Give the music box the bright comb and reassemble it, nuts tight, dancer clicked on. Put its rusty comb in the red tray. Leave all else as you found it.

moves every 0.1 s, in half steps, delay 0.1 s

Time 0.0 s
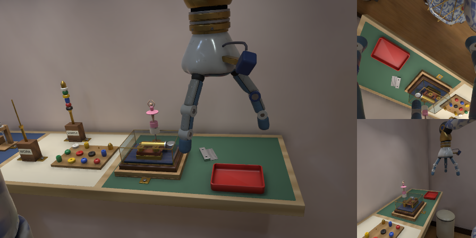C523 R509545351499600500401499511142t500418647i571541647m429541647e462475285

hold
R500494500
R500484500e500484500
R500468500e500466500
R500456500e500458500
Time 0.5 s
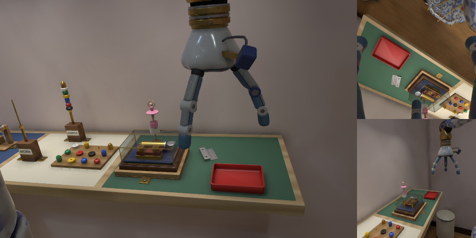C523 R509541351499600500401499511142t500418647i571541647m429541647e462472285

R500448500e500458500
R500452500e500458500
R500458500e500458500
R500460500e500458500
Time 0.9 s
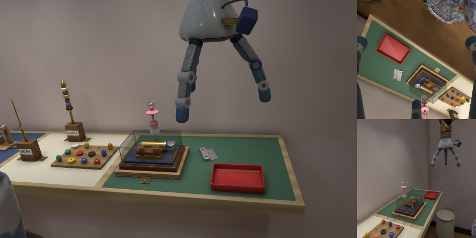C523 R509531351499600500401499511142t500418647i571541647m429541647e462463285

R500456500e500458500
R500458500e500460500
R500462500e500460500
R500470500e500460502
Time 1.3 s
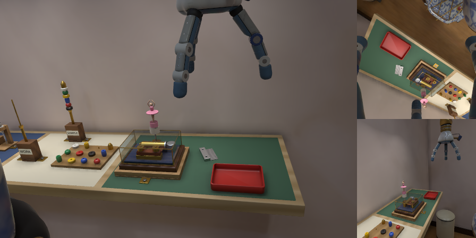C523 R509522351499600500401499511142t500418647i571541647m429541647e462454285

R500484500e500470502
hold
hold
hold
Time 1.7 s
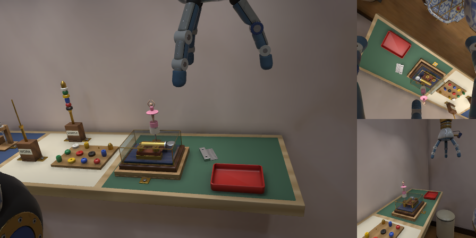C523 R509520351499600500401499511142t500418647i571541647m429541647e462450285

hold
hold
E488500
E462502
E429503
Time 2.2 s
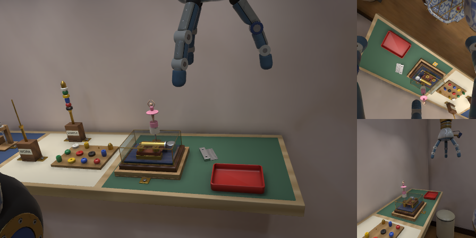C523 R509520351499600500401499511142t500418647i571541647m429541647e462450285

E400504
E385505
E388505
E409504
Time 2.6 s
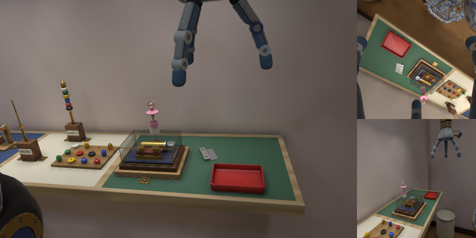C523 R509520351499600500401499511142t500418647i571541647m429541647e462450285

E444502
hold
hold
hold
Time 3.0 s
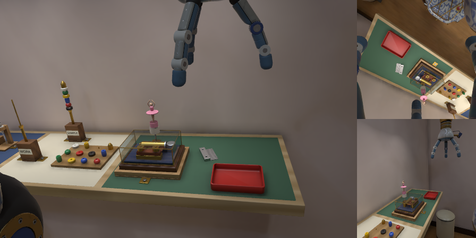C523 R509520351499600500401499511142t500418647i571541647m429541647e462450285

hold
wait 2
R496502505500502500500t500503500i498499500m502499500
R491506515t500508500i493496500m507496500
R485510527500504500500t500512500i490494500m510494500
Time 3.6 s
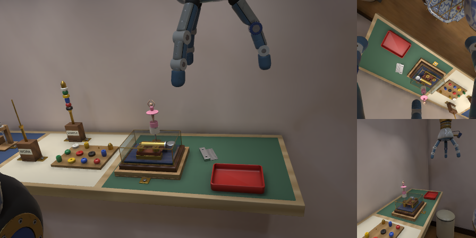C523 R508520352499600500401499512141t500422647i568539647m432539647e462450286

R480514536500508500500t500510500i491495500m509495500
R472518549500512500500t500508500i491495500m509495500
R465522560500514500500t500506500i491495500m509495500
R460526566502514499500t500505500i491495500m509495500
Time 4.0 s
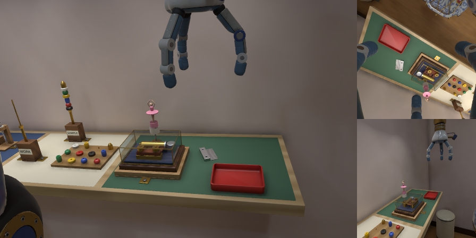C523 R501525364500600499402500522111t500435647i554531647m446531647e462451294

R460526566502514499500t500506500i491495500m509495500
R460524566501514502500t500507500i491495500m509495500
R460526566501514502500t500507500i491494500m509494500
R458526567502514499500t500508500i490494500m510494500
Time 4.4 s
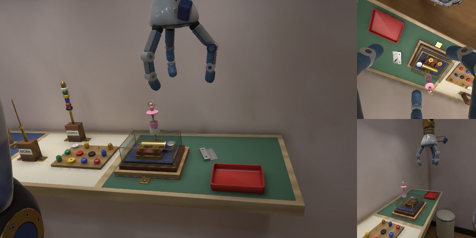C523 R493530377499600499405500531092t500442647i545526647m455526647e461453305

R460526566502514499500t500508500i490494500m510494500
R458528567503514500500t500508500i490494500m510494500
R460528566503514500500t500508500i489494500m511494500
R462526562503514500500t500510500i494497500m506497500
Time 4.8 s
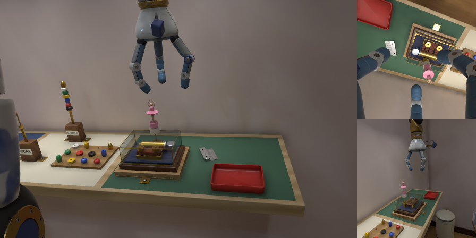C523 R484536392500600500409500541067t500452647i533519647m467519647e459457317

R464526561500514500500t500512499i495497499m505497499
R469524554500512500500t500512500i496498500m504498500
R473522546503510500500t500503499i494496498m506496498
R478518534503508500500t500512496i480489492m520489492e485518529
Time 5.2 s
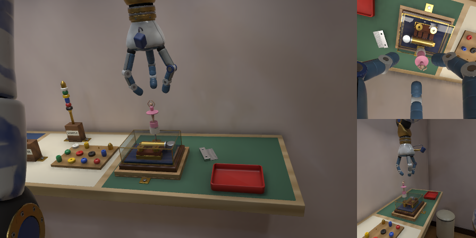C523 R477542404500600499413500550049t500465647i527515647m473515647e457462327

R484516528502508499500t500504500i500500501m500500501
R489516516t500508498i494496498m506496498
R498514504t500498502i510505503m490505503
R500508500501500502500
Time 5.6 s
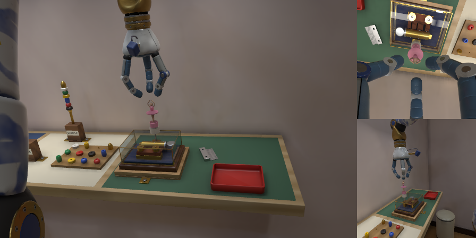C523 R475545408501600500415501553034t500472645i520511644m480511644e455465331

hold
Ri503502501m497502501
hold
R502500499
R503514500
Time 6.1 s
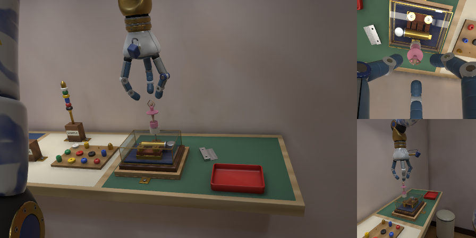C523 R474546408500600500415500553046t500469647i527515646m473515646e455465331

R504530502
R504542502
R504546502
R501548502
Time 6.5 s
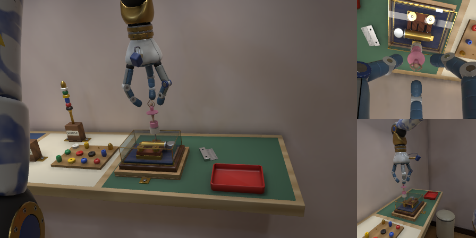C523 R475553408500600500415500553046t500469647i527515646m473515646e455467334

R500548500
R499542498
R499534498
R500524500
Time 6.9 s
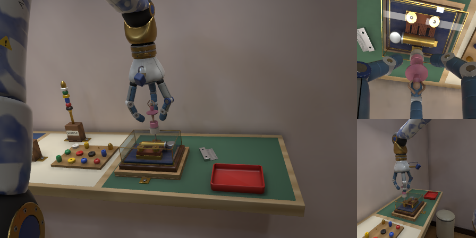C523 R475563408500600500415500553046t500469647i527515646m473515646e455469336

R500518500
hold
hold
hold
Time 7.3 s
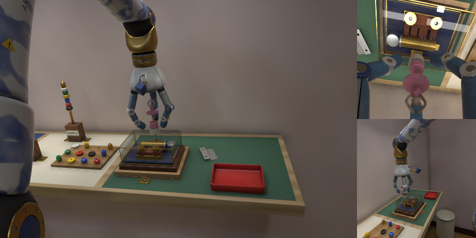C523 R475566408500600500415500553046t500469647i527515646m473515646e455469337

hold
R500500500t500503500i498499500m502499500
Rt500505500i496498500m504498500
Rt500505500i496498500m504498500
Rt500505500i496498500m504498500
Rt500505500i496498500m504498500
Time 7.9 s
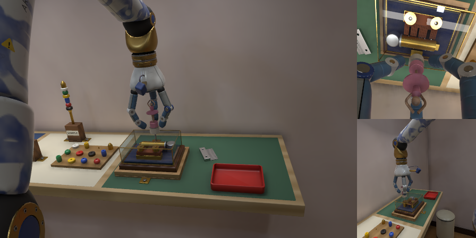C523 R475566408500600500415500553036t500475647i523513646m477513646e455469337

Rt500505500i496498500m504498500
Rt500505500i496498500m504498500
Rt500505500i496498500m504498500
Rt500505500i496498500m504498500
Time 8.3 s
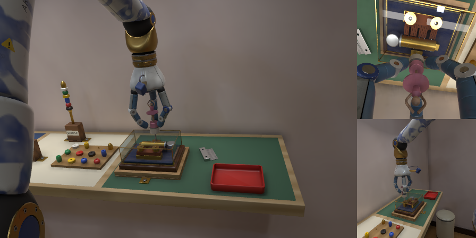C523 R475566408500600500415500553027t500480647i519511647m481511647e455469337

Rt500505500i496498500m504498500
Rt500499500i496497500m504497500
Rt500499499i496497500m504497500
Rt500504499i498499499m502499499
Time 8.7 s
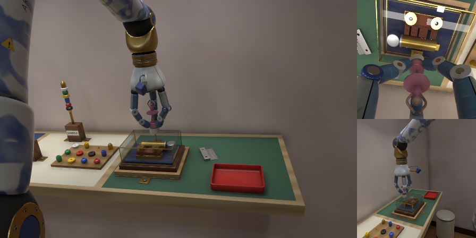C523 R475566408500600500415500553020t500482647i515509647m485509647e455469337

Rt500510497i493497496m507497496
Rt500513495i488494493m512494493
Rt500513494i487492492m513492492
Ri488492493
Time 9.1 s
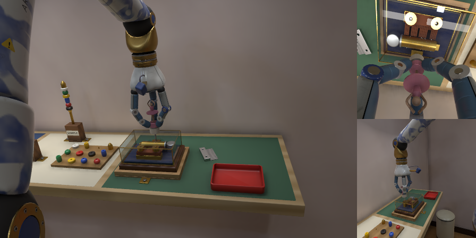C523 R475566408500600500415500553017t500484647i514508646m486508646e455469337

R500498500
R500496500
hold
R500496500
R500494500
R500492500
R500492500
R500494500
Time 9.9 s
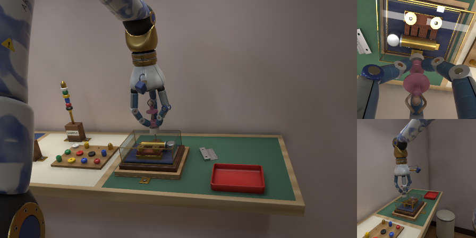C523 R475565408500600500415500553017t500484647i514508646m486508646e455469337

R500498500
hold
hold
hold
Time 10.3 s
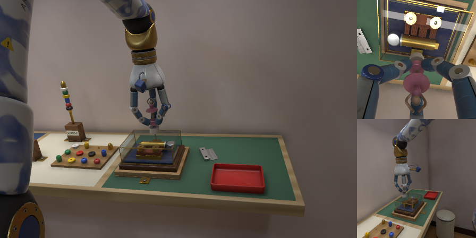C523 R475564408500600500415500553017t500484647i514508646m486508646e455469337

R500486500
R498470504
R482466529
R464474558
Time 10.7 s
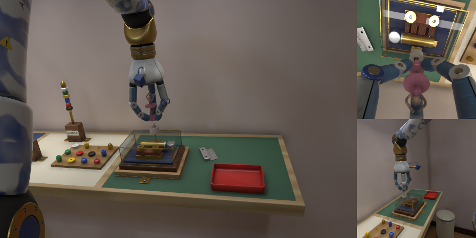C523 R473559413500600500415500553017t500484647i514508646m486508646e455469337

R453506577
R451538581
R462574562
R478598537m511491493
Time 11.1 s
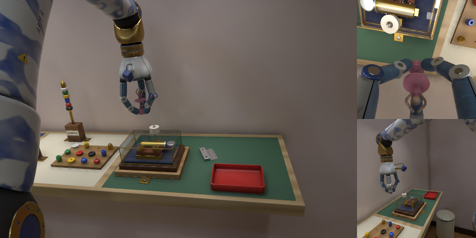C523 R464567426500600499415501553017t500484647i514508646m486509646e452482349

R489596519e489546531
R496584508
R498564501
R500544500
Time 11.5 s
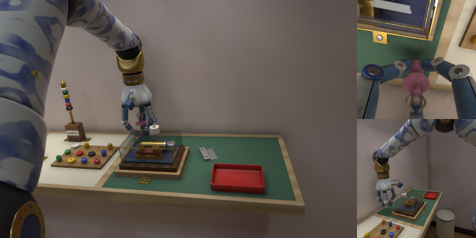C523 R462585429500600499415500553017t500484647i514508646m486508646e451491355

R500528500
R500518500
hold
hold
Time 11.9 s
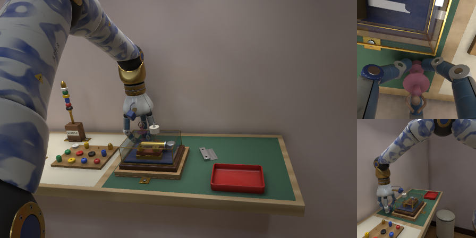C523 R462589429500600500415500553017t500484647i514508646m486508646e451492356

hold
Rt500506497i494496497m506496497
Rt500499500i499500500m501500500
Ri501500500m499500500
Rt500499500i501501500m499501500
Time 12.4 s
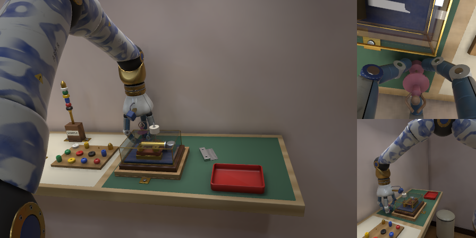C523 R462589429500600500415500553020t500482647i515509647m484509646e451492356

Rt500499500i502501500m498501500
Rt500498500i502501500m498501500
Rt500491500i507504500m493504500
Rt500488499i510506500m490506500
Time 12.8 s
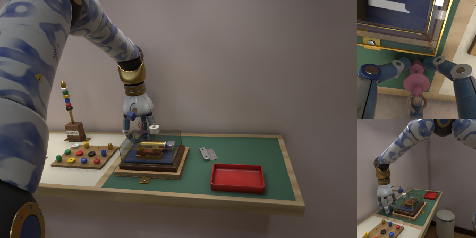C523 R462589429500600500415500553031t500476647i520511646m480511646e451492356

Rm492505500
hold
Rt500498500
hold
R500498500
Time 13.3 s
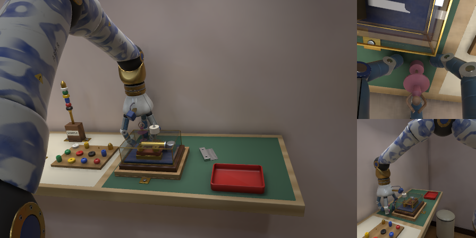C523 R462589429500600500415500553046t500469646i527516647m474515646e451492356

R500496500
R500490500
R500482500
R500464500
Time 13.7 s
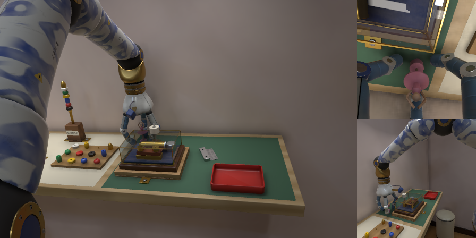C523 R462587429500600500415500553046t500469646i527516647m474515646e451491356

R502442499
R505422491500494500500
R513410477500482500500
R527418454500472500500
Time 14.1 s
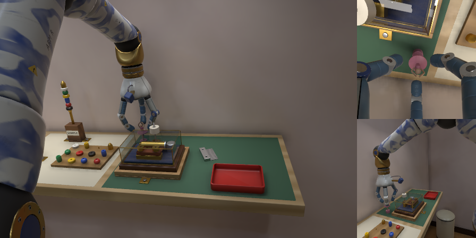C523 R464569426500600501411500545046t500469646i527516647m473515646e452483350

R544444429497466500500
R549470419497466500500
R544490426497470500500
R533510447497478500500
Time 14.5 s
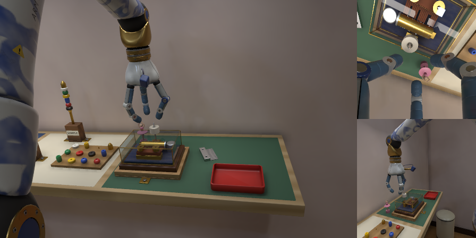C523 R473563411500600501403500525046t500469646i527516647m473515646e457470337

R516530478e500498497
R504536495499496498500
R500526500
R502514499500500500500
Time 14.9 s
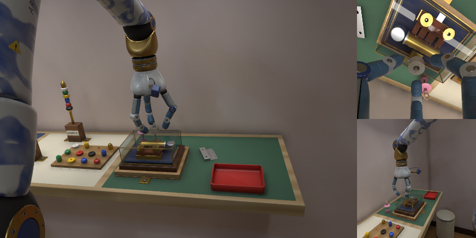C523 R475569408500600500402500520046t500469646i527516647m473515646e457470338

R500506500
hold
hold
hold
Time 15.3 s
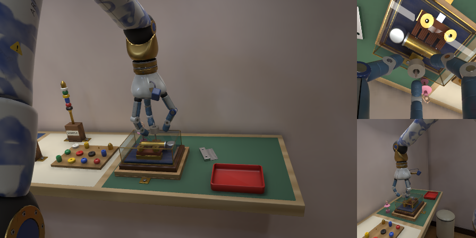C523 R475570408500600500402500520046t500469646i527516647m473515646e457470338

Rt500504500i496497500m504498500
hold
Rt500504500i496497500m504498500
Rt500504500i496498500m504497500
Rt500504500i496498500m504498500
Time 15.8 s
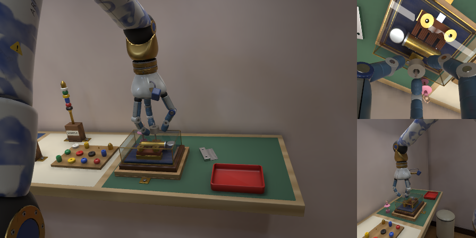C523 R475570408500600500402500520036t500474646i522513647m478513646e457470338

Rt500504500i496498500m504498500
Rt500504500i496498500m504498500
Rt500504500i496498500m504497500
Rt500504500i496498500m504497500
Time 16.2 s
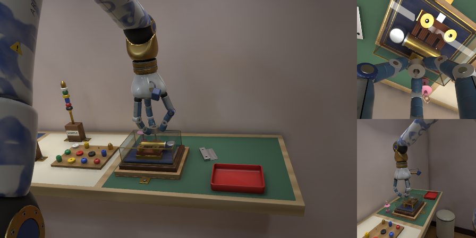C523 R475570408500600500402500520024t500480646i517510647m483510647e457470338

Rt500504500i496497500m504497500
Rt500499500i498499500m500500499
Rt500504498i495497497m505497497
Rt500508496i490494494m511494494
Ri491495495
R500492500m510495496
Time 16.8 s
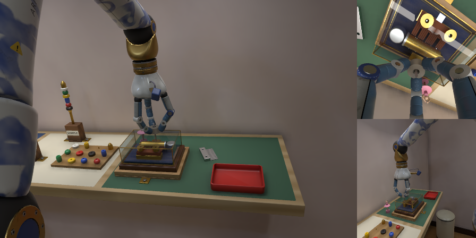C523 R475570408500600500402500520021t500481646i515509646m484509646e457470338

R500478500
R500454500
R502424499
R513412497500508500500i490495495m509494495
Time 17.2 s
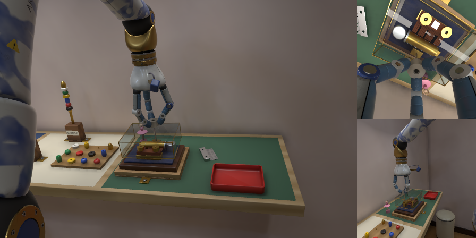C523 R476558408500600501402500521021t500481646i516508646m485509646e457467334

R536420495500520500500t500508496i488494494m511493494
R568444493498532501500t500510496i487494493m512492494
R597474491498546501500m512492494
R613492489500554500500i486493493
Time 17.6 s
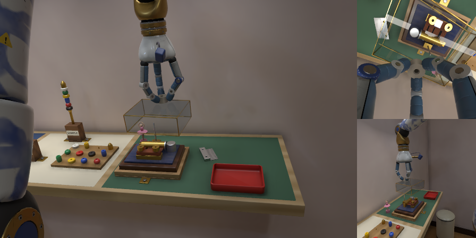C523 R489548407500600500410500543020t500482646i515509646m485509646e462466333

R617498488500556500500i487493493
R619498487500556500500e538526526
R619500487500556500500
R614504488500556500500
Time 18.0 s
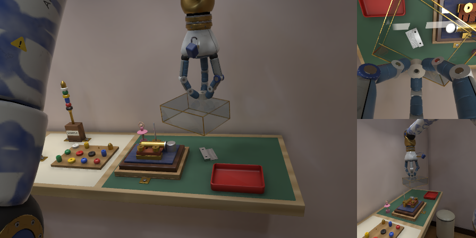C523 R515548405499600500436500577020t500481646i515508646m484509646e471471338

R617508488500556497500
R617520488500556497500
R608534490502556499500
R598550490502556499500
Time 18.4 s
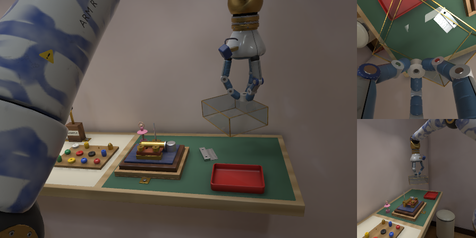C523 R540552402500600500474500596020t500481646i515508646m485509646e484482344

R585568490502554499500
R562578492502550499500
R536578498502544499500
R516566501502532499500
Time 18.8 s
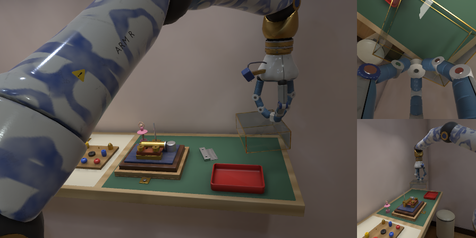C523 R554568401500600500512500599020t500481646i515508646m485509646e494494348

R504550499502518499500
R500532500
R498520501500502500500
R498512501
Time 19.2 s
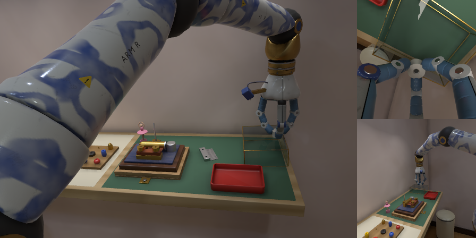C523 R555577401500600500520500598020t500481646i515508646m484509646e495497349

R500504500
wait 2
Rt500505498i493497497m507496497
R500498500t500501500i499500500m501500500
R500496500t500499500i501500500m499500500
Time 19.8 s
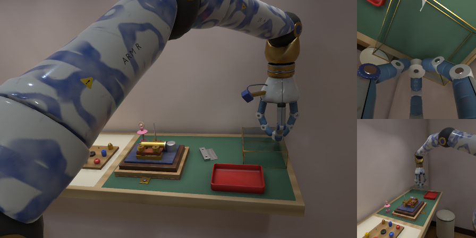C523 R555577401500600500520500598022t500481647i516509647m483510647e495497349

R500496500t500498500i501501500m499501500
R500492500t500498499i502501499m498501499
R499484498500502500500e491496502
R489470499500514500500t500499500
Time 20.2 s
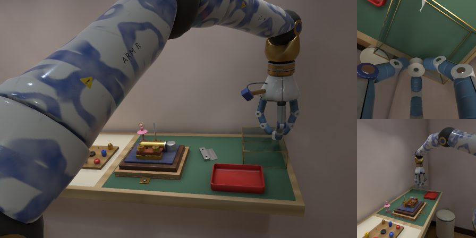C523 R555575401500600500521500598026t500479646i517510646m482510646e494497349

R475462497500532500500i502501500m499501500
R450468493500564500500t500499501i502501501
R427482490500592500500m499501501
R415492492500604500500i501501501
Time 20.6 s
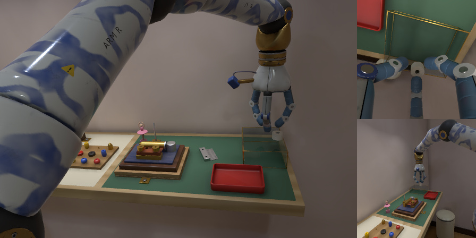C523 R545569400500600500562500578029t500477647i519511646m481511646e483488349

R417496491500604500500
R417496491500604500500e416474502
R414496490500604500500e416482502
R414498490500604500500e419486497
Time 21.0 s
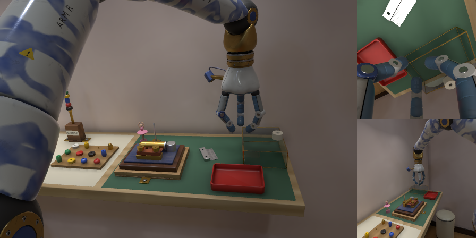C523 R526568398500600501599499510030t500477647i520511647m480512647e465482349

R417500491500604500500e421490495
R417500491501604502500e421492493
R417500491501604502500e421498493
R414500490498606501500
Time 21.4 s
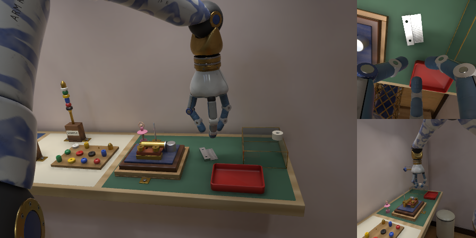C523 R508568395500600501577501436030t500477647i520511647m480512647e447480347

R414500490498604501500
R417502491500604500500
R417504491500604500500
R418506492500602500500e422524484
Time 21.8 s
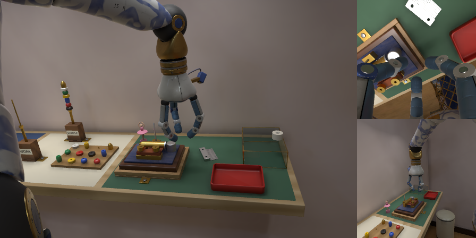C523 R489569393501600501507501400030t500477647i520511647m480512647e429481343

R425508492501594502500e428528485
R448516495500566503500
R475524497498536501500
R492524499498516501500
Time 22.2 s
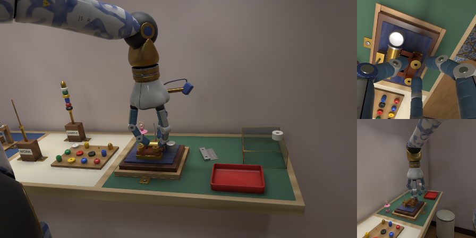C523 R477572392500600500457500410030t500477647i520511647m480512647e418487341

R497518500
R500510500500500500500
hold
hold
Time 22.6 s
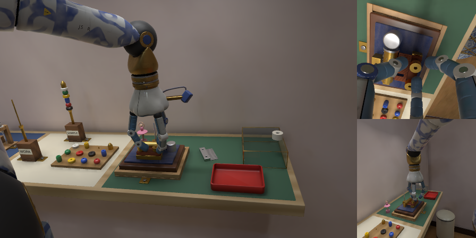C523 R477575391500600500455500411030t500477647i520511647m480512647e418488342

hold
R501502502t500505500i495497500m505497500
R501504502
R501504502t500505500i495497500m505497500
Rt500505500i495497500m505497500
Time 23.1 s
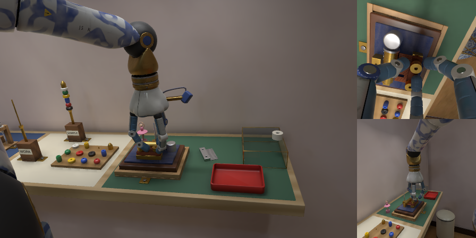C523 R477576392500600500456500410021t500482647i516509647m484510647e418488342

Rt500505500i495497500m505497500
R500498500500492500500t500505500i497498500m505497500
R500500500500452500500t500502499i497498499m502499499
R500500500500410500500t500507497i491494495m508495495
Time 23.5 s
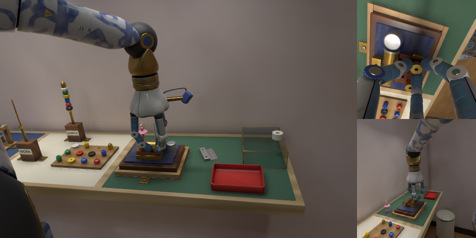C523 R477576392500600500462500407015t500485648i514508648m487507648e419487342

R500500500498392501500t500512493i484490490m515492490e524470489
R500500500498388501500t500515492i481488488m519489488
R500498500500388500500
R500498500500388500500m518490489
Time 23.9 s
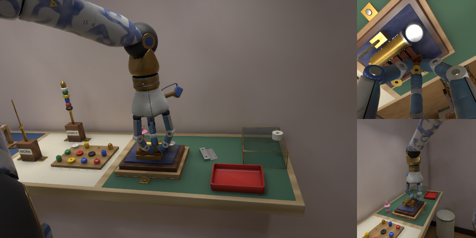C523 R477576392500600500541500409012t500486646i512507647m488507647e425479339

R500498500500386500500e530472487
R500498500500386500500
R499498498500390500500
R499498498500388500500
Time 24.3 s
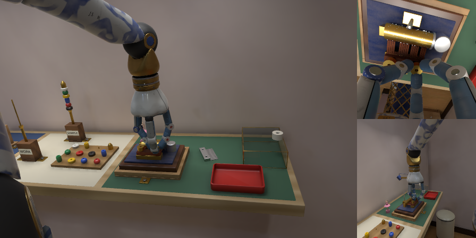C523 R477576392500600500596500472012t500486646i512507647m488507647e433473336

R500498500498388501500
R500498500497388500500e531482491
R500498500500388500500
R500498500500390500500
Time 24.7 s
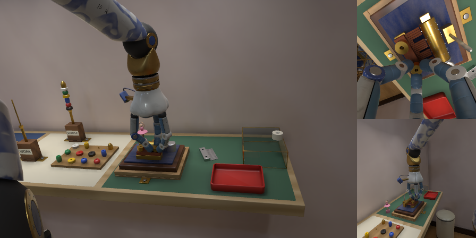C523 R477576392500600500578500562012t500486646i512507647m488507647e441469334

R502498499498388501500
R500498500498388501500e528488491
R500498500500388500500
R500498500500388500500
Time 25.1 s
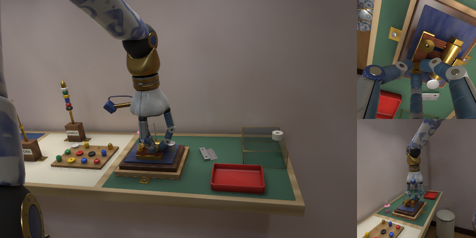C523 R477576392500600500505500600012t500486646i512507647m488507647e448466332

R500498500499388498500
R502498499499388498500
R500498500498388501500
R500498500498388501500e522496496
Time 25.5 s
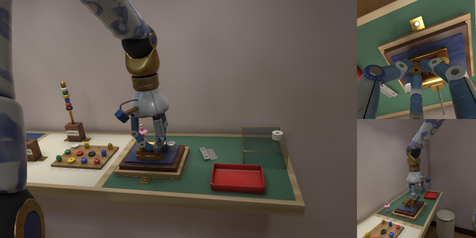C523 R477575392500600500427500568012t500486646i512507647m488507647e455464330

R500498500500388500500
R500498500500390500500
R500498500499390498500
R500498500499388498500
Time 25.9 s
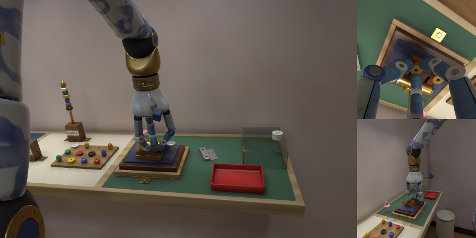C523 R477575392500600500400500501012t500486646i512507647m488507647e460463329

R500498500500388500500
R500498500500388500500
R499498498500386500500e519498495
R499498498498392501500e529500495
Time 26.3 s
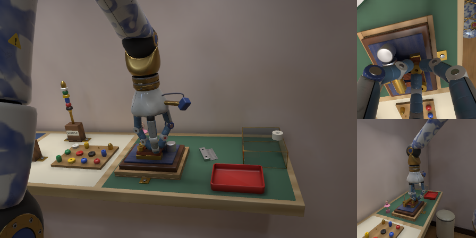C523 R477575392500600500434500425012t500486646i512507647m488507647e465463328

R499500498498410501500e551502491
R499500498500428500500e580510486
R499500498500436500500e608522483
R500500500500450500500e597526486
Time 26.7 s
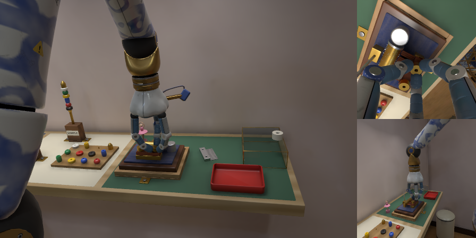C523 R477575391501600500493500400012t500486646i512506647m488507647e481465325

R500498500501476502500i482491489
Rt500512494i485492491m517492490
Rt500510495i488494493m514494492
hold
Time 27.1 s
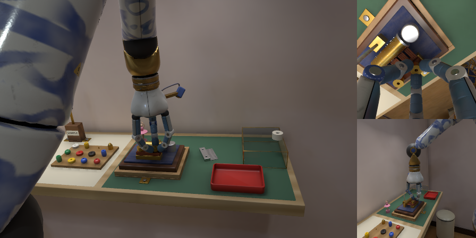C523 R477575391500600500510500401012t500486646i512507647m488507647e488467324

Rt500505497i493496496m508496496e507502500
R500498500500502500500t500501500i499499500m501499500
R500498500500524500500t500499500i501500500m499500500e507504500
R500500500500568500500t500499500m499500500
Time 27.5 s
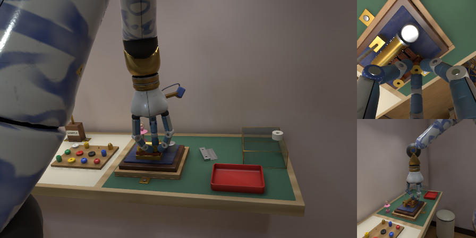C523 R477575391500600500502500400015t500485647i513508648m487508647e489468324

R500500500500600500500t500498499i501501499m498501499
R498500501500610500500t500498499i502501499
R500498500500612500500t500496500i503502500m497501500
R500498500501610502500t500498500
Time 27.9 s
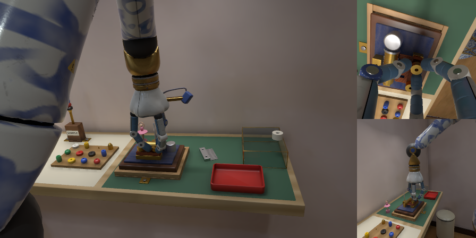C523 R477575392500600500438500422019t500483646i515508647m485508647e483466325

R500498500502610499500m498501500
R500500500500610500500
R500500500500612500500
R500498500500612500500
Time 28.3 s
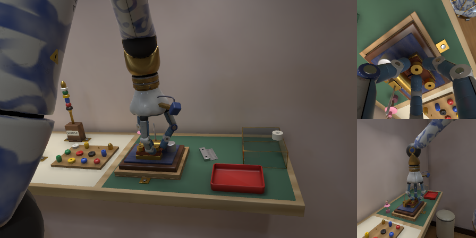C523 R477575392500600500400500506023t500481646i516509647m483510647e477464326

R500498500500612500500
R500500500500610500500
R500500500500610500500
R500500500500612500500
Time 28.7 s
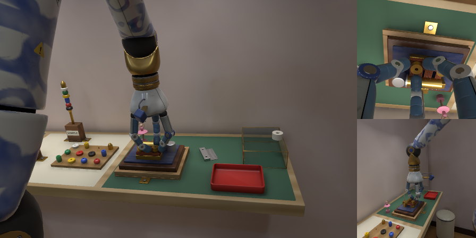C523 R477575392500600500431500572023t500481646i516509647m483510647e471463327

R500500500502612499500
R500500500502610499500
R500500500501612502500
R501500502501612502500
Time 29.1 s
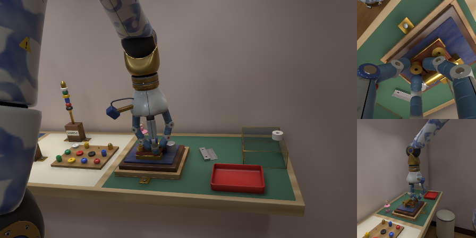C523 R477575392500600500520500598023t500481646i516509647m483510647e466463328

R500500500500612500500
R500500500500612500500
R500500500502610499500
R502498499502612499500
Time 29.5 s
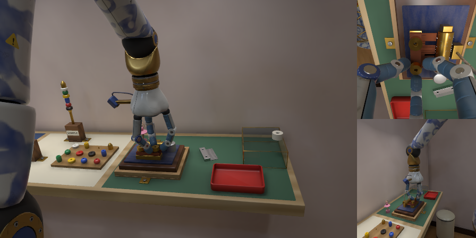C523 R477575392500600500581500559023t500481646i516509647m483510647e460464329

R500498497500612500500
R500500500501612502500
R498500501502610499500
R500500500500612500500
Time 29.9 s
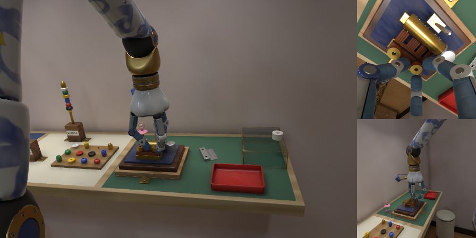C523 R477575392500600500594500467023t500481646i516509647m483510647e455464330

R500500500500610500500
R502500499502612499500
R500500500502612499500
R500500500500612500500
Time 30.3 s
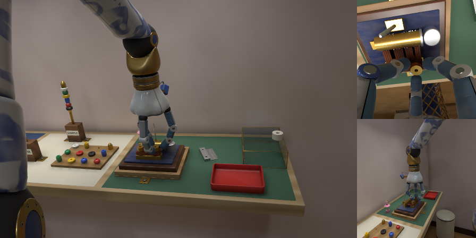C523 R477575392500600500547500412023t500481646i516509647m483510647e449466332

R500500500500612500500
R500500500500612500500e460514510
R500500500500590500500e454520513
R500500500502544499500
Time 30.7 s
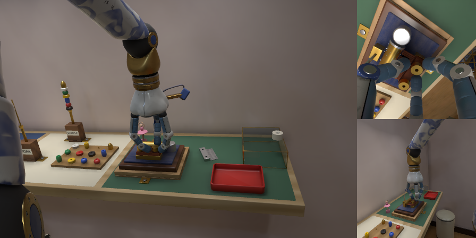C523 R477575392500600500461500408023t500481646i516509647m483510647e441469334

R500500500500512500500
hold
hold
Rt500504501i495497500m505498500
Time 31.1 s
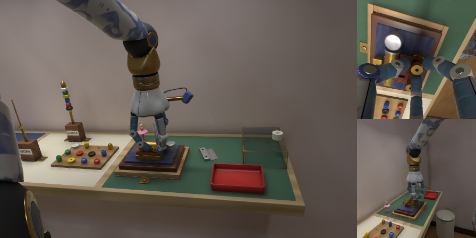C523 R477575392500600500455500410023t500481646i516509647m483510647e440469334

hold
Rt500505500i495497500m505498500
Rt500506500i499499500m505497500
Rt500502499i497499499m501499499
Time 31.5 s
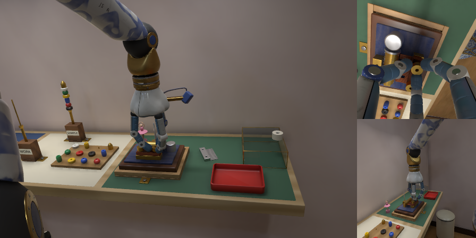C523 R477575392500600500456500410015t500485647i513508648m486508647e440469334

Rt500505497i492496495m506496496
Rt500508495i487493493m511494493
hold
R500498500500480500500
R500498500500434500500
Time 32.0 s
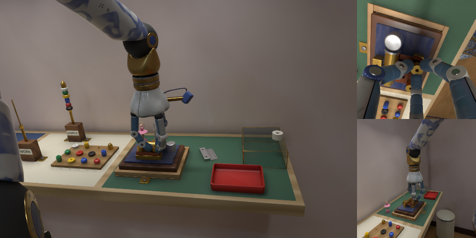C523 R477575392500600500461500408013t500487646i512507647m487507646e440469334

R500498500500400500500i489493494
R500498500500388500500t500508496i488492493m513495494
R500498500500388500500t500509496i487491492m514495493
R502498499500386500500t500510495i486490491m516495492
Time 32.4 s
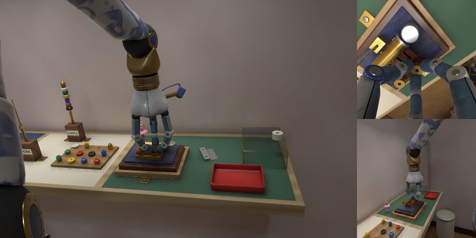C523 R477575392500600500539500408012t500487646i512508647m487506646e447466332

R502498499500388500500
R500498500500390500500i486490492
R500498500500388500500
R500498500500388500500
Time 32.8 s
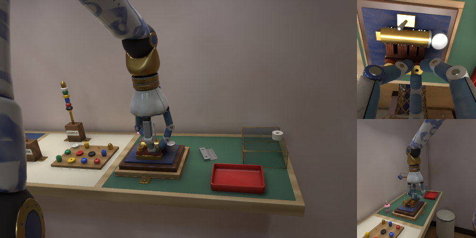C523 R477575392500600500591500459012t500487646i512507647m487507646e453465330

R501498502500388500500
R501498502497386500500
R500498500497388500500
R500498500500388500500
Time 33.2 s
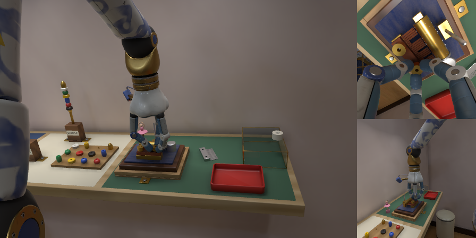C523 R477575392501600500591500543012t500487646i512507647m487507646e459464329

R500498500500388500500
R500498500498388501500
R501498502498390501500
R500498500500388500500i486490491m516496492
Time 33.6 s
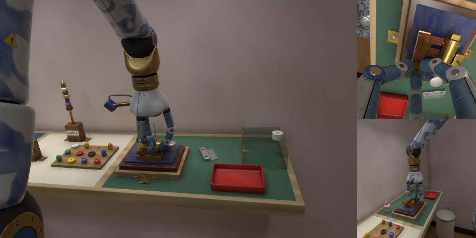C523 R477575392500600500517500598012t500486646i512507647m487506646e464463328

R498498501500388500500
R498498501499388498500
R498498501499388498500
R498498501498388501500
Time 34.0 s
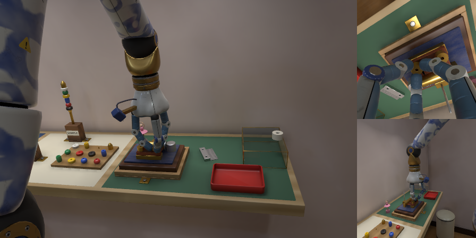C523 R477575392501600500445500584012t500486646i512506647m488507646e469463327

R500498500498390501500
R499498498500386500500
R497498500500388500500
R499498498499388498500i484492491m514495493
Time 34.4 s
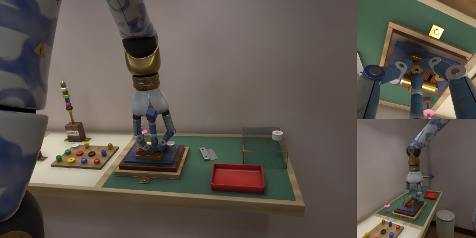C523 R477575392500600500401500513012t500486646i513506647m488508646e475464326

R499498498499388498500
R499498498500388500500
R499498498500390500500
R499498498500390500500
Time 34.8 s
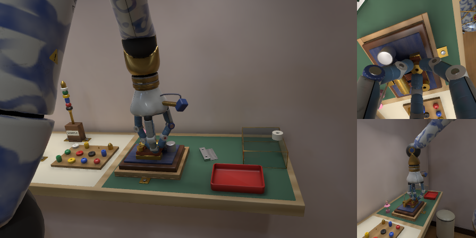C523 R477575392500600500425500434012t500486646i513506647m488508646e481465325

R499498498498388501500
R499498498497386500500
R500498500500410500500i484493491m513494493e546516495
R500498500500454500500
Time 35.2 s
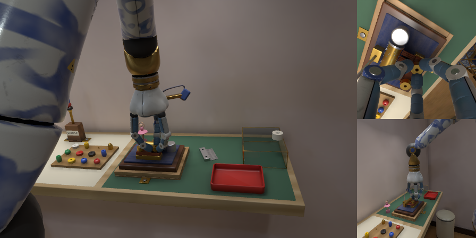C523 R477575392501600500499500400012t500486646i513506647m489508646e489468324

hold
hold
hold
R499498498501502502500t500506497i491496495m508497496e508502497
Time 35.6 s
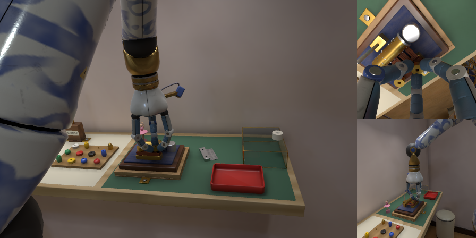C523 R477575392500600500510500401012t500487646i513507647m488507646e490468324

R499498498501510502500t500501500i499500500m501500500e512504496
R500498500500550500500t500499500i501500500m499500500
R500498500500590500500t500499500i501501500m499501500e481492502
R500498500500608500500t500498499i501501499m498501499
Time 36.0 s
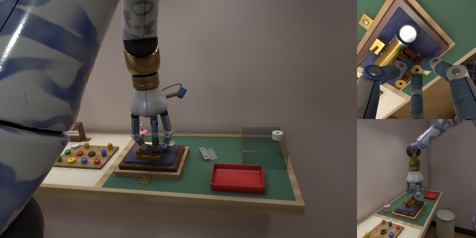C523 R477575392500600500484500401016t500485647i515507648m487508647e489468324

R502500499500612500500t500497499i501502499m498501499
R500500500500612500500t500497500i502502500m497501500
R500500500500612500500i503502500
R500500500502612499500i501501500
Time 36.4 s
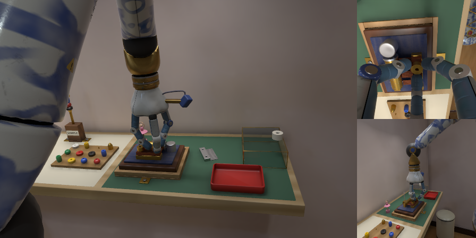C523 R477575392500600500415500447021t500482646i516509647m485510646e482466325

R500498500502612499500t500499500
R500498500500612500500
R501500502501612502500
R500500500501612502500
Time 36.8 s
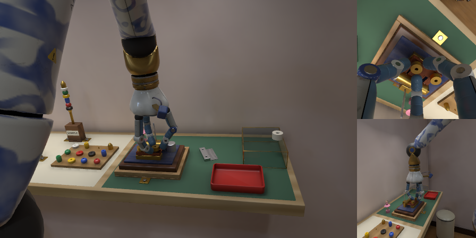C523 R477575392500600500404500529023t500481646i517509647m484510647e476464326

R499500498500612500500
R500500500500612500500
R501500502500612500500
R500498500500612500500
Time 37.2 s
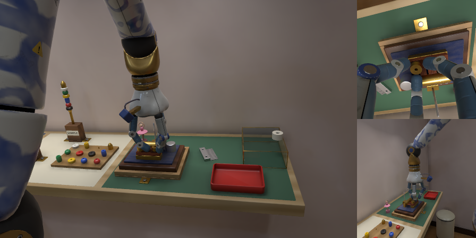C523 R477575392500600500459500591023t500481646i517509647m484510647e470463327

R500498500501614502500
R500500500501612502500
R502500499500612500500
R500500500500610500500
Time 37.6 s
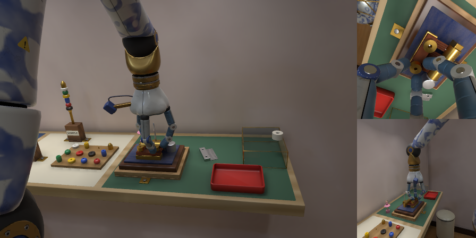C523 R477575392500600500551500586023t500481646i517509647m484510647e465463328

R499500498502612499500
R500500500502610499500
R500500500500612500500
R500500500500612500500
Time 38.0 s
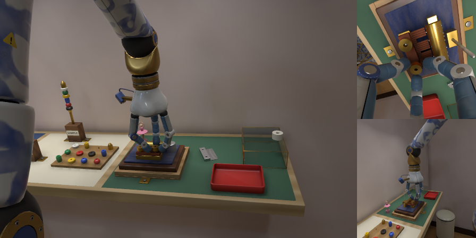C523 R477575392500600500596500528023t500481646i517509647m484510647e460464329

R500500500502610499500
R500500500502610499500
R500500500501612502500
R500500500501614502500
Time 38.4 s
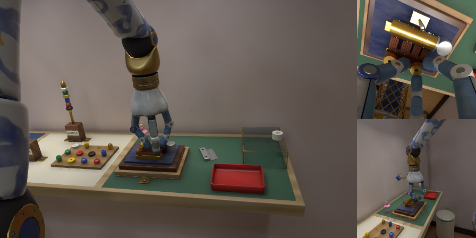C523 R477575392500600500578500437023t500481646i517509647m484510647e454464330

R500500500500610500500
R500500500500610500500
R500500500502612499500
R502500499502612499500
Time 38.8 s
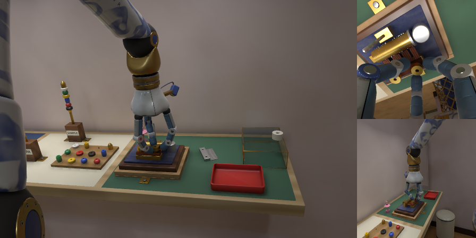C523 R477575392499600500515500401023t500481646i517509647m484510647e448466332

R500500500500604500500e448520515
R500500500500564500500
R498498501500522500500
hold
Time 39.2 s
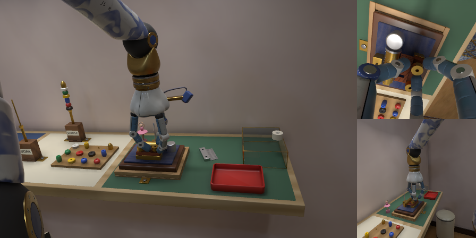C523 R477575392500600501456500410023t500481646i517509647m484510647e441468333

hold
Rt500502500i497499500m502498500
Rt500504500i495498500m504497500
R500500500t500504500i495497500
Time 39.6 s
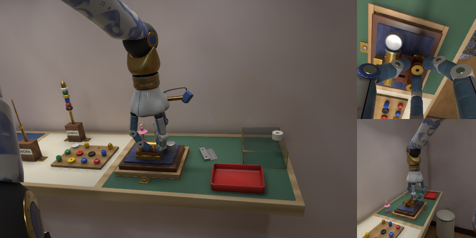C523 R477575392500600500456500410021t500482646i516509647m484509647e441468333

Rt500504500i495497500m502499500
Rt500504500i499499499m500500499
Rt500504500
Rt500502499i494497497m505497498
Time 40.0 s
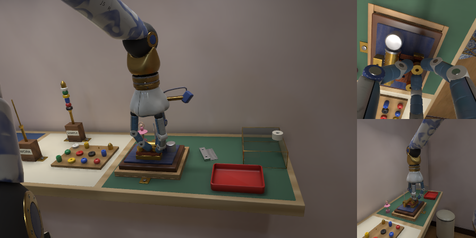C523 R477575392500600500456500410014t500487647i514508647m486508647e441468333

Rt500505497i488493495m511494496
Rt500509495i483490492m515491493
Rt500508496i486492493m513493494
R500500500500492500500t500506497i488493494m510495495e490504503
R500500500499454498500i489493494e491504502
R500500500499410498500
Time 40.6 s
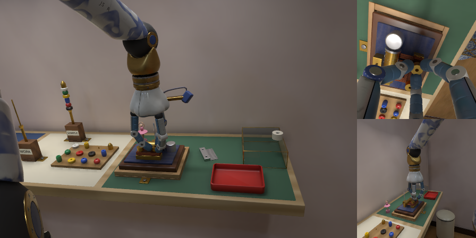C523 R477575392500600500469500405013t500487646i512508647m487507647e440469334

R500500500500390500500t500507496i488492493m511495494
R501500502500388500500t500508495i487492492m513495493
R501500502500388500500t500509495i486491491m514494492
R500498500500388500500t500510495m515494492
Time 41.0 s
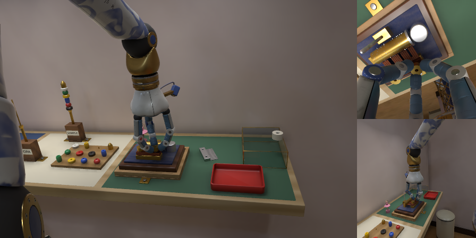C523 R477575392500600500551500414013t500487646i512507647m486507647e447466332

R500498500500388500500
R500498500498388501500i487491492
R500498500497388500500
R500498500500388500500
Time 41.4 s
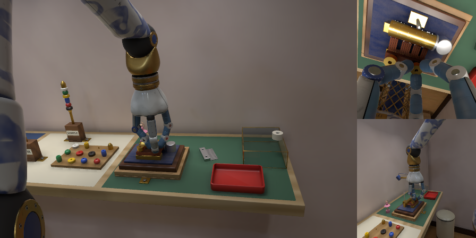C523 R477575392500600500600500492012t500487646i512507647m487507646e453465330

R500498500500388500500
R500498500500388500500
R500498500498388501500
R503498500498388501500
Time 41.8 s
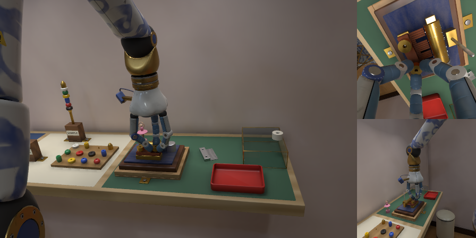C523 R477575392500600500578500562012t500486646i512507647m487507646e459464329

R503498500500388500500
R500498500500388500500
R500498500499388498500
R500498500499388498500i488490492m515494492
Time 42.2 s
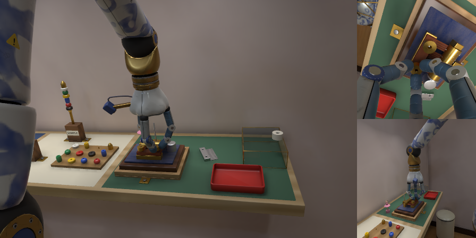C523 R477575392500600500505500600012t500486646i512507647m487507646e464463328

R500498500498386501500
R500498500498388501500
R500498500500390500500
R500498500500390500500
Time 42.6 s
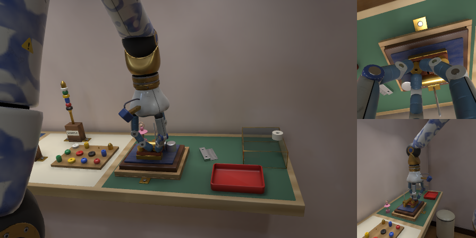C523 R477575392500600500427500569012t500486646i512506647m487507646e470463327

R498498501499388498500
R498498501499388498500
R497498500500388500500
R499498498500388500500
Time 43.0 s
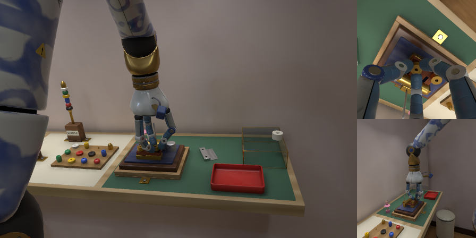C523 R477575392500600500402500480012t500486646i513506647m488507646e475464326

R500498500500388500500
R500498500499388498500
R500498500499388498500i486492493m513493493
R499498498498388501500
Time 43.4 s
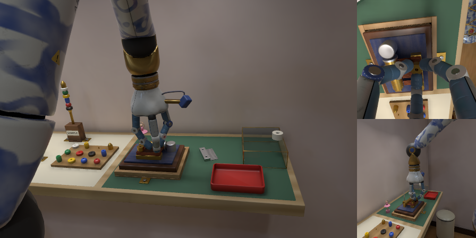C523 R477575392501600500442500418012t500486646i513506647m488507646e481465325

R499498498498388501500
R499498498500396500500e551516494
R500498500500436500500
hold
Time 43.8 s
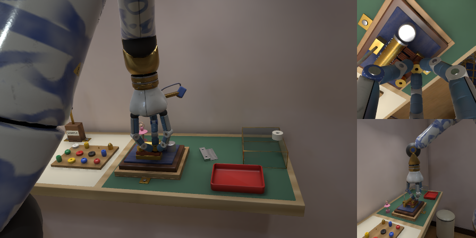C523 R477575392500600500509500400012t500486646i513506647m488507646e489468324

R500498500500498500500t500509496i488493493m511494494
R500498500t500508496i490494494m509495495
hold
Rt500509496i488493494m510494495
Rt500504498i494496497m505497497e508504497
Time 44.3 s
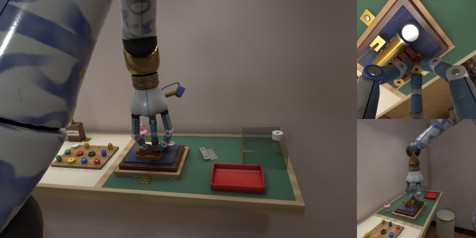C523 R477575392500600500510500400013t500486646i513507647m487507647e489468324

Rt500499500i499500500m501500500
R500498500501528502500i501500500m499501500e509502498
R500500500501572502500t500499500i501501500m499501500
R500500500500602500500t500498500i501501500m498501500
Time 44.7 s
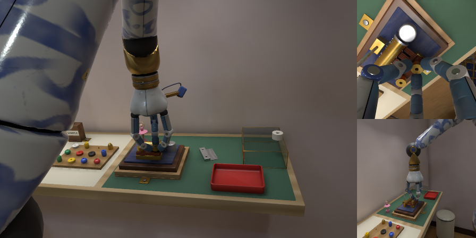C523 R477575392500600500484500401016t500484646i514507648m486508647e490468324

R499500498500612500500t500497500i502502500m498501500
R499500498500612500500m497501500
R500498500500612500500t500499500i503502500
R501498502500610500500i502501499
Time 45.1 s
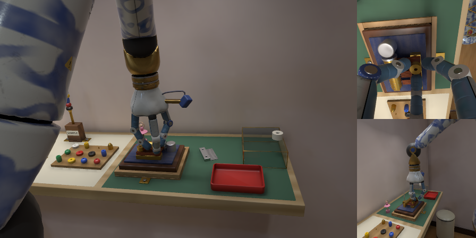C523 R477575391500600500415500447022t500482646i517509648m484509647e483465325

R501498502500612500500t500499500i501501499
R500500500500612500500
R500500500500610500500
R500500500500612500500
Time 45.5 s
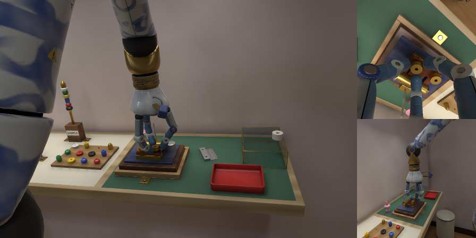C523 R477575392500600500408500539024t500481646i517510647m483509647e477464326

R500500500502612499500
R500500500502614499500i499500500
R500500500500612500500
R500500500501610502500
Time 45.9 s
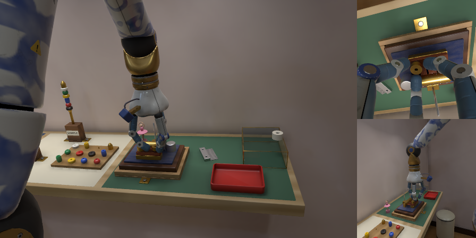C523 R477575392500600500469500595023t500481646i517510647m483509647e471463327

R500500500501610502500
R502498499500612500500
R500498500500612500500
R500500500500612500500
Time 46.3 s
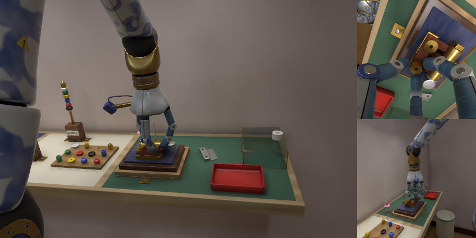C523 R477575392500600500552500586023t500481646i517510647m483509647e465463328

R500500500500610500500
R500500500502610499500
R500500500502612499500
R502500499500612500500
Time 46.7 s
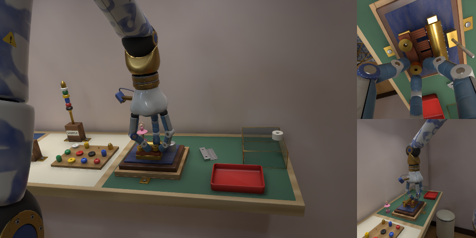C523 R477575392500600500596500529023t500481646i517510647m483509647e460463329

R500500500501612502500
R500500500502614499500
R500500500502612499500
R500500500502612499500
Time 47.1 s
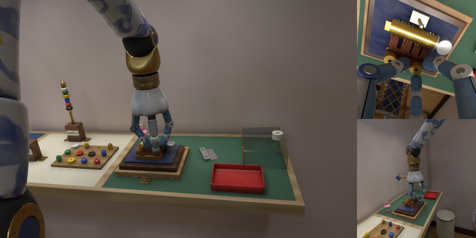C523 R477575392500600500584500446023t500481646i517510647m483509647e455464330

R502500499500610500500
R500500500500612500500
R500500500500610500500
R500500500500612500500
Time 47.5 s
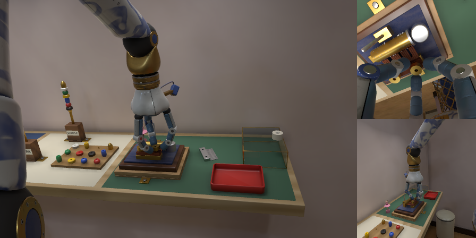C523 R477575392500600500515500401023t500481646i517510647m483509647e449466332

R500500500502612499500e459514509
R500500500502586499500e453518511
R499498498500540500500
R500500500500510500500
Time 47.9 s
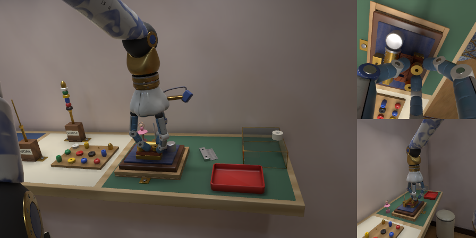C523 R477575392500600500456500410023t500481646i517510647m483509647e441468333

hold
hold
Rt500505500i496497500m505498500
hold
Rt500505500i495497500m505497500
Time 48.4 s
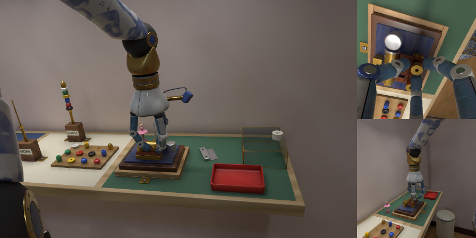C523 R477575392500600500455500410019t500483646i515509647m485509647e441468334

Rt500505500i495497499m505497499
Rt500502499i496498498m504498498
Rt500505497i492495495m509495495
Rt500509495i487492492m514492492
Rt500510494i486492491m515491491
R500498500500474500500t500510495i486493492e491504502
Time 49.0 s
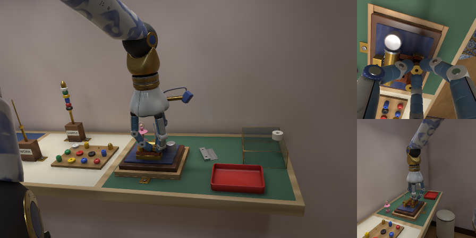C523 R477575392500600500456500410012t500486646i513506646m488507647e441469334

R500498500500430500500
R500498500499398498500
R500498500499388498500m514492492
R500498500500386500500
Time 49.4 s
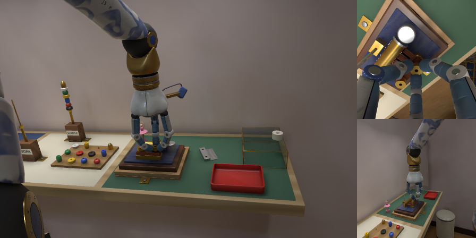C523 R477575392501600500521500402012t500486646i512507646m487507647e444467333

R500498500498386501500
R500498500498388501500
R500498500500388500500
R502498499500388500500
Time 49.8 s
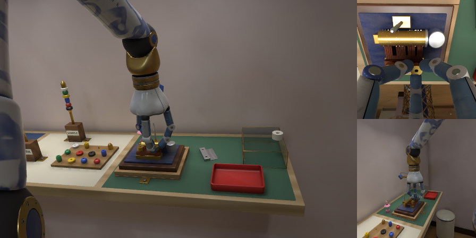C523 R477575392500600500588500452012t500486646i512507646m487506647e451465331

R502498499500388500500i488493493m515494491
R500498500500388500500
R500498500500388500500
R500498500498388501500
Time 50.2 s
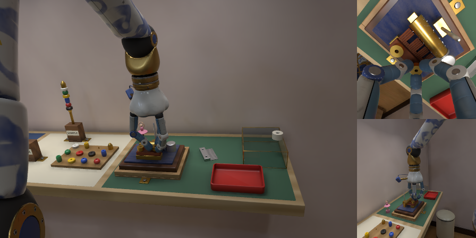C523 R477575392500600501594500535012t500486646i512506646m487507646e457464329

R502496499497388500500
R500496500500388500500
R500498500500388500500
R500498500500390500500
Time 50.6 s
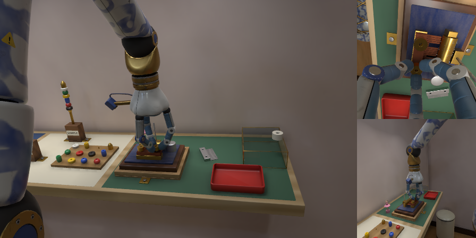C523 R477575392500600500535500594012t500486646i512506646m487507646e462463328

R500496500500388500500
R500496500499388498500
R500498500499388498500
R500498500498388501500
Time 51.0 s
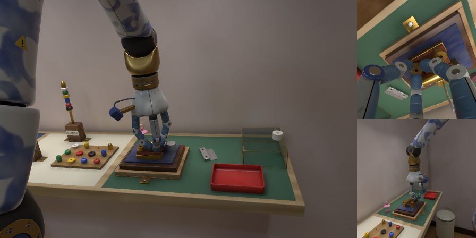C523 R477575392501600500453500588012t500486646i512506646m487507646e467463327

R500496500498388501500
R498496501499388498500
R498498501500388500500
R500498500500388500500
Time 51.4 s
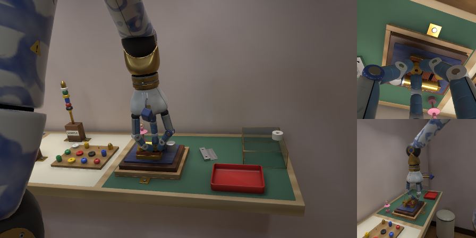C523 R477575392500600500401500511012t500486646i512506646m488507646e473464326

R500498500500388500500i487495493m514493492
R499498498499388498500
R500498500499388498500
R500498500500390500500
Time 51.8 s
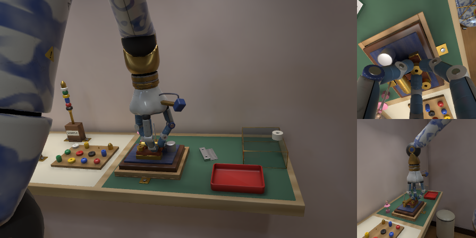C523 R477574392501600500420501440012t500486646i512506646m487507646e478464325

R500498500498390501500
R499496498498388501500
R499498498500388500500e542512493
R502498499500414500500e548516493
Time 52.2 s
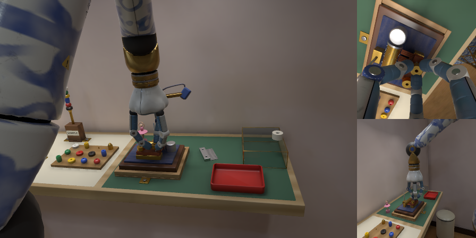C523 R477574391500600500492500400012t500487646i512506646m487507646e486466324

R503498500500458500500
hold
R497500500
hold
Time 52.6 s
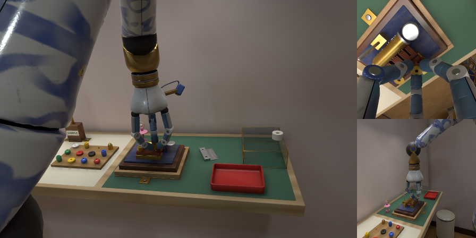C523 R477574392500600500510500401012t500487646i512506646m487507646e489468324

R500492500e506500495
R500478500500502500500e513500487
R508474491500528500500e518498481
R521480479500570500500e505486474
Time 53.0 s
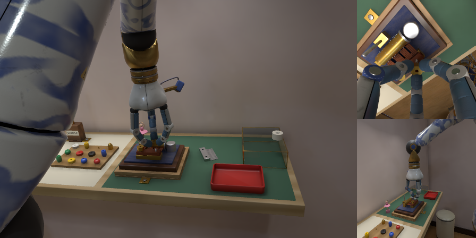C523 R478569390500600500494500400012t500487646i512506646m488508646e492467321

R530486470501598502500i487496494m514491493e484476469
R532492466501608502500
R533496464500608500500
R534498466500606500500
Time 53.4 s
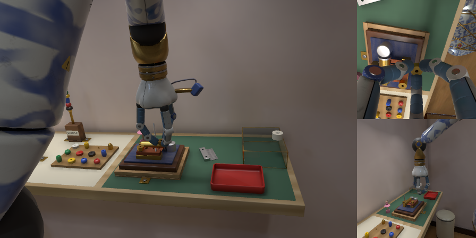C523 R484568384500600501430501428012t500487646i512507646m487508647e487462315

R533504467498606501500
R533510467498606501500
R530518470500608500500
R525526473500608500500
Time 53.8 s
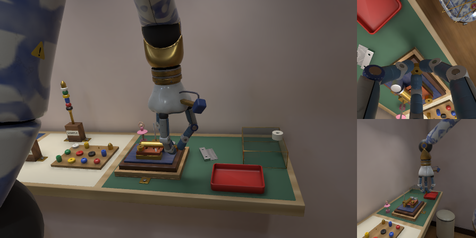C523 R491571377500600501400500502012t500487646i511507646m487507647e482459312

R521534479500606500500m515491491
R515542483500606500500
R509546488500608500500
R507546492500608500500
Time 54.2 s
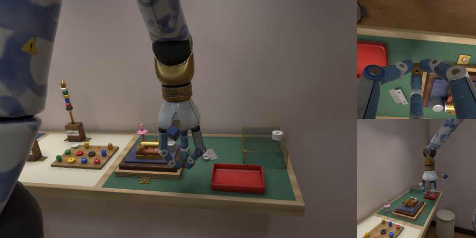C523 R495581373500600500441500581012t500487646i512507646m487507647e481460316

R505544496500592500500
R502536499500560500500
R500530500500532500500
R500520500500512500500
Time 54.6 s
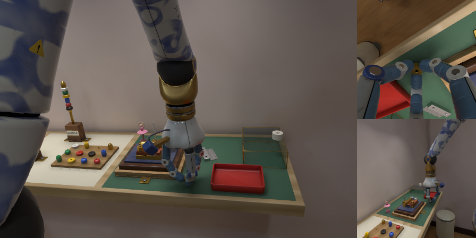C523 R495588373500600500477500597012t500487646i512507646m487507647e481463322

R500512500
hold
hold
R500500500t499507497i491497496m511493494
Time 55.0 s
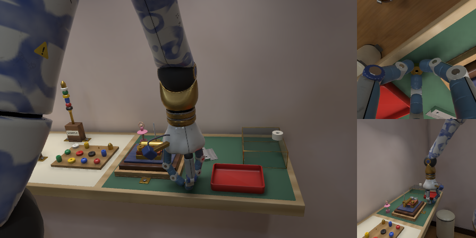C523 R495589373500600500478500598012t500487646i512507646m487507647e482464323

R500498500t500502499i497499499m504498498
Rt500499500i501500500m499500500
R500496500t500499500i501501500m499500500
R500490500t500498500i501501500m499501500
R500484500500502500500t500498500i502501500m499501500
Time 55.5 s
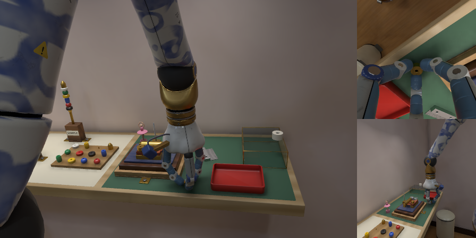C523 R495588373500600500478500597016t500485646i513508647m485508647e481463322

R500470500500518500500t500495500i504502500m496502500
R498458501500538500500i504502500m497502499
R492456506500568500500i503502500
R486462511500598500500t500498500
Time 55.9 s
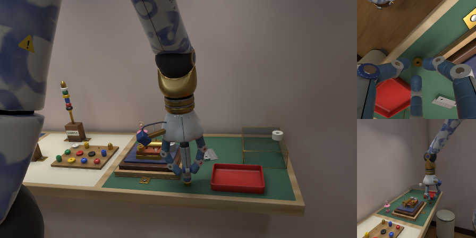C523 R495580373500600500508500600024t500480646i517509647m482510647e477460318

R478470517500608500500i501501500
R473476521500610500500
R471480522500612500500
R470484523500612500500
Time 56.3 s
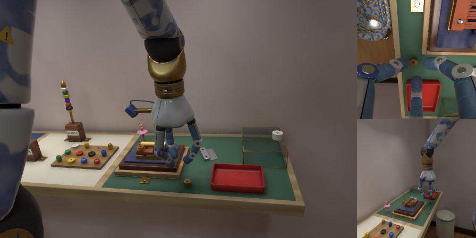C523 R489575377500600500580500561026t500479646i518510647m482511646e469459319

R468486524502610499500
R467488526502612499500
R467490523501610502500
R468492524501610502500
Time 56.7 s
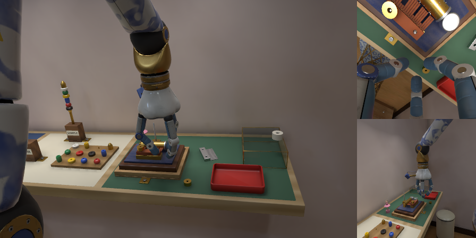C523 R482572383500600500598500481026t500479646i518510647m482511646e462459322

R468492524502610499500
R467492526502612499500
R465494524501612502500
R467494526501612502500
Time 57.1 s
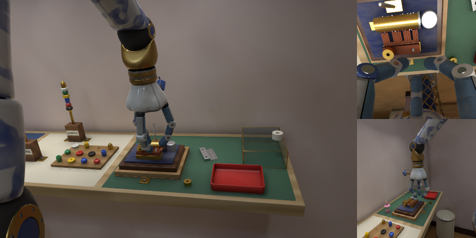C523 R475571388500600500551500414026t500479646i518510647m482511646e455461325

R467496526500612500500
R467500526502608499500
R475512520500586500500e441522522
R485522509500558500500e419534529
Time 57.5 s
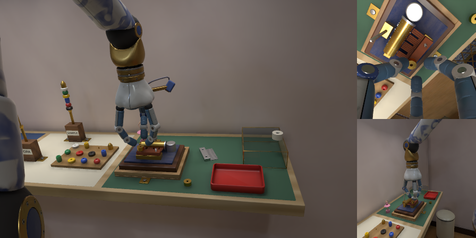C523 R468571393500600500477500403026t500479646i518510647m482511646e446464329

R492522506502530499500e434530523
R497518502e470518513
hold
R502504499500500500500
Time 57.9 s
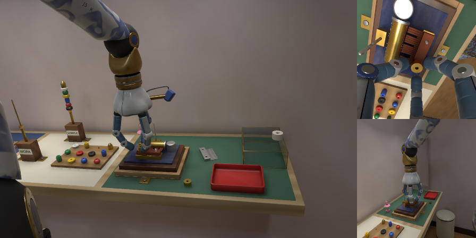C523 R467575394500600500464500407026t500479646i518510647m482511646e437469332

hold
hold
R500500500t500502500i498499500m502499500
Rt500504500i496498500m504498500e490504503
hold
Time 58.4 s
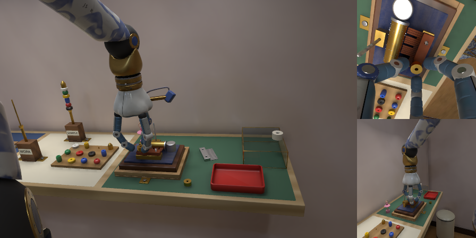C523 R467575394500600500464500407023t500481646i517510647m483510646e436469332

Rt500504500i496497500m504498500
Rt500504500i496497500m504498500
R500500500500492500500t500504500i495497500m504497500
R500500500500452500500t500499500i500500499m504497500e506498498
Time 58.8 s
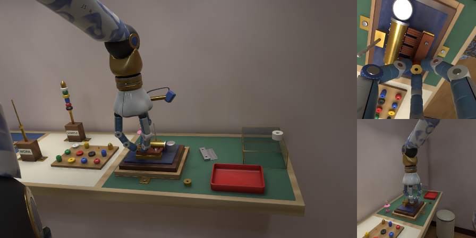C523 R467575394500600500466500406015t500485647i513508648m487508647e436469333

R500500500500410500500t500503499i494497497m504497498
R500502500499392498500t500509496i488492493m511495494
R502500499499388498500t500514493i483488489m517493489
R500498500498388501500t500513493i483487489m518494489e541486494
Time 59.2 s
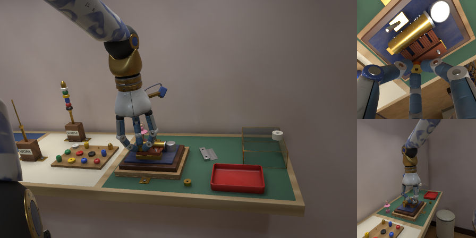C523 R467576394500600500549500413012t500486646i512508646m488504646e441467332

R500498500498386501500
R501498502500388500500m517495491
R500498500500388500500
R500498500500388500500i484487489m517496491
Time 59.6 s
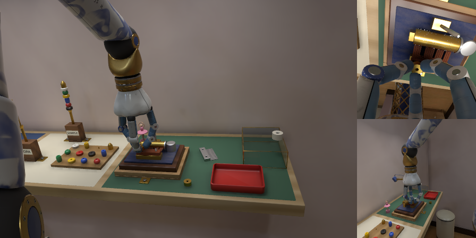C523 R467575393500600500598500481011t500487646i512508647m488505646e448465330

R500498500500388500500
R500498500498388501500
R498498501498388501500
R498498501498388501500
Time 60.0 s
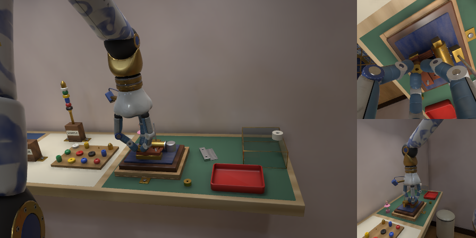C523 R467575394500600500579500561011t500487646i512508646m488505646e454464330

R498498501500388500500i484485488m518496490
R498498501500388500500
R497498500500388500500
R497498500497388500500
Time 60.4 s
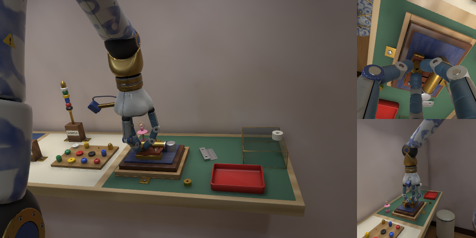C523 R467575394500600501517499599011t500487646i512507646m488506646e460463329

R497498500497388500500
R497498500500388500500
R496498498500388500500
R496498498497388500500i484487489m518497490
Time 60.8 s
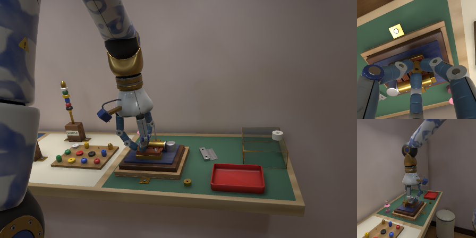C523 R467575394500600501436500577012t500486646i512507646m489506646e465463328

R498498497497388500500
R498498497500388500500
R498498497500388500500
R498498497497388500500
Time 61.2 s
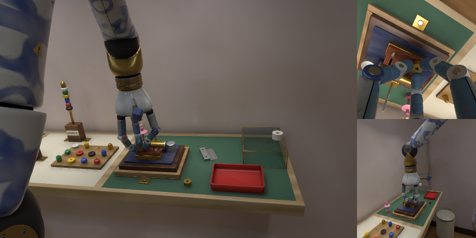C523 R467575394500600501400500503012t500486646i514506647m490507645e471464328

R498498497497388500500
R500498497500388500500i482488489m516496492
R500498497500388500500
R500498497499388498500
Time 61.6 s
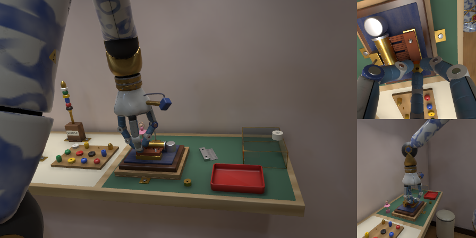C523 R467575394500600500441500419012t500486646i514506647m490507645e477465328

R500498497499390498500
R502498499498388501500
R502498499498396501500e552520498
R500498500500436500500i481488487m515495491
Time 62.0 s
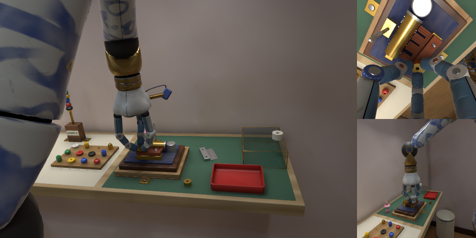C523 R467575393500600500509500400012t500487646i514506647m491508646e485468327

R500498500500478500500
Rt501509495i483490489m512496493
Rt501507497i485492492m509497496
Rt501507497m508497496
R500498500t501507497i483491491
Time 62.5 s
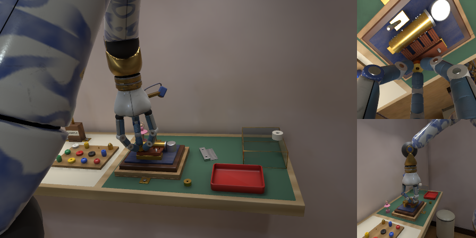C523 R467575393500600500519500402012t500486646i514507647m490508646e487469327

Rt501508496i483491490
R500496500
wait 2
Rt501506498i487493493m507497497e512502499
R500498500501510502500t500502499i495497498m502499499e516506498
R500498500501550502500t500499500i501500500m500501500
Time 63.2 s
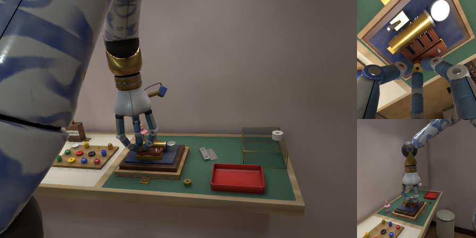C523 R467575393500600500516500401013t500486646i514507647m489508646e488469327

R500498500500590500500i501501500m499501500e480490500
R500498500500608500500t500499499i502501499m499501499
R502500499500612500500t500498499i501502499m498501499
R500500500500614500500t500497500i502502500m497501500
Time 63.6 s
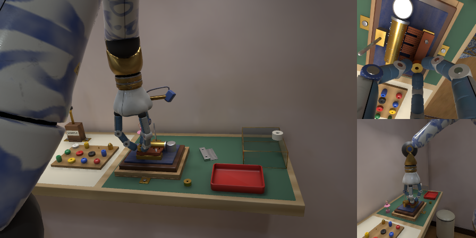C523 R467575393500600500435500424018t500483646i517508647m488509646e483467327

R500500500500612500500
R500500500500612500500m498501500
R500500500500612500500i500501500m498500501
R500500500500612500500m498500501
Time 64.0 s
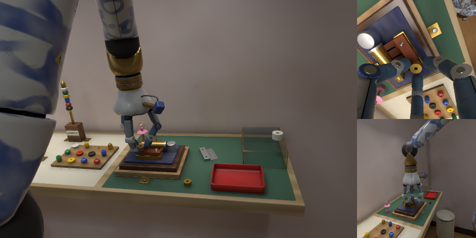C523 R467575394500600500401500489022t500482646i518509647m486510646e476465328

R500500500500612500500i499500500m498500501
R500498500500612500500
R500498500502612499500t500499501m499500500
R500500500502612499500
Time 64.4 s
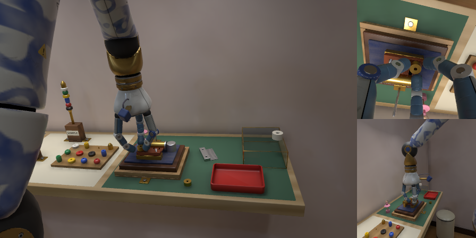C523 R467575394500600500427500568023t500481646i517510647m484510647e470464328

R500500500500610500500
R502498499501610502500
R502498499501612502500
R500500500500612500500
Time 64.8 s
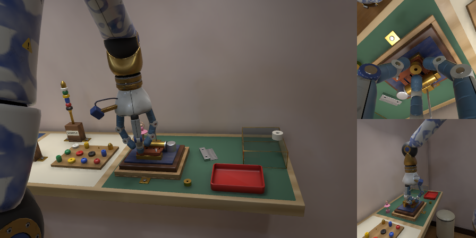C523 R467575393500600500513500599023t500480647i517510647m483510647e464463328

R501500502500612500500
R500500500500612500500
R500500500500612500500
R500500500502612499500
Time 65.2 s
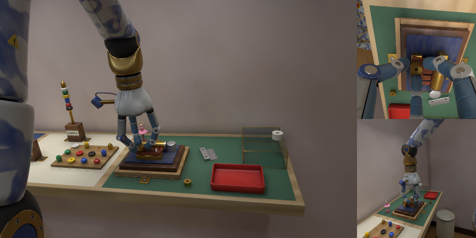C523 R467575394500600500577500564023t500480647i517510647m483510647e459463329

R500500500502612499500
R500498500503612500500
R500500500501612502500
R502500499500612500500
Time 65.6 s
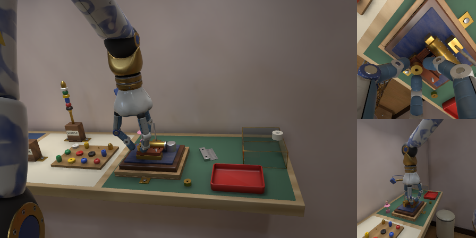C523 R467575394500600500599500484023t500480647i517510647m483510647e453464330

R500500500500610500500
R500500500502610499500
R500500500502612499500
R500500500500612500500
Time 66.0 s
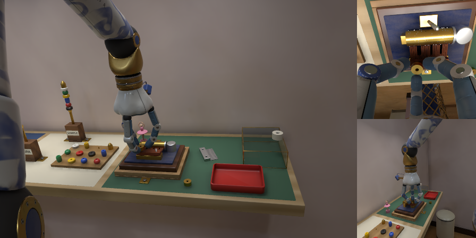C523 R467575394500600500553500415023t500480647i517510647m483510647e447465330

R500500500500612500500
R499500498500612500500
R499500498500604500500e449518506
R500500500500564500500
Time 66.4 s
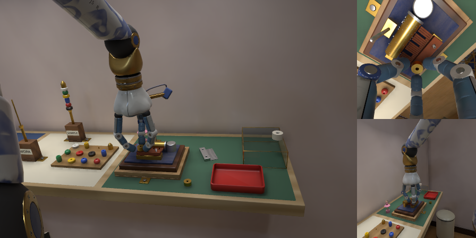C523 R467575393500600500473500404023t500480647i517510647m483510647e439468332

R498498501502522499500
hold
R500500500
hold
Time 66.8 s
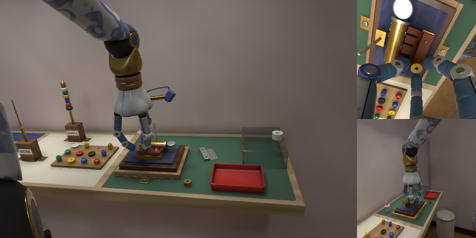C523 R467575394500600501464501407023t500480647i517510647m483510647e437468332

hold
R502500499
hold
R500502500
hold
R500500500
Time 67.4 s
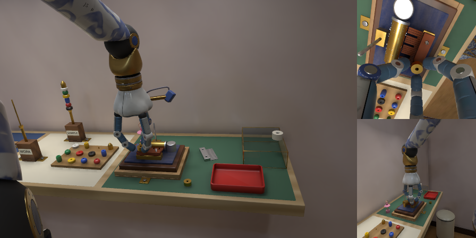C523 R467575394500600500464501407023t500480647i517510647m483510647e437468332

hold
Rt500506500i495497500m505497500
hold
Rt500506500i494497500m505497500
Rt500502499i499499499m505497499
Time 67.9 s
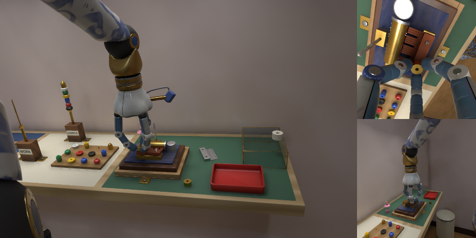C523 R467575394500600500464501407015t500485648i514508648m487508647e437468332

Rt500504498i494497497m504497498
Rt500508496i489494494m509495495
Rt500509496i488493494m510494494
hold
R500498500500474500500e490506503
R500498500498430501500
R500498500497398500500
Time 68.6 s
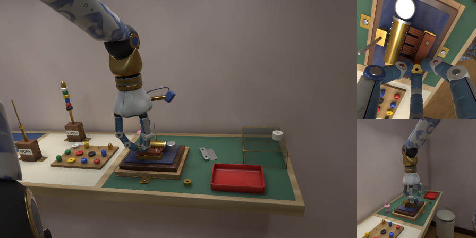C523 R467575394500600500479500402013t500486647i513508647m488507647e437469332

R502498499500390500500t500509495i488491493m511494494
R500498500500388500500t500511495m512493493
R500498500500388500500t500511494i487490491m514493491
R500498500500388500500m514492492
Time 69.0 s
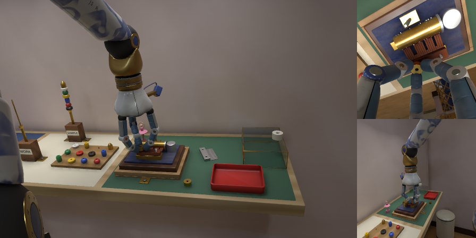C523 R467575394500600500567500425012t500487647i512508647m488507647e444466331

R500498500500388500500i487489492
R501498502498388501500
R500498500498388501500
R500498500500390500500
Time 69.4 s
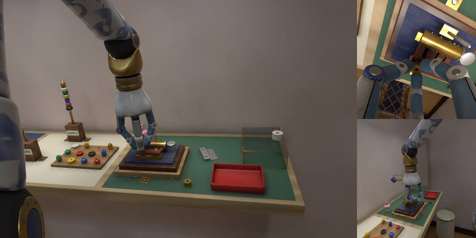C523 R467575394500600500600500502012t500486646i512508647m488507646e451465330

R500498500500388500500
R500498500500388500500
R500498500500388500500
R500498500497388500500
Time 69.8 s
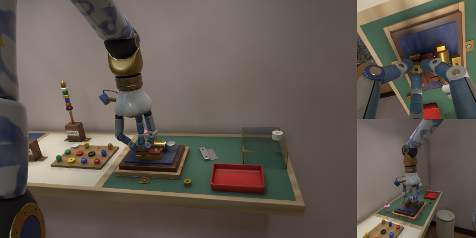C523 R467575394500600501564499577012t500486646i512508647m488507646e456464329

R500498500497388500500
R499498498500388500500
R499498498500388500500
R499498498497388500500
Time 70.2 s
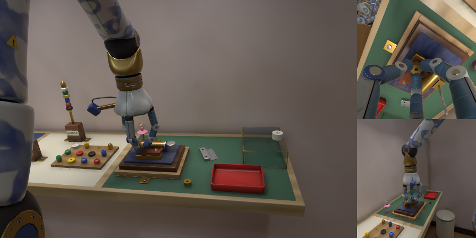C523 R467575394500600501485500599012t500486646i512507647m488507647e462463329

R500498500497388500500i488489492
R500498500500388500500
R500498500500388500500
R500498500500386500500
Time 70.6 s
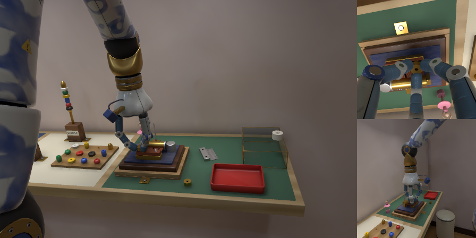C523 R467575394500600500422500562012t500486646i512507647m488507646e467464328

R502498499500388500500
R502498499499390498500
R500498500499390498500
R500498500500388500500
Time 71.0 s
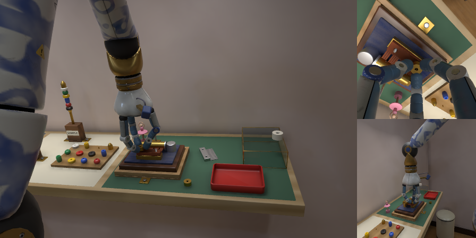C523 R467575394500600500402501482012t500486647i513507647m489507646e473464328

R500498500500386500500
R500498500500388500500
R500498500500388500500
R502498499499388498500
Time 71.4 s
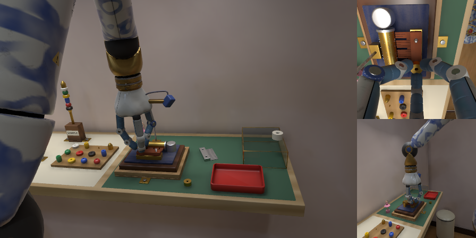C523 R467575393500600500459500409012t500486647i513507647m489507646e479466327

R500498500499388498500e546516500
R500498500500414500500e553520500
R501498502501458502500i488489492m512492492
R500498500
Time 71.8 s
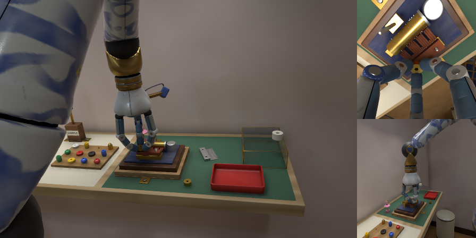C523 R467575393500600500518500402012t500486647i513507647m489507646e488469327

hold
hold
R500498500500502500500t500506497i493495496m506495496
R500498500500510500500t500501500i499500500m501500500e508506501
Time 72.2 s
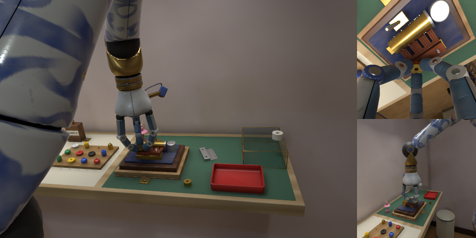C523 R467575393500600501519501402013t500486647i513506647m489507646e488469327

R500498500500550500500t500499500i501501500m499500500e503502500
R500498500500590500500t500498500i501501500m499501500
R500500500500608500500t500498499i502501499m499501499
R500500500500612500500t500498499i502501499m498501499e458484502
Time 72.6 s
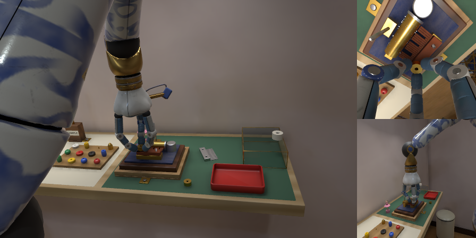C523 R467575394500600500462500407017t500483647i515507647m487508646e485468327

R500500500501612502500t500497500i503502500m497501500
R500498500501612502500t500498500
R502498499500610500500i501501500m498501500
R500498500500612500500m498501500
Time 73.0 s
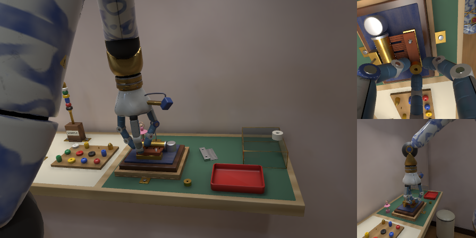C523 R467575394500600500409500458022t500481646i518509647m485509646e477465327

R498500501500612500500
R500500500500612500500
R500500500500612500500
R500500500500612500500
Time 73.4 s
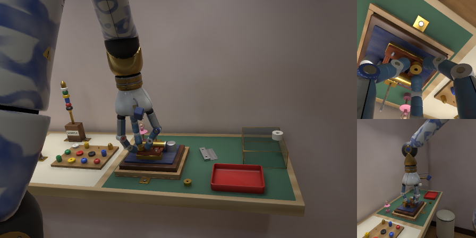C523 R467575394500600500413500550023t500481646i517509647m483510646e471464328

R500500500501612502500i499501500
R500500500501612502500
R500498500500612500500
R500498500500612500500
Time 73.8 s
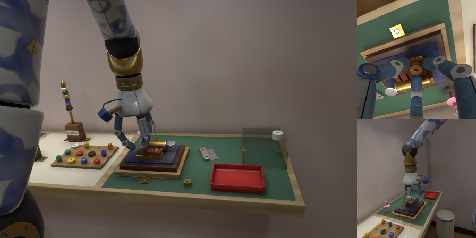C523 R467575394500600500480500598023t500481646i517510647m483510646e465464328

R500500500500612500500
R500500500500610500500
R500500500502612499500
R500500500502612499500
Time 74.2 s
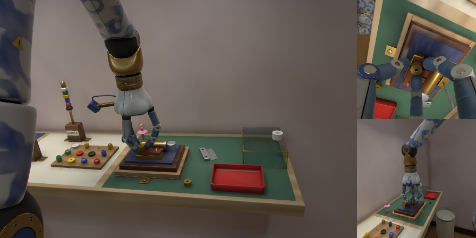C523 R467575394500600500561500579023t500481646i517510647m483510646e460463329

R500500497501612502500
R502500499501610502500
R500498500500612500500
R500498500500612500500
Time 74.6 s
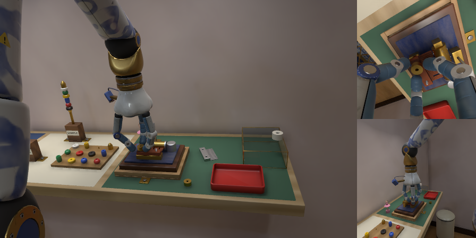C523 R467575394500600500600500506023t500481646i517510647m483510646e455464330

R500500500502612499500
R500500500502612499500
R500500500500610500500
R500500500500612500500
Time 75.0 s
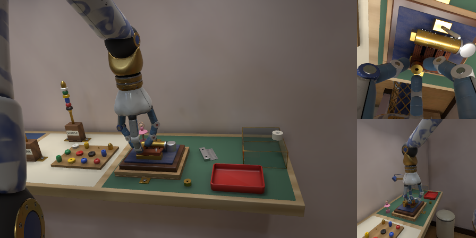C523 R467575394500600500577500437023t500481646i517510647m483510646e449465330

R500500500500612500500
R500500500502612499500
R500500500502614499500
R499500498500604500500e453518508
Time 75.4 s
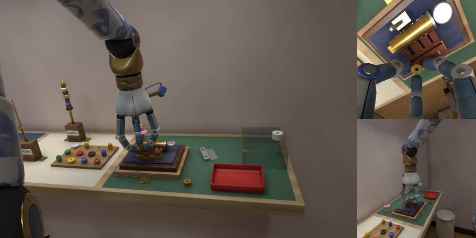C523 R467575394500600500503500400023t500481646i517510647m483510646e442466331

R500500500500564500500
R498500501500522500500
hold
hold
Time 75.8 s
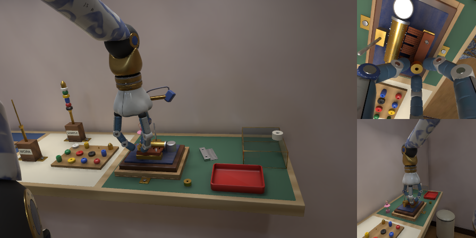C523 R467575394500600500463500407023t500481646i517510647m483510646e438468332

Rt500502500i498498500m502499500
Rt500504500i496497500m503498500
Rt500504500i496497500m503498500
Rt500504500i496497500m504498500
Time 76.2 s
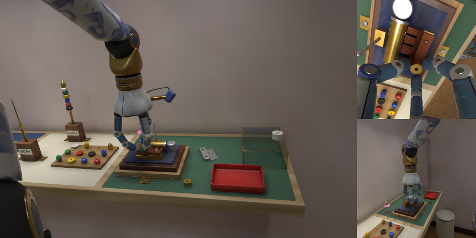C523 R467575394500600500464500407018t500483646i514508647m485509646e438468332

Rt500499500i500500499m504498500
Rt500499500i500500499m504498500
Rt500502500i497498499m501500500
Rt500507498i492495497m505497497
Rt500508497i490494496m507496496
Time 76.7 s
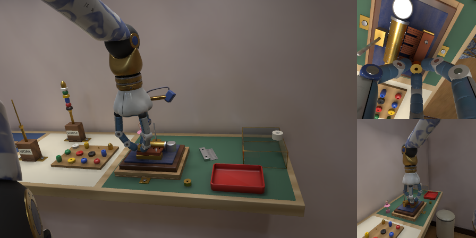C523 R467575394500600500464500407014t500484647i513507647m488507646e438468332

Rt500508496i489494495m508495495
R500498500500492500500t500508496i489494494m509495495e491504502
R500498500500452500500i489494494e491502502
R500498500500410500500
R500500500500392500500t500509496i488492493m511495494
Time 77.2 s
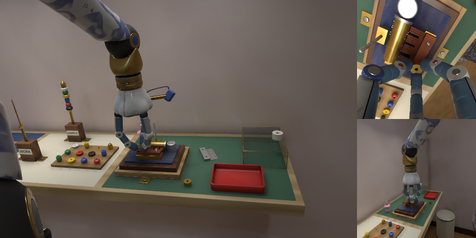C523 R467575394500600500488500401013t500485646i512508647m488506646e438468332

R500498500500388500500i487491492m512495493
R500498500500386500500t500510495i487490492m514494492
R500498500500386500500
R500498500500390500500m514495493
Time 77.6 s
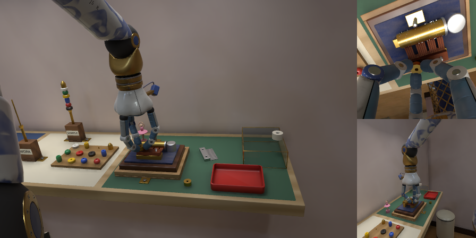C523 R467575394500600500567500426012t500486646i512508647m488506646e445466331

R500498500500388500500
R500498500500388500500
R500498500499388498500
R500498500499388498500
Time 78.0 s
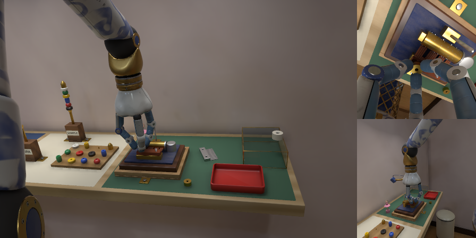C523 R467575394500600500600500502012t500486646i512508647m488506646e451464330

R500498500498390501500
R500498500498388501500
R500498500498388501500
R499498498500388500500i487489491m515496492
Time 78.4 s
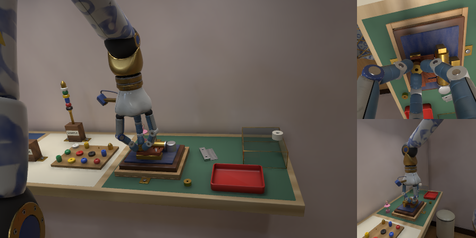C523 R467575394500600500564500577012t500486646i512508647m488506646e457463329

R499498498500388500500
R500498500499388498500
R498498501499388498500
R500498500497390500500
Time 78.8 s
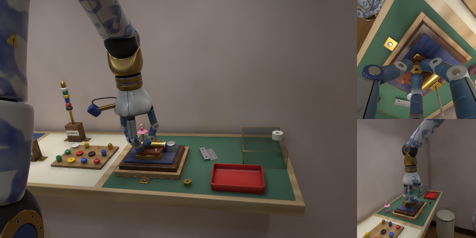C523 R467575394500600501484500599012t500485646i512507646m489507646e462463329

R500498500498388501500
R500498500500386500500i485492492m513494493
R499498498500388500500
R500498500499388498500
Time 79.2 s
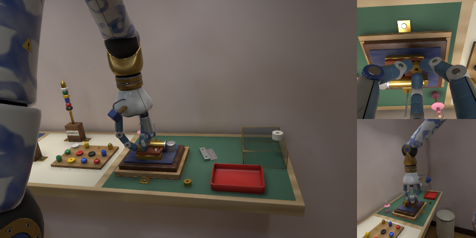C523 R467575394500600500410500544012t500485646i512507646m488507646e468463328

R500498500499388498500
R500498500500390500500
R502498499500388500500
R500498500500388500500
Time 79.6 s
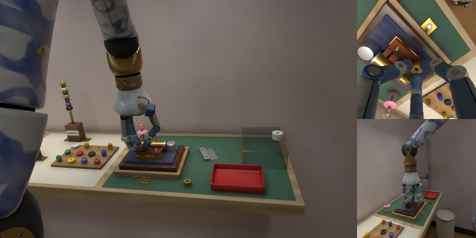C523 R467575394500600500408500461012t500485646i512508647m488507646e473464328

R500498500499388498500
R500498500499388498500
R500498500500386500500
R500498500498386501500
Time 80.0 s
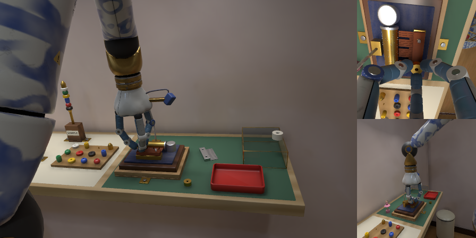C523 R467575394500600500469500405012t500486646i512508647m488507646e480466327

R499500498500396500500e554520499
R500498500500436500500
Rt499510496i485490491m514496493
hold
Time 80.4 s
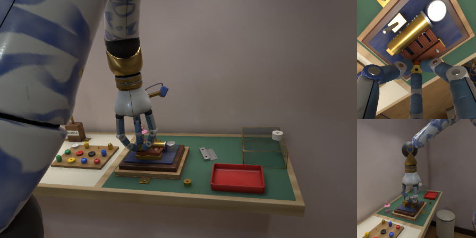C523 R467575394500600500519500402012t500486646i512508647m488507646e487469327

hold
Rt499507496i489493493m511497494e509504498
R499500498500510500500t500502499i496497498m504499498e514506499
R500500500500550500500t500499500i501500500m499500500e502500499
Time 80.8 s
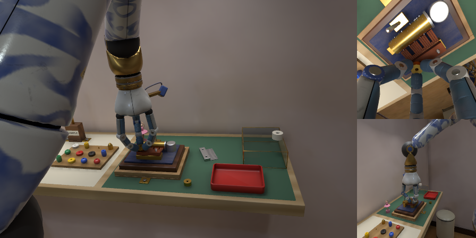C523 R467575394500600500517500402013t500486646i512508647m489507646e489469327

R500498500501590502500t500499500i501501500m499500500
R500500500501608502500t500498500m498500500
R500500500500612500500t500498500i501502500m498500500
R500500500500612500500t500497500i502502500m497501500e458486502
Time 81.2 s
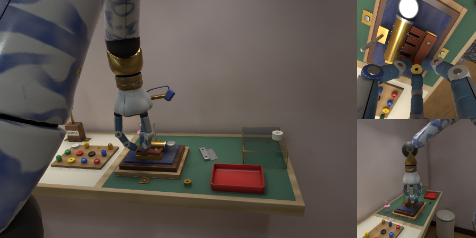C523 R467575394500600500453500412017t500483647i514509647m486508646e483467327

R500498500500612500500
R500498500500612500500i502501500
R500498500500612500500
R500500500500610500500i501500500
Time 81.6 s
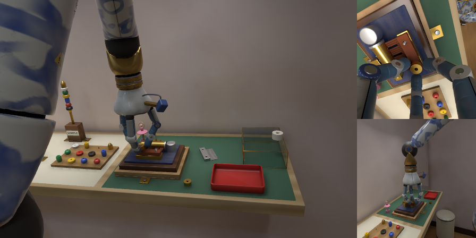C523 R467575394500600500402500478022t500481647i516510647m484509647e475465328

R500500500500612500500m499500500
R500500500500612500500i500499499
R500500500500612500500
R500500500500610500500
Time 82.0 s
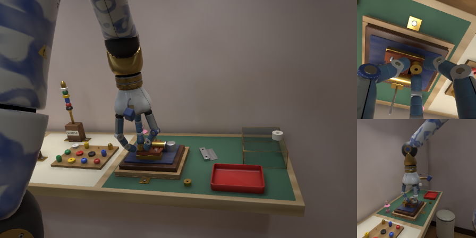C523 R467575394500600500419500559023t500481647i516510647m483509647e469464328

R500498500503612500500
R500498500503614500500
R499500498500614500500
R500500500500612500500
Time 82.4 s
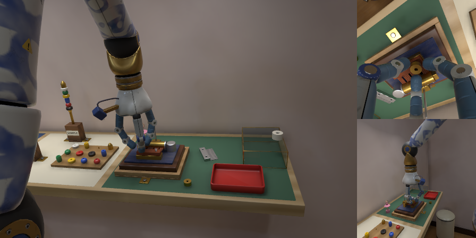C523 R467575394500600501492499600023t500481647i516509646m483509647e464463328

R500500500500612500500
R500500500501612502500
R500500500501612502500
R500500500500610500500
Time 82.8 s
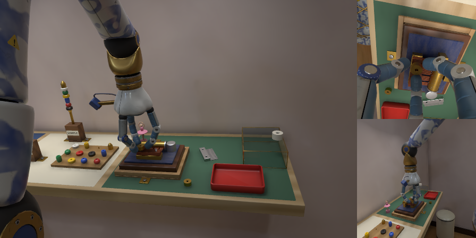C523 R467575394500600500570500572023t500481647i516509646m483509647e459463329

R500500500500610500500
R500498500502612499500
R502498499502612499500
R499500498500610500500
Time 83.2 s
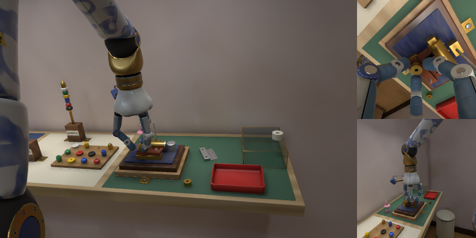C523 R467575394500600500600500495023t500481647i516509646m483509647e453464330

R500500500500612500500
R500500500502612499500
R500500500502612499500
R500500500500612500500
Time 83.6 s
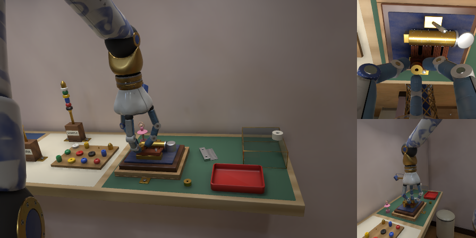C523 R467575394500600500562500422023t500481647i516509646m483509647e447465330

R500500500500614500500
R500500500502612499500
R499500498502604499500e455516507
R500500500500564500500
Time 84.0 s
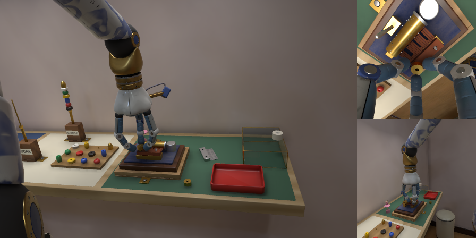C523 R467575394500600500473500404023t500481647i516509646m483509647e439468332

Re482508503
R502500499500502500500
hold
Rt500503500i498499500m503499500
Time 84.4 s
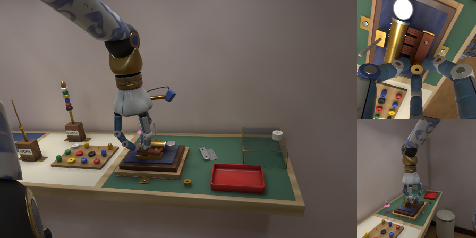C523 R467575394500600500464500407023t500481647i516509646m483509647e437469332

Rt500505500i496498500m504498500
Rt500505500m504498500
Rt500505500i496498500m504498500
Rt500500499i501500500m505498500
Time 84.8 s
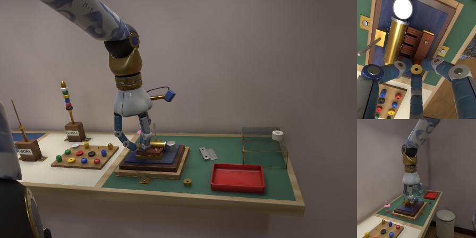C523 R467575394500600500464500407015t500485647i514508647m487508647e437469332

Rt500503498i497498498m503498498
R500500500t500508496i492495495m508495495
Rt500510496i490494495m509495494
R500498500500492500500
R500498500500452500500e497500500
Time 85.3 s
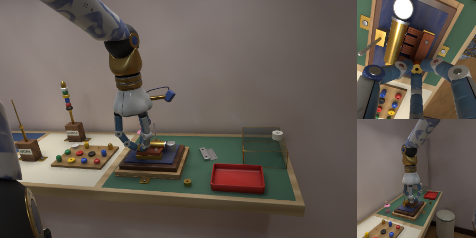C523 R467575394500600500466500406013t500486646i513508646m488507646e437469332

R502498499500410500500m509495495
R502498499500392500500i490493494m510494494
R500498500500388500500t500509496i489492494m512494494
R500498500500388500500t500510495i488491493m513494493
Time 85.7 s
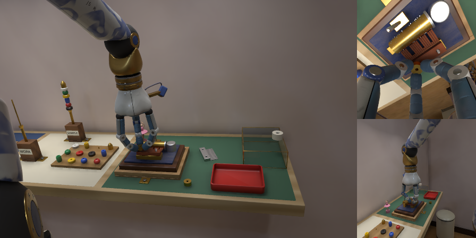C523 R467575394500600500539500408013t500486646i512508646m488506646e441467331

R500498500500386500500m514494492
R500498500499388498500t500510495
R500498500499388498500
R501498502498388501500
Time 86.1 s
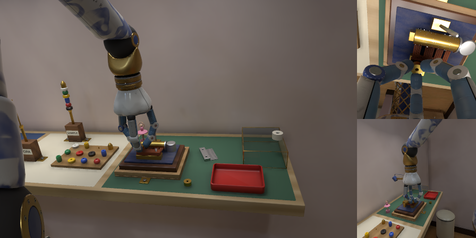C523 R467575394501600500595499470012t500487646i512508646m488507646e448465330

R501498502498388501500
R500498500500388500500
R500498500500388500500
R500498500498390501500
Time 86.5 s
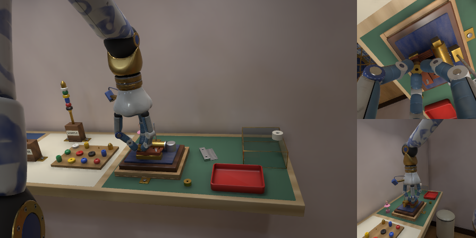C523 R467575394500600500586499552012t500487646i512508646m488507646e454464329

R500498500498386501500
R500498500500388500500
R498498501499388498500
R498498501499388498500
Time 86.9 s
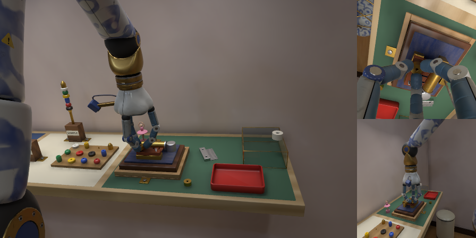C523 R467575394501600500506500600012t500486646i512508646m488507646e459463329

R499498498498388501500
R499498498498388501500
R499498498500388500500i489490493
R499498498500390500500
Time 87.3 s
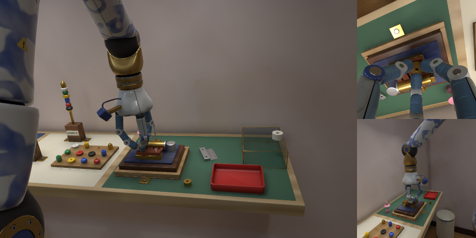C523 R467575394500600500436500577012t500486646i512508646m488507646e465463328

R499498498499388498500
R499498498499388498500
R499498498500386500500
R502498499500388500500
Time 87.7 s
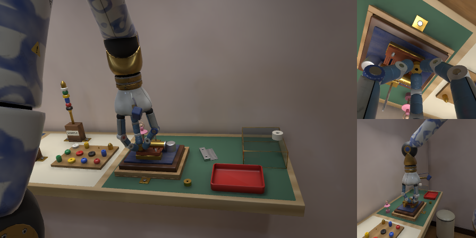C523 R467575394500600500400500502012t500486646i512507646m488507646e470464328

R502498499499388498500
R499498498499388498500
R502498499498390501500
R502498499498388501500
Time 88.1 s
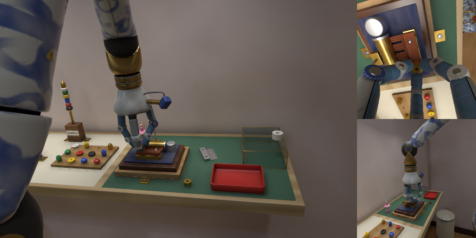C523 R467574394500600500433500426012t500486646i513507646m489507645e476465327

R502498499500388500500
R499498498500386500500i487492492m512494494
R499496498500396500500e552518498
R500498500500436500500
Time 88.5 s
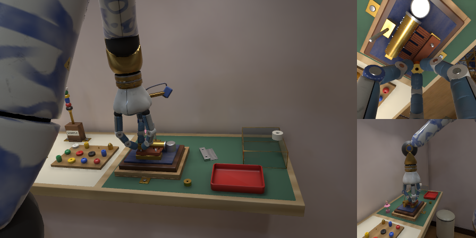C523 R467574393500600500510500400012t500486646i514506646m489507645e485467327

R503498500500480500500
hold
hold
R500486500i486493492m510493494e512502493
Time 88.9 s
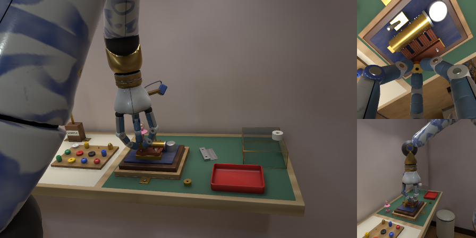C523 R467573393500600500519500402012t500486646i514506646m489507646e486468327

R501470502500510500500e516500488
R505460504500548500500e496488485
R509456508500586500500
R518460517500604500500
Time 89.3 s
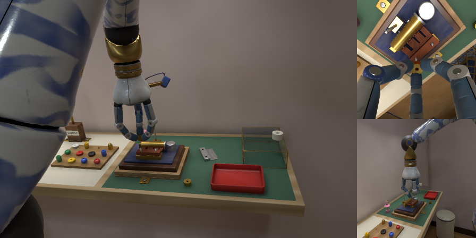C523 R468566394500600500484500401012t500486646i513507646m489506646e486466324

R528470526501608502500
R534482532500608500500
R538492534500608500500
R538498536502608499500
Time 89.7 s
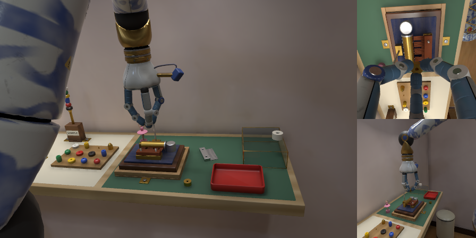C523 R476561402500600500411500454012t500486646i513507646m489506646e482466326

R538500534502608499500
R537500532500606500500
R538500534502606499500
R540500535502608499500t501511495i486492492m511495495
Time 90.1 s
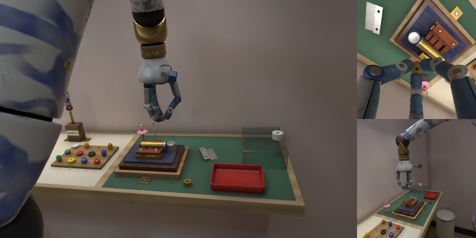C523 R483561408500600500403500523012t500486646i513507646m489506646e480470332

R538500536502608499500
R537504535502608499500
R534512532502608499500t501510495m512494493
R530524525503606500500
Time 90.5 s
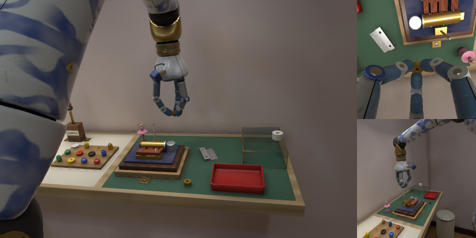C523 R492562416500600500451500587012t500487646i513508646m488507646e479475340

R523536520503606500500
R517544515502608499500
R510548510502608499500
R506550505502608499500
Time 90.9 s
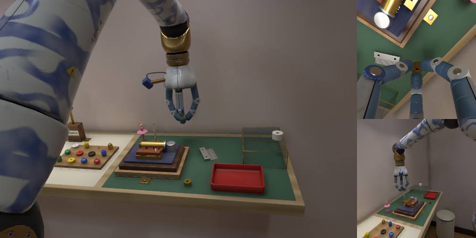C523 R495572420500600500530500595012t500487646i513507646m489507646e476481346

R505550504503608500500
R502550503503606500500
R503550500502602499500
R500544500502576499500
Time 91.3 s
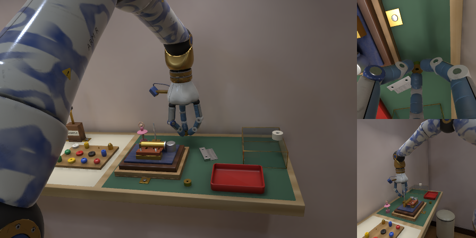C523 R496583420500600500590500544012t500487646i513507646m489507646e472486351

R500534500502544499500
R500526500500520500500
R500516500
R500506500
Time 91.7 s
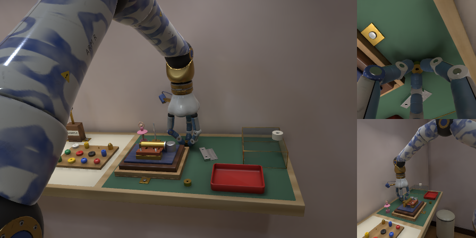C523 R496589421500600500597500524012t500487646i513507646m489507646e471489353

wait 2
Rt500505498i493496496m506497497
Rt500499500i499500500m501500500
R500498500i501500500m499500500
R500496500t500499500i501501500m499501500
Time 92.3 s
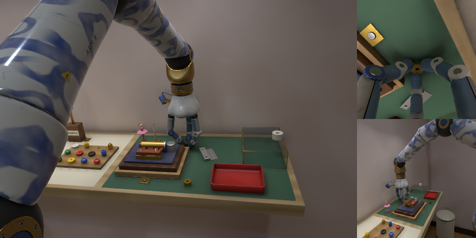C523 R496589420500600500597500525014t500485647i514508646m488507646e471489353

R500494500t500498500i502501500m498501500
R500486500t500497500i502501500m498501500
R500468500t500495500i504502500m496502500
R498448497i502501500m496502500
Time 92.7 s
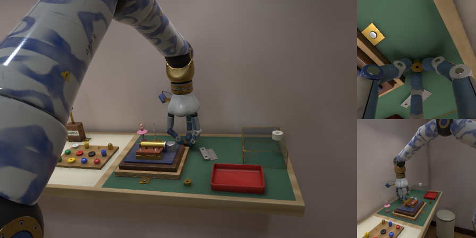C523 R496587420500600500597500525019t500483647i516509647m486508647e471487352

R485428484
R472418471
R463424458
R458440452
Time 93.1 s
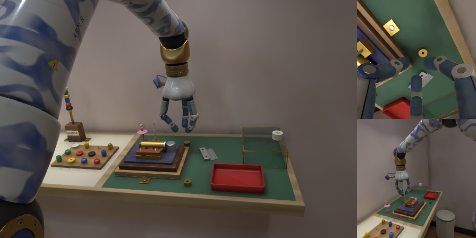C523 R492571416500600501597499525025t500479647i518510647m482510647e467476343

R461472456
R469502466498502501500
R484520482
R494520495
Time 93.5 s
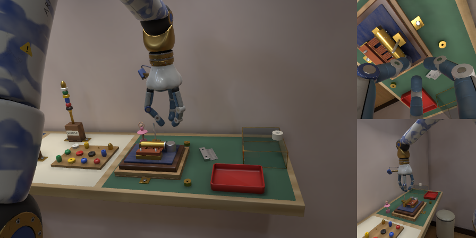C523 R484568408500600500597500524025t500479647i518510647m482510647e463470337

R499514498
hold
hold
hold
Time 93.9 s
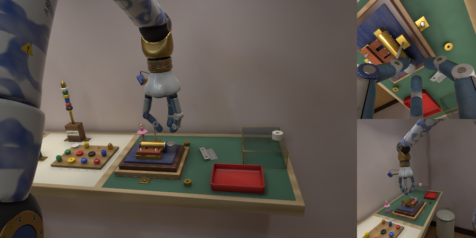C523 R484570407500600500597500524025t500479647i518510647m482510647e463470338

Rt500497501i503502501m497502501
Rt500482505i516509505m484509505
Rt500464505i534520505m466520505
Rt500447499i545526500m455526500
Ri538522495m462522495
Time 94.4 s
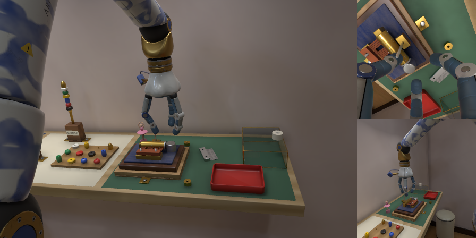C523 R484570407500600500597500524097t500443652i548528652m452528653e463470338

Rt500474494
hold
Rt500495498
hold
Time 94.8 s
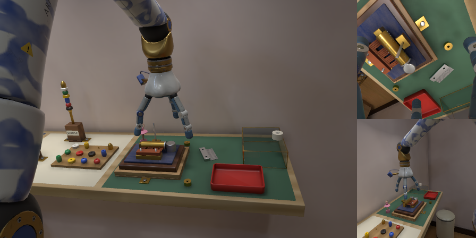C523 R484570407500600500597500524142t500418647i570540647m430541647e463470338

Rt500501500
R499498498500496500500t500512500i495497500m504497500
R499496498500490500500t500514501i490495500m509494500
R499494498500484500500t500511500i490494500m510494500
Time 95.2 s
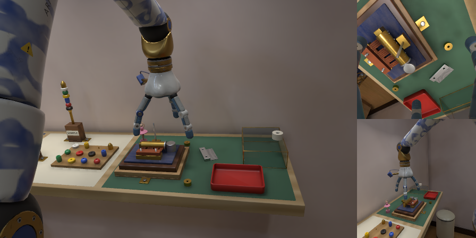C523 R484569407500600500596500526139t500424647i567539647m432539647e463470338

R498494497500480500500t500507500i491495500m509495500
R494494495500476500500t500505500i491495500m509495500
R492496493500472500500t500505500i491495500m509495500
R493498490500470500500t500505500i491495500m509495500
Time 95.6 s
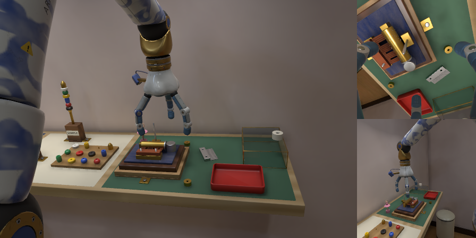C523 R483568406500600500590500545110t500435647i554531647m446531647e464469336

R493498490500468500500t500506500i491494500m509495500
R493496490500468500500t500507500i491494500m509495500
R493498490498468501500t500508500i490494500m510495500
R490498490498468501500t500508499i490494496m510494497
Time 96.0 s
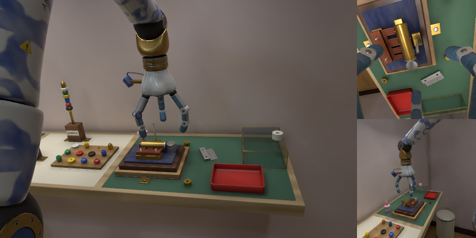C523 R482568404500600501578500562091t500443647i544525647m455526647e465467334

R491498492500468500500t500508500i490494492m510494493
R491498492500468500500t500508500i489494488m510494489
R493500490499468498500t500510497i490495490m510494489
R491500492499468498500t500512491i491495493m510494492
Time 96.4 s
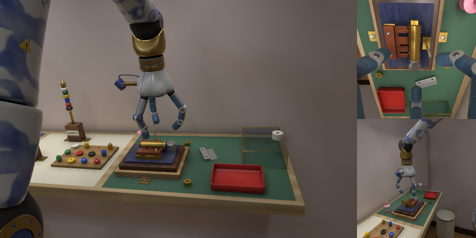C523 R480567402500600500560500580063t500453647i530517637m469518638e465466332

R490500490500468500500t500512488i502500500m503498496
R489500489498468501500t500512490m502499499
R487500487498468501500t500509494m503499500
R486502488498468501500t500506499i504492500m501500500
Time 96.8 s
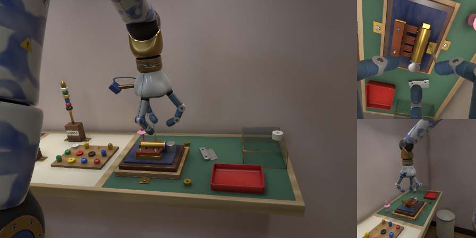C523 R479567401500600500540499592048t500469634i524525634m475514633e466465330

R483502485498466501500t500496504i501488498m504498498
R482504483497474500500t500498502i499483496m507496496
R481506482497486500500t500503498i497480496m511494495
R479510479t500506495m508495496
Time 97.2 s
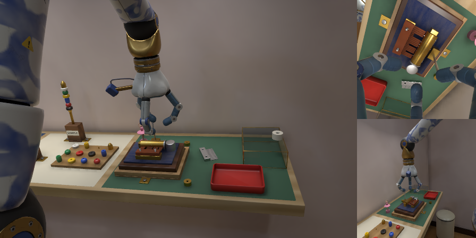C523 R477567400500600501522499598041t500469636i515527628m481511630e466463328

R479514476t500504497i509488506m495503503
R480520475i513488509
R480526475t500500501i517487511m493504504
R480532475i518484511
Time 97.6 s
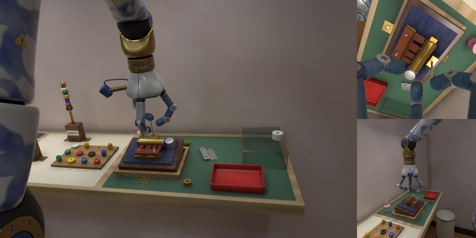C523 R475566398500600503521497598035t500474632i508525622m479512632e465462326

R482538476i522483514
R482544476i525482516
R482546476i528481518
R497498500500500500500i531480519
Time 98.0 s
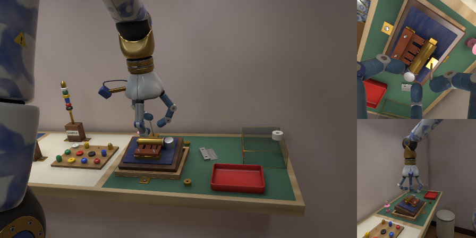C523 R474567398500600504521496598035t500474633i507524619m478513632e465462326

Ri533478519
Ri528480510
Ri496501498
Ri487506495
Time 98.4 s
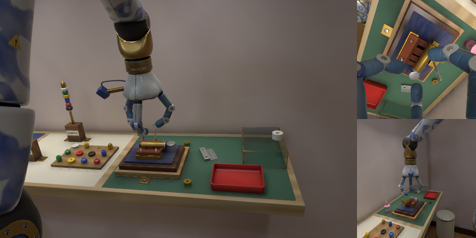C523 R474567397500600504521496598044t500474633i537504638m478513632e465462326

R499504496497500500500t500502499i494513502m502499499
R495520486494500499500t500500499i500510500m499500500
R492532483493498498500i499505497m499500500
R494532489494498499500i494498495
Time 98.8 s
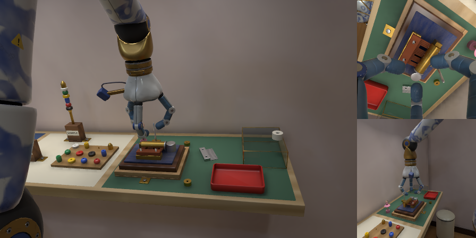C523 R473570395500600501521499598040t500475632i529516637m478513632e465463327

R499526496t500501500i499500501m502499499
R500514497t500505498i497499501m506497497
Rt500499500i498499498m500500501
Rt500501500i493496495m502499500
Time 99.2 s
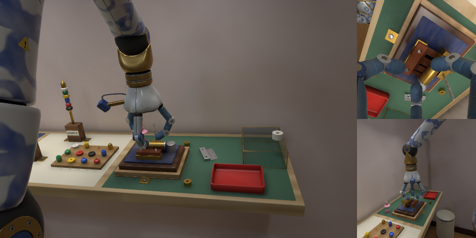C523 R473574394500600500520500598034t500477631i526515635m481511631e465464329

Rt500497502i498498498m497502502
R500504500t500497501i501501500m496502501
R498512501
R498518501t500498500m497502500
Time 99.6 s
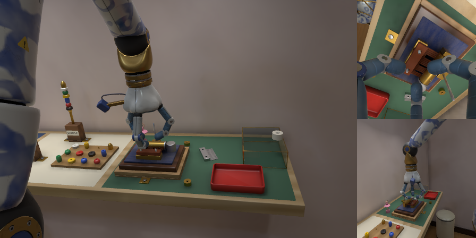C523 R473575394500600500520500598038t500473633i523514632m477513633e465464330

R500518500
R499514498
hold
R500502500
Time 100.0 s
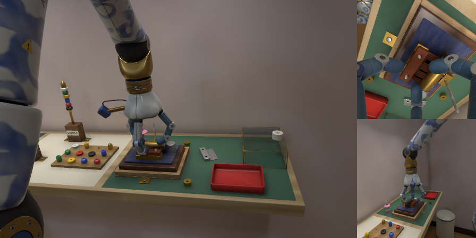C523 R472578394500600499520500598040t500472633i524514633m476514632e465465331

hold
hold
hold
R500508500
R500516500
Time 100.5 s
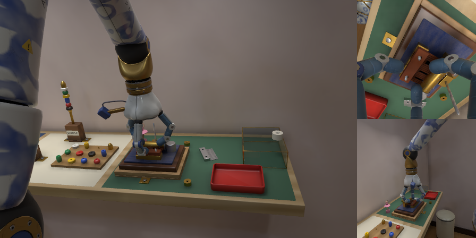C523 R472579394500600500520500598040t500472633i524514633m476514632e465465331

R500518500
R500514500
R500508500
hold
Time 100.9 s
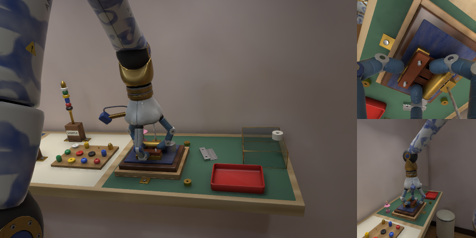C523 R472582394501600500520500598040t500472633i524514632m476514632e465466333

hold
Rt500506500i496497500m504498500
hold
Rt500505500
Rt500503500i496498500m504498500
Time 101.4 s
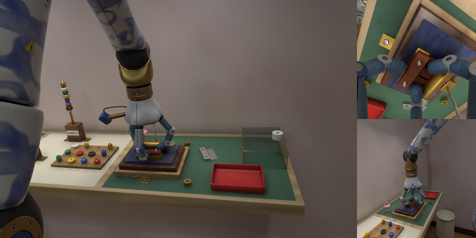C523 R472582394501600500520500598032t500477633i521512632m478512632e465466333

Rt500498500i496498501m504498501
hold
Ri496498501m504498501
Ri496498500m505498500
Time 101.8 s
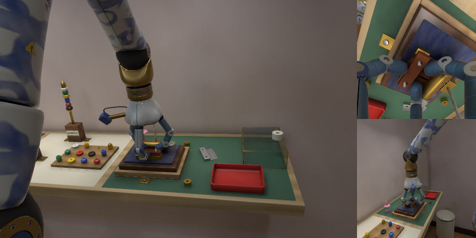C523 R472582394501600500520500598027t500476633i517510632m481510633e465466333

Ri496498500m505498500
Ri496498500m505498500
Ri500500501m504498500
Rm504498500
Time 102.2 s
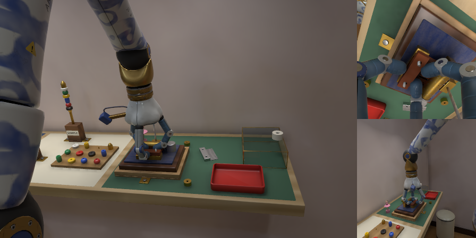C523 R472582395501600500520500598020t500476633i512508632m487508632e465466333

Rt500503499i498499499m502499499
Rt500506498i495497497m504497497
Rt500508496i492495494m507496494
Rt500507497i493495495
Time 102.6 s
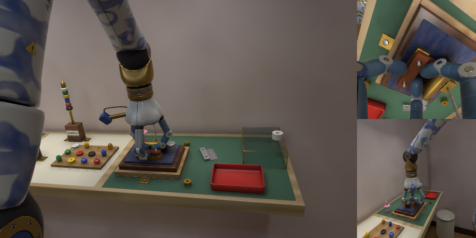C523 R472582394501600500520500598014t500478632i509507631m490507631e465467333

Rt500508497m506495496
Ri496494498
R500496500m503494498
R500492500
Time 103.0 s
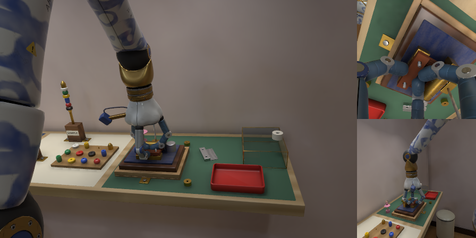C523 R472582394501600500520500598012t500479632i507507631m493507631e465466333

R500488500
R500486500
R500484500
R500482500
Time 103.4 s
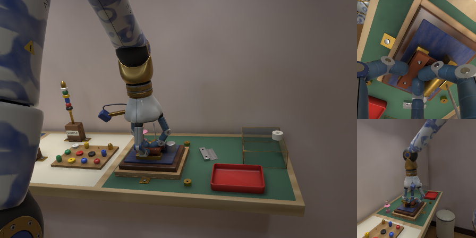C523 R472579394501600500520500598012t500479632i507507631m493507631e465465331

R500482500
R500484500t500508495i497493496m502493496
R500488500
hold
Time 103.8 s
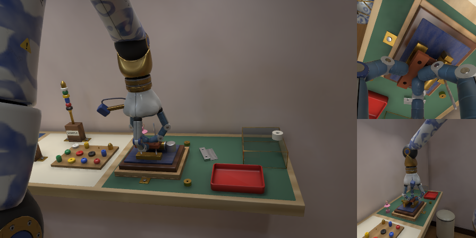C523 R472576394501600500520500598012t500479632i507507631m492507631e465464330

R500498500
hold
hold
R515494493
R535490486i498493496m501493497
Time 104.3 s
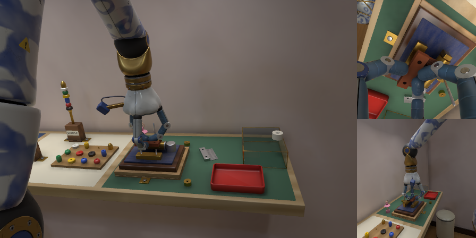C523 R473575394500600500520500598012t500479632i507507631m492507631e465464329

R560490479
R579492472
R593496466
R599498464
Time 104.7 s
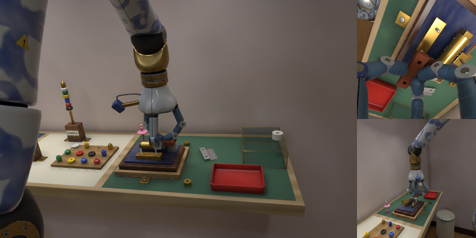C523 R490574388500600500520500598012t500479632i507507631m492506631e471463326

R600500463i499493497
R600502463
R597508466
R587514469m500493498
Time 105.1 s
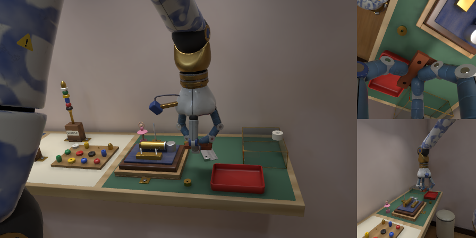C523 R509574382500600500520500598012t500479632i507506631m492506631e480464323

R567522476
R548528481
R525528490
R509522498
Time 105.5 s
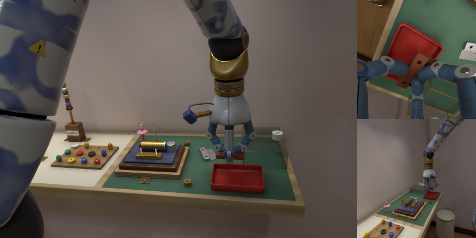C523 R523579377500600500520500598012t500479632i507506631m492506631e486467325

R500512500
Ri500492498
hold
R500498500
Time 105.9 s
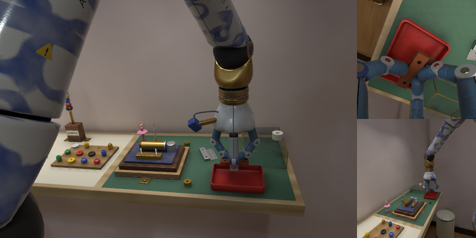C523 R523582377500600500520500598012t500479633i508506631m492506631e486467325

hold
Rt500508496i495495494m505496495
R502506499
R504520495
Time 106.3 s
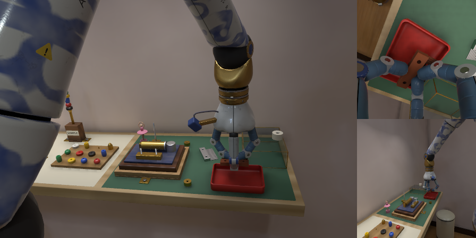C523 R523582377501600500520500598012t500479632i507506631m493506631e487467326

R505530494
R505532494
R502528496
R499520498
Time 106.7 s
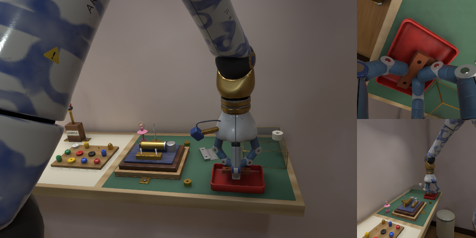C523 R524588375500600500520500598011t500479632i507507631m493507630e489470328

R500514500
R500512500
R500514500501500502500
hold
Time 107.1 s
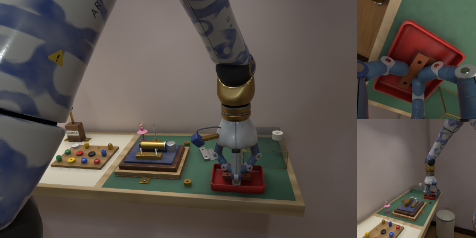C523 R524590375500600499520501598011t500479632i507507631m493507630e490471329

hold
R500506500
R501500502
R501498504
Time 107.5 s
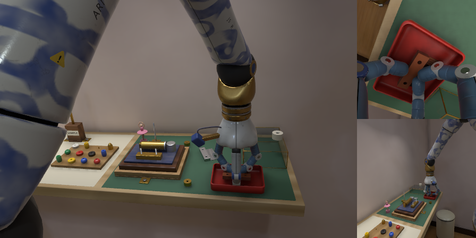C523 R524590375500600499520501598011t500479632i507507630m494507630e490471329

R502500509
R502504509
R500506507
R501506504
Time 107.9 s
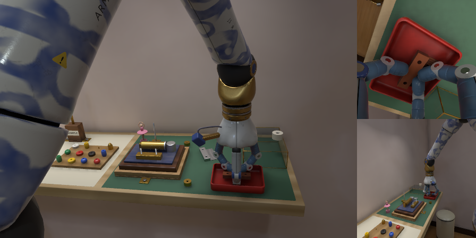C523 R524591377500600500520500598011t500479632i507507630m494507630e490472330

R501506502
hold
hold
hold
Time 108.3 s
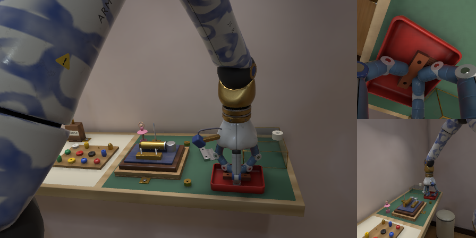C523 R524592377500600500520500598011t500479632i507507630m494507630e491472330

Rt500506497i497496497m502496498
R500498500t500502499i499499499m501499499
Rt500499500i501500500m499500500
R500496500t500498500i501501500m499501500
R500486500t500498500i502501500m498501500
R498476501500504500500t500498500i502501500m498501500
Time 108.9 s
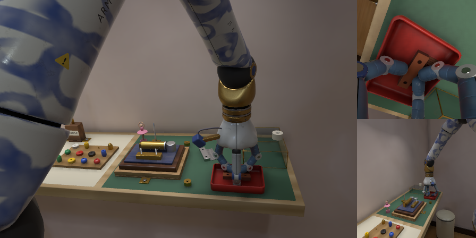C523 R524591377500600500520500598014t500477633i508508631m492508630e490472329

R493458510500522500500t500495500i510505501m490505501
R485448527500546500500i512505502m488505502
R473460551500570500500t500499500
R462480572500590500500t500502500i506501501m494501501
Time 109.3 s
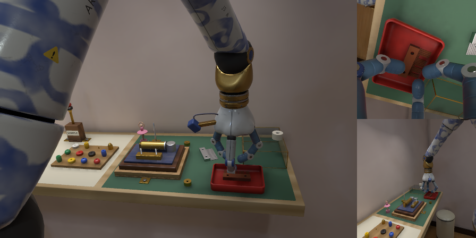C523 R522582382500600501544500590030t500473633i517512632m483512631e484469330

R458494580500596500500m497500501
R457500579500594500500
R464506565502582499500
R472510552502566499500
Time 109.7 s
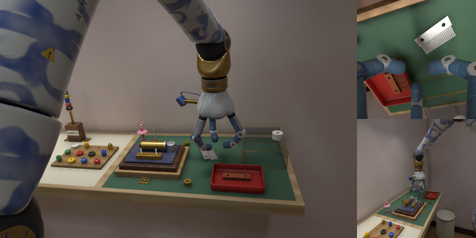C523 R513581398500600499591501541033t500475633i521512633m479512632e476476341

R482516529502538499500
R493520510502516499500
R500512500
hold
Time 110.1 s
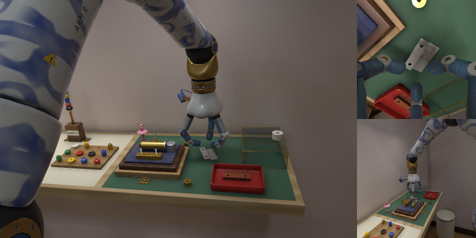C523 R510584404500600500599500516033t500475633i521512633m479512633e474479345

hold
hold
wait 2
R503500500
hold
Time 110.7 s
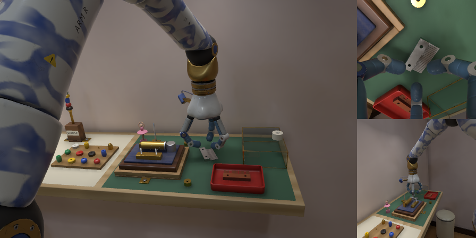C523 R510584404500600500599500516033t500475633i521512633m479512633e474479345

hold
hold
R497516500501494502500
R494534499501490502500
R497536500500492500500
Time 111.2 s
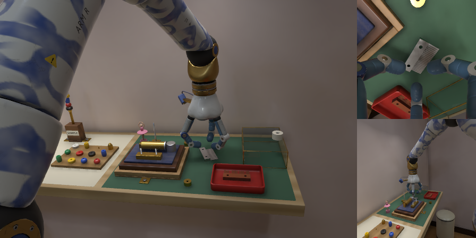C523 R510587403500600500598500519033t500475633i521512633m479512633e475480346

R500528500
R500520500
R500516500
hold
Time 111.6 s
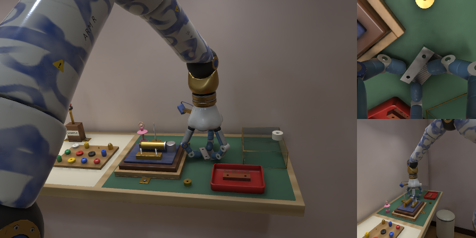C523 R510593403500600500598500522033t500475633i521512633m479512633e475483347

hold
Rt500503500i498499501m502499501
Rt500506500i496498500m504498500
hold
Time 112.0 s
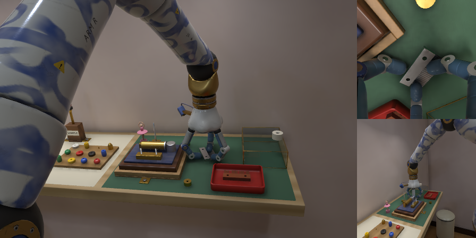C523 R510593404500600500598500522029t500478633i520511632m481511632e475483347

Rt500504500i496498500m504498500
Rt500498500i496498501m504498501
Rm504498501
Ri496497500m504498500
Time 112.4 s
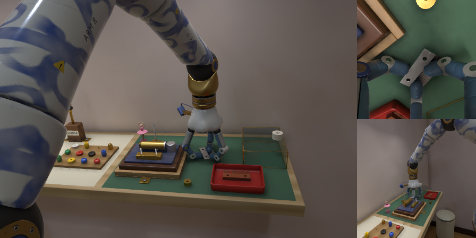C523 R510593404500600500598500522022t500478633i515509633m486508633e475483347

Ri496497500m504497500
Ri496497500m504497500
Ri496497500m499500500
Ri496497500m499501500
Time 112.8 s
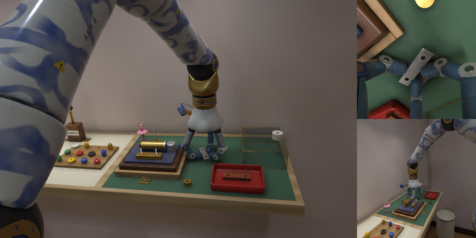C523 R510593404500600500598500522018t500477633i512507633m489507633e475483347

Ri496497500
Ri496497500
Ri496497500
Ri496497500
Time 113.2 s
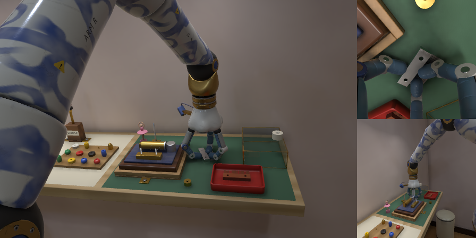C523 R510593404500600500598500522016t500476633i508506633m488508632e475483347

Ri496497500
Rt500504499i500499500m500499500
Rt500507498i497497497m504497498
Rt500509496i494495494m507496495
Rt500509495i492493493m508495494
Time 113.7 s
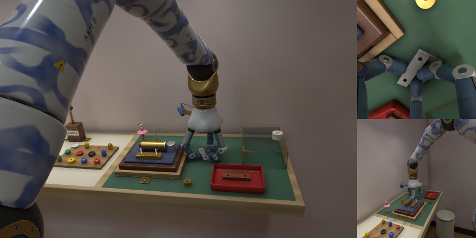C523 R509593404500600500598500522013t500478633i506506632m489506632e475483347

hold
Ri494493494m504496497
Ri495493495m505496497
R500494500
R500486500500498500500
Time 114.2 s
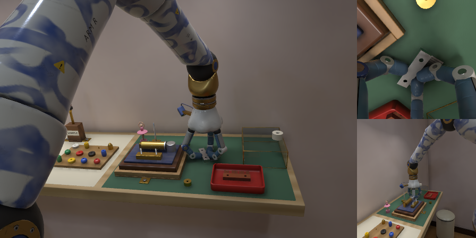C523 R510593404500600500598500522011t500479633i504506632m492506631e475482347

R500474500500490500500
R499458498500476500500
R493432498498448501500
R484410495498418501500
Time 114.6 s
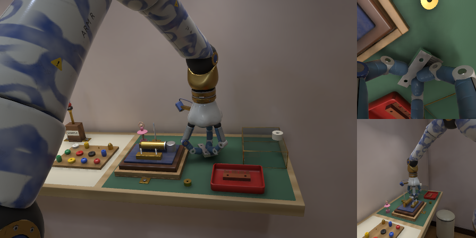C523 R509586403500600500594500535011t500479633i505506632m492506631e475478343

R464404490500402500500i495492494m505496495
R442412484500396500500
R419440479497404500500
R401468473497422500500
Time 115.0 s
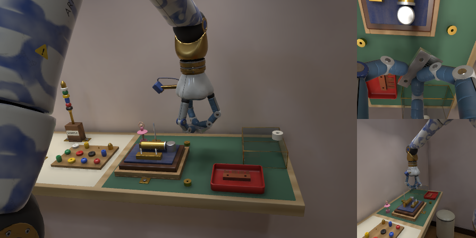C523 R500567401500600501546499589011t500479633i505506632m492507631e472467331

R395496472498456501500
R401514473498484501500
R424532480
R453542488
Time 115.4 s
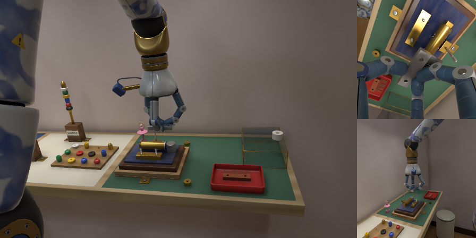C523 R478567395501600500519499598011t500479633i505506632m492507631e465462326

R476538495
R493528498
R499514498
R500504500
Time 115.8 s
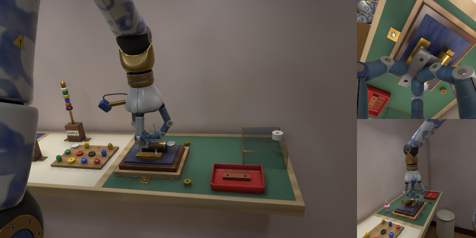C523 R474575393500600500520500598011t500479633i505506632m492507631e464464329

hold
Ri495491494m504496496
R500498500501500502500
R500502500504498502500
R500506503507496502500
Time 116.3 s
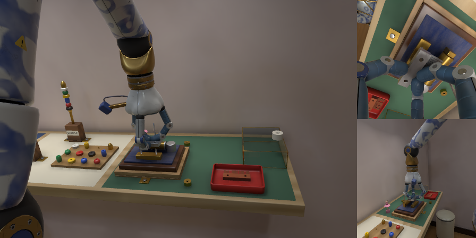C523 R474575394500600501519499598011t500479633i505506632m492506631e465464329

R498508504510494503500
R498508501510496503500
R500510500506498501500
R500510500
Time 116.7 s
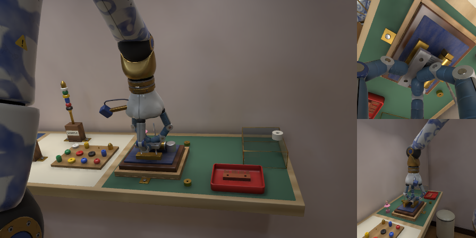C523 R473577394498600507516493598011t500479633i505506632m492506631e466463328

R500512500
R500512500
R500510500
R500510500
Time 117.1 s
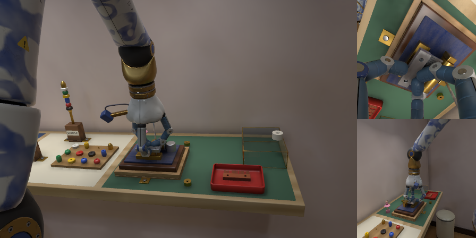C523 R473580394498600507516493598011t500479633i505506632m492506631e466464329

R500508500i496490494
R500506500
hold
hold
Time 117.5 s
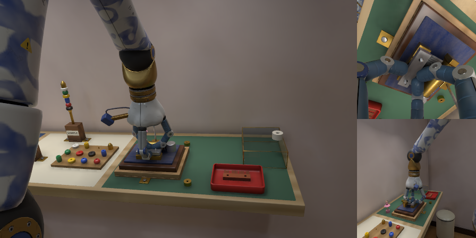C523 R473582395498600507516493598011t500479633i505506632m492506630e466465330

hold
Rt500504498i497495497m502498498
R500498500t500501500i499500500m501500500
R500496500t500499500i501500500m499501500
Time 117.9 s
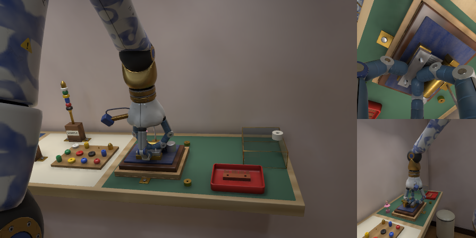C523 R473582394498600507516493598011t500478633i505506632m492507631e466465330

R500494500t500498500i502501500m498501500
R502492499t500498499i502501499
R502486499t500497500i503501500m497501500
R501464502t500495500i510504500m492504501
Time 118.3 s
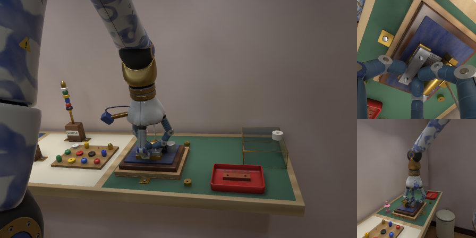C523 R474580394498600507516493598016t500476633i507508632m490508631e466464329

R506442508497500500500t500498500i512505501m492504501
R522434526494500499500t500502500i510503501m493503502
R539438544492500499500t500504500m496501501
R543456550493500498500
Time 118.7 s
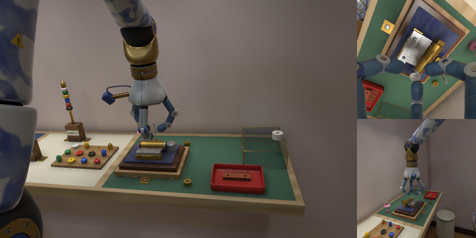C523 R478566400498600504516497599030t500475633i519511633m481511632e467463328

R540476545493500498500
R528492534i501500500
R519502521499500498500
R509502508
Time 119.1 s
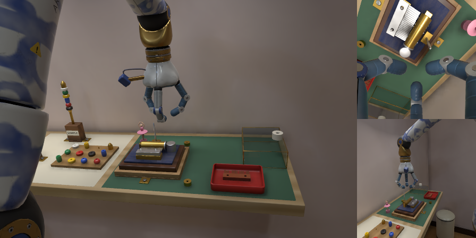C523 R485564407500600500516500599030t500477633i520511633m481511632e469468334

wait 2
R500500500500500500500
Rm499500500
Rt500494506i506504506m493504506
Rt500476514i522513514m478513515
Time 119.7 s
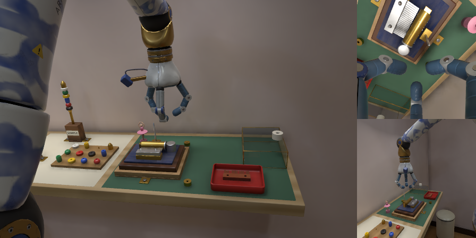C523 R485564407500600500516500599038t500473637i523513637m477513636e469468334

Rt500458515i536521515m464521515
Rt500454507i542524507m458524507
Rt500468500i529516500m471517500
Rt500482497i517510497m483510497
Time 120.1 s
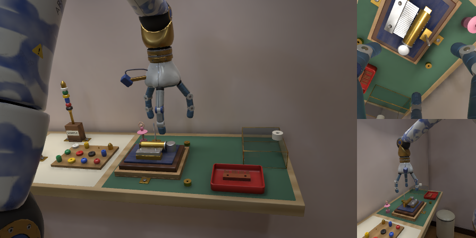C523 R485564407500600500516500599133t500426648i564537648m436537648e469468334

Ri507504498
hold
hold
hold
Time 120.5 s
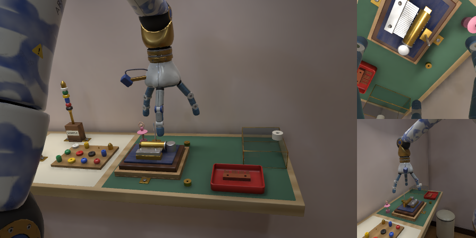C523 R485564407500600500516500599142t500418646i571541647m429541646e469468334

R501500502500502500500t500509500i496498500m505497500
R502500503500506500500t500513500i491495500m510494500
R504502505500508500500t500512500i490494500m510494500
R505502506500510500500t500508500i491495500m510494500
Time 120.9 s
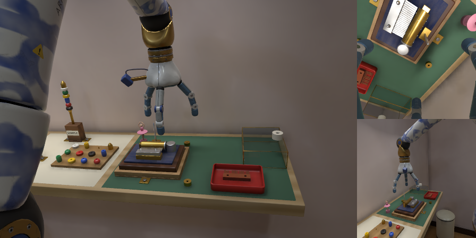C523 R485564408500600500520500598126t500430647i562536647m438535647e469469335

R505502506500512500500t500506500i491495500m510494500
R508504507500514500500t500504500i491495500m510494500
R509504508500516500500t500505500i491495500m510494500
R509504511500520500500t500506500i491494500m510494500
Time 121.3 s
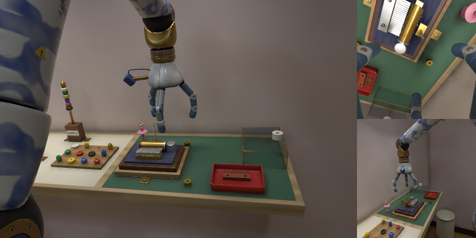C523 R487565410500600500530500595104t500437647i552530647m450529647e469470337

R510506513500522500500t500507500i490494500m510494500
R513506513502524499500t500508500i490494500m510494500
R514506515502526499500t500508500i490494500m510494500
R512506516500528500500t500508500i490494500m511494500
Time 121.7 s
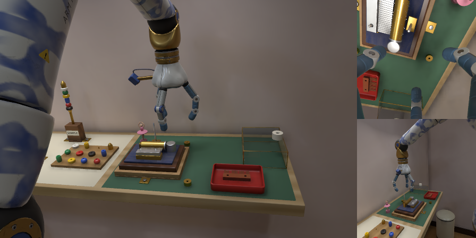C523 R489566413500600500547500588080t500447647i540523647m462522647e469473340

R514508515500528500500t500508500i489494500m511494500
R514506515502528499500t500510500i489494500m511494500
R513508513500528500500t500512500i489494500m511494500
R511510514500528500500t500512500i489494500m510494500
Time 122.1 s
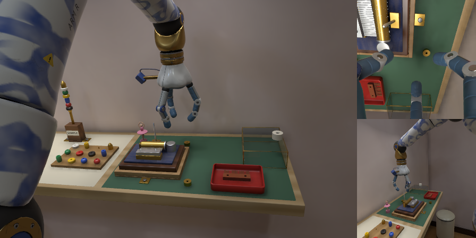C523 R493568416500600500567501574049t500461647i526515647m476514647e470476343

R511514514502528499500t500512500i493496500m505497500
R511514511502528499500t500513500i494497500m504498500
R510516510500528500500t500513500
R507516510500528500500t500502499i494496498m506497498
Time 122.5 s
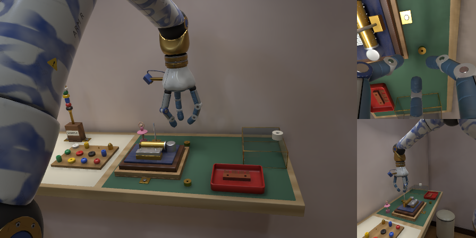C523 R495571419500600500580500560031t500475647i520512647m481511647e470480347

R506518508502528499500t500502500i499499500m501500500
R505518506502526499500t500502500
R505518504500524500500t500504500i501501500
R504518502500524500500m499500500
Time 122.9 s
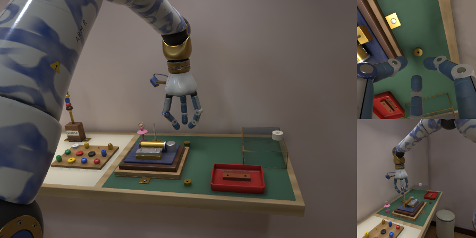C523 R496575420500600499590500543026t500478647i518510647m482511647e470483349

R501514502500522500500
R501514502500518500500
R501514502502516499500
R500512500502516499500
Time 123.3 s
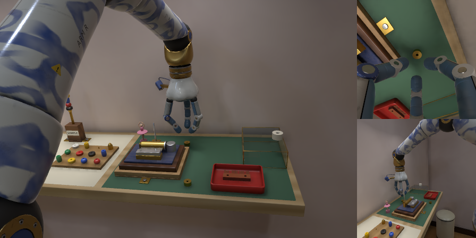C523 R496578421500600500596500529026t500479646i518511646m482510647e469485351

R500508500
R500508500
R500508500
R500506500
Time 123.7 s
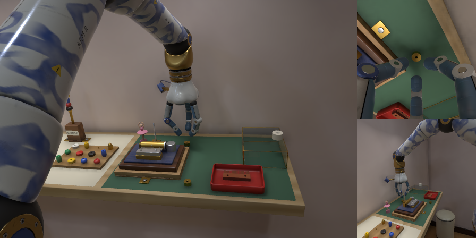C523 R496580421501600500597499525026t500479646i518511646m482510647e469486351

R500504500
hold
R500502500
hold
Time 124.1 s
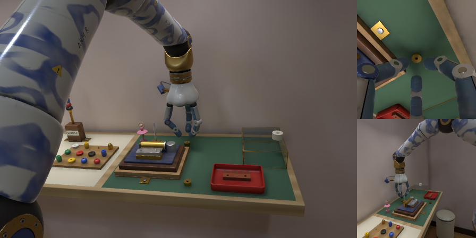C523 R496581421501600500597499525026t500479646i518511646m482510647e469486351

hold
hold
R499514498501502502500
R499528498
R500530500
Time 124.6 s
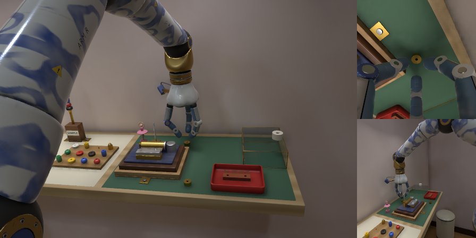C523 R496583421500600500597500524026t500479646i518511646m482510647e469487352

R500528500
R500520500
R500514500
R500508500
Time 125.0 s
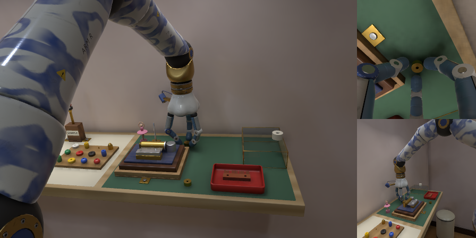C523 R496589421500600500597500524026t500479646i518511646m482510647e469489353

hold
hold
Rt500503500i498499500m503499500
Rt500505500i496498500m504498500
Rm504497500
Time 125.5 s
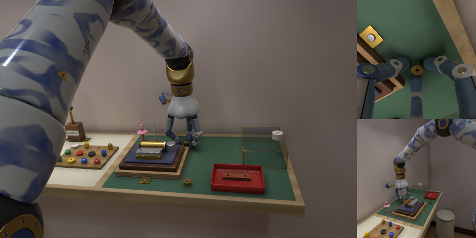C523 R496590421500600500597500524024t500480646i517510646m483510647e469489354

Rt500505500i496498500m504497500
Rt500505500i496497500m505497500
R500498500498500501500t500505500i496497500m505498500
Rt500502499i497498498m504498498
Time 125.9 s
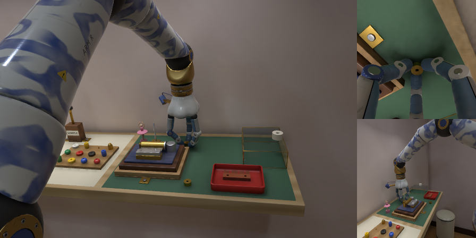C523 R496589421500600500597500524015t500485647i514508647m487507647e470489354

Rt500506496i491495494m509495494
Rt500510494i487492491m513492491
R500500500i486493492
R500498500i487493493
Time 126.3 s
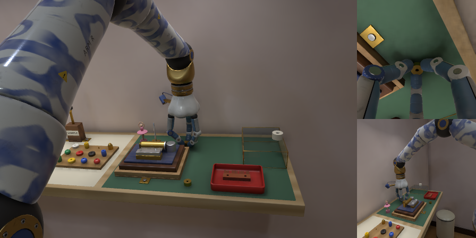C523 R496589421499600500597501524012t500486646i513507646m488506646e470490354

R500486500m512494493
R500470500500492500500
R499458498500456500500
R499450498500416500500
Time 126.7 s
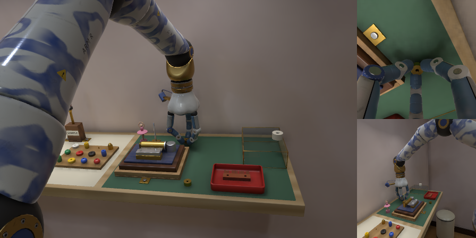C523 R496584421500600500593500537012t500487646i513508646m488506646e470487352

R499446498500396500500
R498446497500392500500
R496448495498392501500
R492450493498392501500
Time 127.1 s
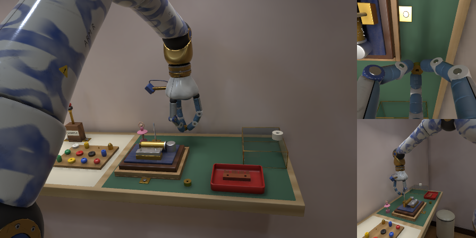C523 R495574420500600500546500589012t500487646i513508646m488506646e474481347

R489452489498392501500i487492493m513495493
R483454485499390498500
R476464478500390500500
R470476470498392501500
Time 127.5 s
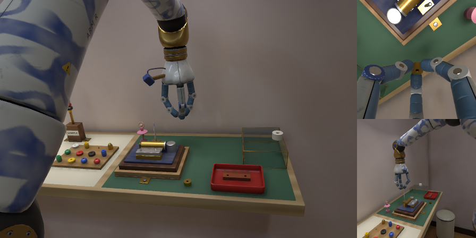C523 R492563417500600500465500594012t500487646i513507646m489506646e477475340

R464488467497392500500
R462496466500392500500
R462500464498392501500
R462498464498390501500
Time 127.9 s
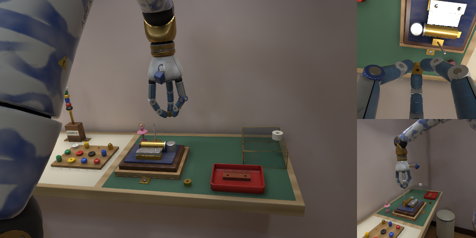C523 R484561410500600501407499538012t500487646i513507646m489506646e478469333

R462498466498392501500
R460500465500390500500
R462500464500392500500
R462500464500390500500
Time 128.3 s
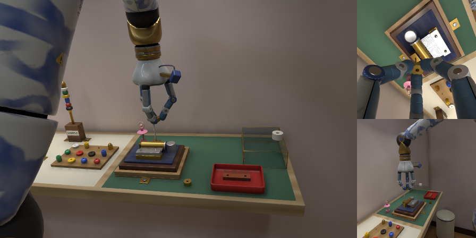C523 R476561402500600501410500457012t500487646i513507646m489506646e479465326

R463508465497390500500
R466518468497390500500
R475532477498390501500i486493492m511494494
R485542487498398501500e543520510
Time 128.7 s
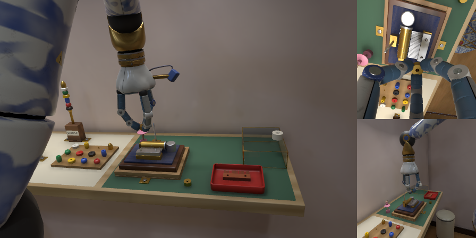C523 R468565394500600500481500402012t500487646i513507646m489506646e481464324

R492540493500430500500e548526513
R499528498501466502500e537522509
R499514498501486502500e522514506
R500504500
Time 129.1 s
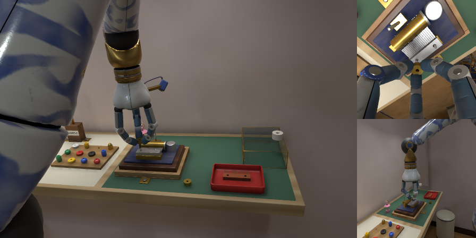C523 R467571394500600500516500401012t500487646i513508646m489506646e489469326

hold
hold
R499506498
R499510498e509508505
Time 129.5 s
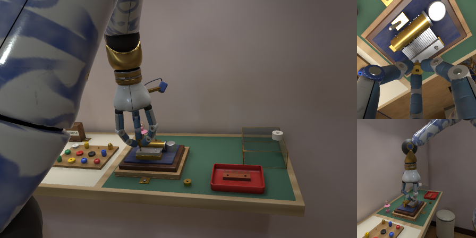C523 R467572393500600500517500401012t500487646i513508646m489506646e490469326

R500510500499500498500e515512506
R502508499e512510506
R500508500
R502508499
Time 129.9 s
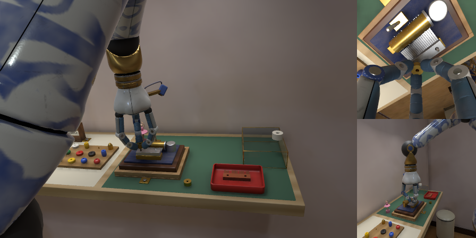C523 R467574393500600500517500401012t500487646i513508646m489506646e492471328

R500506500
R500506500
hold
hold
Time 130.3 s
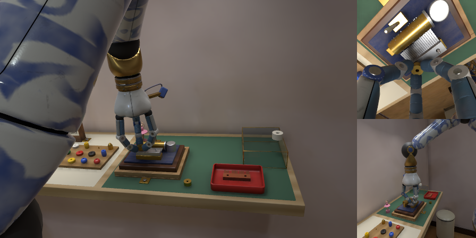C523 R467575393500600500517500401012t500487646i513508646m488506646e492472328

R500502500500548500500
R500502500500596500500t501509495m512496494
R500502500500612500500
R500502500500612500500
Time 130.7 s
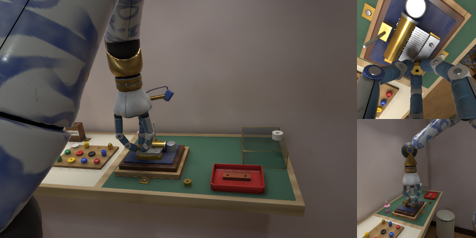C523 R467575394500600500461500408012t500487646i513507646m489507646e487469328

R502502499500612500500
R502502499500612500500
R502502499500614500500
R502502499500614500500
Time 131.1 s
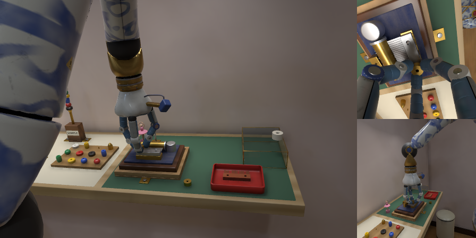C523 R467576394500600500405500467012t500487645i513507646m489507646e480466328

R500502500500614500500
R500502500500614500500
R500502500499612498500
R500502500499614498500t501509496i486494493m511494494
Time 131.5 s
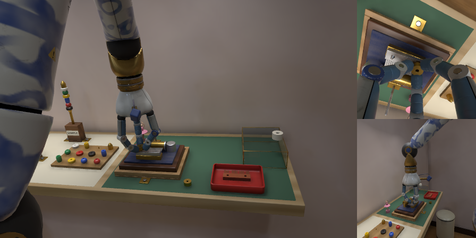C523 R467576394500600500413500550012t500487645i513507646m489507646e473465329

R500502500500612500500
R500502500502612499500
R500502500502614499500
R500502500500612500500
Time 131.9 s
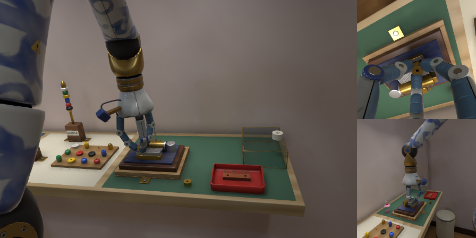C523 R468576393500600500481500598012t500486646i513507646m489506646e467464329

R500502500500612500500
R500502500502612499500
R498502501502612499500
R498502501500612500500
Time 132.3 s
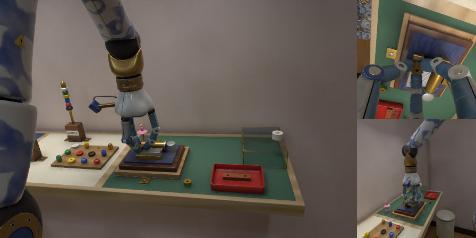C523 R467576393500600499569500573012t500486646i513507646m489506646e462463329

R498502501500614500500
R501502502502614499500
R501502502502614499500
R501502502502614499500
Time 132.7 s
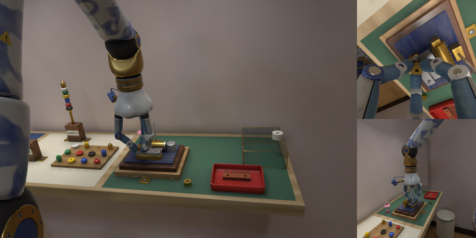C523 R467576393500600500600500496012t500486646i513507646m488506646e456464330

R501502502502614499500
R501502502500612500500e481506505
R501502502500612500500
R501502502502612499500
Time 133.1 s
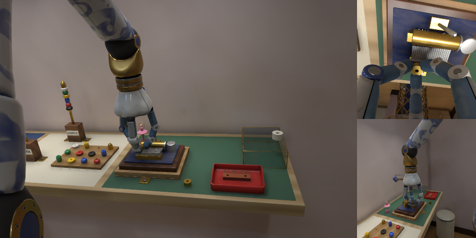C523 R467576393500600499563500422012t500486646i512508646m488506646e451465331

R501502502502614499500
R501502502500614500500
R503504500500614500500
R502504499499604498500e443520511
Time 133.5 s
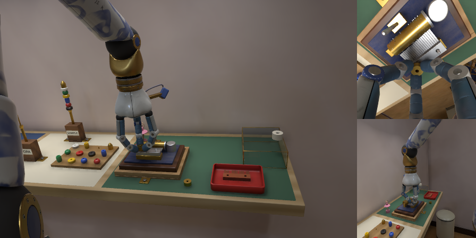C523 R467576394499600500483500401012t500487646i512508645m488506646e445466332

R502502499499566498500
hold
R502502499502504499500
Rt501509495i487492492
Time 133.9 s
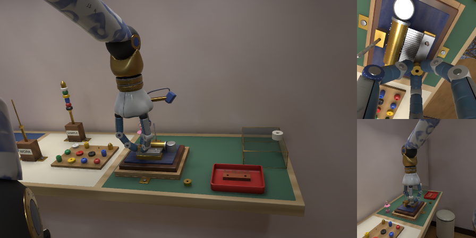C523 R467576394500600500465500406012t500487646i512508646m488506646e439468332

hold
Rt501507497i490494495m509496496e492506503
Rt500502500i497498499m503499499
R500502500498490501500t500499500i500501500m500501500e489506506
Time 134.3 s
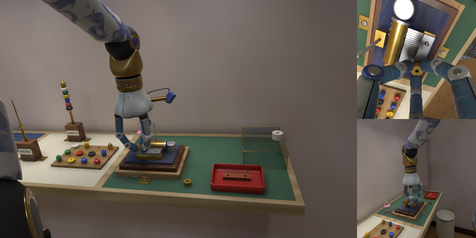C523 R467576394500600500465500406013t500486646i513508646m488506646e438468332

R500502500498452501500t500499500i501501500m499501500
R500502500500410500500t500498500i502501500m499501500
R502500499500392500500t500498500i502501500m498501500
R500498500500388500500
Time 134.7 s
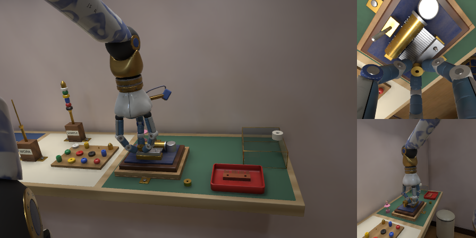C523 R467576393500600500521500402018t500484646i515509646m486507647e441467332

R498496501500388500500i500500499
R498496501500390500500t500499500i500499500m499501500
R500498500498390501500i501500500
R500498500498388501500t500499500m499501500
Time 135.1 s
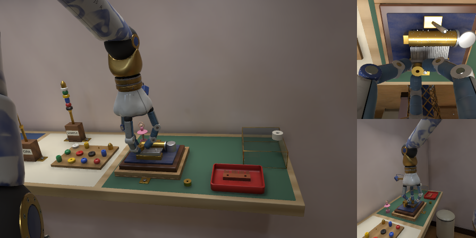C523 R467576394500600500587500451020t500482646i515509646m484508646e448465331

R499498498498388501500t500499500m499501500
R499498498500388500500t500499500m499501500
R500498500500388500500
R500498500498390501500i501500501
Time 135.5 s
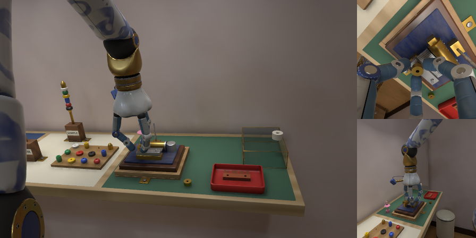C523 R467575394500600500594500534022t500481646i516510646m483509646e454464330

R500500500498390501500t500499501
R500500500498388501500
R502500499498388501500
R503498500500390500500
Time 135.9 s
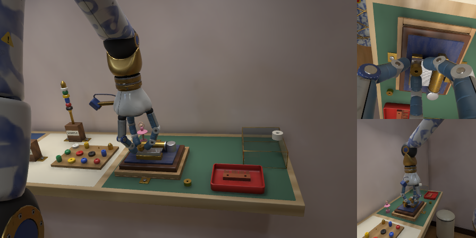C523 R467575393500600499527500596023t500480647i517510647m483509647e459463329

R501498502500390500500
R500500500498388501500
R500500500498388501500
R502500499500390500500
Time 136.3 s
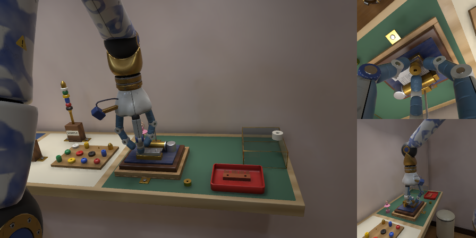C523 R467575394500600500445500584023t500480647i517510647m483509647e465463329

R502500499500390500500
R500500500498390501500
R500500500498388501500
R500500500500390500500
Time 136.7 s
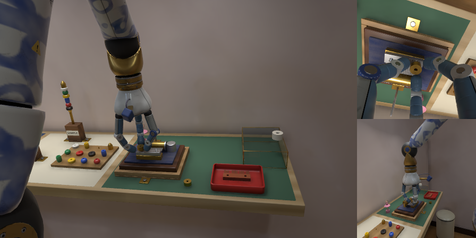C523 R467575394500600499403500524023t500480647i517510647m483509647e470464328

R500500500500390500500
R500500500500388500500
R502500499500390500500
R502500499500390500500
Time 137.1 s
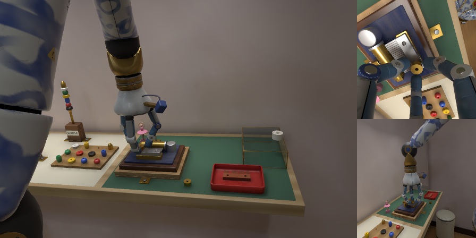C523 R467575393500600500424500435023t500480647i517510647m483509647e476465328

R500500500500388500500
R500500500500390500500
R502500499500390500500
R502500499498396501500e547518499
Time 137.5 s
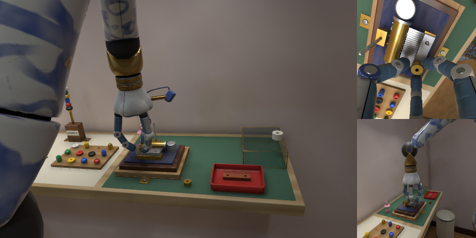C523 R467575393500600500498500400023t500480647i517510647m483509647e483467328

R500500500498436501500
R500500500500478500500
hold
hold
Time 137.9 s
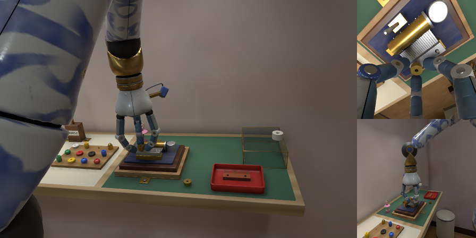C523 R467575393500600499517499401023t500480647i517510647m483509647e487469328

Rt500504500i497498500m502499500
Rt500506500i495497500m504498500
Rt500506500m504498500
Rt500506500i495497500m504498500
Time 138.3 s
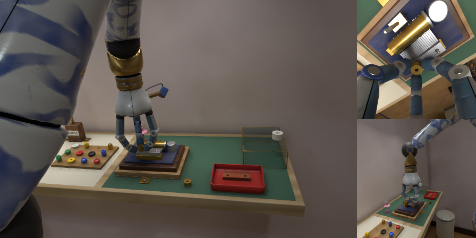C523 R467575393500600499516499401016t500485648i514508647m486508647e487469328

Rt500501499i499500499m505498500
Rt500504498i496498498m503499499
Rt500509496i491495495m508496496
Rt500511495i488493494m509494494
R500500500500508500500
R500500500500548500500
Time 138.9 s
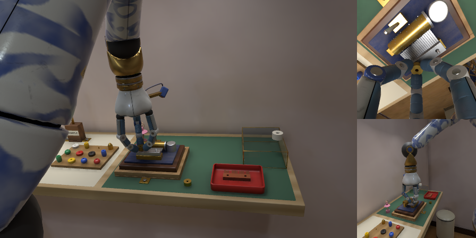C523 R467575393500600499516499401013t500486647i513507647m488507647e487469328

R499498498500590500500
R499498498500606500500m510494494
R500500500502612499500t500511495i487494493m511493493
R500498500502612499500t500512494i485494492m512492493
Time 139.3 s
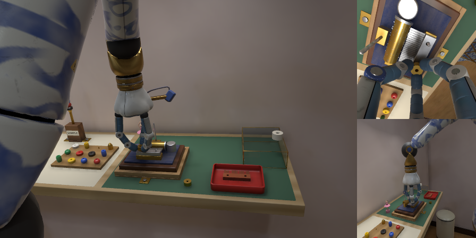C523 R467575393500600499452499412012t500487647i513506647m488508646e481466328

R497498500500612500500m512491492
R497498500500612500500
R498498501500612500500
R500498500500610500500
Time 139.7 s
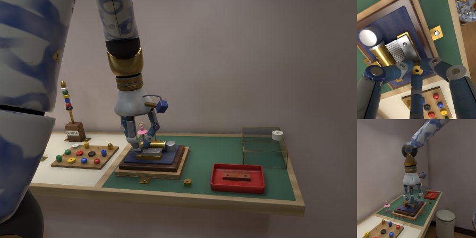C523 R467575393500600500402500479012t500487647i513506647m488507646e474465328

R498498501502612499500
R498498501502612499500
R498498501500612500500
R498498501500610500500
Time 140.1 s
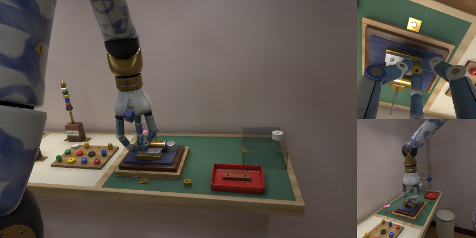C523 R467575393500600500420500560012t500487647i513506647m488507646e468464329

R498498501500610500500
R498498501502610499500
R498498501502612499500
R498498501502612499500
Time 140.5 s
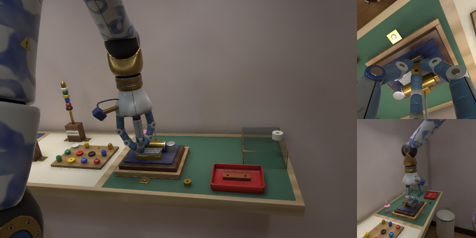C523 R467575393500600499492501600012t500487647i512506646m488507646e462463329

R500498503500610500500
R501498502500612500500
R500498500502612499500
R500498500502610499500
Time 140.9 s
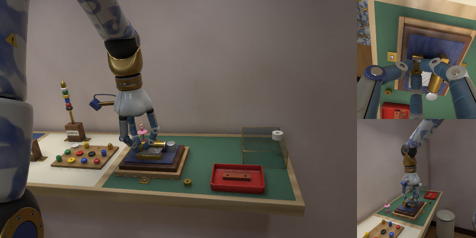C523 R467575394500600499569501572012t500487647i512507646m487507646e457464330

R500498500502612499500
R500498500502610499500
R499498498502612499500
R499498498500612500500m514490492
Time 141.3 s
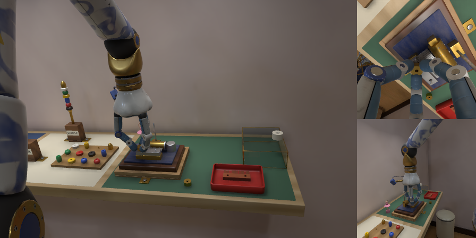C523 R467575394500600500600500496012t500487647i512507646m487507646e452464330

R499498498500612500500
R499498498502612499500i485494492m513490492
R497498500502612499500
R497500500500612500500
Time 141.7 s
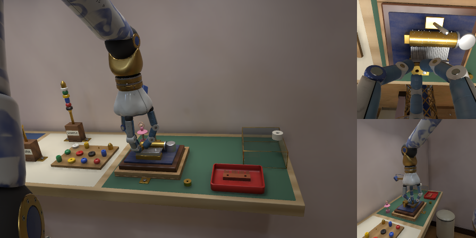C523 R467575394500600500562500422012t500487647i512507647m487507646e445465331

R497500500500610500500
R496498498500612500500
R496500498500604500500e455518507
R496500498500564500500
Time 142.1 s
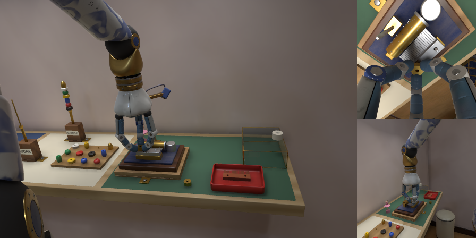C523 R467575394500600500483500401012t500487647i513507647m488507646e438468333

R494498499
hold
hold
Rt500506497i492497496m506495496e490506503
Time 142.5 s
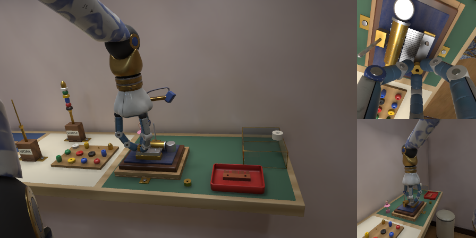C523 R467576394500600500464500407012t500487647i513507647m488507646e436469333

R496498498498488501500t500501500i499500500m500500501
R496498498498450501500t500499500i501500500m499500500e500500500
R497500500500410500500t500499500i501501500m498501500
R497500500500390500500t500499499i501501499m498501499
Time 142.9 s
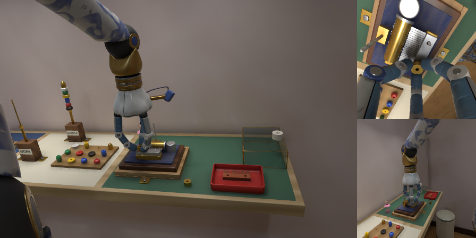C523 R466575394500600500499500400016t500485647i515509648m487507646e436469333

R502500499498386501500t500497499i501500499m497502500
R503500500500388500500t500496500i503500499
R500500500500388500500t500497500
R500498500500388500500t500498500i501500500
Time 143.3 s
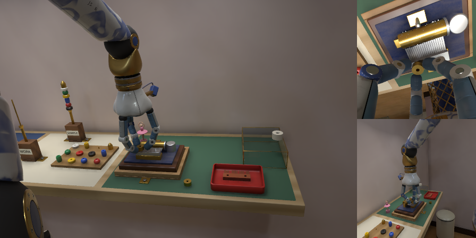C523 R466575394500600500575500434022t500481647i518510647m484509646e443466331

R503500500498388501500m499501500
R502500499498388501500i499500500
R500500500500388500500
R500498500500390500500
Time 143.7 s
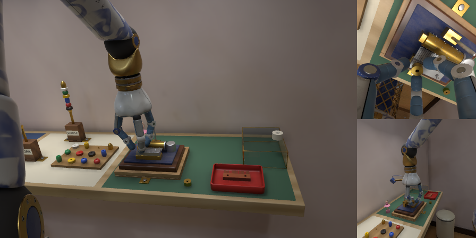C523 R467575394500600500600500503023t500480647i517510647m484510646e450464331

R502498499498390501500
R502500499498388501500
R500500500498390501500
R500500500498390501500
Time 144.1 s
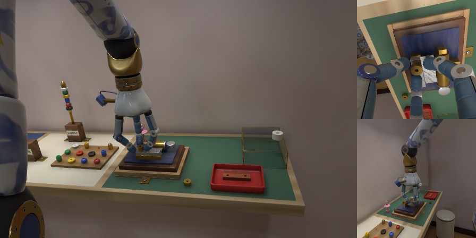C523 R467575394500600500564500577023t500480647i517510647m484510646e456464330

R500500500500388500500
R502498499500390500500
R500498500498390501500
R500500500498390501500
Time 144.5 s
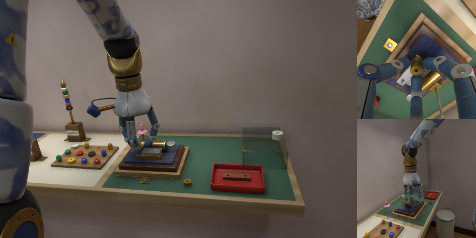C523 R467575393500600500485500599023t500480647i517510647m484510646e461463329

R500500500500388500500
R502500499500388500500
R502500499498390501500
R500500500498388501500
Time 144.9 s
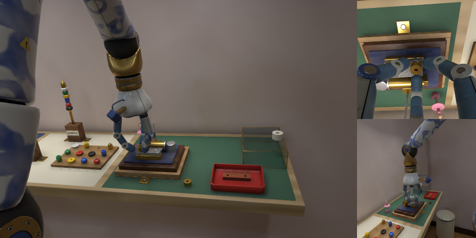C523 R467575393500600500416500554023t500480647i517510647m484510646e467464329

R500500500500390500500
R500500500500390500500
R500500500500388500500
R500500500500390500500
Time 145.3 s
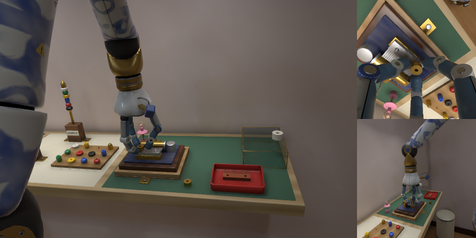C523 R467575393500600500404500472023t500480647i517510647m484510646e473464328

R502498499500388500500
R502498499500390500500
R500500500498390501500
R500502500498388501500
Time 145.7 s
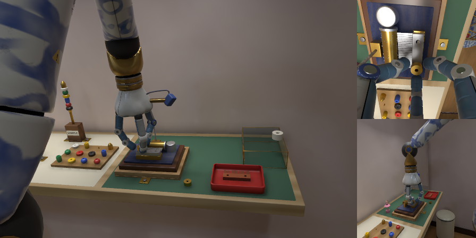C523 R467575393500600500457500410023t500480647i517510647m484510646e479466328

R500500500500398500500e552518498
R502500499500436500500
R503500500501478502500
R498500501500496500500
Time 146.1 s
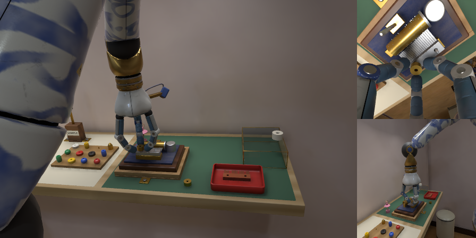C523 R468575393500600499516499401023t500480647i517510647m483510646e486468328

hold
hold
Rt500503500i497499500m502499500
Rt500505500i495498500m504498500
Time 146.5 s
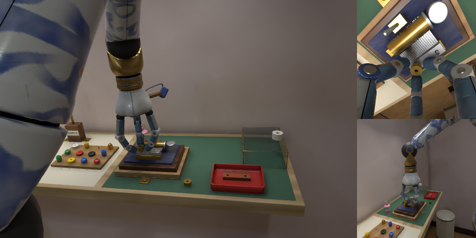C523 R467575394500600499517499401021t500482647i516509647m484509646e486469328

Rt500505500i495497500
Rt500505500i495497500m504498500
Rt500503500i495497500m499500500
Rt500503498i496497497m504497498
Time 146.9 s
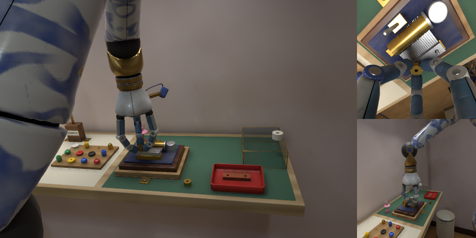C523 R467575394500600499516499401014t500485647i512507647m486508647e486469328

Rt500507496i491495494m509494495
R499500498t500508496i491494494m511494495
R499500498500508500500m510494495e509502498
R500498500500548500500m509495495e507502500
R500498500500588500500i491495495m508494495
R500500500500608500500t500508496i490495495m509493495
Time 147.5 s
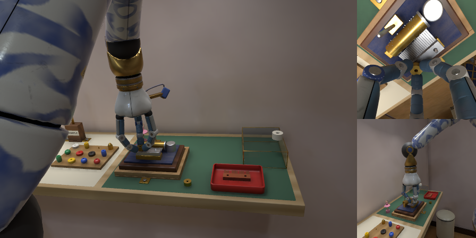C523 R467575393500600499482499402013t500486647i512507646m488508646e486468328

R500500500502612499500t500509495i488494493m510492494
R500498500502612499500t500511494i487493492m511492493
R500498500500610500500t500510495m511491493
R498498501500610500500
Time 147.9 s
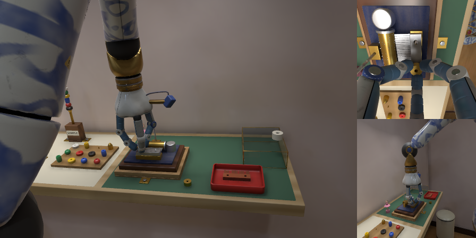C523 R467575393500600500420500440012t500486646i511507646m488508646e479466328

R498498501502612499500
R500498500502612499500
R500498500500612500500
R501498502500610500500
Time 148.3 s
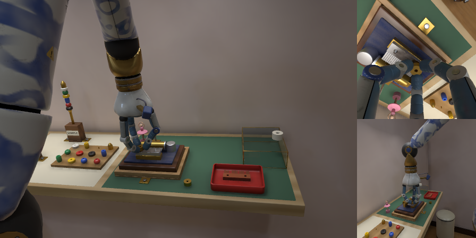C523 R467575393500600500405500531012t500486646i511507646m488508646e472464328

R500498500500610500500
R500498500500612500500
R500498500500612500500
R500498500502610499500
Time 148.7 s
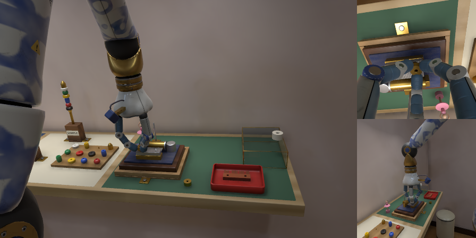C523 R467576394500600499452500588012t500486646i511507646m488508646e467464329

R500498500502610499500
R499498498500612500500
R499498498500612500500
R499498498500612500500
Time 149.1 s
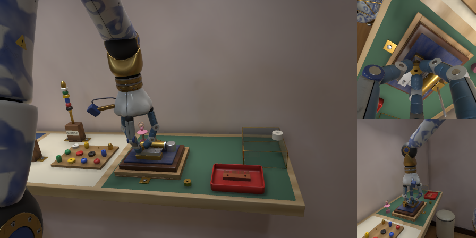C523 R467576394500600499543501590012t500486646i511507646m488508646e461463330

R499498498502612499500
R499498498502612499500
R499498498500612500500i489492493m511490493
R497498500500610500500
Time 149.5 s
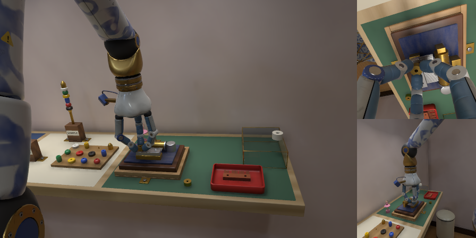C523 R467576394500600500593500537012t500486646i511507646m488508646e455464330

R497498500502610499500
R497498500502612499500
R497498500500612500500
R497498500500612500500
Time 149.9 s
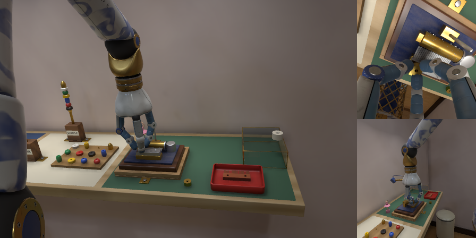C523 R467576394500600499584500445012t500486646i512507646m488508646e450465331

R496498501502612499500
R496500501502612499500
R496500501500610500500
R497498500500610500500i486492492
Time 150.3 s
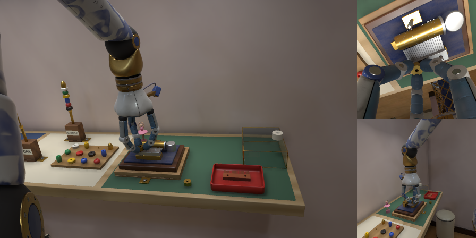C523 R467576394500600500525500403012t500486646i513507646m488508646e443466332

R497500500500604500500e445522507
R496498501500564500500
hold
Rt500511495i485494493m508490494
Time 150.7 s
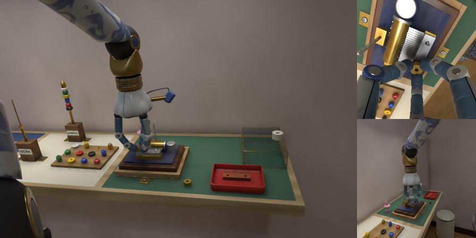C523 R467576394499600500464500407012t500486646i513506646m489507646e436469333

hold
Rt500508496i488495494m506493495
Rt500503499i496498498m502498499e491504502
R497500500500490500500t500499500i500500499m500501500e484506502
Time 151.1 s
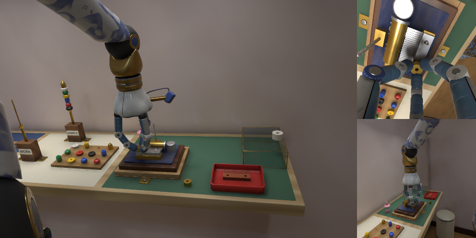C523 R467576394500600500465499406013t500486646i513507647m488507646e435470333

R497500500500450500500t500499500i501500500m499501500e497500500
R500500500500408500500t500498500i501501500m498501500
R500500500500390500500t500498499i501500499m497501500
R500500500500388500500t500498499i501500499m498501500e541484494
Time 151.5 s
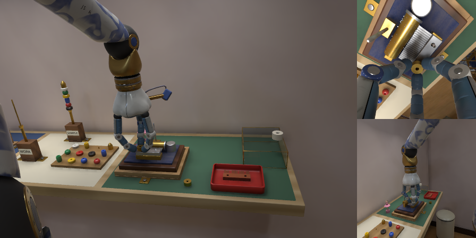C523 R466576394500600500521500402018t500483647i516508647m487509646e438468332

R500500500500388500500i501500499
R502498499500388500500t500499500
R502498499500388500500
R500500500498390501500m499500500
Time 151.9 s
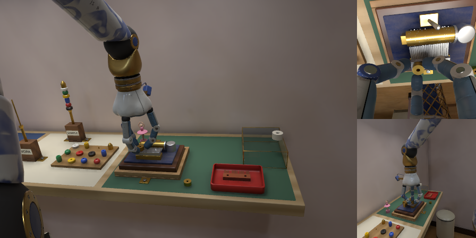C523 R467576394500600500588500452020t500482646i517508646m486509646e446465331

R500500500498390501500i500501500m498500500
R502500499500390500500t500499501m498500501
R502500499500390500500
R501498502498390501500
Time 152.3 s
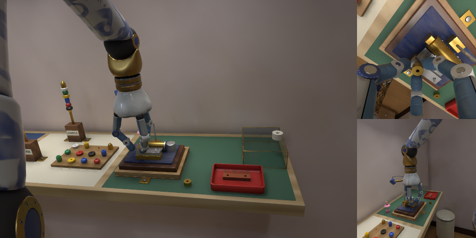C523 R467576393500600500597500524022t500481646i517509646m484509646e452464330

R501498502498390501500
R502500499500388500500
R502500499500388500500
R500500500498388501500
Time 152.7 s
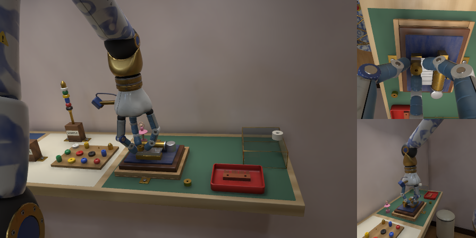C523 R467576393500600500537500593023t500481647i517509646m483509647e458463330

R500500500498388501500
R500500500500390500500
R500498500500388500500
R500498500500388500500
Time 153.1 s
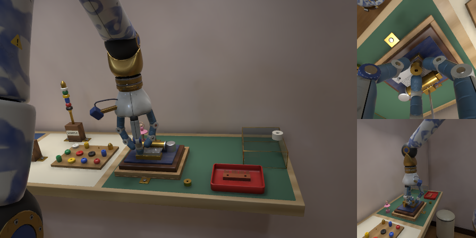C523 R467576394500600500465500594023t500481647i517509646m483509647e463463329

R502500499500388500500
R502500499498388501500
R500500500497390500500
R500500500500390500500
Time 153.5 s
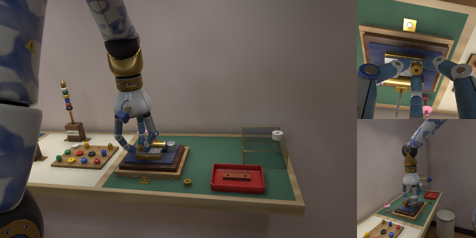C523 R467575393500600499406500535023t500481647i517509646m483509647e469464329

R500500500500390500500
R502500499500388500500
R500500500500388500500
R500500500500390500500
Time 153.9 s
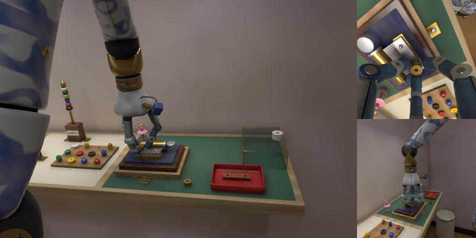C523 R467575393500600500412500452023t500481647i517509646m483509647e475465328

R502500499500390500500
R502500499498388501500
R500500500498388501500
R500500500500396500500e549518498
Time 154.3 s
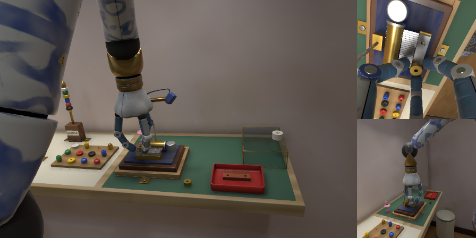C523 R467575393500600499477499403023t500481647i517509646m483509647e481467328

R500500500500436500500
R503498500501478502500
hold
R499500498500502500500
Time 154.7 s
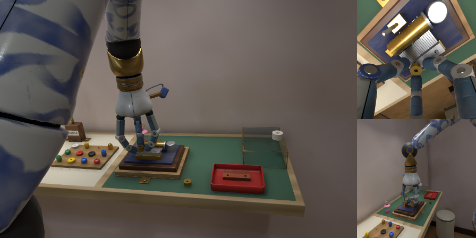C523 R467575393500600500517500401023t500481647i517509646m483509647e487469328

hold
R500500500
Rt500503500i498499501m503499500
Rt500506500i496498501m505498500
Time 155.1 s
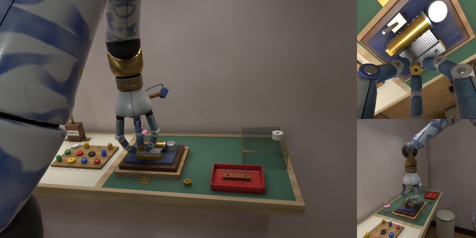C523 R467575393500600500516500401022t500481647i517509646m484509647e486469328

Ri496498500m505497500
Rt500501500i494497500m505497500
Rt500500499i494497499m501499499
Rt500503499i498499499m503498499
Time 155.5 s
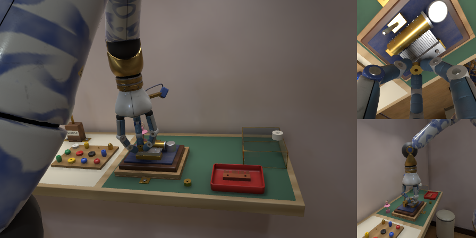C523 R467575393500600500516500401015t500484647i512507647m487508648e486469328

Rt500508497i494497496m508495496
Rt500511496i491495494m512493494
R500500500500508500500i490495494e508504501
R500500500500546500500e508504501
R500500500500588500500
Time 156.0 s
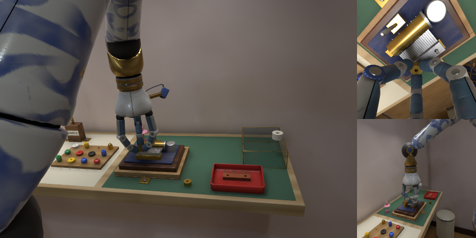C523 R467575393500600500492500400012t500486647i512506646m488508647e487469328

R499500498500608500500t500509496m512492493
R500500500500610500500t500510495i488495494m513490492
R500500500500612500500t500511495i486495493
R500498500500612500500t500512494i485495492m514489491
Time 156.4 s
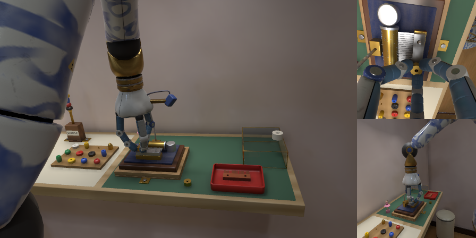C523 R467576393499600500427499432012t500486647i512505646m488508647e481466328

R500498500500612500500
R500500500499610498500
R498500501499610498500
R498498501502612499500
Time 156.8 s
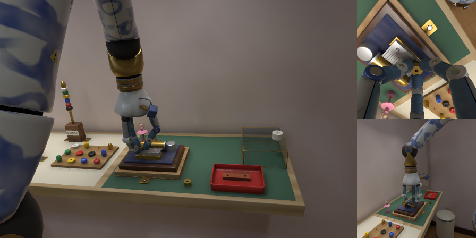C523 R467576393500600499401500510012t500486647i512506646m489508647e474465328

R500498500502612499500
R498498501500612500500
R498500501500612500500i485495492m513488491
R500500500500612500500
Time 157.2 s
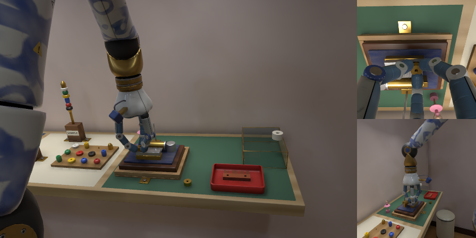C523 R467576393500600500451500587012t500486647i512506646m488508647e468464329

R500498500500612500500
R500498500500612500500
R500498500502612499500
R500500500502612499500
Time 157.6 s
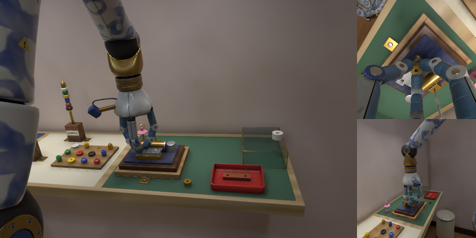C523 R467576394500600500533500594012t500486647i512506646m488508647e462464329

R500500500500612500500i485496493
R500498500500612500500
R500498500502612499500
R499500498502610499500
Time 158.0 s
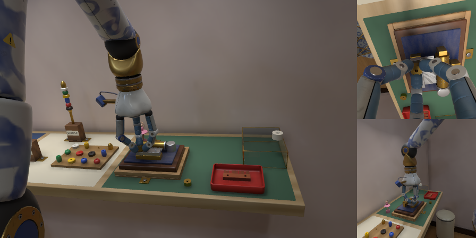C523 R467576394500600500588500547012t500486647i512506646m488508647e457464330

R499500498500612500500
R499498498500612500500
R499498498502612499500
R497500500502612499500
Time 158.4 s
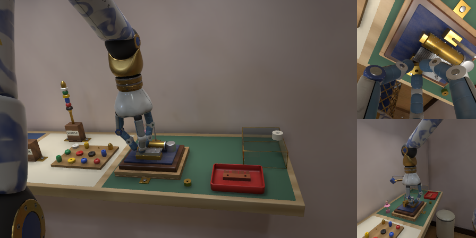C523 R467576394500600500593500464012t500487647i512507647m488508647e451464331

R497500500500612500500
R497498500500612500500
R497500500500612500500
R496500498500610500500t500510496i484496492m513487491
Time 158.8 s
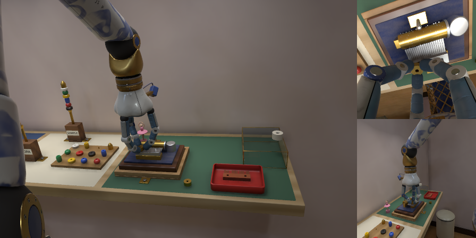C523 R467576394500600500535500406012t500487646i513506647m489509647e445466332

R496500498502612499500
R496500498502604499500e443520508
R496498501500564500500t500510494i482499491m512486491
hold
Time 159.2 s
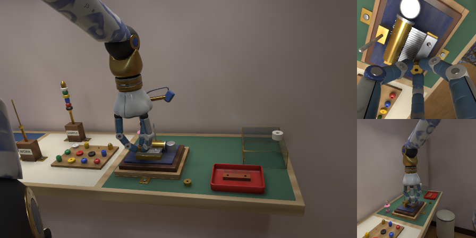C523 R467576394500600500465500406012t500486647i513508647m492509646e436469333

R498500501500504500500t500511494m508485492
Ri484494491
hold
Rt500509496i488495494m507492495
Rt500503499i496498499m502496499e491506502
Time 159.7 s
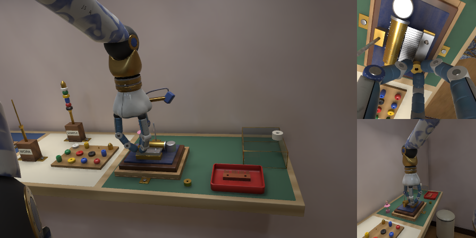C523 R467576394500600500464500407012t500486647i512508646m492509646e436469333

R498498501500488500500t500499500i500501500m499500500e487508503
R500498500498448501500t500499500i501501500m498500500
R500500500498408501500t500498499
R500502500500390500500t500498499i501501499m498501499
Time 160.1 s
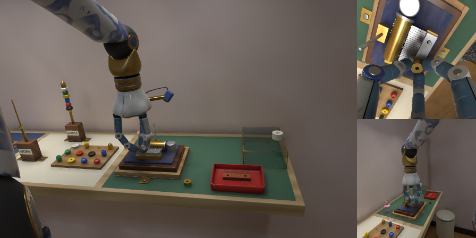C523 R466576394500600499490499400016t500484647i514510647m490510646e437469333

R500500500500386500500t500496500i503501499m497502500
R501500502500384500500t500497500i503500499m497502500
R502500499500386500500
R502498499498388501500i501499500m497500500
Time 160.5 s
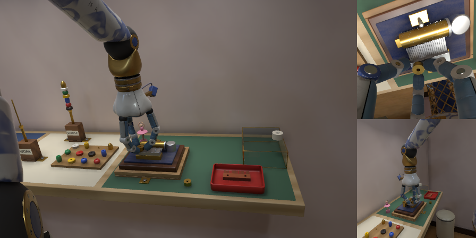C523 R466576394500600500570500429022t500480647i516511646m487511646e444466331

R502498499498396501500
R500500500500434500500m497499500
R500500500500478500500i500499500
R500500500
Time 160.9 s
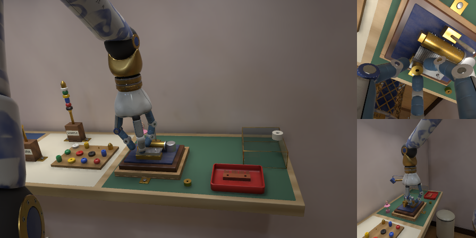C523 R467576394500600500598500482024t500480646i517511646m484511646e448465331

hold
Rt500502500i498499500m501498500
Rt500505500i496498500m503497500
Ri496498500
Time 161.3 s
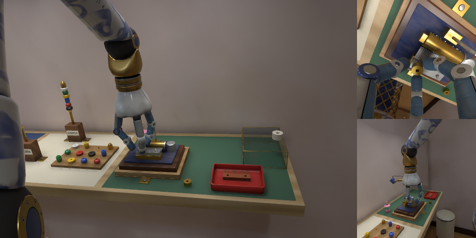C523 R467576394500600499598500482020t500482646i516509646m484509646e448465331

Rt500505500i496498500m504498500
Rt500505500i501500500m502499500
Rt500505500i501500500m500501500
Rt500502499i495497498m505498498
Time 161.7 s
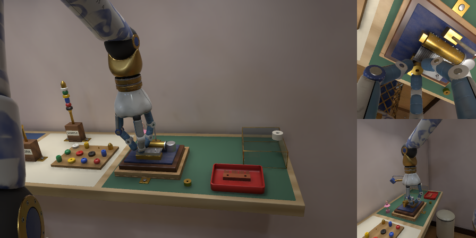C523 R467576394500600499598500482016t500487647i515509647m486509647e448465331

Rt500506496i487493494m511493494
R500500500500506500500t500508494i485492492m514491492
R500500500500536500500t500509495
R499500498500568500500m513493493
R500498500502582499500t500510495i486493492m514492492
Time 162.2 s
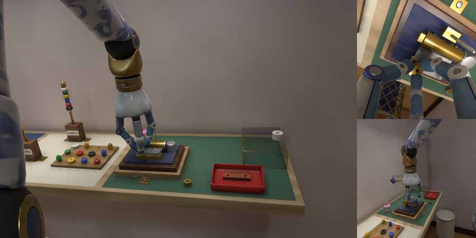C523 R467576394500600499590500457012t500487646i514506646m488508646e446466331

R500498500502584499500t500511495i483493491m514491492
R500498500500582500500t500512494i480495490m513489491
R500498500500578500500m511487492
R500498500500548500500t500510495i481500492m507486493
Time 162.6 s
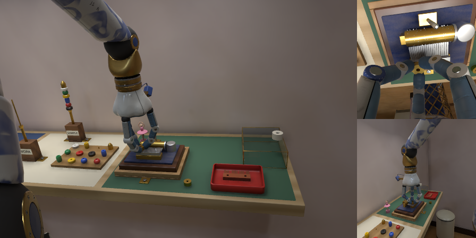C523 R467576394500600499548500412011t500488646i514502646m491511645e441467332

R499498498500518500500t500508496i484504494m505485494
Rt500509495i481504493m506483493
Rt501511494i479504491m508481491
Rt500509496i485499493m509488493
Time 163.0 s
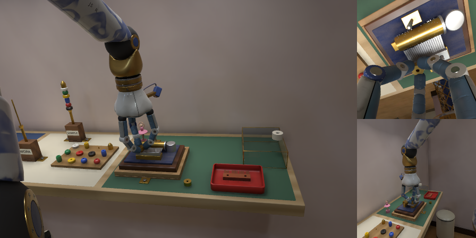C523 R467576394500600499541500409012t500488646i514502646m491511646e441467332

Rt500503499i494501498m503495498
R499496498t500499500i501500500m500501500
Rt500499500i501501500m499501500
R499494498t500498500i501501500m498501500
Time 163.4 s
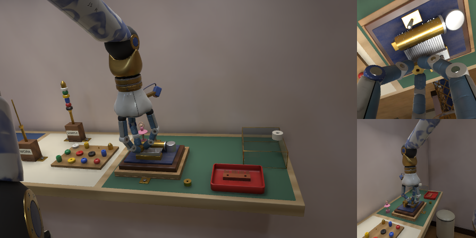C523 R467576394500600499541500409015t500487646i516501646m491513646e441467332

R500484500t500498500i501502500m497501500
R505474496500494500500t500495499i503504499m495501500
R524474482500464500500t500495500i502506500m494499500
R546484465500430500500i501506501m495498501
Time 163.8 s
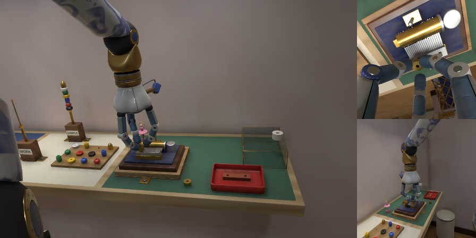C523 R467572393500600500546500411021t500483646i518504646m487513646e443465329

R563500454500406500500t500498501m496498501
R571514448498392501500i499503501
R573522447497388500500t500499500
R573524447500388500500
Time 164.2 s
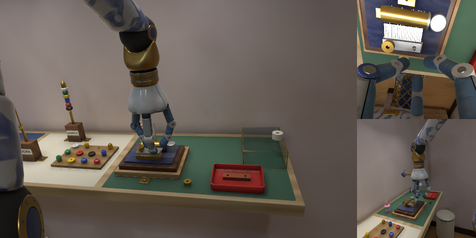C523 R481573383500600500594500465026t500480647i518510647m483511647e455460324

R565526450500398500500
R554526459500412500500m499500500
R532526476497444500500
R513524490497474500500
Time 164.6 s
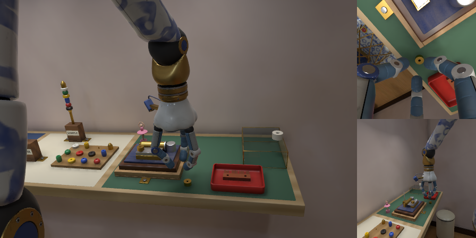C523 R495579373500600500594500535026t500479646i518511647m482511647e464460323

R503514498500490500500
R500504497
hold
hold
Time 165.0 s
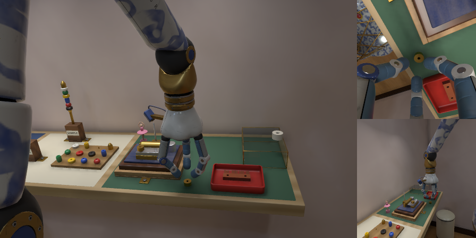C523 R495581372500600500591500541026t500479646i518511647m482511647e465461324

R500514507
R500528510500500497500
R500532507
R501528502
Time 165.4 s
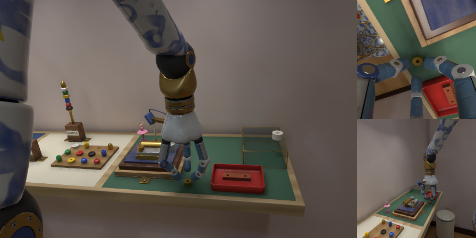C523 R495585374501600500591500541026t500479646i518511647m482511647e465463328

R502522499
R500514500
R500506500
R500502500
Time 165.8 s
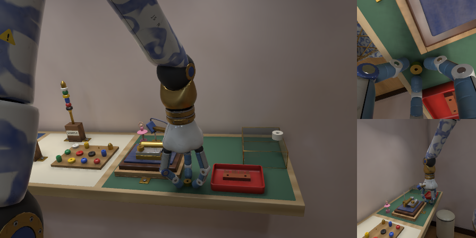C523 R496589374501600500591499541026t500479646i518511647m482511647e466465330

hold
hold
Rt500504500i495497500m504497500
hold
Rt500504501i495497500m504497500
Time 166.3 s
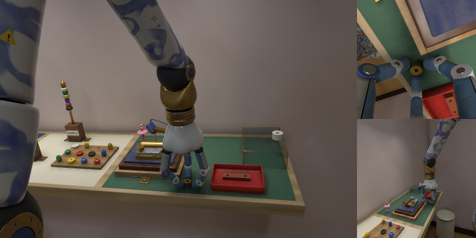C523 R496590374501600500591499541020t500482646i515509647m484509647e466465330

Rt500504501i495497500m505497500
R500498500t500505500i495497500m505497500
Rt500502499i498499499m502499499
Rt500505497i493496496m506497496
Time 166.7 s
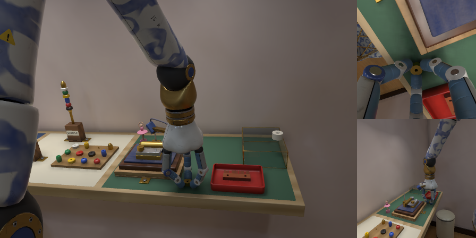C523 R496589374501600500591499541015t500485648i512507648m486508648e466464330

Rt500509495i488493492m512494493
Rt500511494i485491490m514492491
Ri486492491m514492492
R500492500
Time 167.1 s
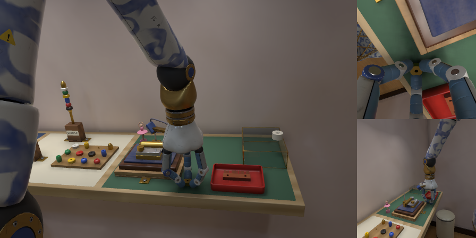C523 R496589374501600500591499541012t500486646i511507646m487507646e466465330

R500480500
R500470500500476500500
R500466500498434501500
R498464501498404501500
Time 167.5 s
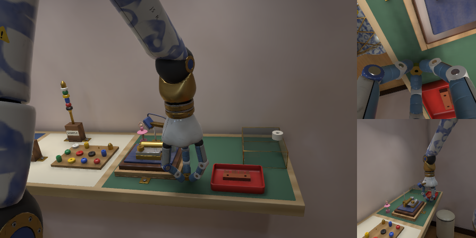C523 R495584374501600500579500562012t500486646i511507646m487507646e466462326

R497466502498392501500
R495466504498388501500
R495466506498388501500
R492468509499388498500
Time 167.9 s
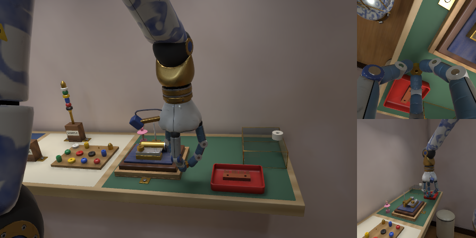C523 R494576375500600500507500600012t500486646i511507646m487507646e469459320

R489472511499388498500
R485474514498388501500
R483476518498388501500
R480480520498388501500
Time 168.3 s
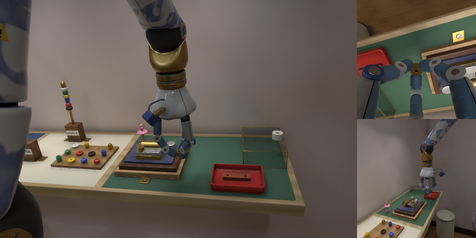C523 R491570378500600500422500563012t500486646i511507646m487507646e471458316

R479486521497388500500
R477492523498388501500
R477496525500388500500
R475498524500388500500
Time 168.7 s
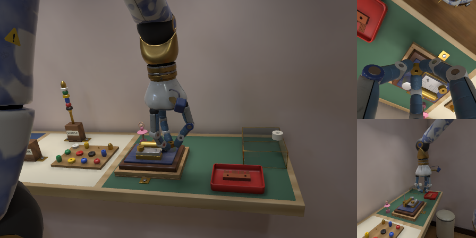C523 R486568383501600500402501482012t500486646i511507646m487507646e473459317

R475500524500386500500
R478502524500388500500
R475502524498388501500
R475504524498390501500
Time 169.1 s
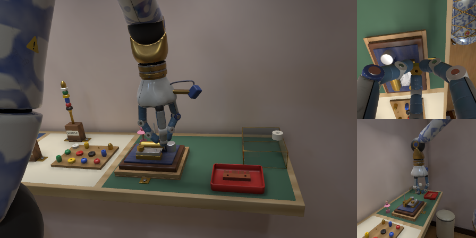C523 R480568389500600499450499414012t500486646i511507646m487507646e477461320

R477506523500388500500
R482512519500408500500e534518512
R490520510500442500500e549522511
R498516504501472502500e541518504
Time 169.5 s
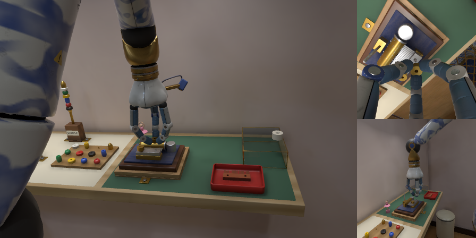C523 R477571392501600499503499400012t500486646i511507646m487507646e484465324

R500508500m514494492e520508500
R499502498
hold
hold
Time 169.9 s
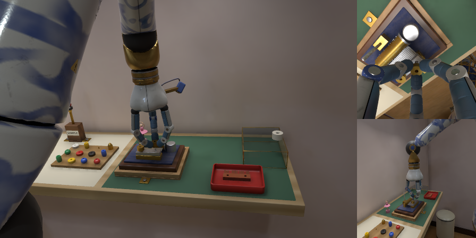C523 R477572392500600500507500400012t500486646i512507646m488507646e487466324

R499502498
R498506497e510506500
R499508498e516508501
R502508499e514508502
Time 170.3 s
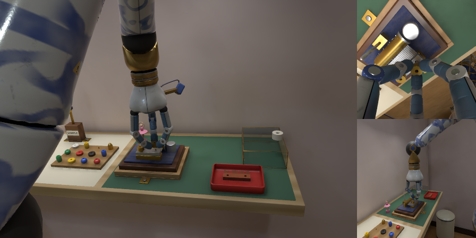C523 R477573391500600500507500400012t500486646i512506646m488508646e489467324

R500508500e512506503
R500508500t500510496i485494492m513492493e512508503
R500506500e511508501
R500506500e511508501
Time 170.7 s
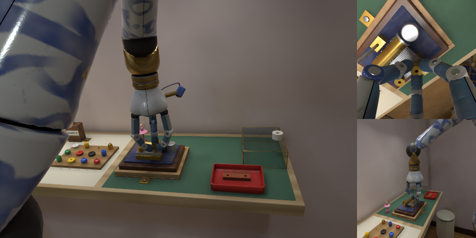C523 R477575391500600500507500400012t500486646i511507646m487507646e491469324

hold
hold
R500502500500546500500
R500502500500594500500
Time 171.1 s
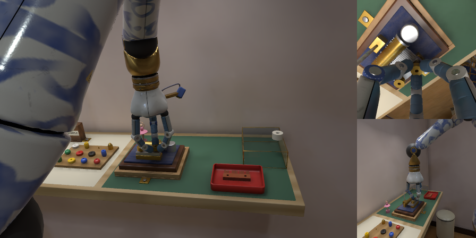C523 R477575392500600500493500400012t500486646i512507646m488507646e491469324

R497502500500610500500
R497502500501614502500
R497502500502614499500
R498502501500614500500
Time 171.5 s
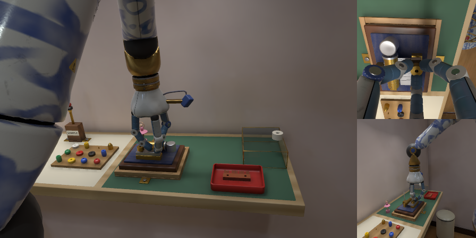C523 R477575391500600500421500439012t500486647i512507646m488507646e484466325

R498502501500612500500
R498502501500612500500
R498502501500612500500
R498502501500614500500
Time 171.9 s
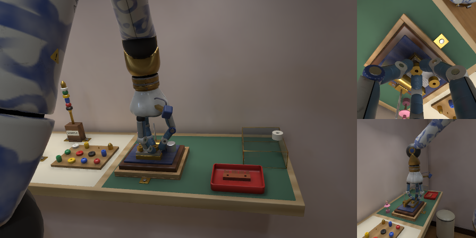C523 R477575391500600500404500529012t500486647i512506646m488507646e477464326

R498502501502614499500
R498502501502614499500
R498502501501612502500
R500502503501612502500
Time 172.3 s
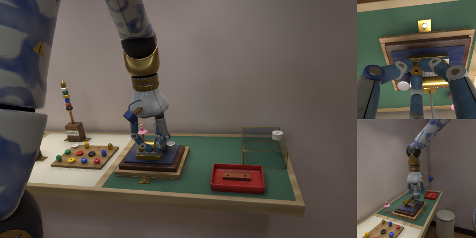C523 R477575391500600500449500586012t500486647i512506646m488507646e472463327

R500502503500612500500
R500502503500614500500
R500502503502614499500t500510495i484496492m512492493
R500502500502612499500
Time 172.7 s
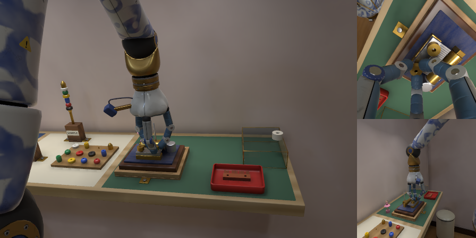C523 R477576392500600500531500595012t500486647i512506646m488508646e466463328

R500502500502614499500
R501502502501614502500
R501502502501612502500
R500502500502612499500
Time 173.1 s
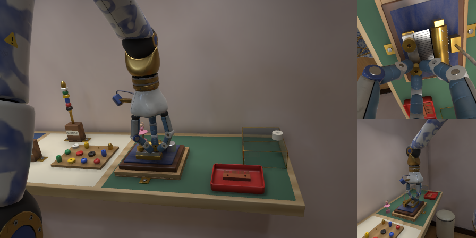C523 R477576392500600500596500529012t500486646i511507646m487508646e461464329

R500502500502614499500
R500502500500614500500m512491492
R500502500500614500500
R500502500500614500500
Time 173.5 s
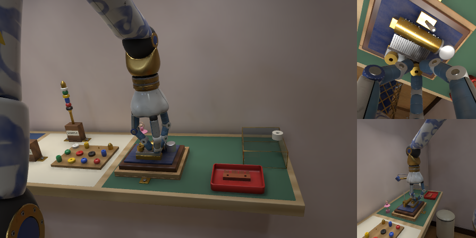C523 R477576392500600500585500447012t500486646i511507646m487507646e455464331

R500502500502612499500
R500502500502612499500
R499502498500612500500
R497502500500612500500
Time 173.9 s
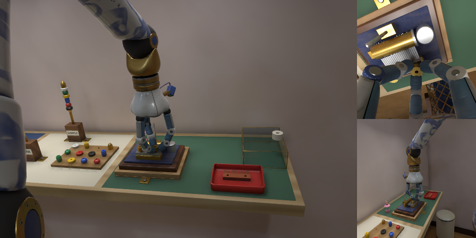C523 R477576392500600500527500404012t500486646i510508646m487507646e449466332

R497502500500612500500
R497502500500606500500i486493492m514493493e453518514
R498502501500566500500
hold
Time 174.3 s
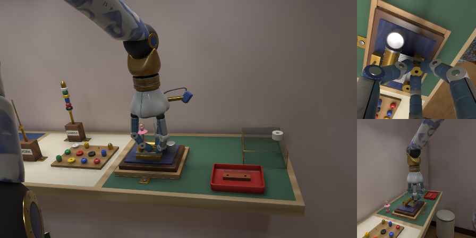C523 R477576392500600500458500409012t500486646i511508646m487506646e441469334

hold
hold
Rt500505498i493496497m507497497e488504501
R498500501500490500500t500499500i499500500m500500501e482508503
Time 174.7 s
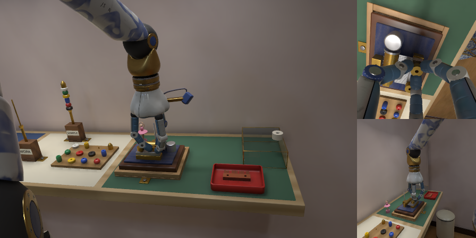C523 R477576392500600500457500410012t500486646i511508646m487507646e440469334

R498500501500452500500i501500500m499500500e497500500
R498500501500410500500t500498500i501501500m499501500
R500500500500392500500i501500499m498501499
R500498500500388500500t500497500i502500500m498502500e539484488
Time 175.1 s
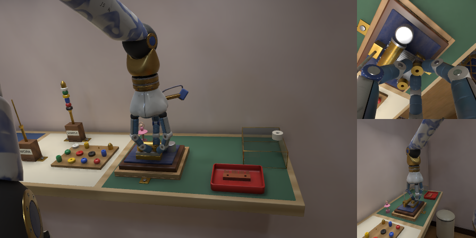C523 R477576392500600500512500401017t500484646i513511647m485507646e443468334

R500498500500388500500i502500499m498501500
R500496500500388500500m500501500
R500496500500390500500t500499500i502500500
R500498500498390501500t500499500m500501500
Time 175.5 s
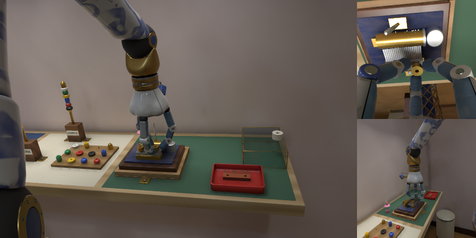C523 R477575392500600500583500444021t500482646i515510646m484509646e450465331

R500498500497390500500
R500498500500388500500i501500500
R500498500500388500500
R502500499498388501500m499501500
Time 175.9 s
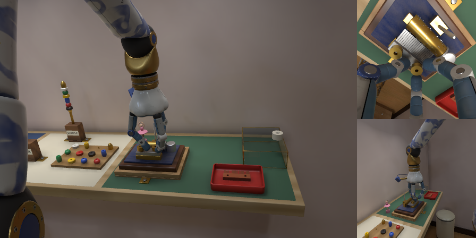C523 R477575392501600500597499525022t500481646i516510646m484509646e456464330

R500500500498388501500
R500500500500390500500
R500498500500390500500
R500498500498390501500
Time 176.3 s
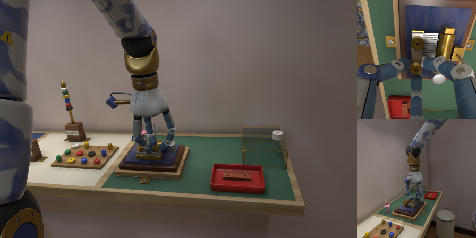C523 R477575392500600500545500589023t500481646i516510646m483510646e462463328

R500500500497390500500
R500500500499388498500
R500500500500390500500
R502500499498390501500
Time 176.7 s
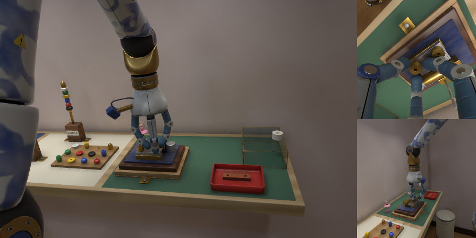C523 R477575392500600500463500593023t500481646i516510646m483510646e467463327

R500500500498388501500
R500500500500388500500
R500500500500390500500
R499500498499388498500
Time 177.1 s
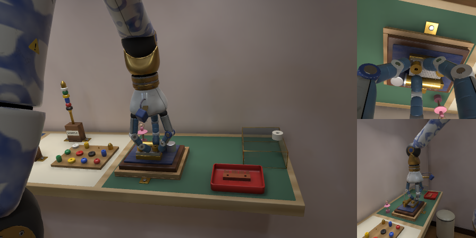C523 R477575392500600500406500533023t500481646i516510646m483510646e472463327

R500500500499390498500
R500498500498388501500
R500498500498388501500
R500500500500390500500
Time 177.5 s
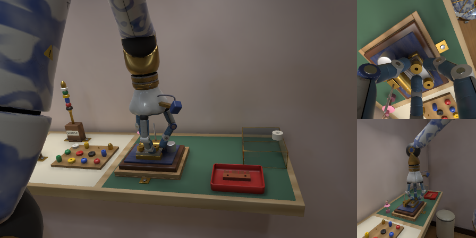C523 R477575392500600500413500451023t500481646i516510646m483510646e478464326

R500500500500388500500
R500500500500388500500
R500500500500390500500
R499500498500396500500e551518494
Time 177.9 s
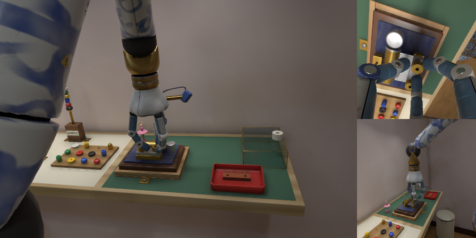C523 R476575392500600500489500401023t500481646i516510646m483510646e484466325

R502500499500436500500
R503500500500478500500
hold
hold
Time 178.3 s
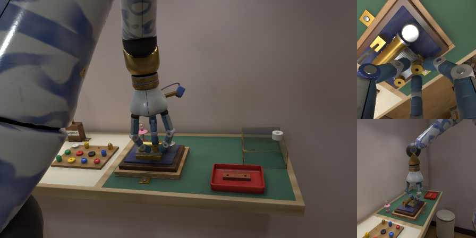C523 R477575392500600500508500400023t500481646i516510646m483510646e490468324

Rt500502500i498498500m501499500
Rt500505500i496497500m503498500
hold
Rt500505500i498499500m503498500
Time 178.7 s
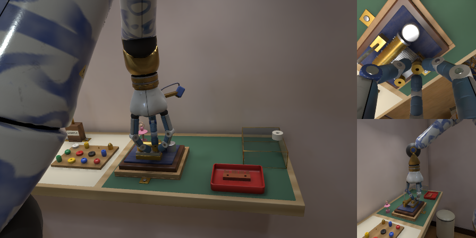C523 R477575392500600500508500400017t500485647i514508647m485509646e490468324

Rt500499500i501500500m504498501
Rt500499500
Rm504497500
Rt500505498i494497497m504498497
Rt500508497i490495496m507496495
Rt500506498i492496497m505497496
R500500500500508500500t500506497i492496496m507496496
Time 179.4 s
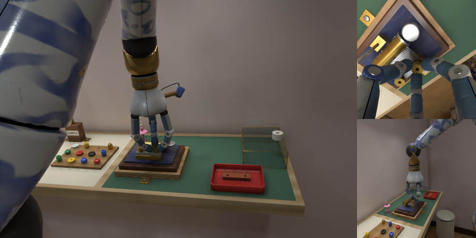C523 R477575392500600500508500400013t500486646i514508646m488507646e490468324

R500498500500548500500t500507497i491495495m509495495
R500498500500590500500i490495495
R500500500500608500500t500508497m510494495
R500498500500610500500t500509496i488495494m511493494
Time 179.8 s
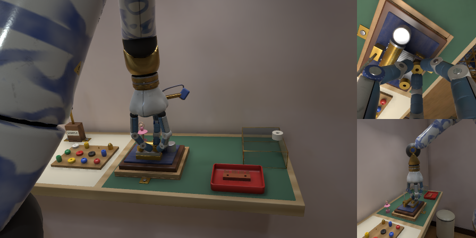C523 R477575392500600500463500407013t500486646i514507646m488507646e485466325

R499498498502612499500t500510495i486494493m512492493
R499500498502612499500t500511495
R499500498501612502500
R498498501501612502500
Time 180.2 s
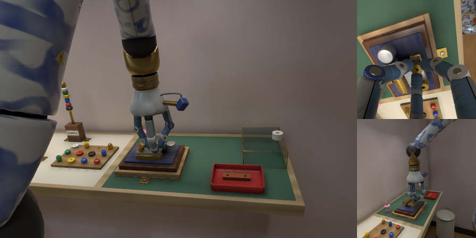C523 R477575392500600500403500477012t500486647i513507646m488507646e479464326

R498498501500612500500i486495493
R497500500500610500500
R498500501500612500500
R498498501500610500500
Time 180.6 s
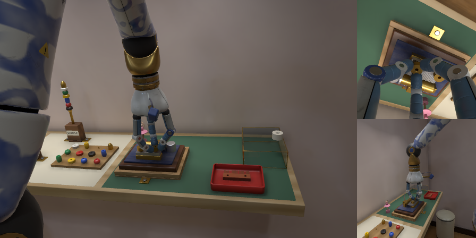C523 R477575391500600500413500549012t500486647i513507646m488507646e473463327

R498500501500612500500
R498500501500610500500
R498498501502612499500
R498500501502612499500
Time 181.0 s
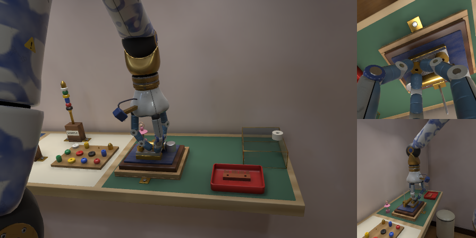C523 R477575392500600500480500598012t500486647i513507646m488507646e467463328

R498500501501610502500
R500500500501612502500
R500500500502612499500
R500500500502612499500
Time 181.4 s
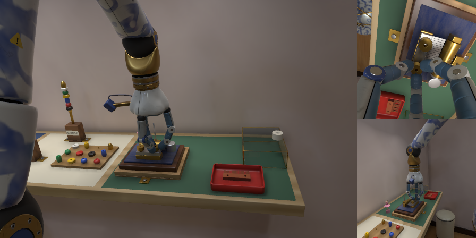C523 R477575392500600500568500573012t500487647i512507646m488507646e462463329

R500500500500612500500
R500500500500610500500
R500500500502610499500
R500500500502610499500
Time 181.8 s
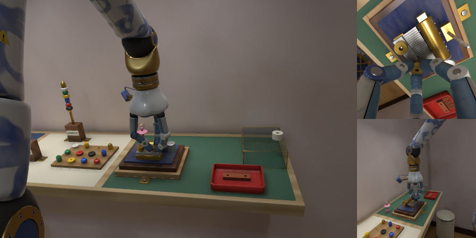C523 R477575392500600500600500497012t500487646i512507646m488507646e457464330

R500500500500612500500
R502500499500612500500
R502500499502612499500
R500500497502612499500t499511494i487496493m513491492
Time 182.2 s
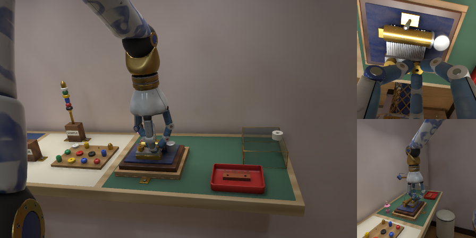C523 R477575392500600500563500423012t500487646i512507646m488507646e451465331

R500500497500610500500
R499500498500612500500
R500500500502612499500e475508507
R499500498500604500500t499511494m513492493e465514510
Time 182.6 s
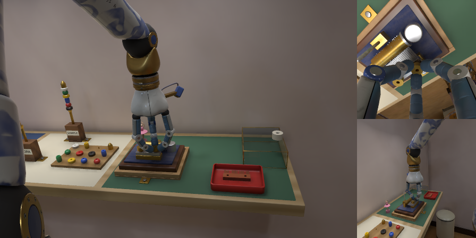C523 R477575392500600500494500400012t500487646i512508646m488507646e445467333

R499500498500564500500
hold
hold
hold
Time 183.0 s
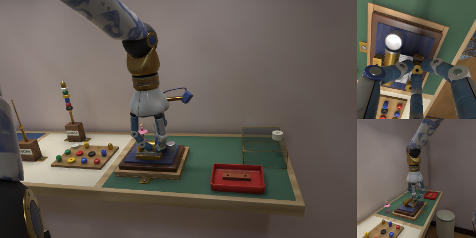C523 R477575392500600500456500410012t500487646i512508646m488507646e441468334

Rt499505497i493497497m507496496e491504502
R499498498500490500500t500499500i499500500m501500500e485506504
R497498500500450500500i501501500m499500500e498500501
R500500500498408501500t500499500i501501500m499501500
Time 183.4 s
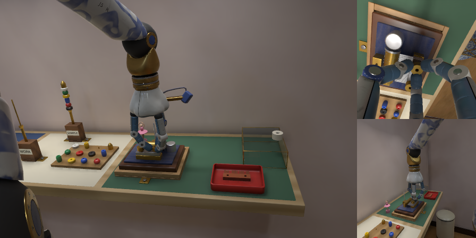C523 R477575392500600500463500407015t500485647i513509646m487507647e440469334

R500500500497390500500t500499500i501501500m498502500
R500500500500390500500t500498500i502501500m497502500e540484487
R500498500500390500500t500498500
R502498499500388500500i502500499
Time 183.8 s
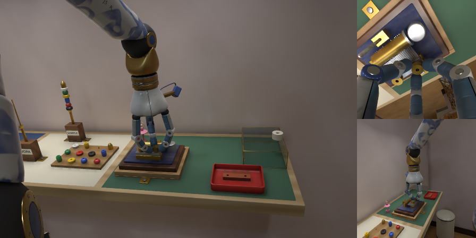C523 R477575392500600500552499415020t500483647i515510646m484509647e447466332

R500500500500388500500t500498500i501499500m499501500
R500500500498388501500
R500498500498390501500
R501498502500390500500t500499500
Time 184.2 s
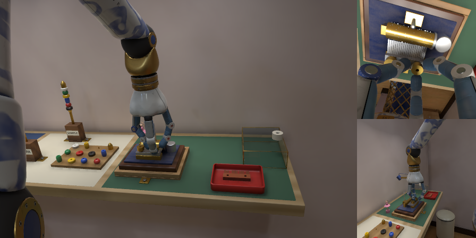C523 R477575392500600500596500472022t500481647i517510646m483509647e454464330

R500500500500388500500
R500500500498388501500
R500500500498390501500
R502500499498390501500
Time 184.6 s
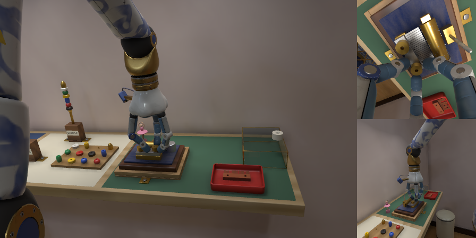C523 R477575392500600500578500562023t500481647i516510646m483510647e459463329

R500498500498388501500
R500498500500388500500
R500500500500388500500
R500500500498388501500
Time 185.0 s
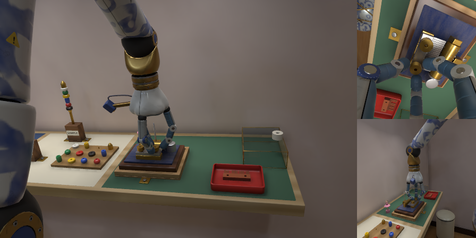C523 R477575392500600500515500599023t500481647i516510646m483510647e465463328

R500500500497388500500
R500500500500388500500
R500500500500388500500
R502500499500390500500
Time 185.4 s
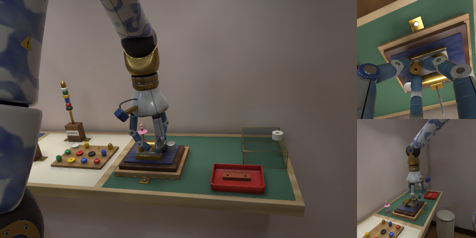C523 R477575392500600500428500569023t500481647i516510646m483510647e470463327

R500500500500390500500
R500498500499388498500
R500498500499390498500
R500500500498390501500
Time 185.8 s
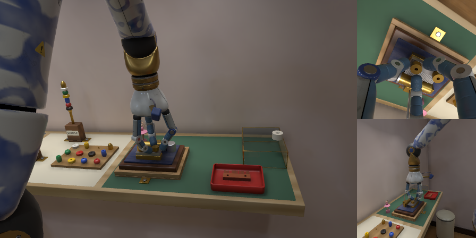C523 R477575392501600500400501502023t500481647i516510646m483510647e475464326

R500500500498388501500
R500500500500388500500
R499500498500388500500
R500500497500390500500
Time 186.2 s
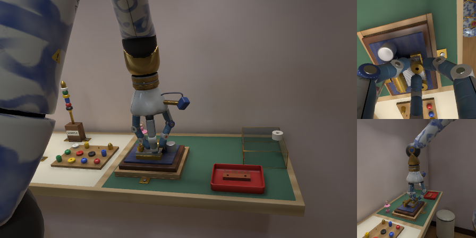C523 R477575392500600500432500426023t500481647i516510646m483509647e482465325

R500500500500390500500
R500500500500396500500e549518495
R500500500500434500500
hold
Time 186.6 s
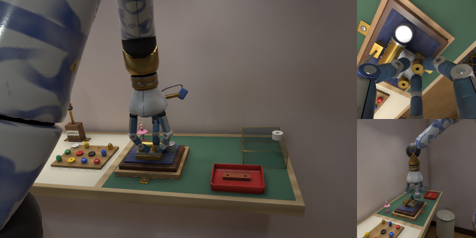C523 R477575391500600500504500400023t500481647i516510646m483510647e490468324

R498500501500498500500
hold
Rt500503500i498499500m502499500
Rt500505500i496498500m504498500
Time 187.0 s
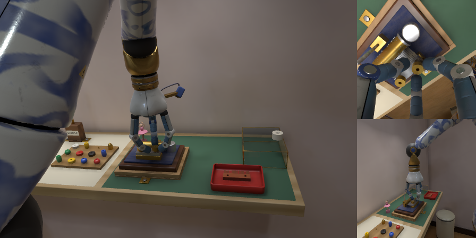C523 R477575392500600500507500400022t500481647i516509646m484509647e490468324

Rt500505500i496498500m504498500
Rt500505500i500499500m505497500
Rt500505500i501500500m505497500
Rt500502499i496498498m503498498
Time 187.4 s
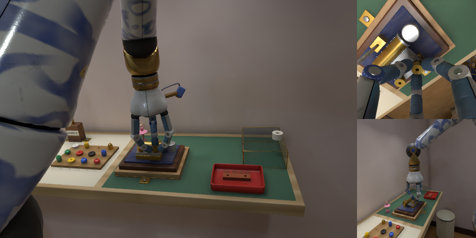C523 R477575392500600500507500400015t500486647i515509647m487508647e490468324

Rt500505497i490495495m507496495
R502500499t500507496i487493494m510494494
R500500500500508500500i489494495
R500498500500546500500m510495495
R500498500500588500500i491494495
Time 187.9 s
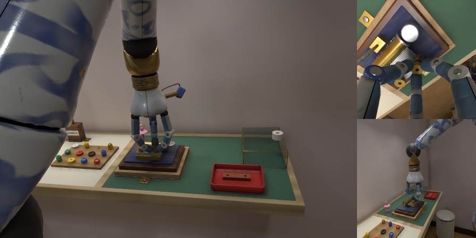C523 R477575392500600500500500400013t500487646i513508646m488507646e488468325

R500500500500608500500t500507496i490494495
R500500500500612500500t500509496i488494494m511493494
R500498500500612500500t500510495i486494493m512492493
R500498497502612499500i485494493
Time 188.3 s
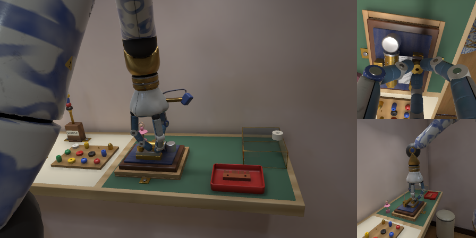C523 R477575392500600500428500431013t500487646i514507646m489507646e482465326

R500500497502610499500
R499500498500610500500
R500498500500612500500
R499498498500612500500
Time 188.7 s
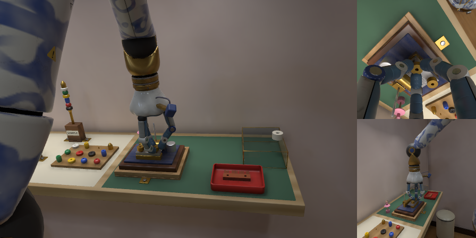C523 R477575392500600500400500509012t500486646i513507646m488506646e475464326

R499500498500612500500
R497500500500612500500
R497498500500612500500
R497500500502612499500
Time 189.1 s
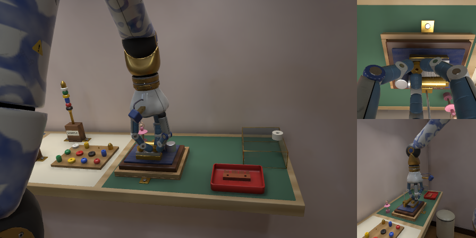C523 R477575392500600500441500581012t500486646i513507646m488506646e470463327

R497500500502610499500
R498498501501612502500
R498500501501614502500
R498500501502610499500
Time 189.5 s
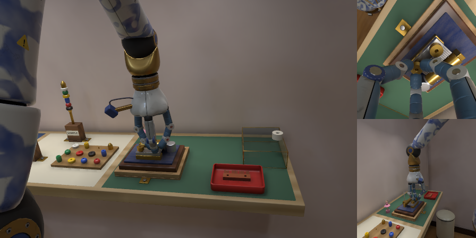C523 R477575392500600500533500595012t500486646i512507646m487506646e465463328

R498500501502610499500
R498500501500612500500
R498500501500612500500
R498500501502612499500t500511494i488493493m514494492
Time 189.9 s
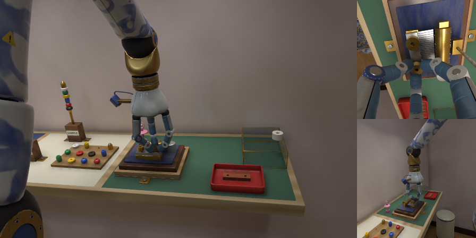C523 R477575392500600499588500548012t500487646i512507646m487506647e459464329

R498500501502612499500
R500500500503612500500
R501500502502612499500
R501500502500612500500
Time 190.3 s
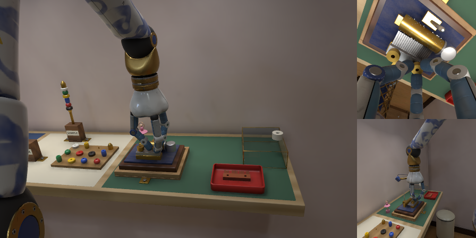C523 R477575392500600500590500456012t500487646i513507647m488507646e454464330

R500500500500612500500
R500500500502610499500t500510495i486493492m512492493
R500500500502612499500
R502498499500612500500e478506507
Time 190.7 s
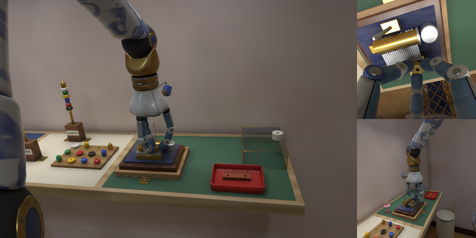C523 R477576392500600500537500407012t500487646i514507646m488507646e447466332

R502500499500612500500
R502500499500604500500e460516510
R499498498500566500500i486494493
hold
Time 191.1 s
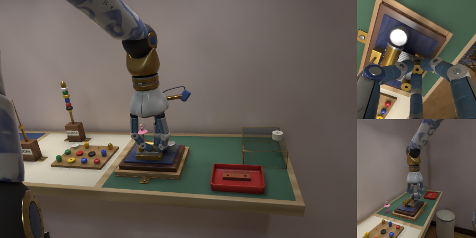C523 R477576392500600500458500409012t500487646i514507646m489506646e441468334

hold
hold
Rt500505498i492497497m506497497e491504502
R500500500500490500500t500501500i499500500m500500501e485506504
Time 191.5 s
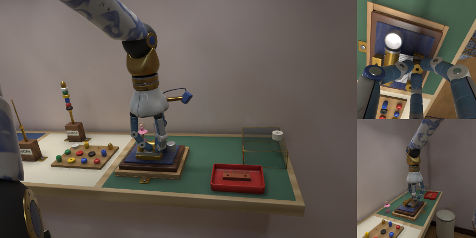C523 R477576392500600500457500410012t500487646i514507646m489506646e440469334

R500500500500450500500t500499500i501500500m499500500e497500500
R500500500500410500500t500499499i501501499m499500499
R502500499500392500500t500498499i502500499m499501499
R500500500500388500500t500497500i502501500m498502500
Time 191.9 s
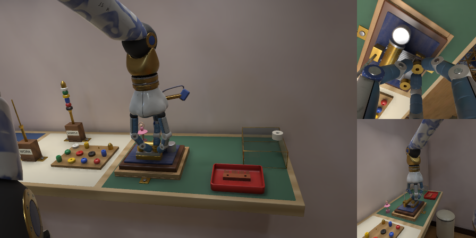C523 R477576392500600500501500400016t500485646i516508647m487507646e443468333

R500498500500388500500i502501500m498502500e540486490
R500498500500390500500
R500498500498390501500t500499500m498501500
R500500500498388501500t500499500i500501500
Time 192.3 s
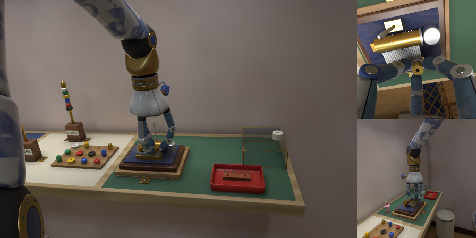C523 R477575392500600500576500435021t500482646i517509646m485509646e451465331

R502500499500390500500t500499500
R502500499500390500500t500499500
R500498500500388500500
R500500500498388501500
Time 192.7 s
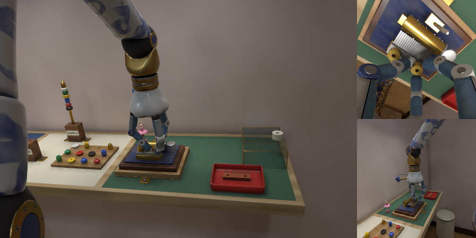C523 R477575392500600500599500515023t500481646i517510646m483509646e457464330

R500500500498390501500
R501498502500388500500
R500498500500388500500
R500500500497390500500
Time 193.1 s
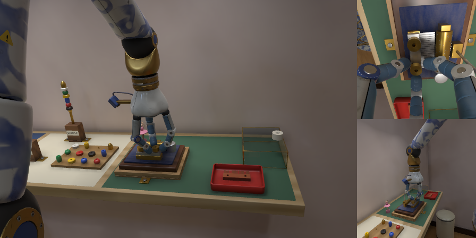C523 R477575392500600500554500584023t500481646i517510646m483509646e462463329

R500500500497390500500
R500500500500390500500
R500500500500388500500
R499500498498388501500i500499500
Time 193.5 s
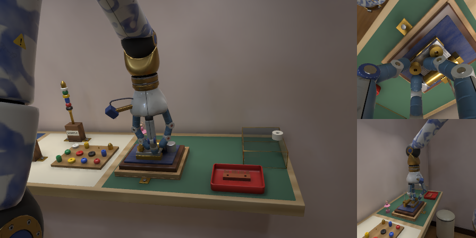C523 R477575392500600500463500593022t500481646i516510646m483509646e467463328

R500500500498388501500
R500500500500390500500
R500500500500388500500
R500500500499388498500
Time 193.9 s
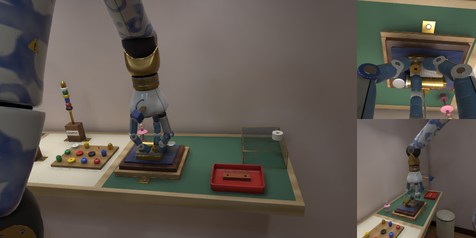C523 R477575392500600500410500543023t500481646i517510646m483509646e473463327

R500498500499388498500
R500498500498390501500
R502500499498388501500
R500500500500390500500
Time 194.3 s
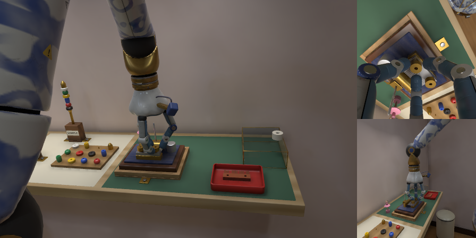C523 R477575392500600499413500451023t500481646i517510646m483509646e479465326

R499500498500390500500
R500500500500388500500
R500500500500388500500
R500500500500398500500e541514494
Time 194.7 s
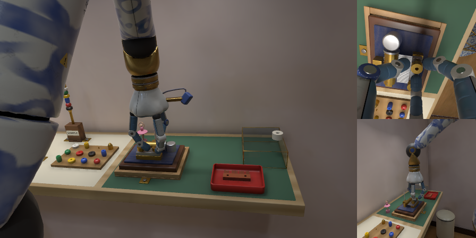C523 R477575392500600500480500402022t500481646i517510646m483509646e485466325

R500500500500438500500
R503500500500478500500
hold
hold
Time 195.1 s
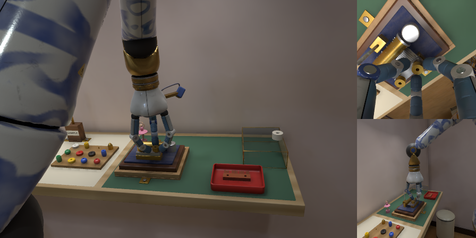C523 R477575392500600500508500400022t500481646i517510646m483509646e489468325

Rt500502500i498499500m502499500
Rt500504500i496498500m504498500
hold
Rt500504500i496498500m504498500
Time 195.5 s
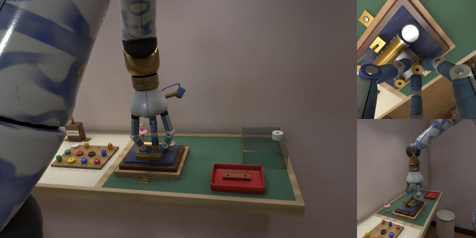C523 R477575392500600500507500400017t500484646i515508647m486508646e489468325

Rt500504500i501500500m504498500
Rt500500499i499499499m501500500
Rt500503498i493496496m506497497
Rt500507496i488493494m509495494
R500500500500508500500t500507497i489494495e507502500
R500498500500546500500e507502500
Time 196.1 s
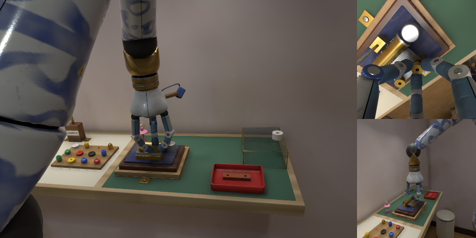C523 R477575392500600500506500400013t500486646i514507646m488507646e489468325

R500498500501588502500
R497500500500608500500i489496495m509494495
R497498500500612500500t500508496i488495494m510493494
R500498500500614500500t500509496i486495493m511493494
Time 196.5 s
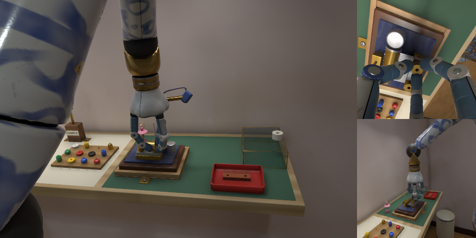C523 R477575392500600500444500417013t500486646i514506646m488507646e485466325

R500500500502612499500i485495493
R498498501502612499500
R497498500500612500500m512493493
R498500501500612500500i486495493
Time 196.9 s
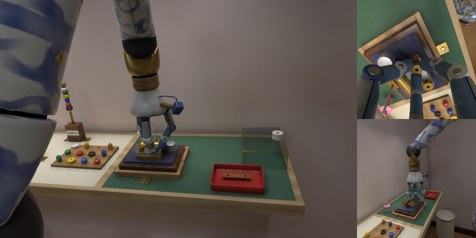C523 R477575392500600500401500487012t500486646i513506646m488506646e478464326

R498498501500612500500
R500498500503612500500
R498500501503612500500
R498498501500612500500
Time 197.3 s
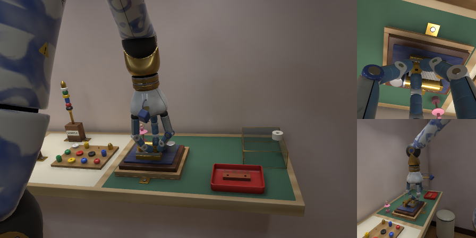C523 R477575391500600500433500574012t500486646i513506646m488506646e472463327

R498498501500612500500
R500500500500612500500
R500500500500610500500
R500498500502612499500
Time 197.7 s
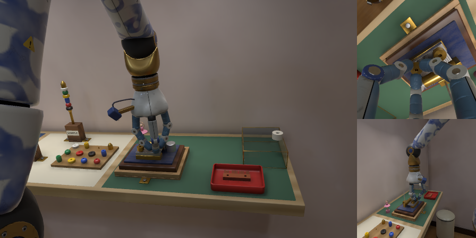C523 R477576392500600499511501599012t500486646i512506646m487506646e467463328

R500498500502610499500
R500500500501610502500
R500500500501610502500
R500498500502612499500t500510495i487496494m513492493
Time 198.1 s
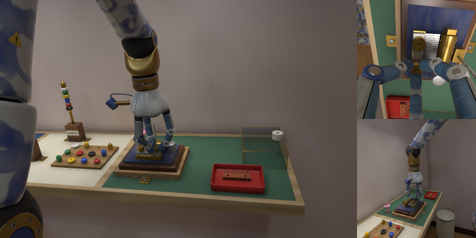C523 R477576392499600500582501557012t500486646i512506646m487506646e462463329

R500500500502612499500
R500500500500612500500
R500500500500610500500
R500500500500612500500
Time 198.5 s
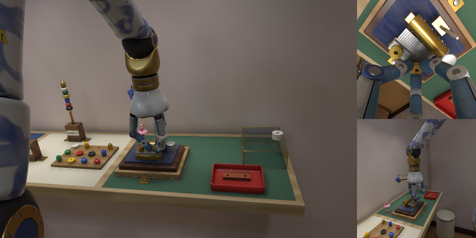C523 R477576392500600500599500486012t500486646i512507646m487506646e456464330

R500500500502612499500
R500500500502610499500
R500498500500612500500
R500500500500610500500
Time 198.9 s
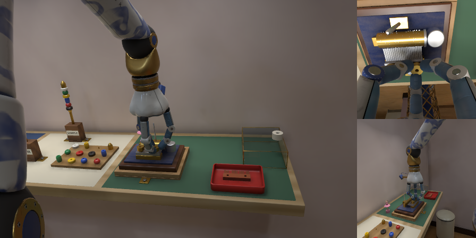C523 R477576392500600500555500417012t500487646i512507646m487507646e450465332

R499500498500612500500
R499500498500612500500
R500500500500604500500e454518513
R500500500502566499500i484498492
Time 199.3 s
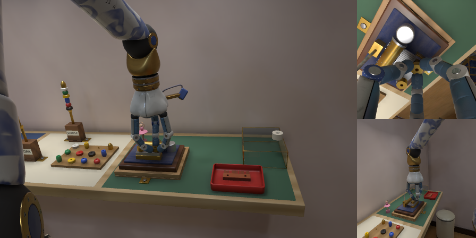C523 R477576392499600500475500403012t500487646i514506647m489509646e442468334

R500500500t500505497i488501495m506490495
R502500499499504498500t500506497m506489495
Rt500508496i486499494m507488494
Rt500509496i486497493m508488493
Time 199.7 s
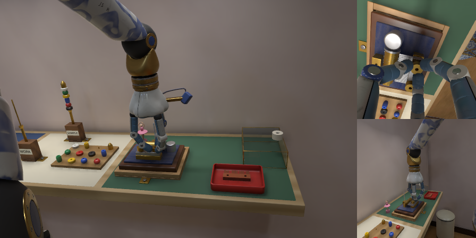C523 R477576392500600500456500410013t500486646i513507646m490509646e440469334

Rt500507497i489497495m507492495
R502500499500498500500t500502499i496499499m502497499e496504501
R502498499500490500500t500499500i501500500m500501500e490506503
R500498500500450500500t500499500i501501500m499500500
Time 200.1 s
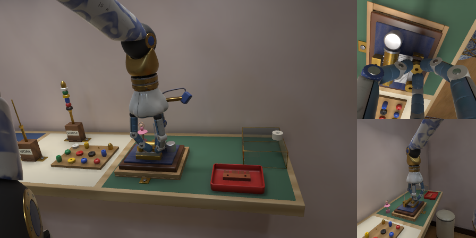C523 R477576392500600500458500409014t500485646i513507647m489509646e439469334

R500500500498408501500t500498500i502501500m498501500
R502500499498390501500t500498500i502501500m498501500
R501500502500386500500t500498500m498501500
R500500500500386500500t500499500
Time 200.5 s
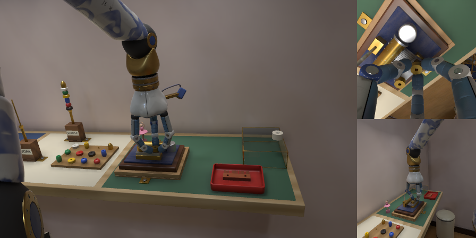C523 R477576392500600500535500406019t500482646i516509647m487510646e446467333

R500498500498388501500
R500500500498386501500m498500500
R500500500500394500500t500499500i501501500
R500500500500434500500m498500500
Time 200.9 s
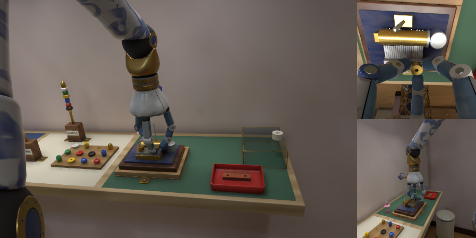C523 R477576392500600500590500455021t500482646i516509647m486510646e452465331

R500498500m498500500
R500498500500498500500
hold
Rt500502500i497498499m502498500
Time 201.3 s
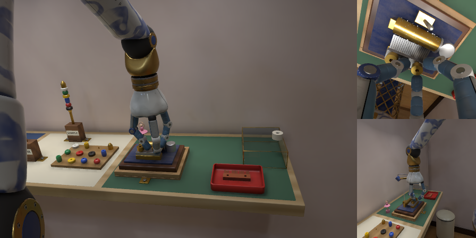C523 R477576392500600500596499473023t500481646i517510647m483510646e453464331

Rt500504500i495497499m503497500
Ri495497500
Rt500504500i496498500m504498500
Rt500504500i501501500m500501500
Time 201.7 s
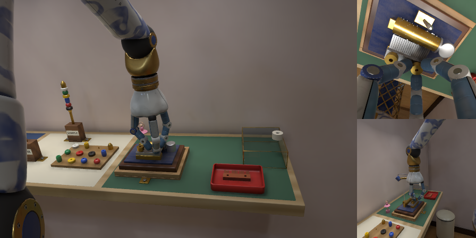C523 R477575392500600500596500473016t500486647i514508647m486509647e453464331

Rt500499500i498499499m501500499
Rt500504498i491495496m508495496
Rt500509495i484491492m514491492
R500500500500506500500t500513493i481489489m518490490
R500500500500534500500i483490489
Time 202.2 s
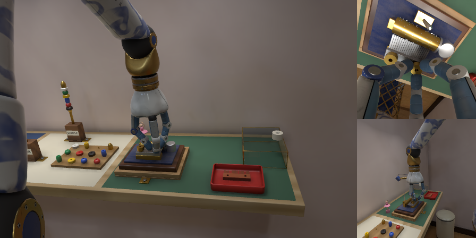C523 R477576392500600500596499471012t500486646i512507646m487507646e453465331

R500500500501566502500
R500500500501582502500m515490491
R500500500500584500500i481492489
R500500500500582500500i480495490m513488491
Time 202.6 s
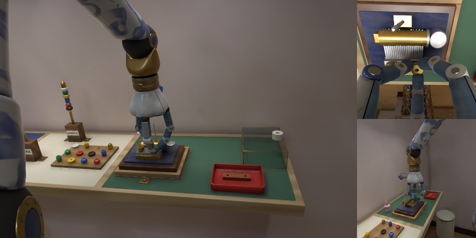C523 R477576392500600500566500425012t500487645i513502646m490510646e449466332

R500498500500578500500
R499498498500548500500i480500491m511484491
Rm510482491
Rt500510495i481504492m507481492
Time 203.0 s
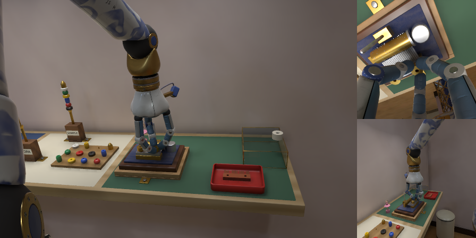C523 R477576392500600500533500406011t500487645i513500645m491512645e446467333

R499498498499500498500t500511494i479503490m508480490
Ri479504490m508479490
R499498498500500500500
Rt500509496i485500493m510487493
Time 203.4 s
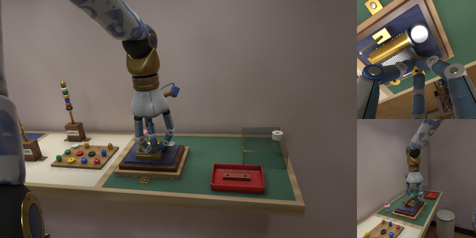C523 R477576392500600500533500406011t500487645i513501645m490510646e446467333

Rt500503499i495501498m503495498
R497496500t500499500i501500500m500501500
Ri501501500m499501500
R500494500t500498500i501501500m498500500
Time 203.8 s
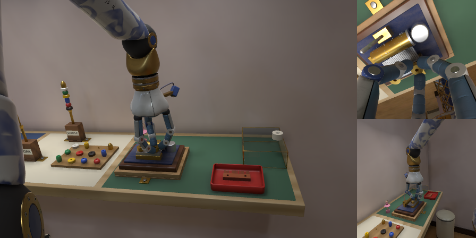C523 R477575392500600500533500406016t500485646i516501646m489512646e446467333

R500484500t500498500i501502500m498500500
R504474499500494500500t500494500i505505500m494502500
R527462502500470500500t500490500i508509500m490503500
R555454506500442500500t500491501i507509501m490502501
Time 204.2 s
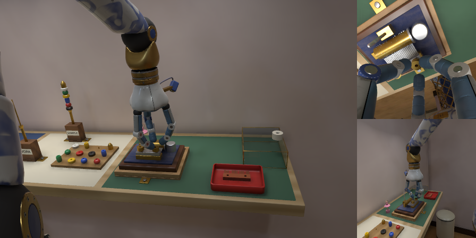C523 R479570392500600500542500409025t500479646i519506646m484513646e447465330

R586464510500416500500i504507501
R607480511497398500500
R615490512497392500500t500499500m498500500
R615494512500390500500t500499500
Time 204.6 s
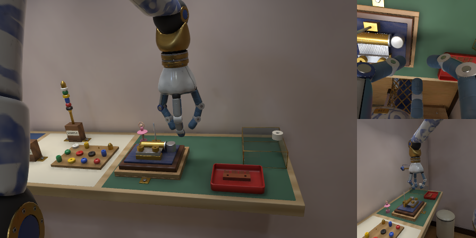C523 R501564395500600499592500460037t500474647i523513647m477514647e461466333

R615498512500390500500
R617500511500392500500
R615500512500392500500
R617500511500390500500
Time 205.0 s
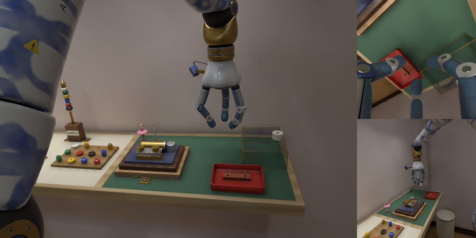C523 R529564398500600499586500550038t500473647i523513647m477514647e479473338

R613504512500392500500
R607506511500398500500
R591506510500414500500
R572508508502432499500
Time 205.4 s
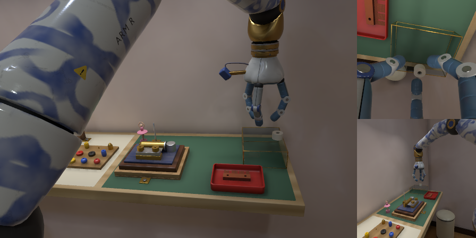C523 R549565400499600499539501592038t500473647i523513647m477514647e497487340

R542514505502458499500
R517518502502480499500
R504512502
R500504500
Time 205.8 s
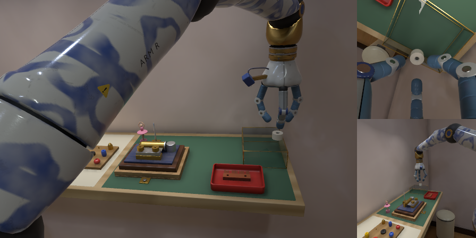C523 R555568401500600500519500598038t500473647i523513647m477514647e502492341

hold
hold
R498514501
R500530503
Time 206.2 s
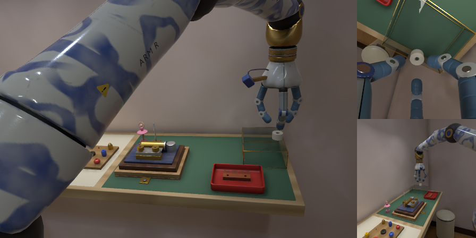C523 R555569401500600500519500598038t500473647i523513647m477514647e502492341

R500534503
R500530500
R499524498
R500516500
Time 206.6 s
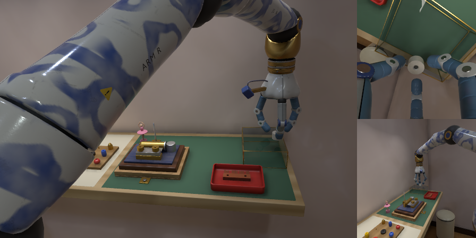C523 R555576401500600500519500598038t500473647i523513647m477514647e503494342

R500508500
hold
hold
hold
Rt500503500i497499500m502498500
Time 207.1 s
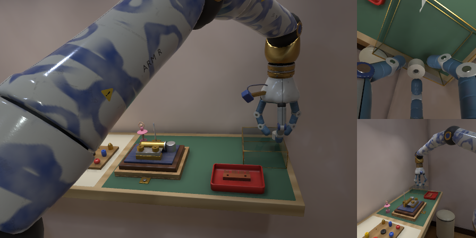C523 R555577401500600500519500598038t500473647i523513647m477514647e503494342

Rt500505500i495498500m504497500
Rt500505500m504497500
Rt500505500i495497500m504497500
Rt500505500i495497500m504497500
Rt500505500i495497500m504498500
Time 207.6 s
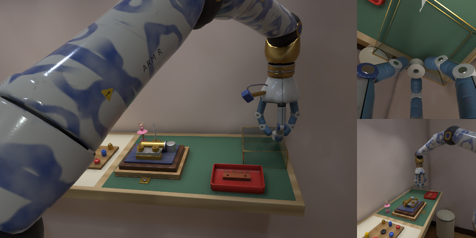C523 R555577401500600500519500598026t500479647i518510647m481511647e503494342

Rt500499500i495497500m505498500
Rt500502499i497498499m503499499
Rt500507497i492495495m508496496
Rt500512495i487493492m512493493
R500498500t500512495i486492492m514492493
R500484500t500508497i490494495m509495495
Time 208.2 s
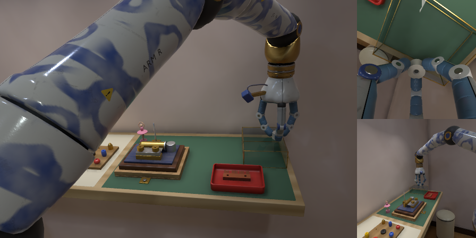C523 R555577401500600500519500598020t500482646i515509647m484509646e503494342

R500468500500496500500
R494442499500482500500
R484420502498466501500t500508496m509494495
R462410504498454501500t500509496i488494494m511493495
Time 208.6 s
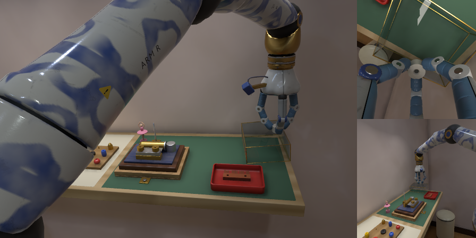C523 R554568401500600500510500599020t500482647i515508647m484509646e501490340

R439412506498448501500t500511495i486493492m512493494
R416426506500446500500m512492494
R402446510498446501500i486492492
R393464512498446501500
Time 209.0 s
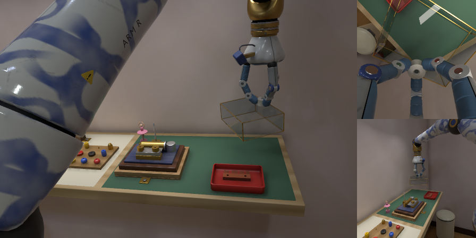C523 R539551402501600500471500596020t500482646i515508646m484509646e492477335

R389478513498446501500
R386486509498446501500
R385494511498446501500
R386498512498448501500
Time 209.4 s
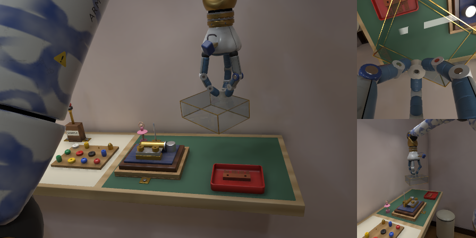C523 R512547405501600500431501572020t500482646i515508646m484509646e481469331

R386500512500448503500
R387500511500446503500
R390504511498448501500
R397514511498452501500
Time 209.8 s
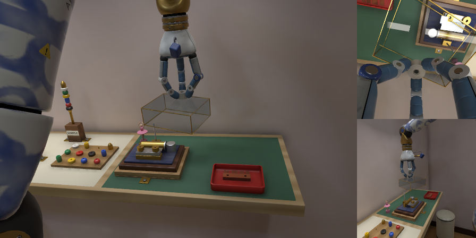C523 R487547407501600500408501540020t500482646i515508646m484509646e473465329

R410524508498458501500
R451540505498476501500
R486554501
R500548500501500502500
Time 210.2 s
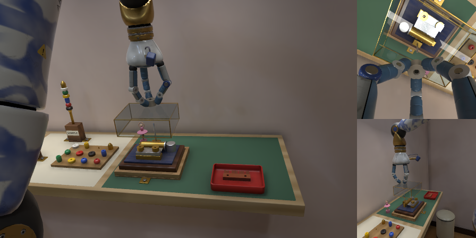C523 R475554408501600499402501520020t500482646i515508646m484509646e471467332

R502530499
R502512499
hold
R500500500
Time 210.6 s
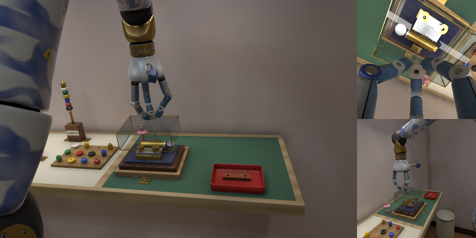C523 R475560408500600500402500521020t500482646i515508646m484509646e471467333

hold
hold
R502502499497502500500i486493492
R500508497493504498500
R500510497492504499500
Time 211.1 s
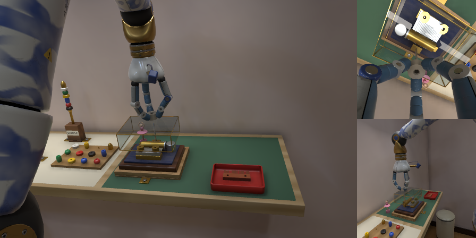C523 R475561408500600499402501522020t500482646i515508646m484509646e471468334

R500510497492504499500
R502512499
R500514500
R500516500
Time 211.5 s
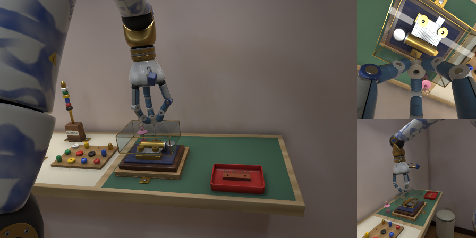C523 R475564408501600494403503524020t500482646i515508646m484509646e471470336

R500518500
R500518500
R500516500
R500512500
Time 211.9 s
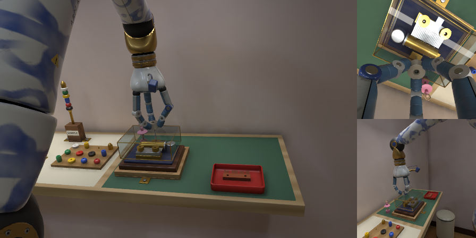C523 R475568408501600494403503524020t500482646i515508646m484509646e472471338

R500510500
R500508500
R499506498
hold
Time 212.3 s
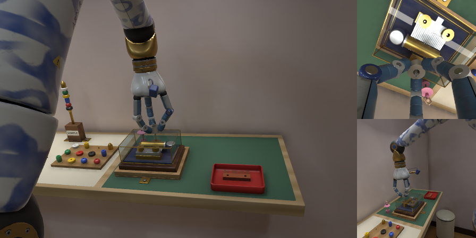C523 R475570408501600494403503524020t500482646i515508646m484509646e472472338

R500500500
hold
hold
Rt500508496i489495495m509494496
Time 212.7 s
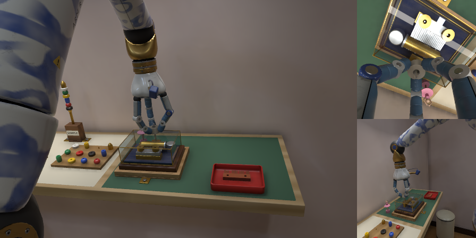C523 R475570408501600494403503524020t500482646i515508646m484509646e472472338

Rt500503499i496498499m503498499
R500498500t500499500i501500500m499500500
R500494500t500499500i501501500m499501500
R500484500t500498500i501501500m498501500
R498474501t500498499i501501499
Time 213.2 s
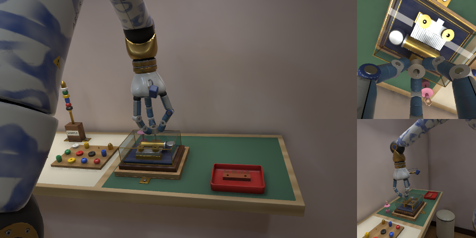C523 R475569408501600494403503524024t500480647i517509647m482510646e472472338

R489466519503508500500t500495500i505503500m495503500
R476468541503518500500t500490500i510506500m491505500
R462492565504526499500m493504500
R453518579507532500500
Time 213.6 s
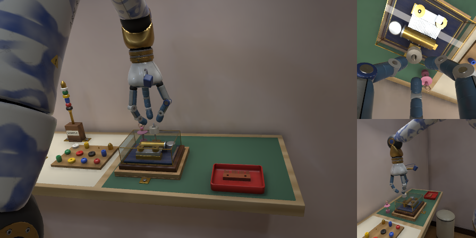C523 R470563416501600496406502535041t500471647i524514647m475514646e469475342

R456530571508532501500t500498500m498501500
R467532556506526501500m499501500
R480530533503516500500
R493526513503506500500
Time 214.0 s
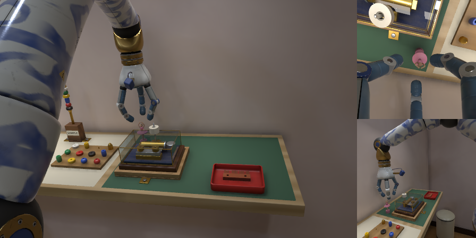C523 R463569428500600498414501552046t500469647i526515647m473515646e465485351

R498514501
hold
R500500500
hold
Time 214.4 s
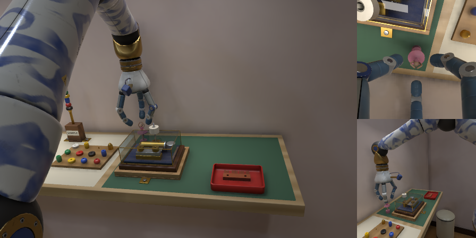C523 R462572429500600500415500553046t500469647i527516647m473515646e465485351

R500502500
R501518502
R501536502502502499500
R501548502
R500552500
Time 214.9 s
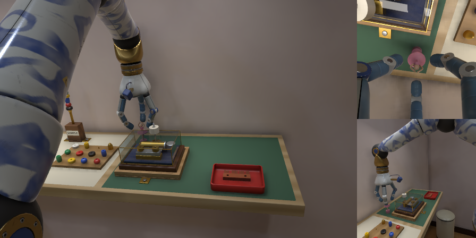C523 R462577429500600500416500554046t500469647i527516647m473515646e465487353

R500550500
R500542500
R500530500
R500520500
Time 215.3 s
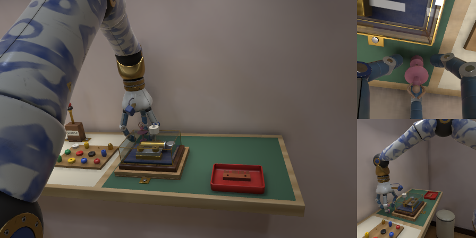C523 R462587429500600500416500554046t500469647i527516647m473515646e465491355

R500510500
hold
hold
Rt500503500i497498500m502499500
Rt500505500i495497500m504498500
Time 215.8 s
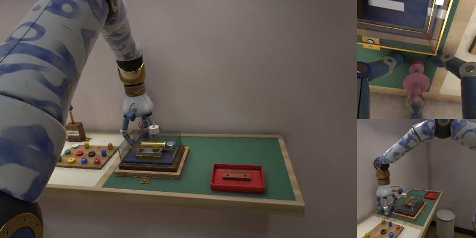C523 R462589429500600500416500554045t500470647i526515647m473515646e465492356

Rt500505500
Rt500505500i495497500m504498500
Rt500505500i495497500m504498500
Rt500505500i495497500m504498500
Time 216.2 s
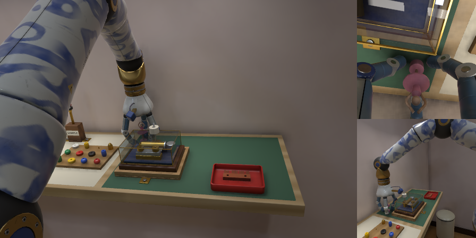C523 R462589429500600500416500554034t500476647i521512647m477513646e465492356

Rt500505500i495497500m504498500
Rt500505500i495497500m504498500
Rt500505500i495497500m504498500
Rt500505500i495497499m504497500
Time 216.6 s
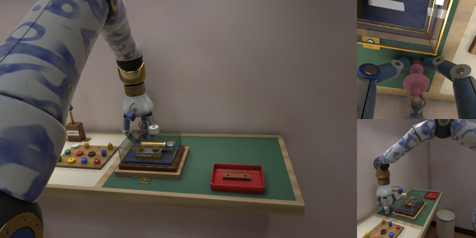C523 R462589429500600500416500554023t500482647i516509647m482511646e465492356

Rt500500499i499499499m504497500
Rt500499499m502499500
Rt500506498i493495497m505497498
Rt500511496i488493494m508495495
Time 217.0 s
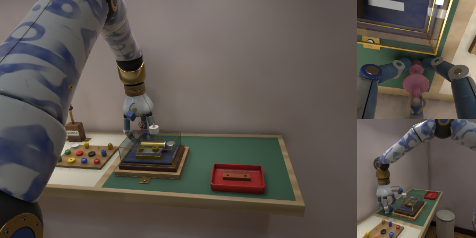C523 R462589429500600500416500554019t500482647i515508647m485509647e465492356

R500498500m509495495
R500484500
R500466500500498500500
R502438496500492500500
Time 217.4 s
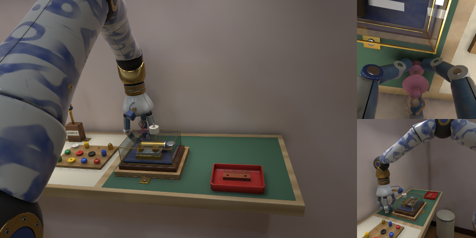C523 R462586430500600501415500553017t500484647i513508647m485509646e465490355

R504412492500484500500i490493494
R509394483498478501500i489492494
R518394468498478501500t500510495i488491493m511494494
R533420444500478500500t500511495i487491493m512493494
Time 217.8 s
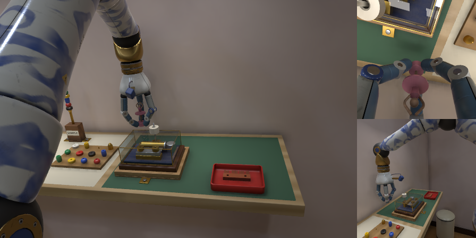C523 R464567427500600501409500542017t500484647i513508647m485509646e467479347

R545454425499478498500t500512495i486491492m513492493
R545482425497480500500m512492493
R537500436497484500500
R524514462497490500500
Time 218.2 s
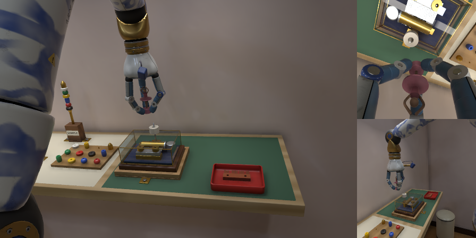C523 R473559412500600501404500528017t500484647i513508647m485509646e471468334

R513518480
R505514494t500510496i488492494m510494495
R500504497t500508496i490493495m508495496
hold
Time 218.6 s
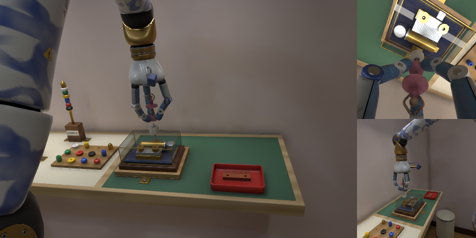C523 R475562408500600500403500525017t500484647i513508647m485509646e471467333

Rt500509496
hold
R500502500500500497500
R497504500501500494500
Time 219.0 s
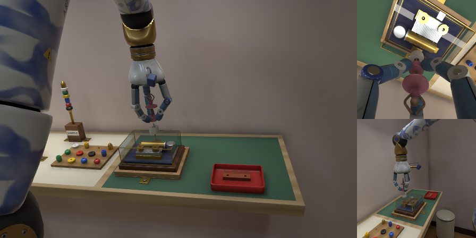C523 R475562408501600500403501525017t500484647i514508647m485509646e471467333

R497504500
R500504500
R501506502
R500508500
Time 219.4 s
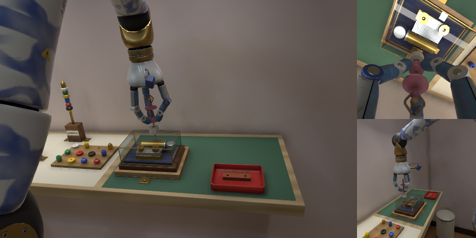C523 R475563408503600501403503525017t500484647i514508647m485509646e471467333

R500506500
R500506500
R500506500
R500506500
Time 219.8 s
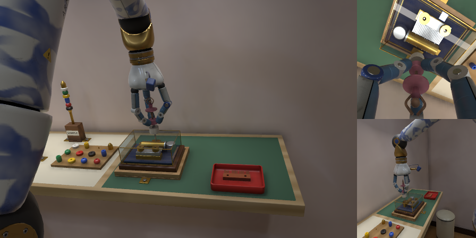C523 R475565408503600501403503525017t500484647i514508647m485509646e471468334

hold
hold
hold
R498502501t500513493i484490491m513491492
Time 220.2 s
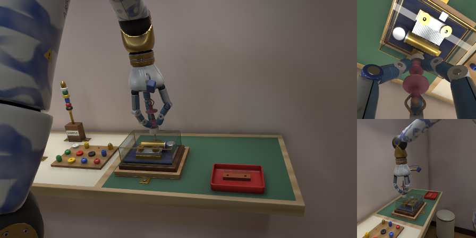C523 R475565408503600501403503525017t500484647i514508647m485509646e471468334

R498504501t500517491i479487487m518488489
R500506500t500518491
R500506500t500518490i478486485m520488487
R500508500t500517491i480487487m518489489
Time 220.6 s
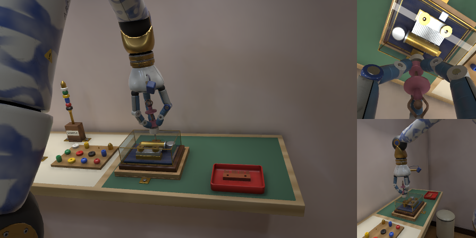C523 R475566408503600501403503525016t500484646i513508647m486508645e471468334

R500510500t500518490i479486486m519488488
R500512500t500521489i477485484m521487486
R500514500t500523487i474484482m524485484
R500518500t500524486i473483480m525485482
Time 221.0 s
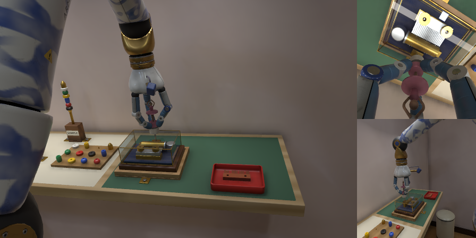C523 R475567408503600501403503525015t500485646i512507646m486508645e471468335

R500520500m524485483
Ri472484479m525485482
hold
hold
R498512501t500520489i476485484m521487486
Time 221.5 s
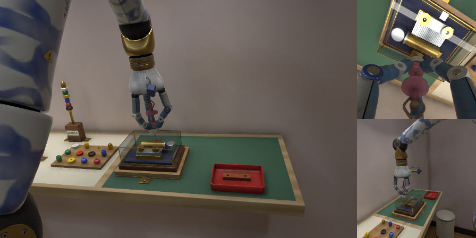C523 R475567408503600501403503525014t500485646i512508645m487508644e471469335

R498506501t500517491i479487487m518489489
R498500501t500516492i481488488m516490490
R500496500t500515493i482489490m515491492
R500494500t500514493i483490490m514492492
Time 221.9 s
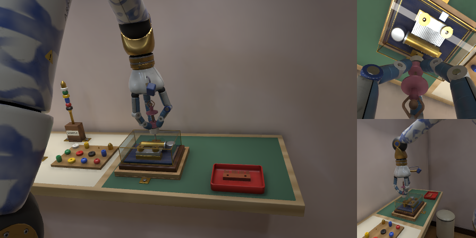C523 R475567408503600500403503525015t500484647i512508646m486508645e471468334

R500492500t500512494i486492492m512494494
Rt500513494i485491491m513493493
R500492500
hold
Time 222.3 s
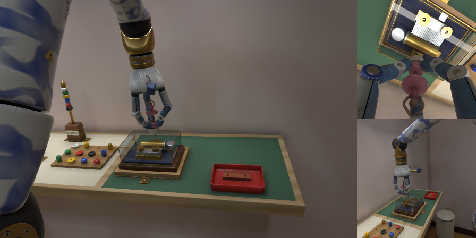C523 R475566408503600500403503525016t500484647i513508646m486508645e471468334

hold
Rt500513494
hold
Rt500510496i488494494m510495495
Rt500503499i496498499m503498499
Rt500499500i501500500m499500500
Rm499500500
Rt500499499i501501499m499501499
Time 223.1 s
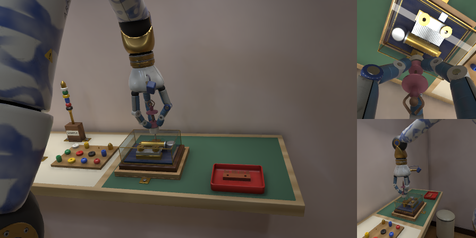C523 R475566408503600501403503525020t500482647i514508647m483509646e471468334

Rt500498499i502501499m499501499
Rt500494499i506504499m496503499
Rt500489500i511506500m490506501
Rt500490500i511506500m490506501
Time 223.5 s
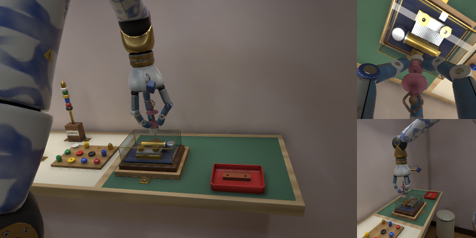C523 R475565408503600501403503525028t500477646i518511646m481511645e471468334

Rm494503501
hold
hold
R500498500
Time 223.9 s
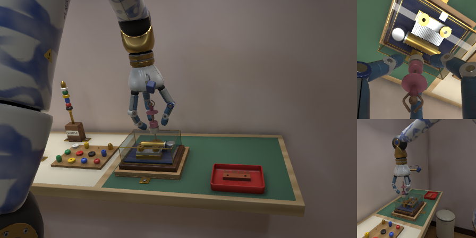C523 R475565408503600501403503525046t500469647i527516646m473515647e471468334

R500488500
R500476500
R500454500
R500436497
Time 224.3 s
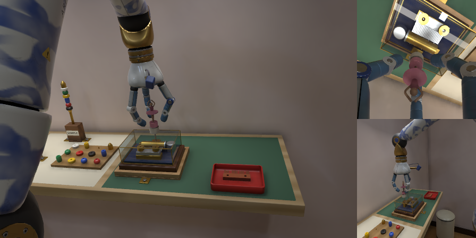C523 R475560408503600501403503525046t500469647i527516646m473515647e470467332

R502422483
R506418465498500501500
R508432441
R510452424498500504500
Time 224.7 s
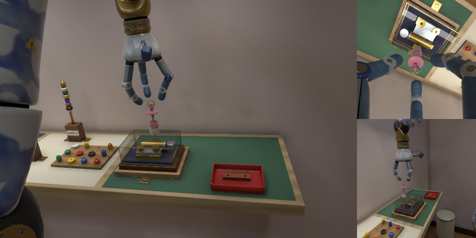C523 R476543401502600501403502525046t500469647i527516646m473515647e469460321

R510468427
R508478438498500504500
R504492456
R502500473
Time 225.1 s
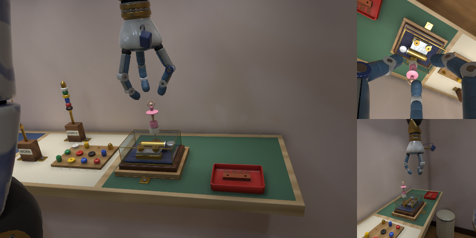C523 R477539387500600501403500525046t500469647i527516646m473515647e466454309

R503502488
hold
hold
hold
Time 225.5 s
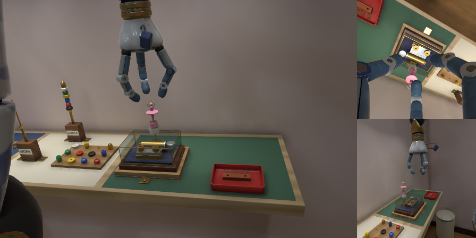C523 R478539386500600500403500525046t500469647i527516646m473515647e466454308

hold
hold
hold
hold
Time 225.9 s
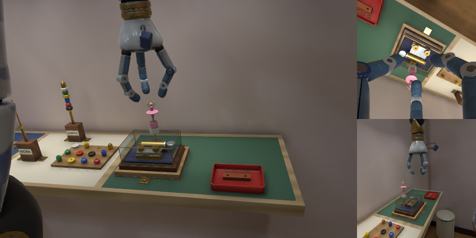C523 R478539386500600500403500525046t500469647i527516646m473515647e466454308

hold
hold
hold
hold
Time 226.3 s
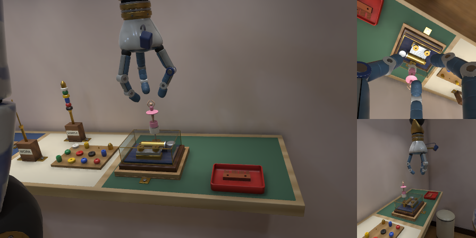C523 R478539386500600500403500525046t500469647i527516646m473515647e466454308

done
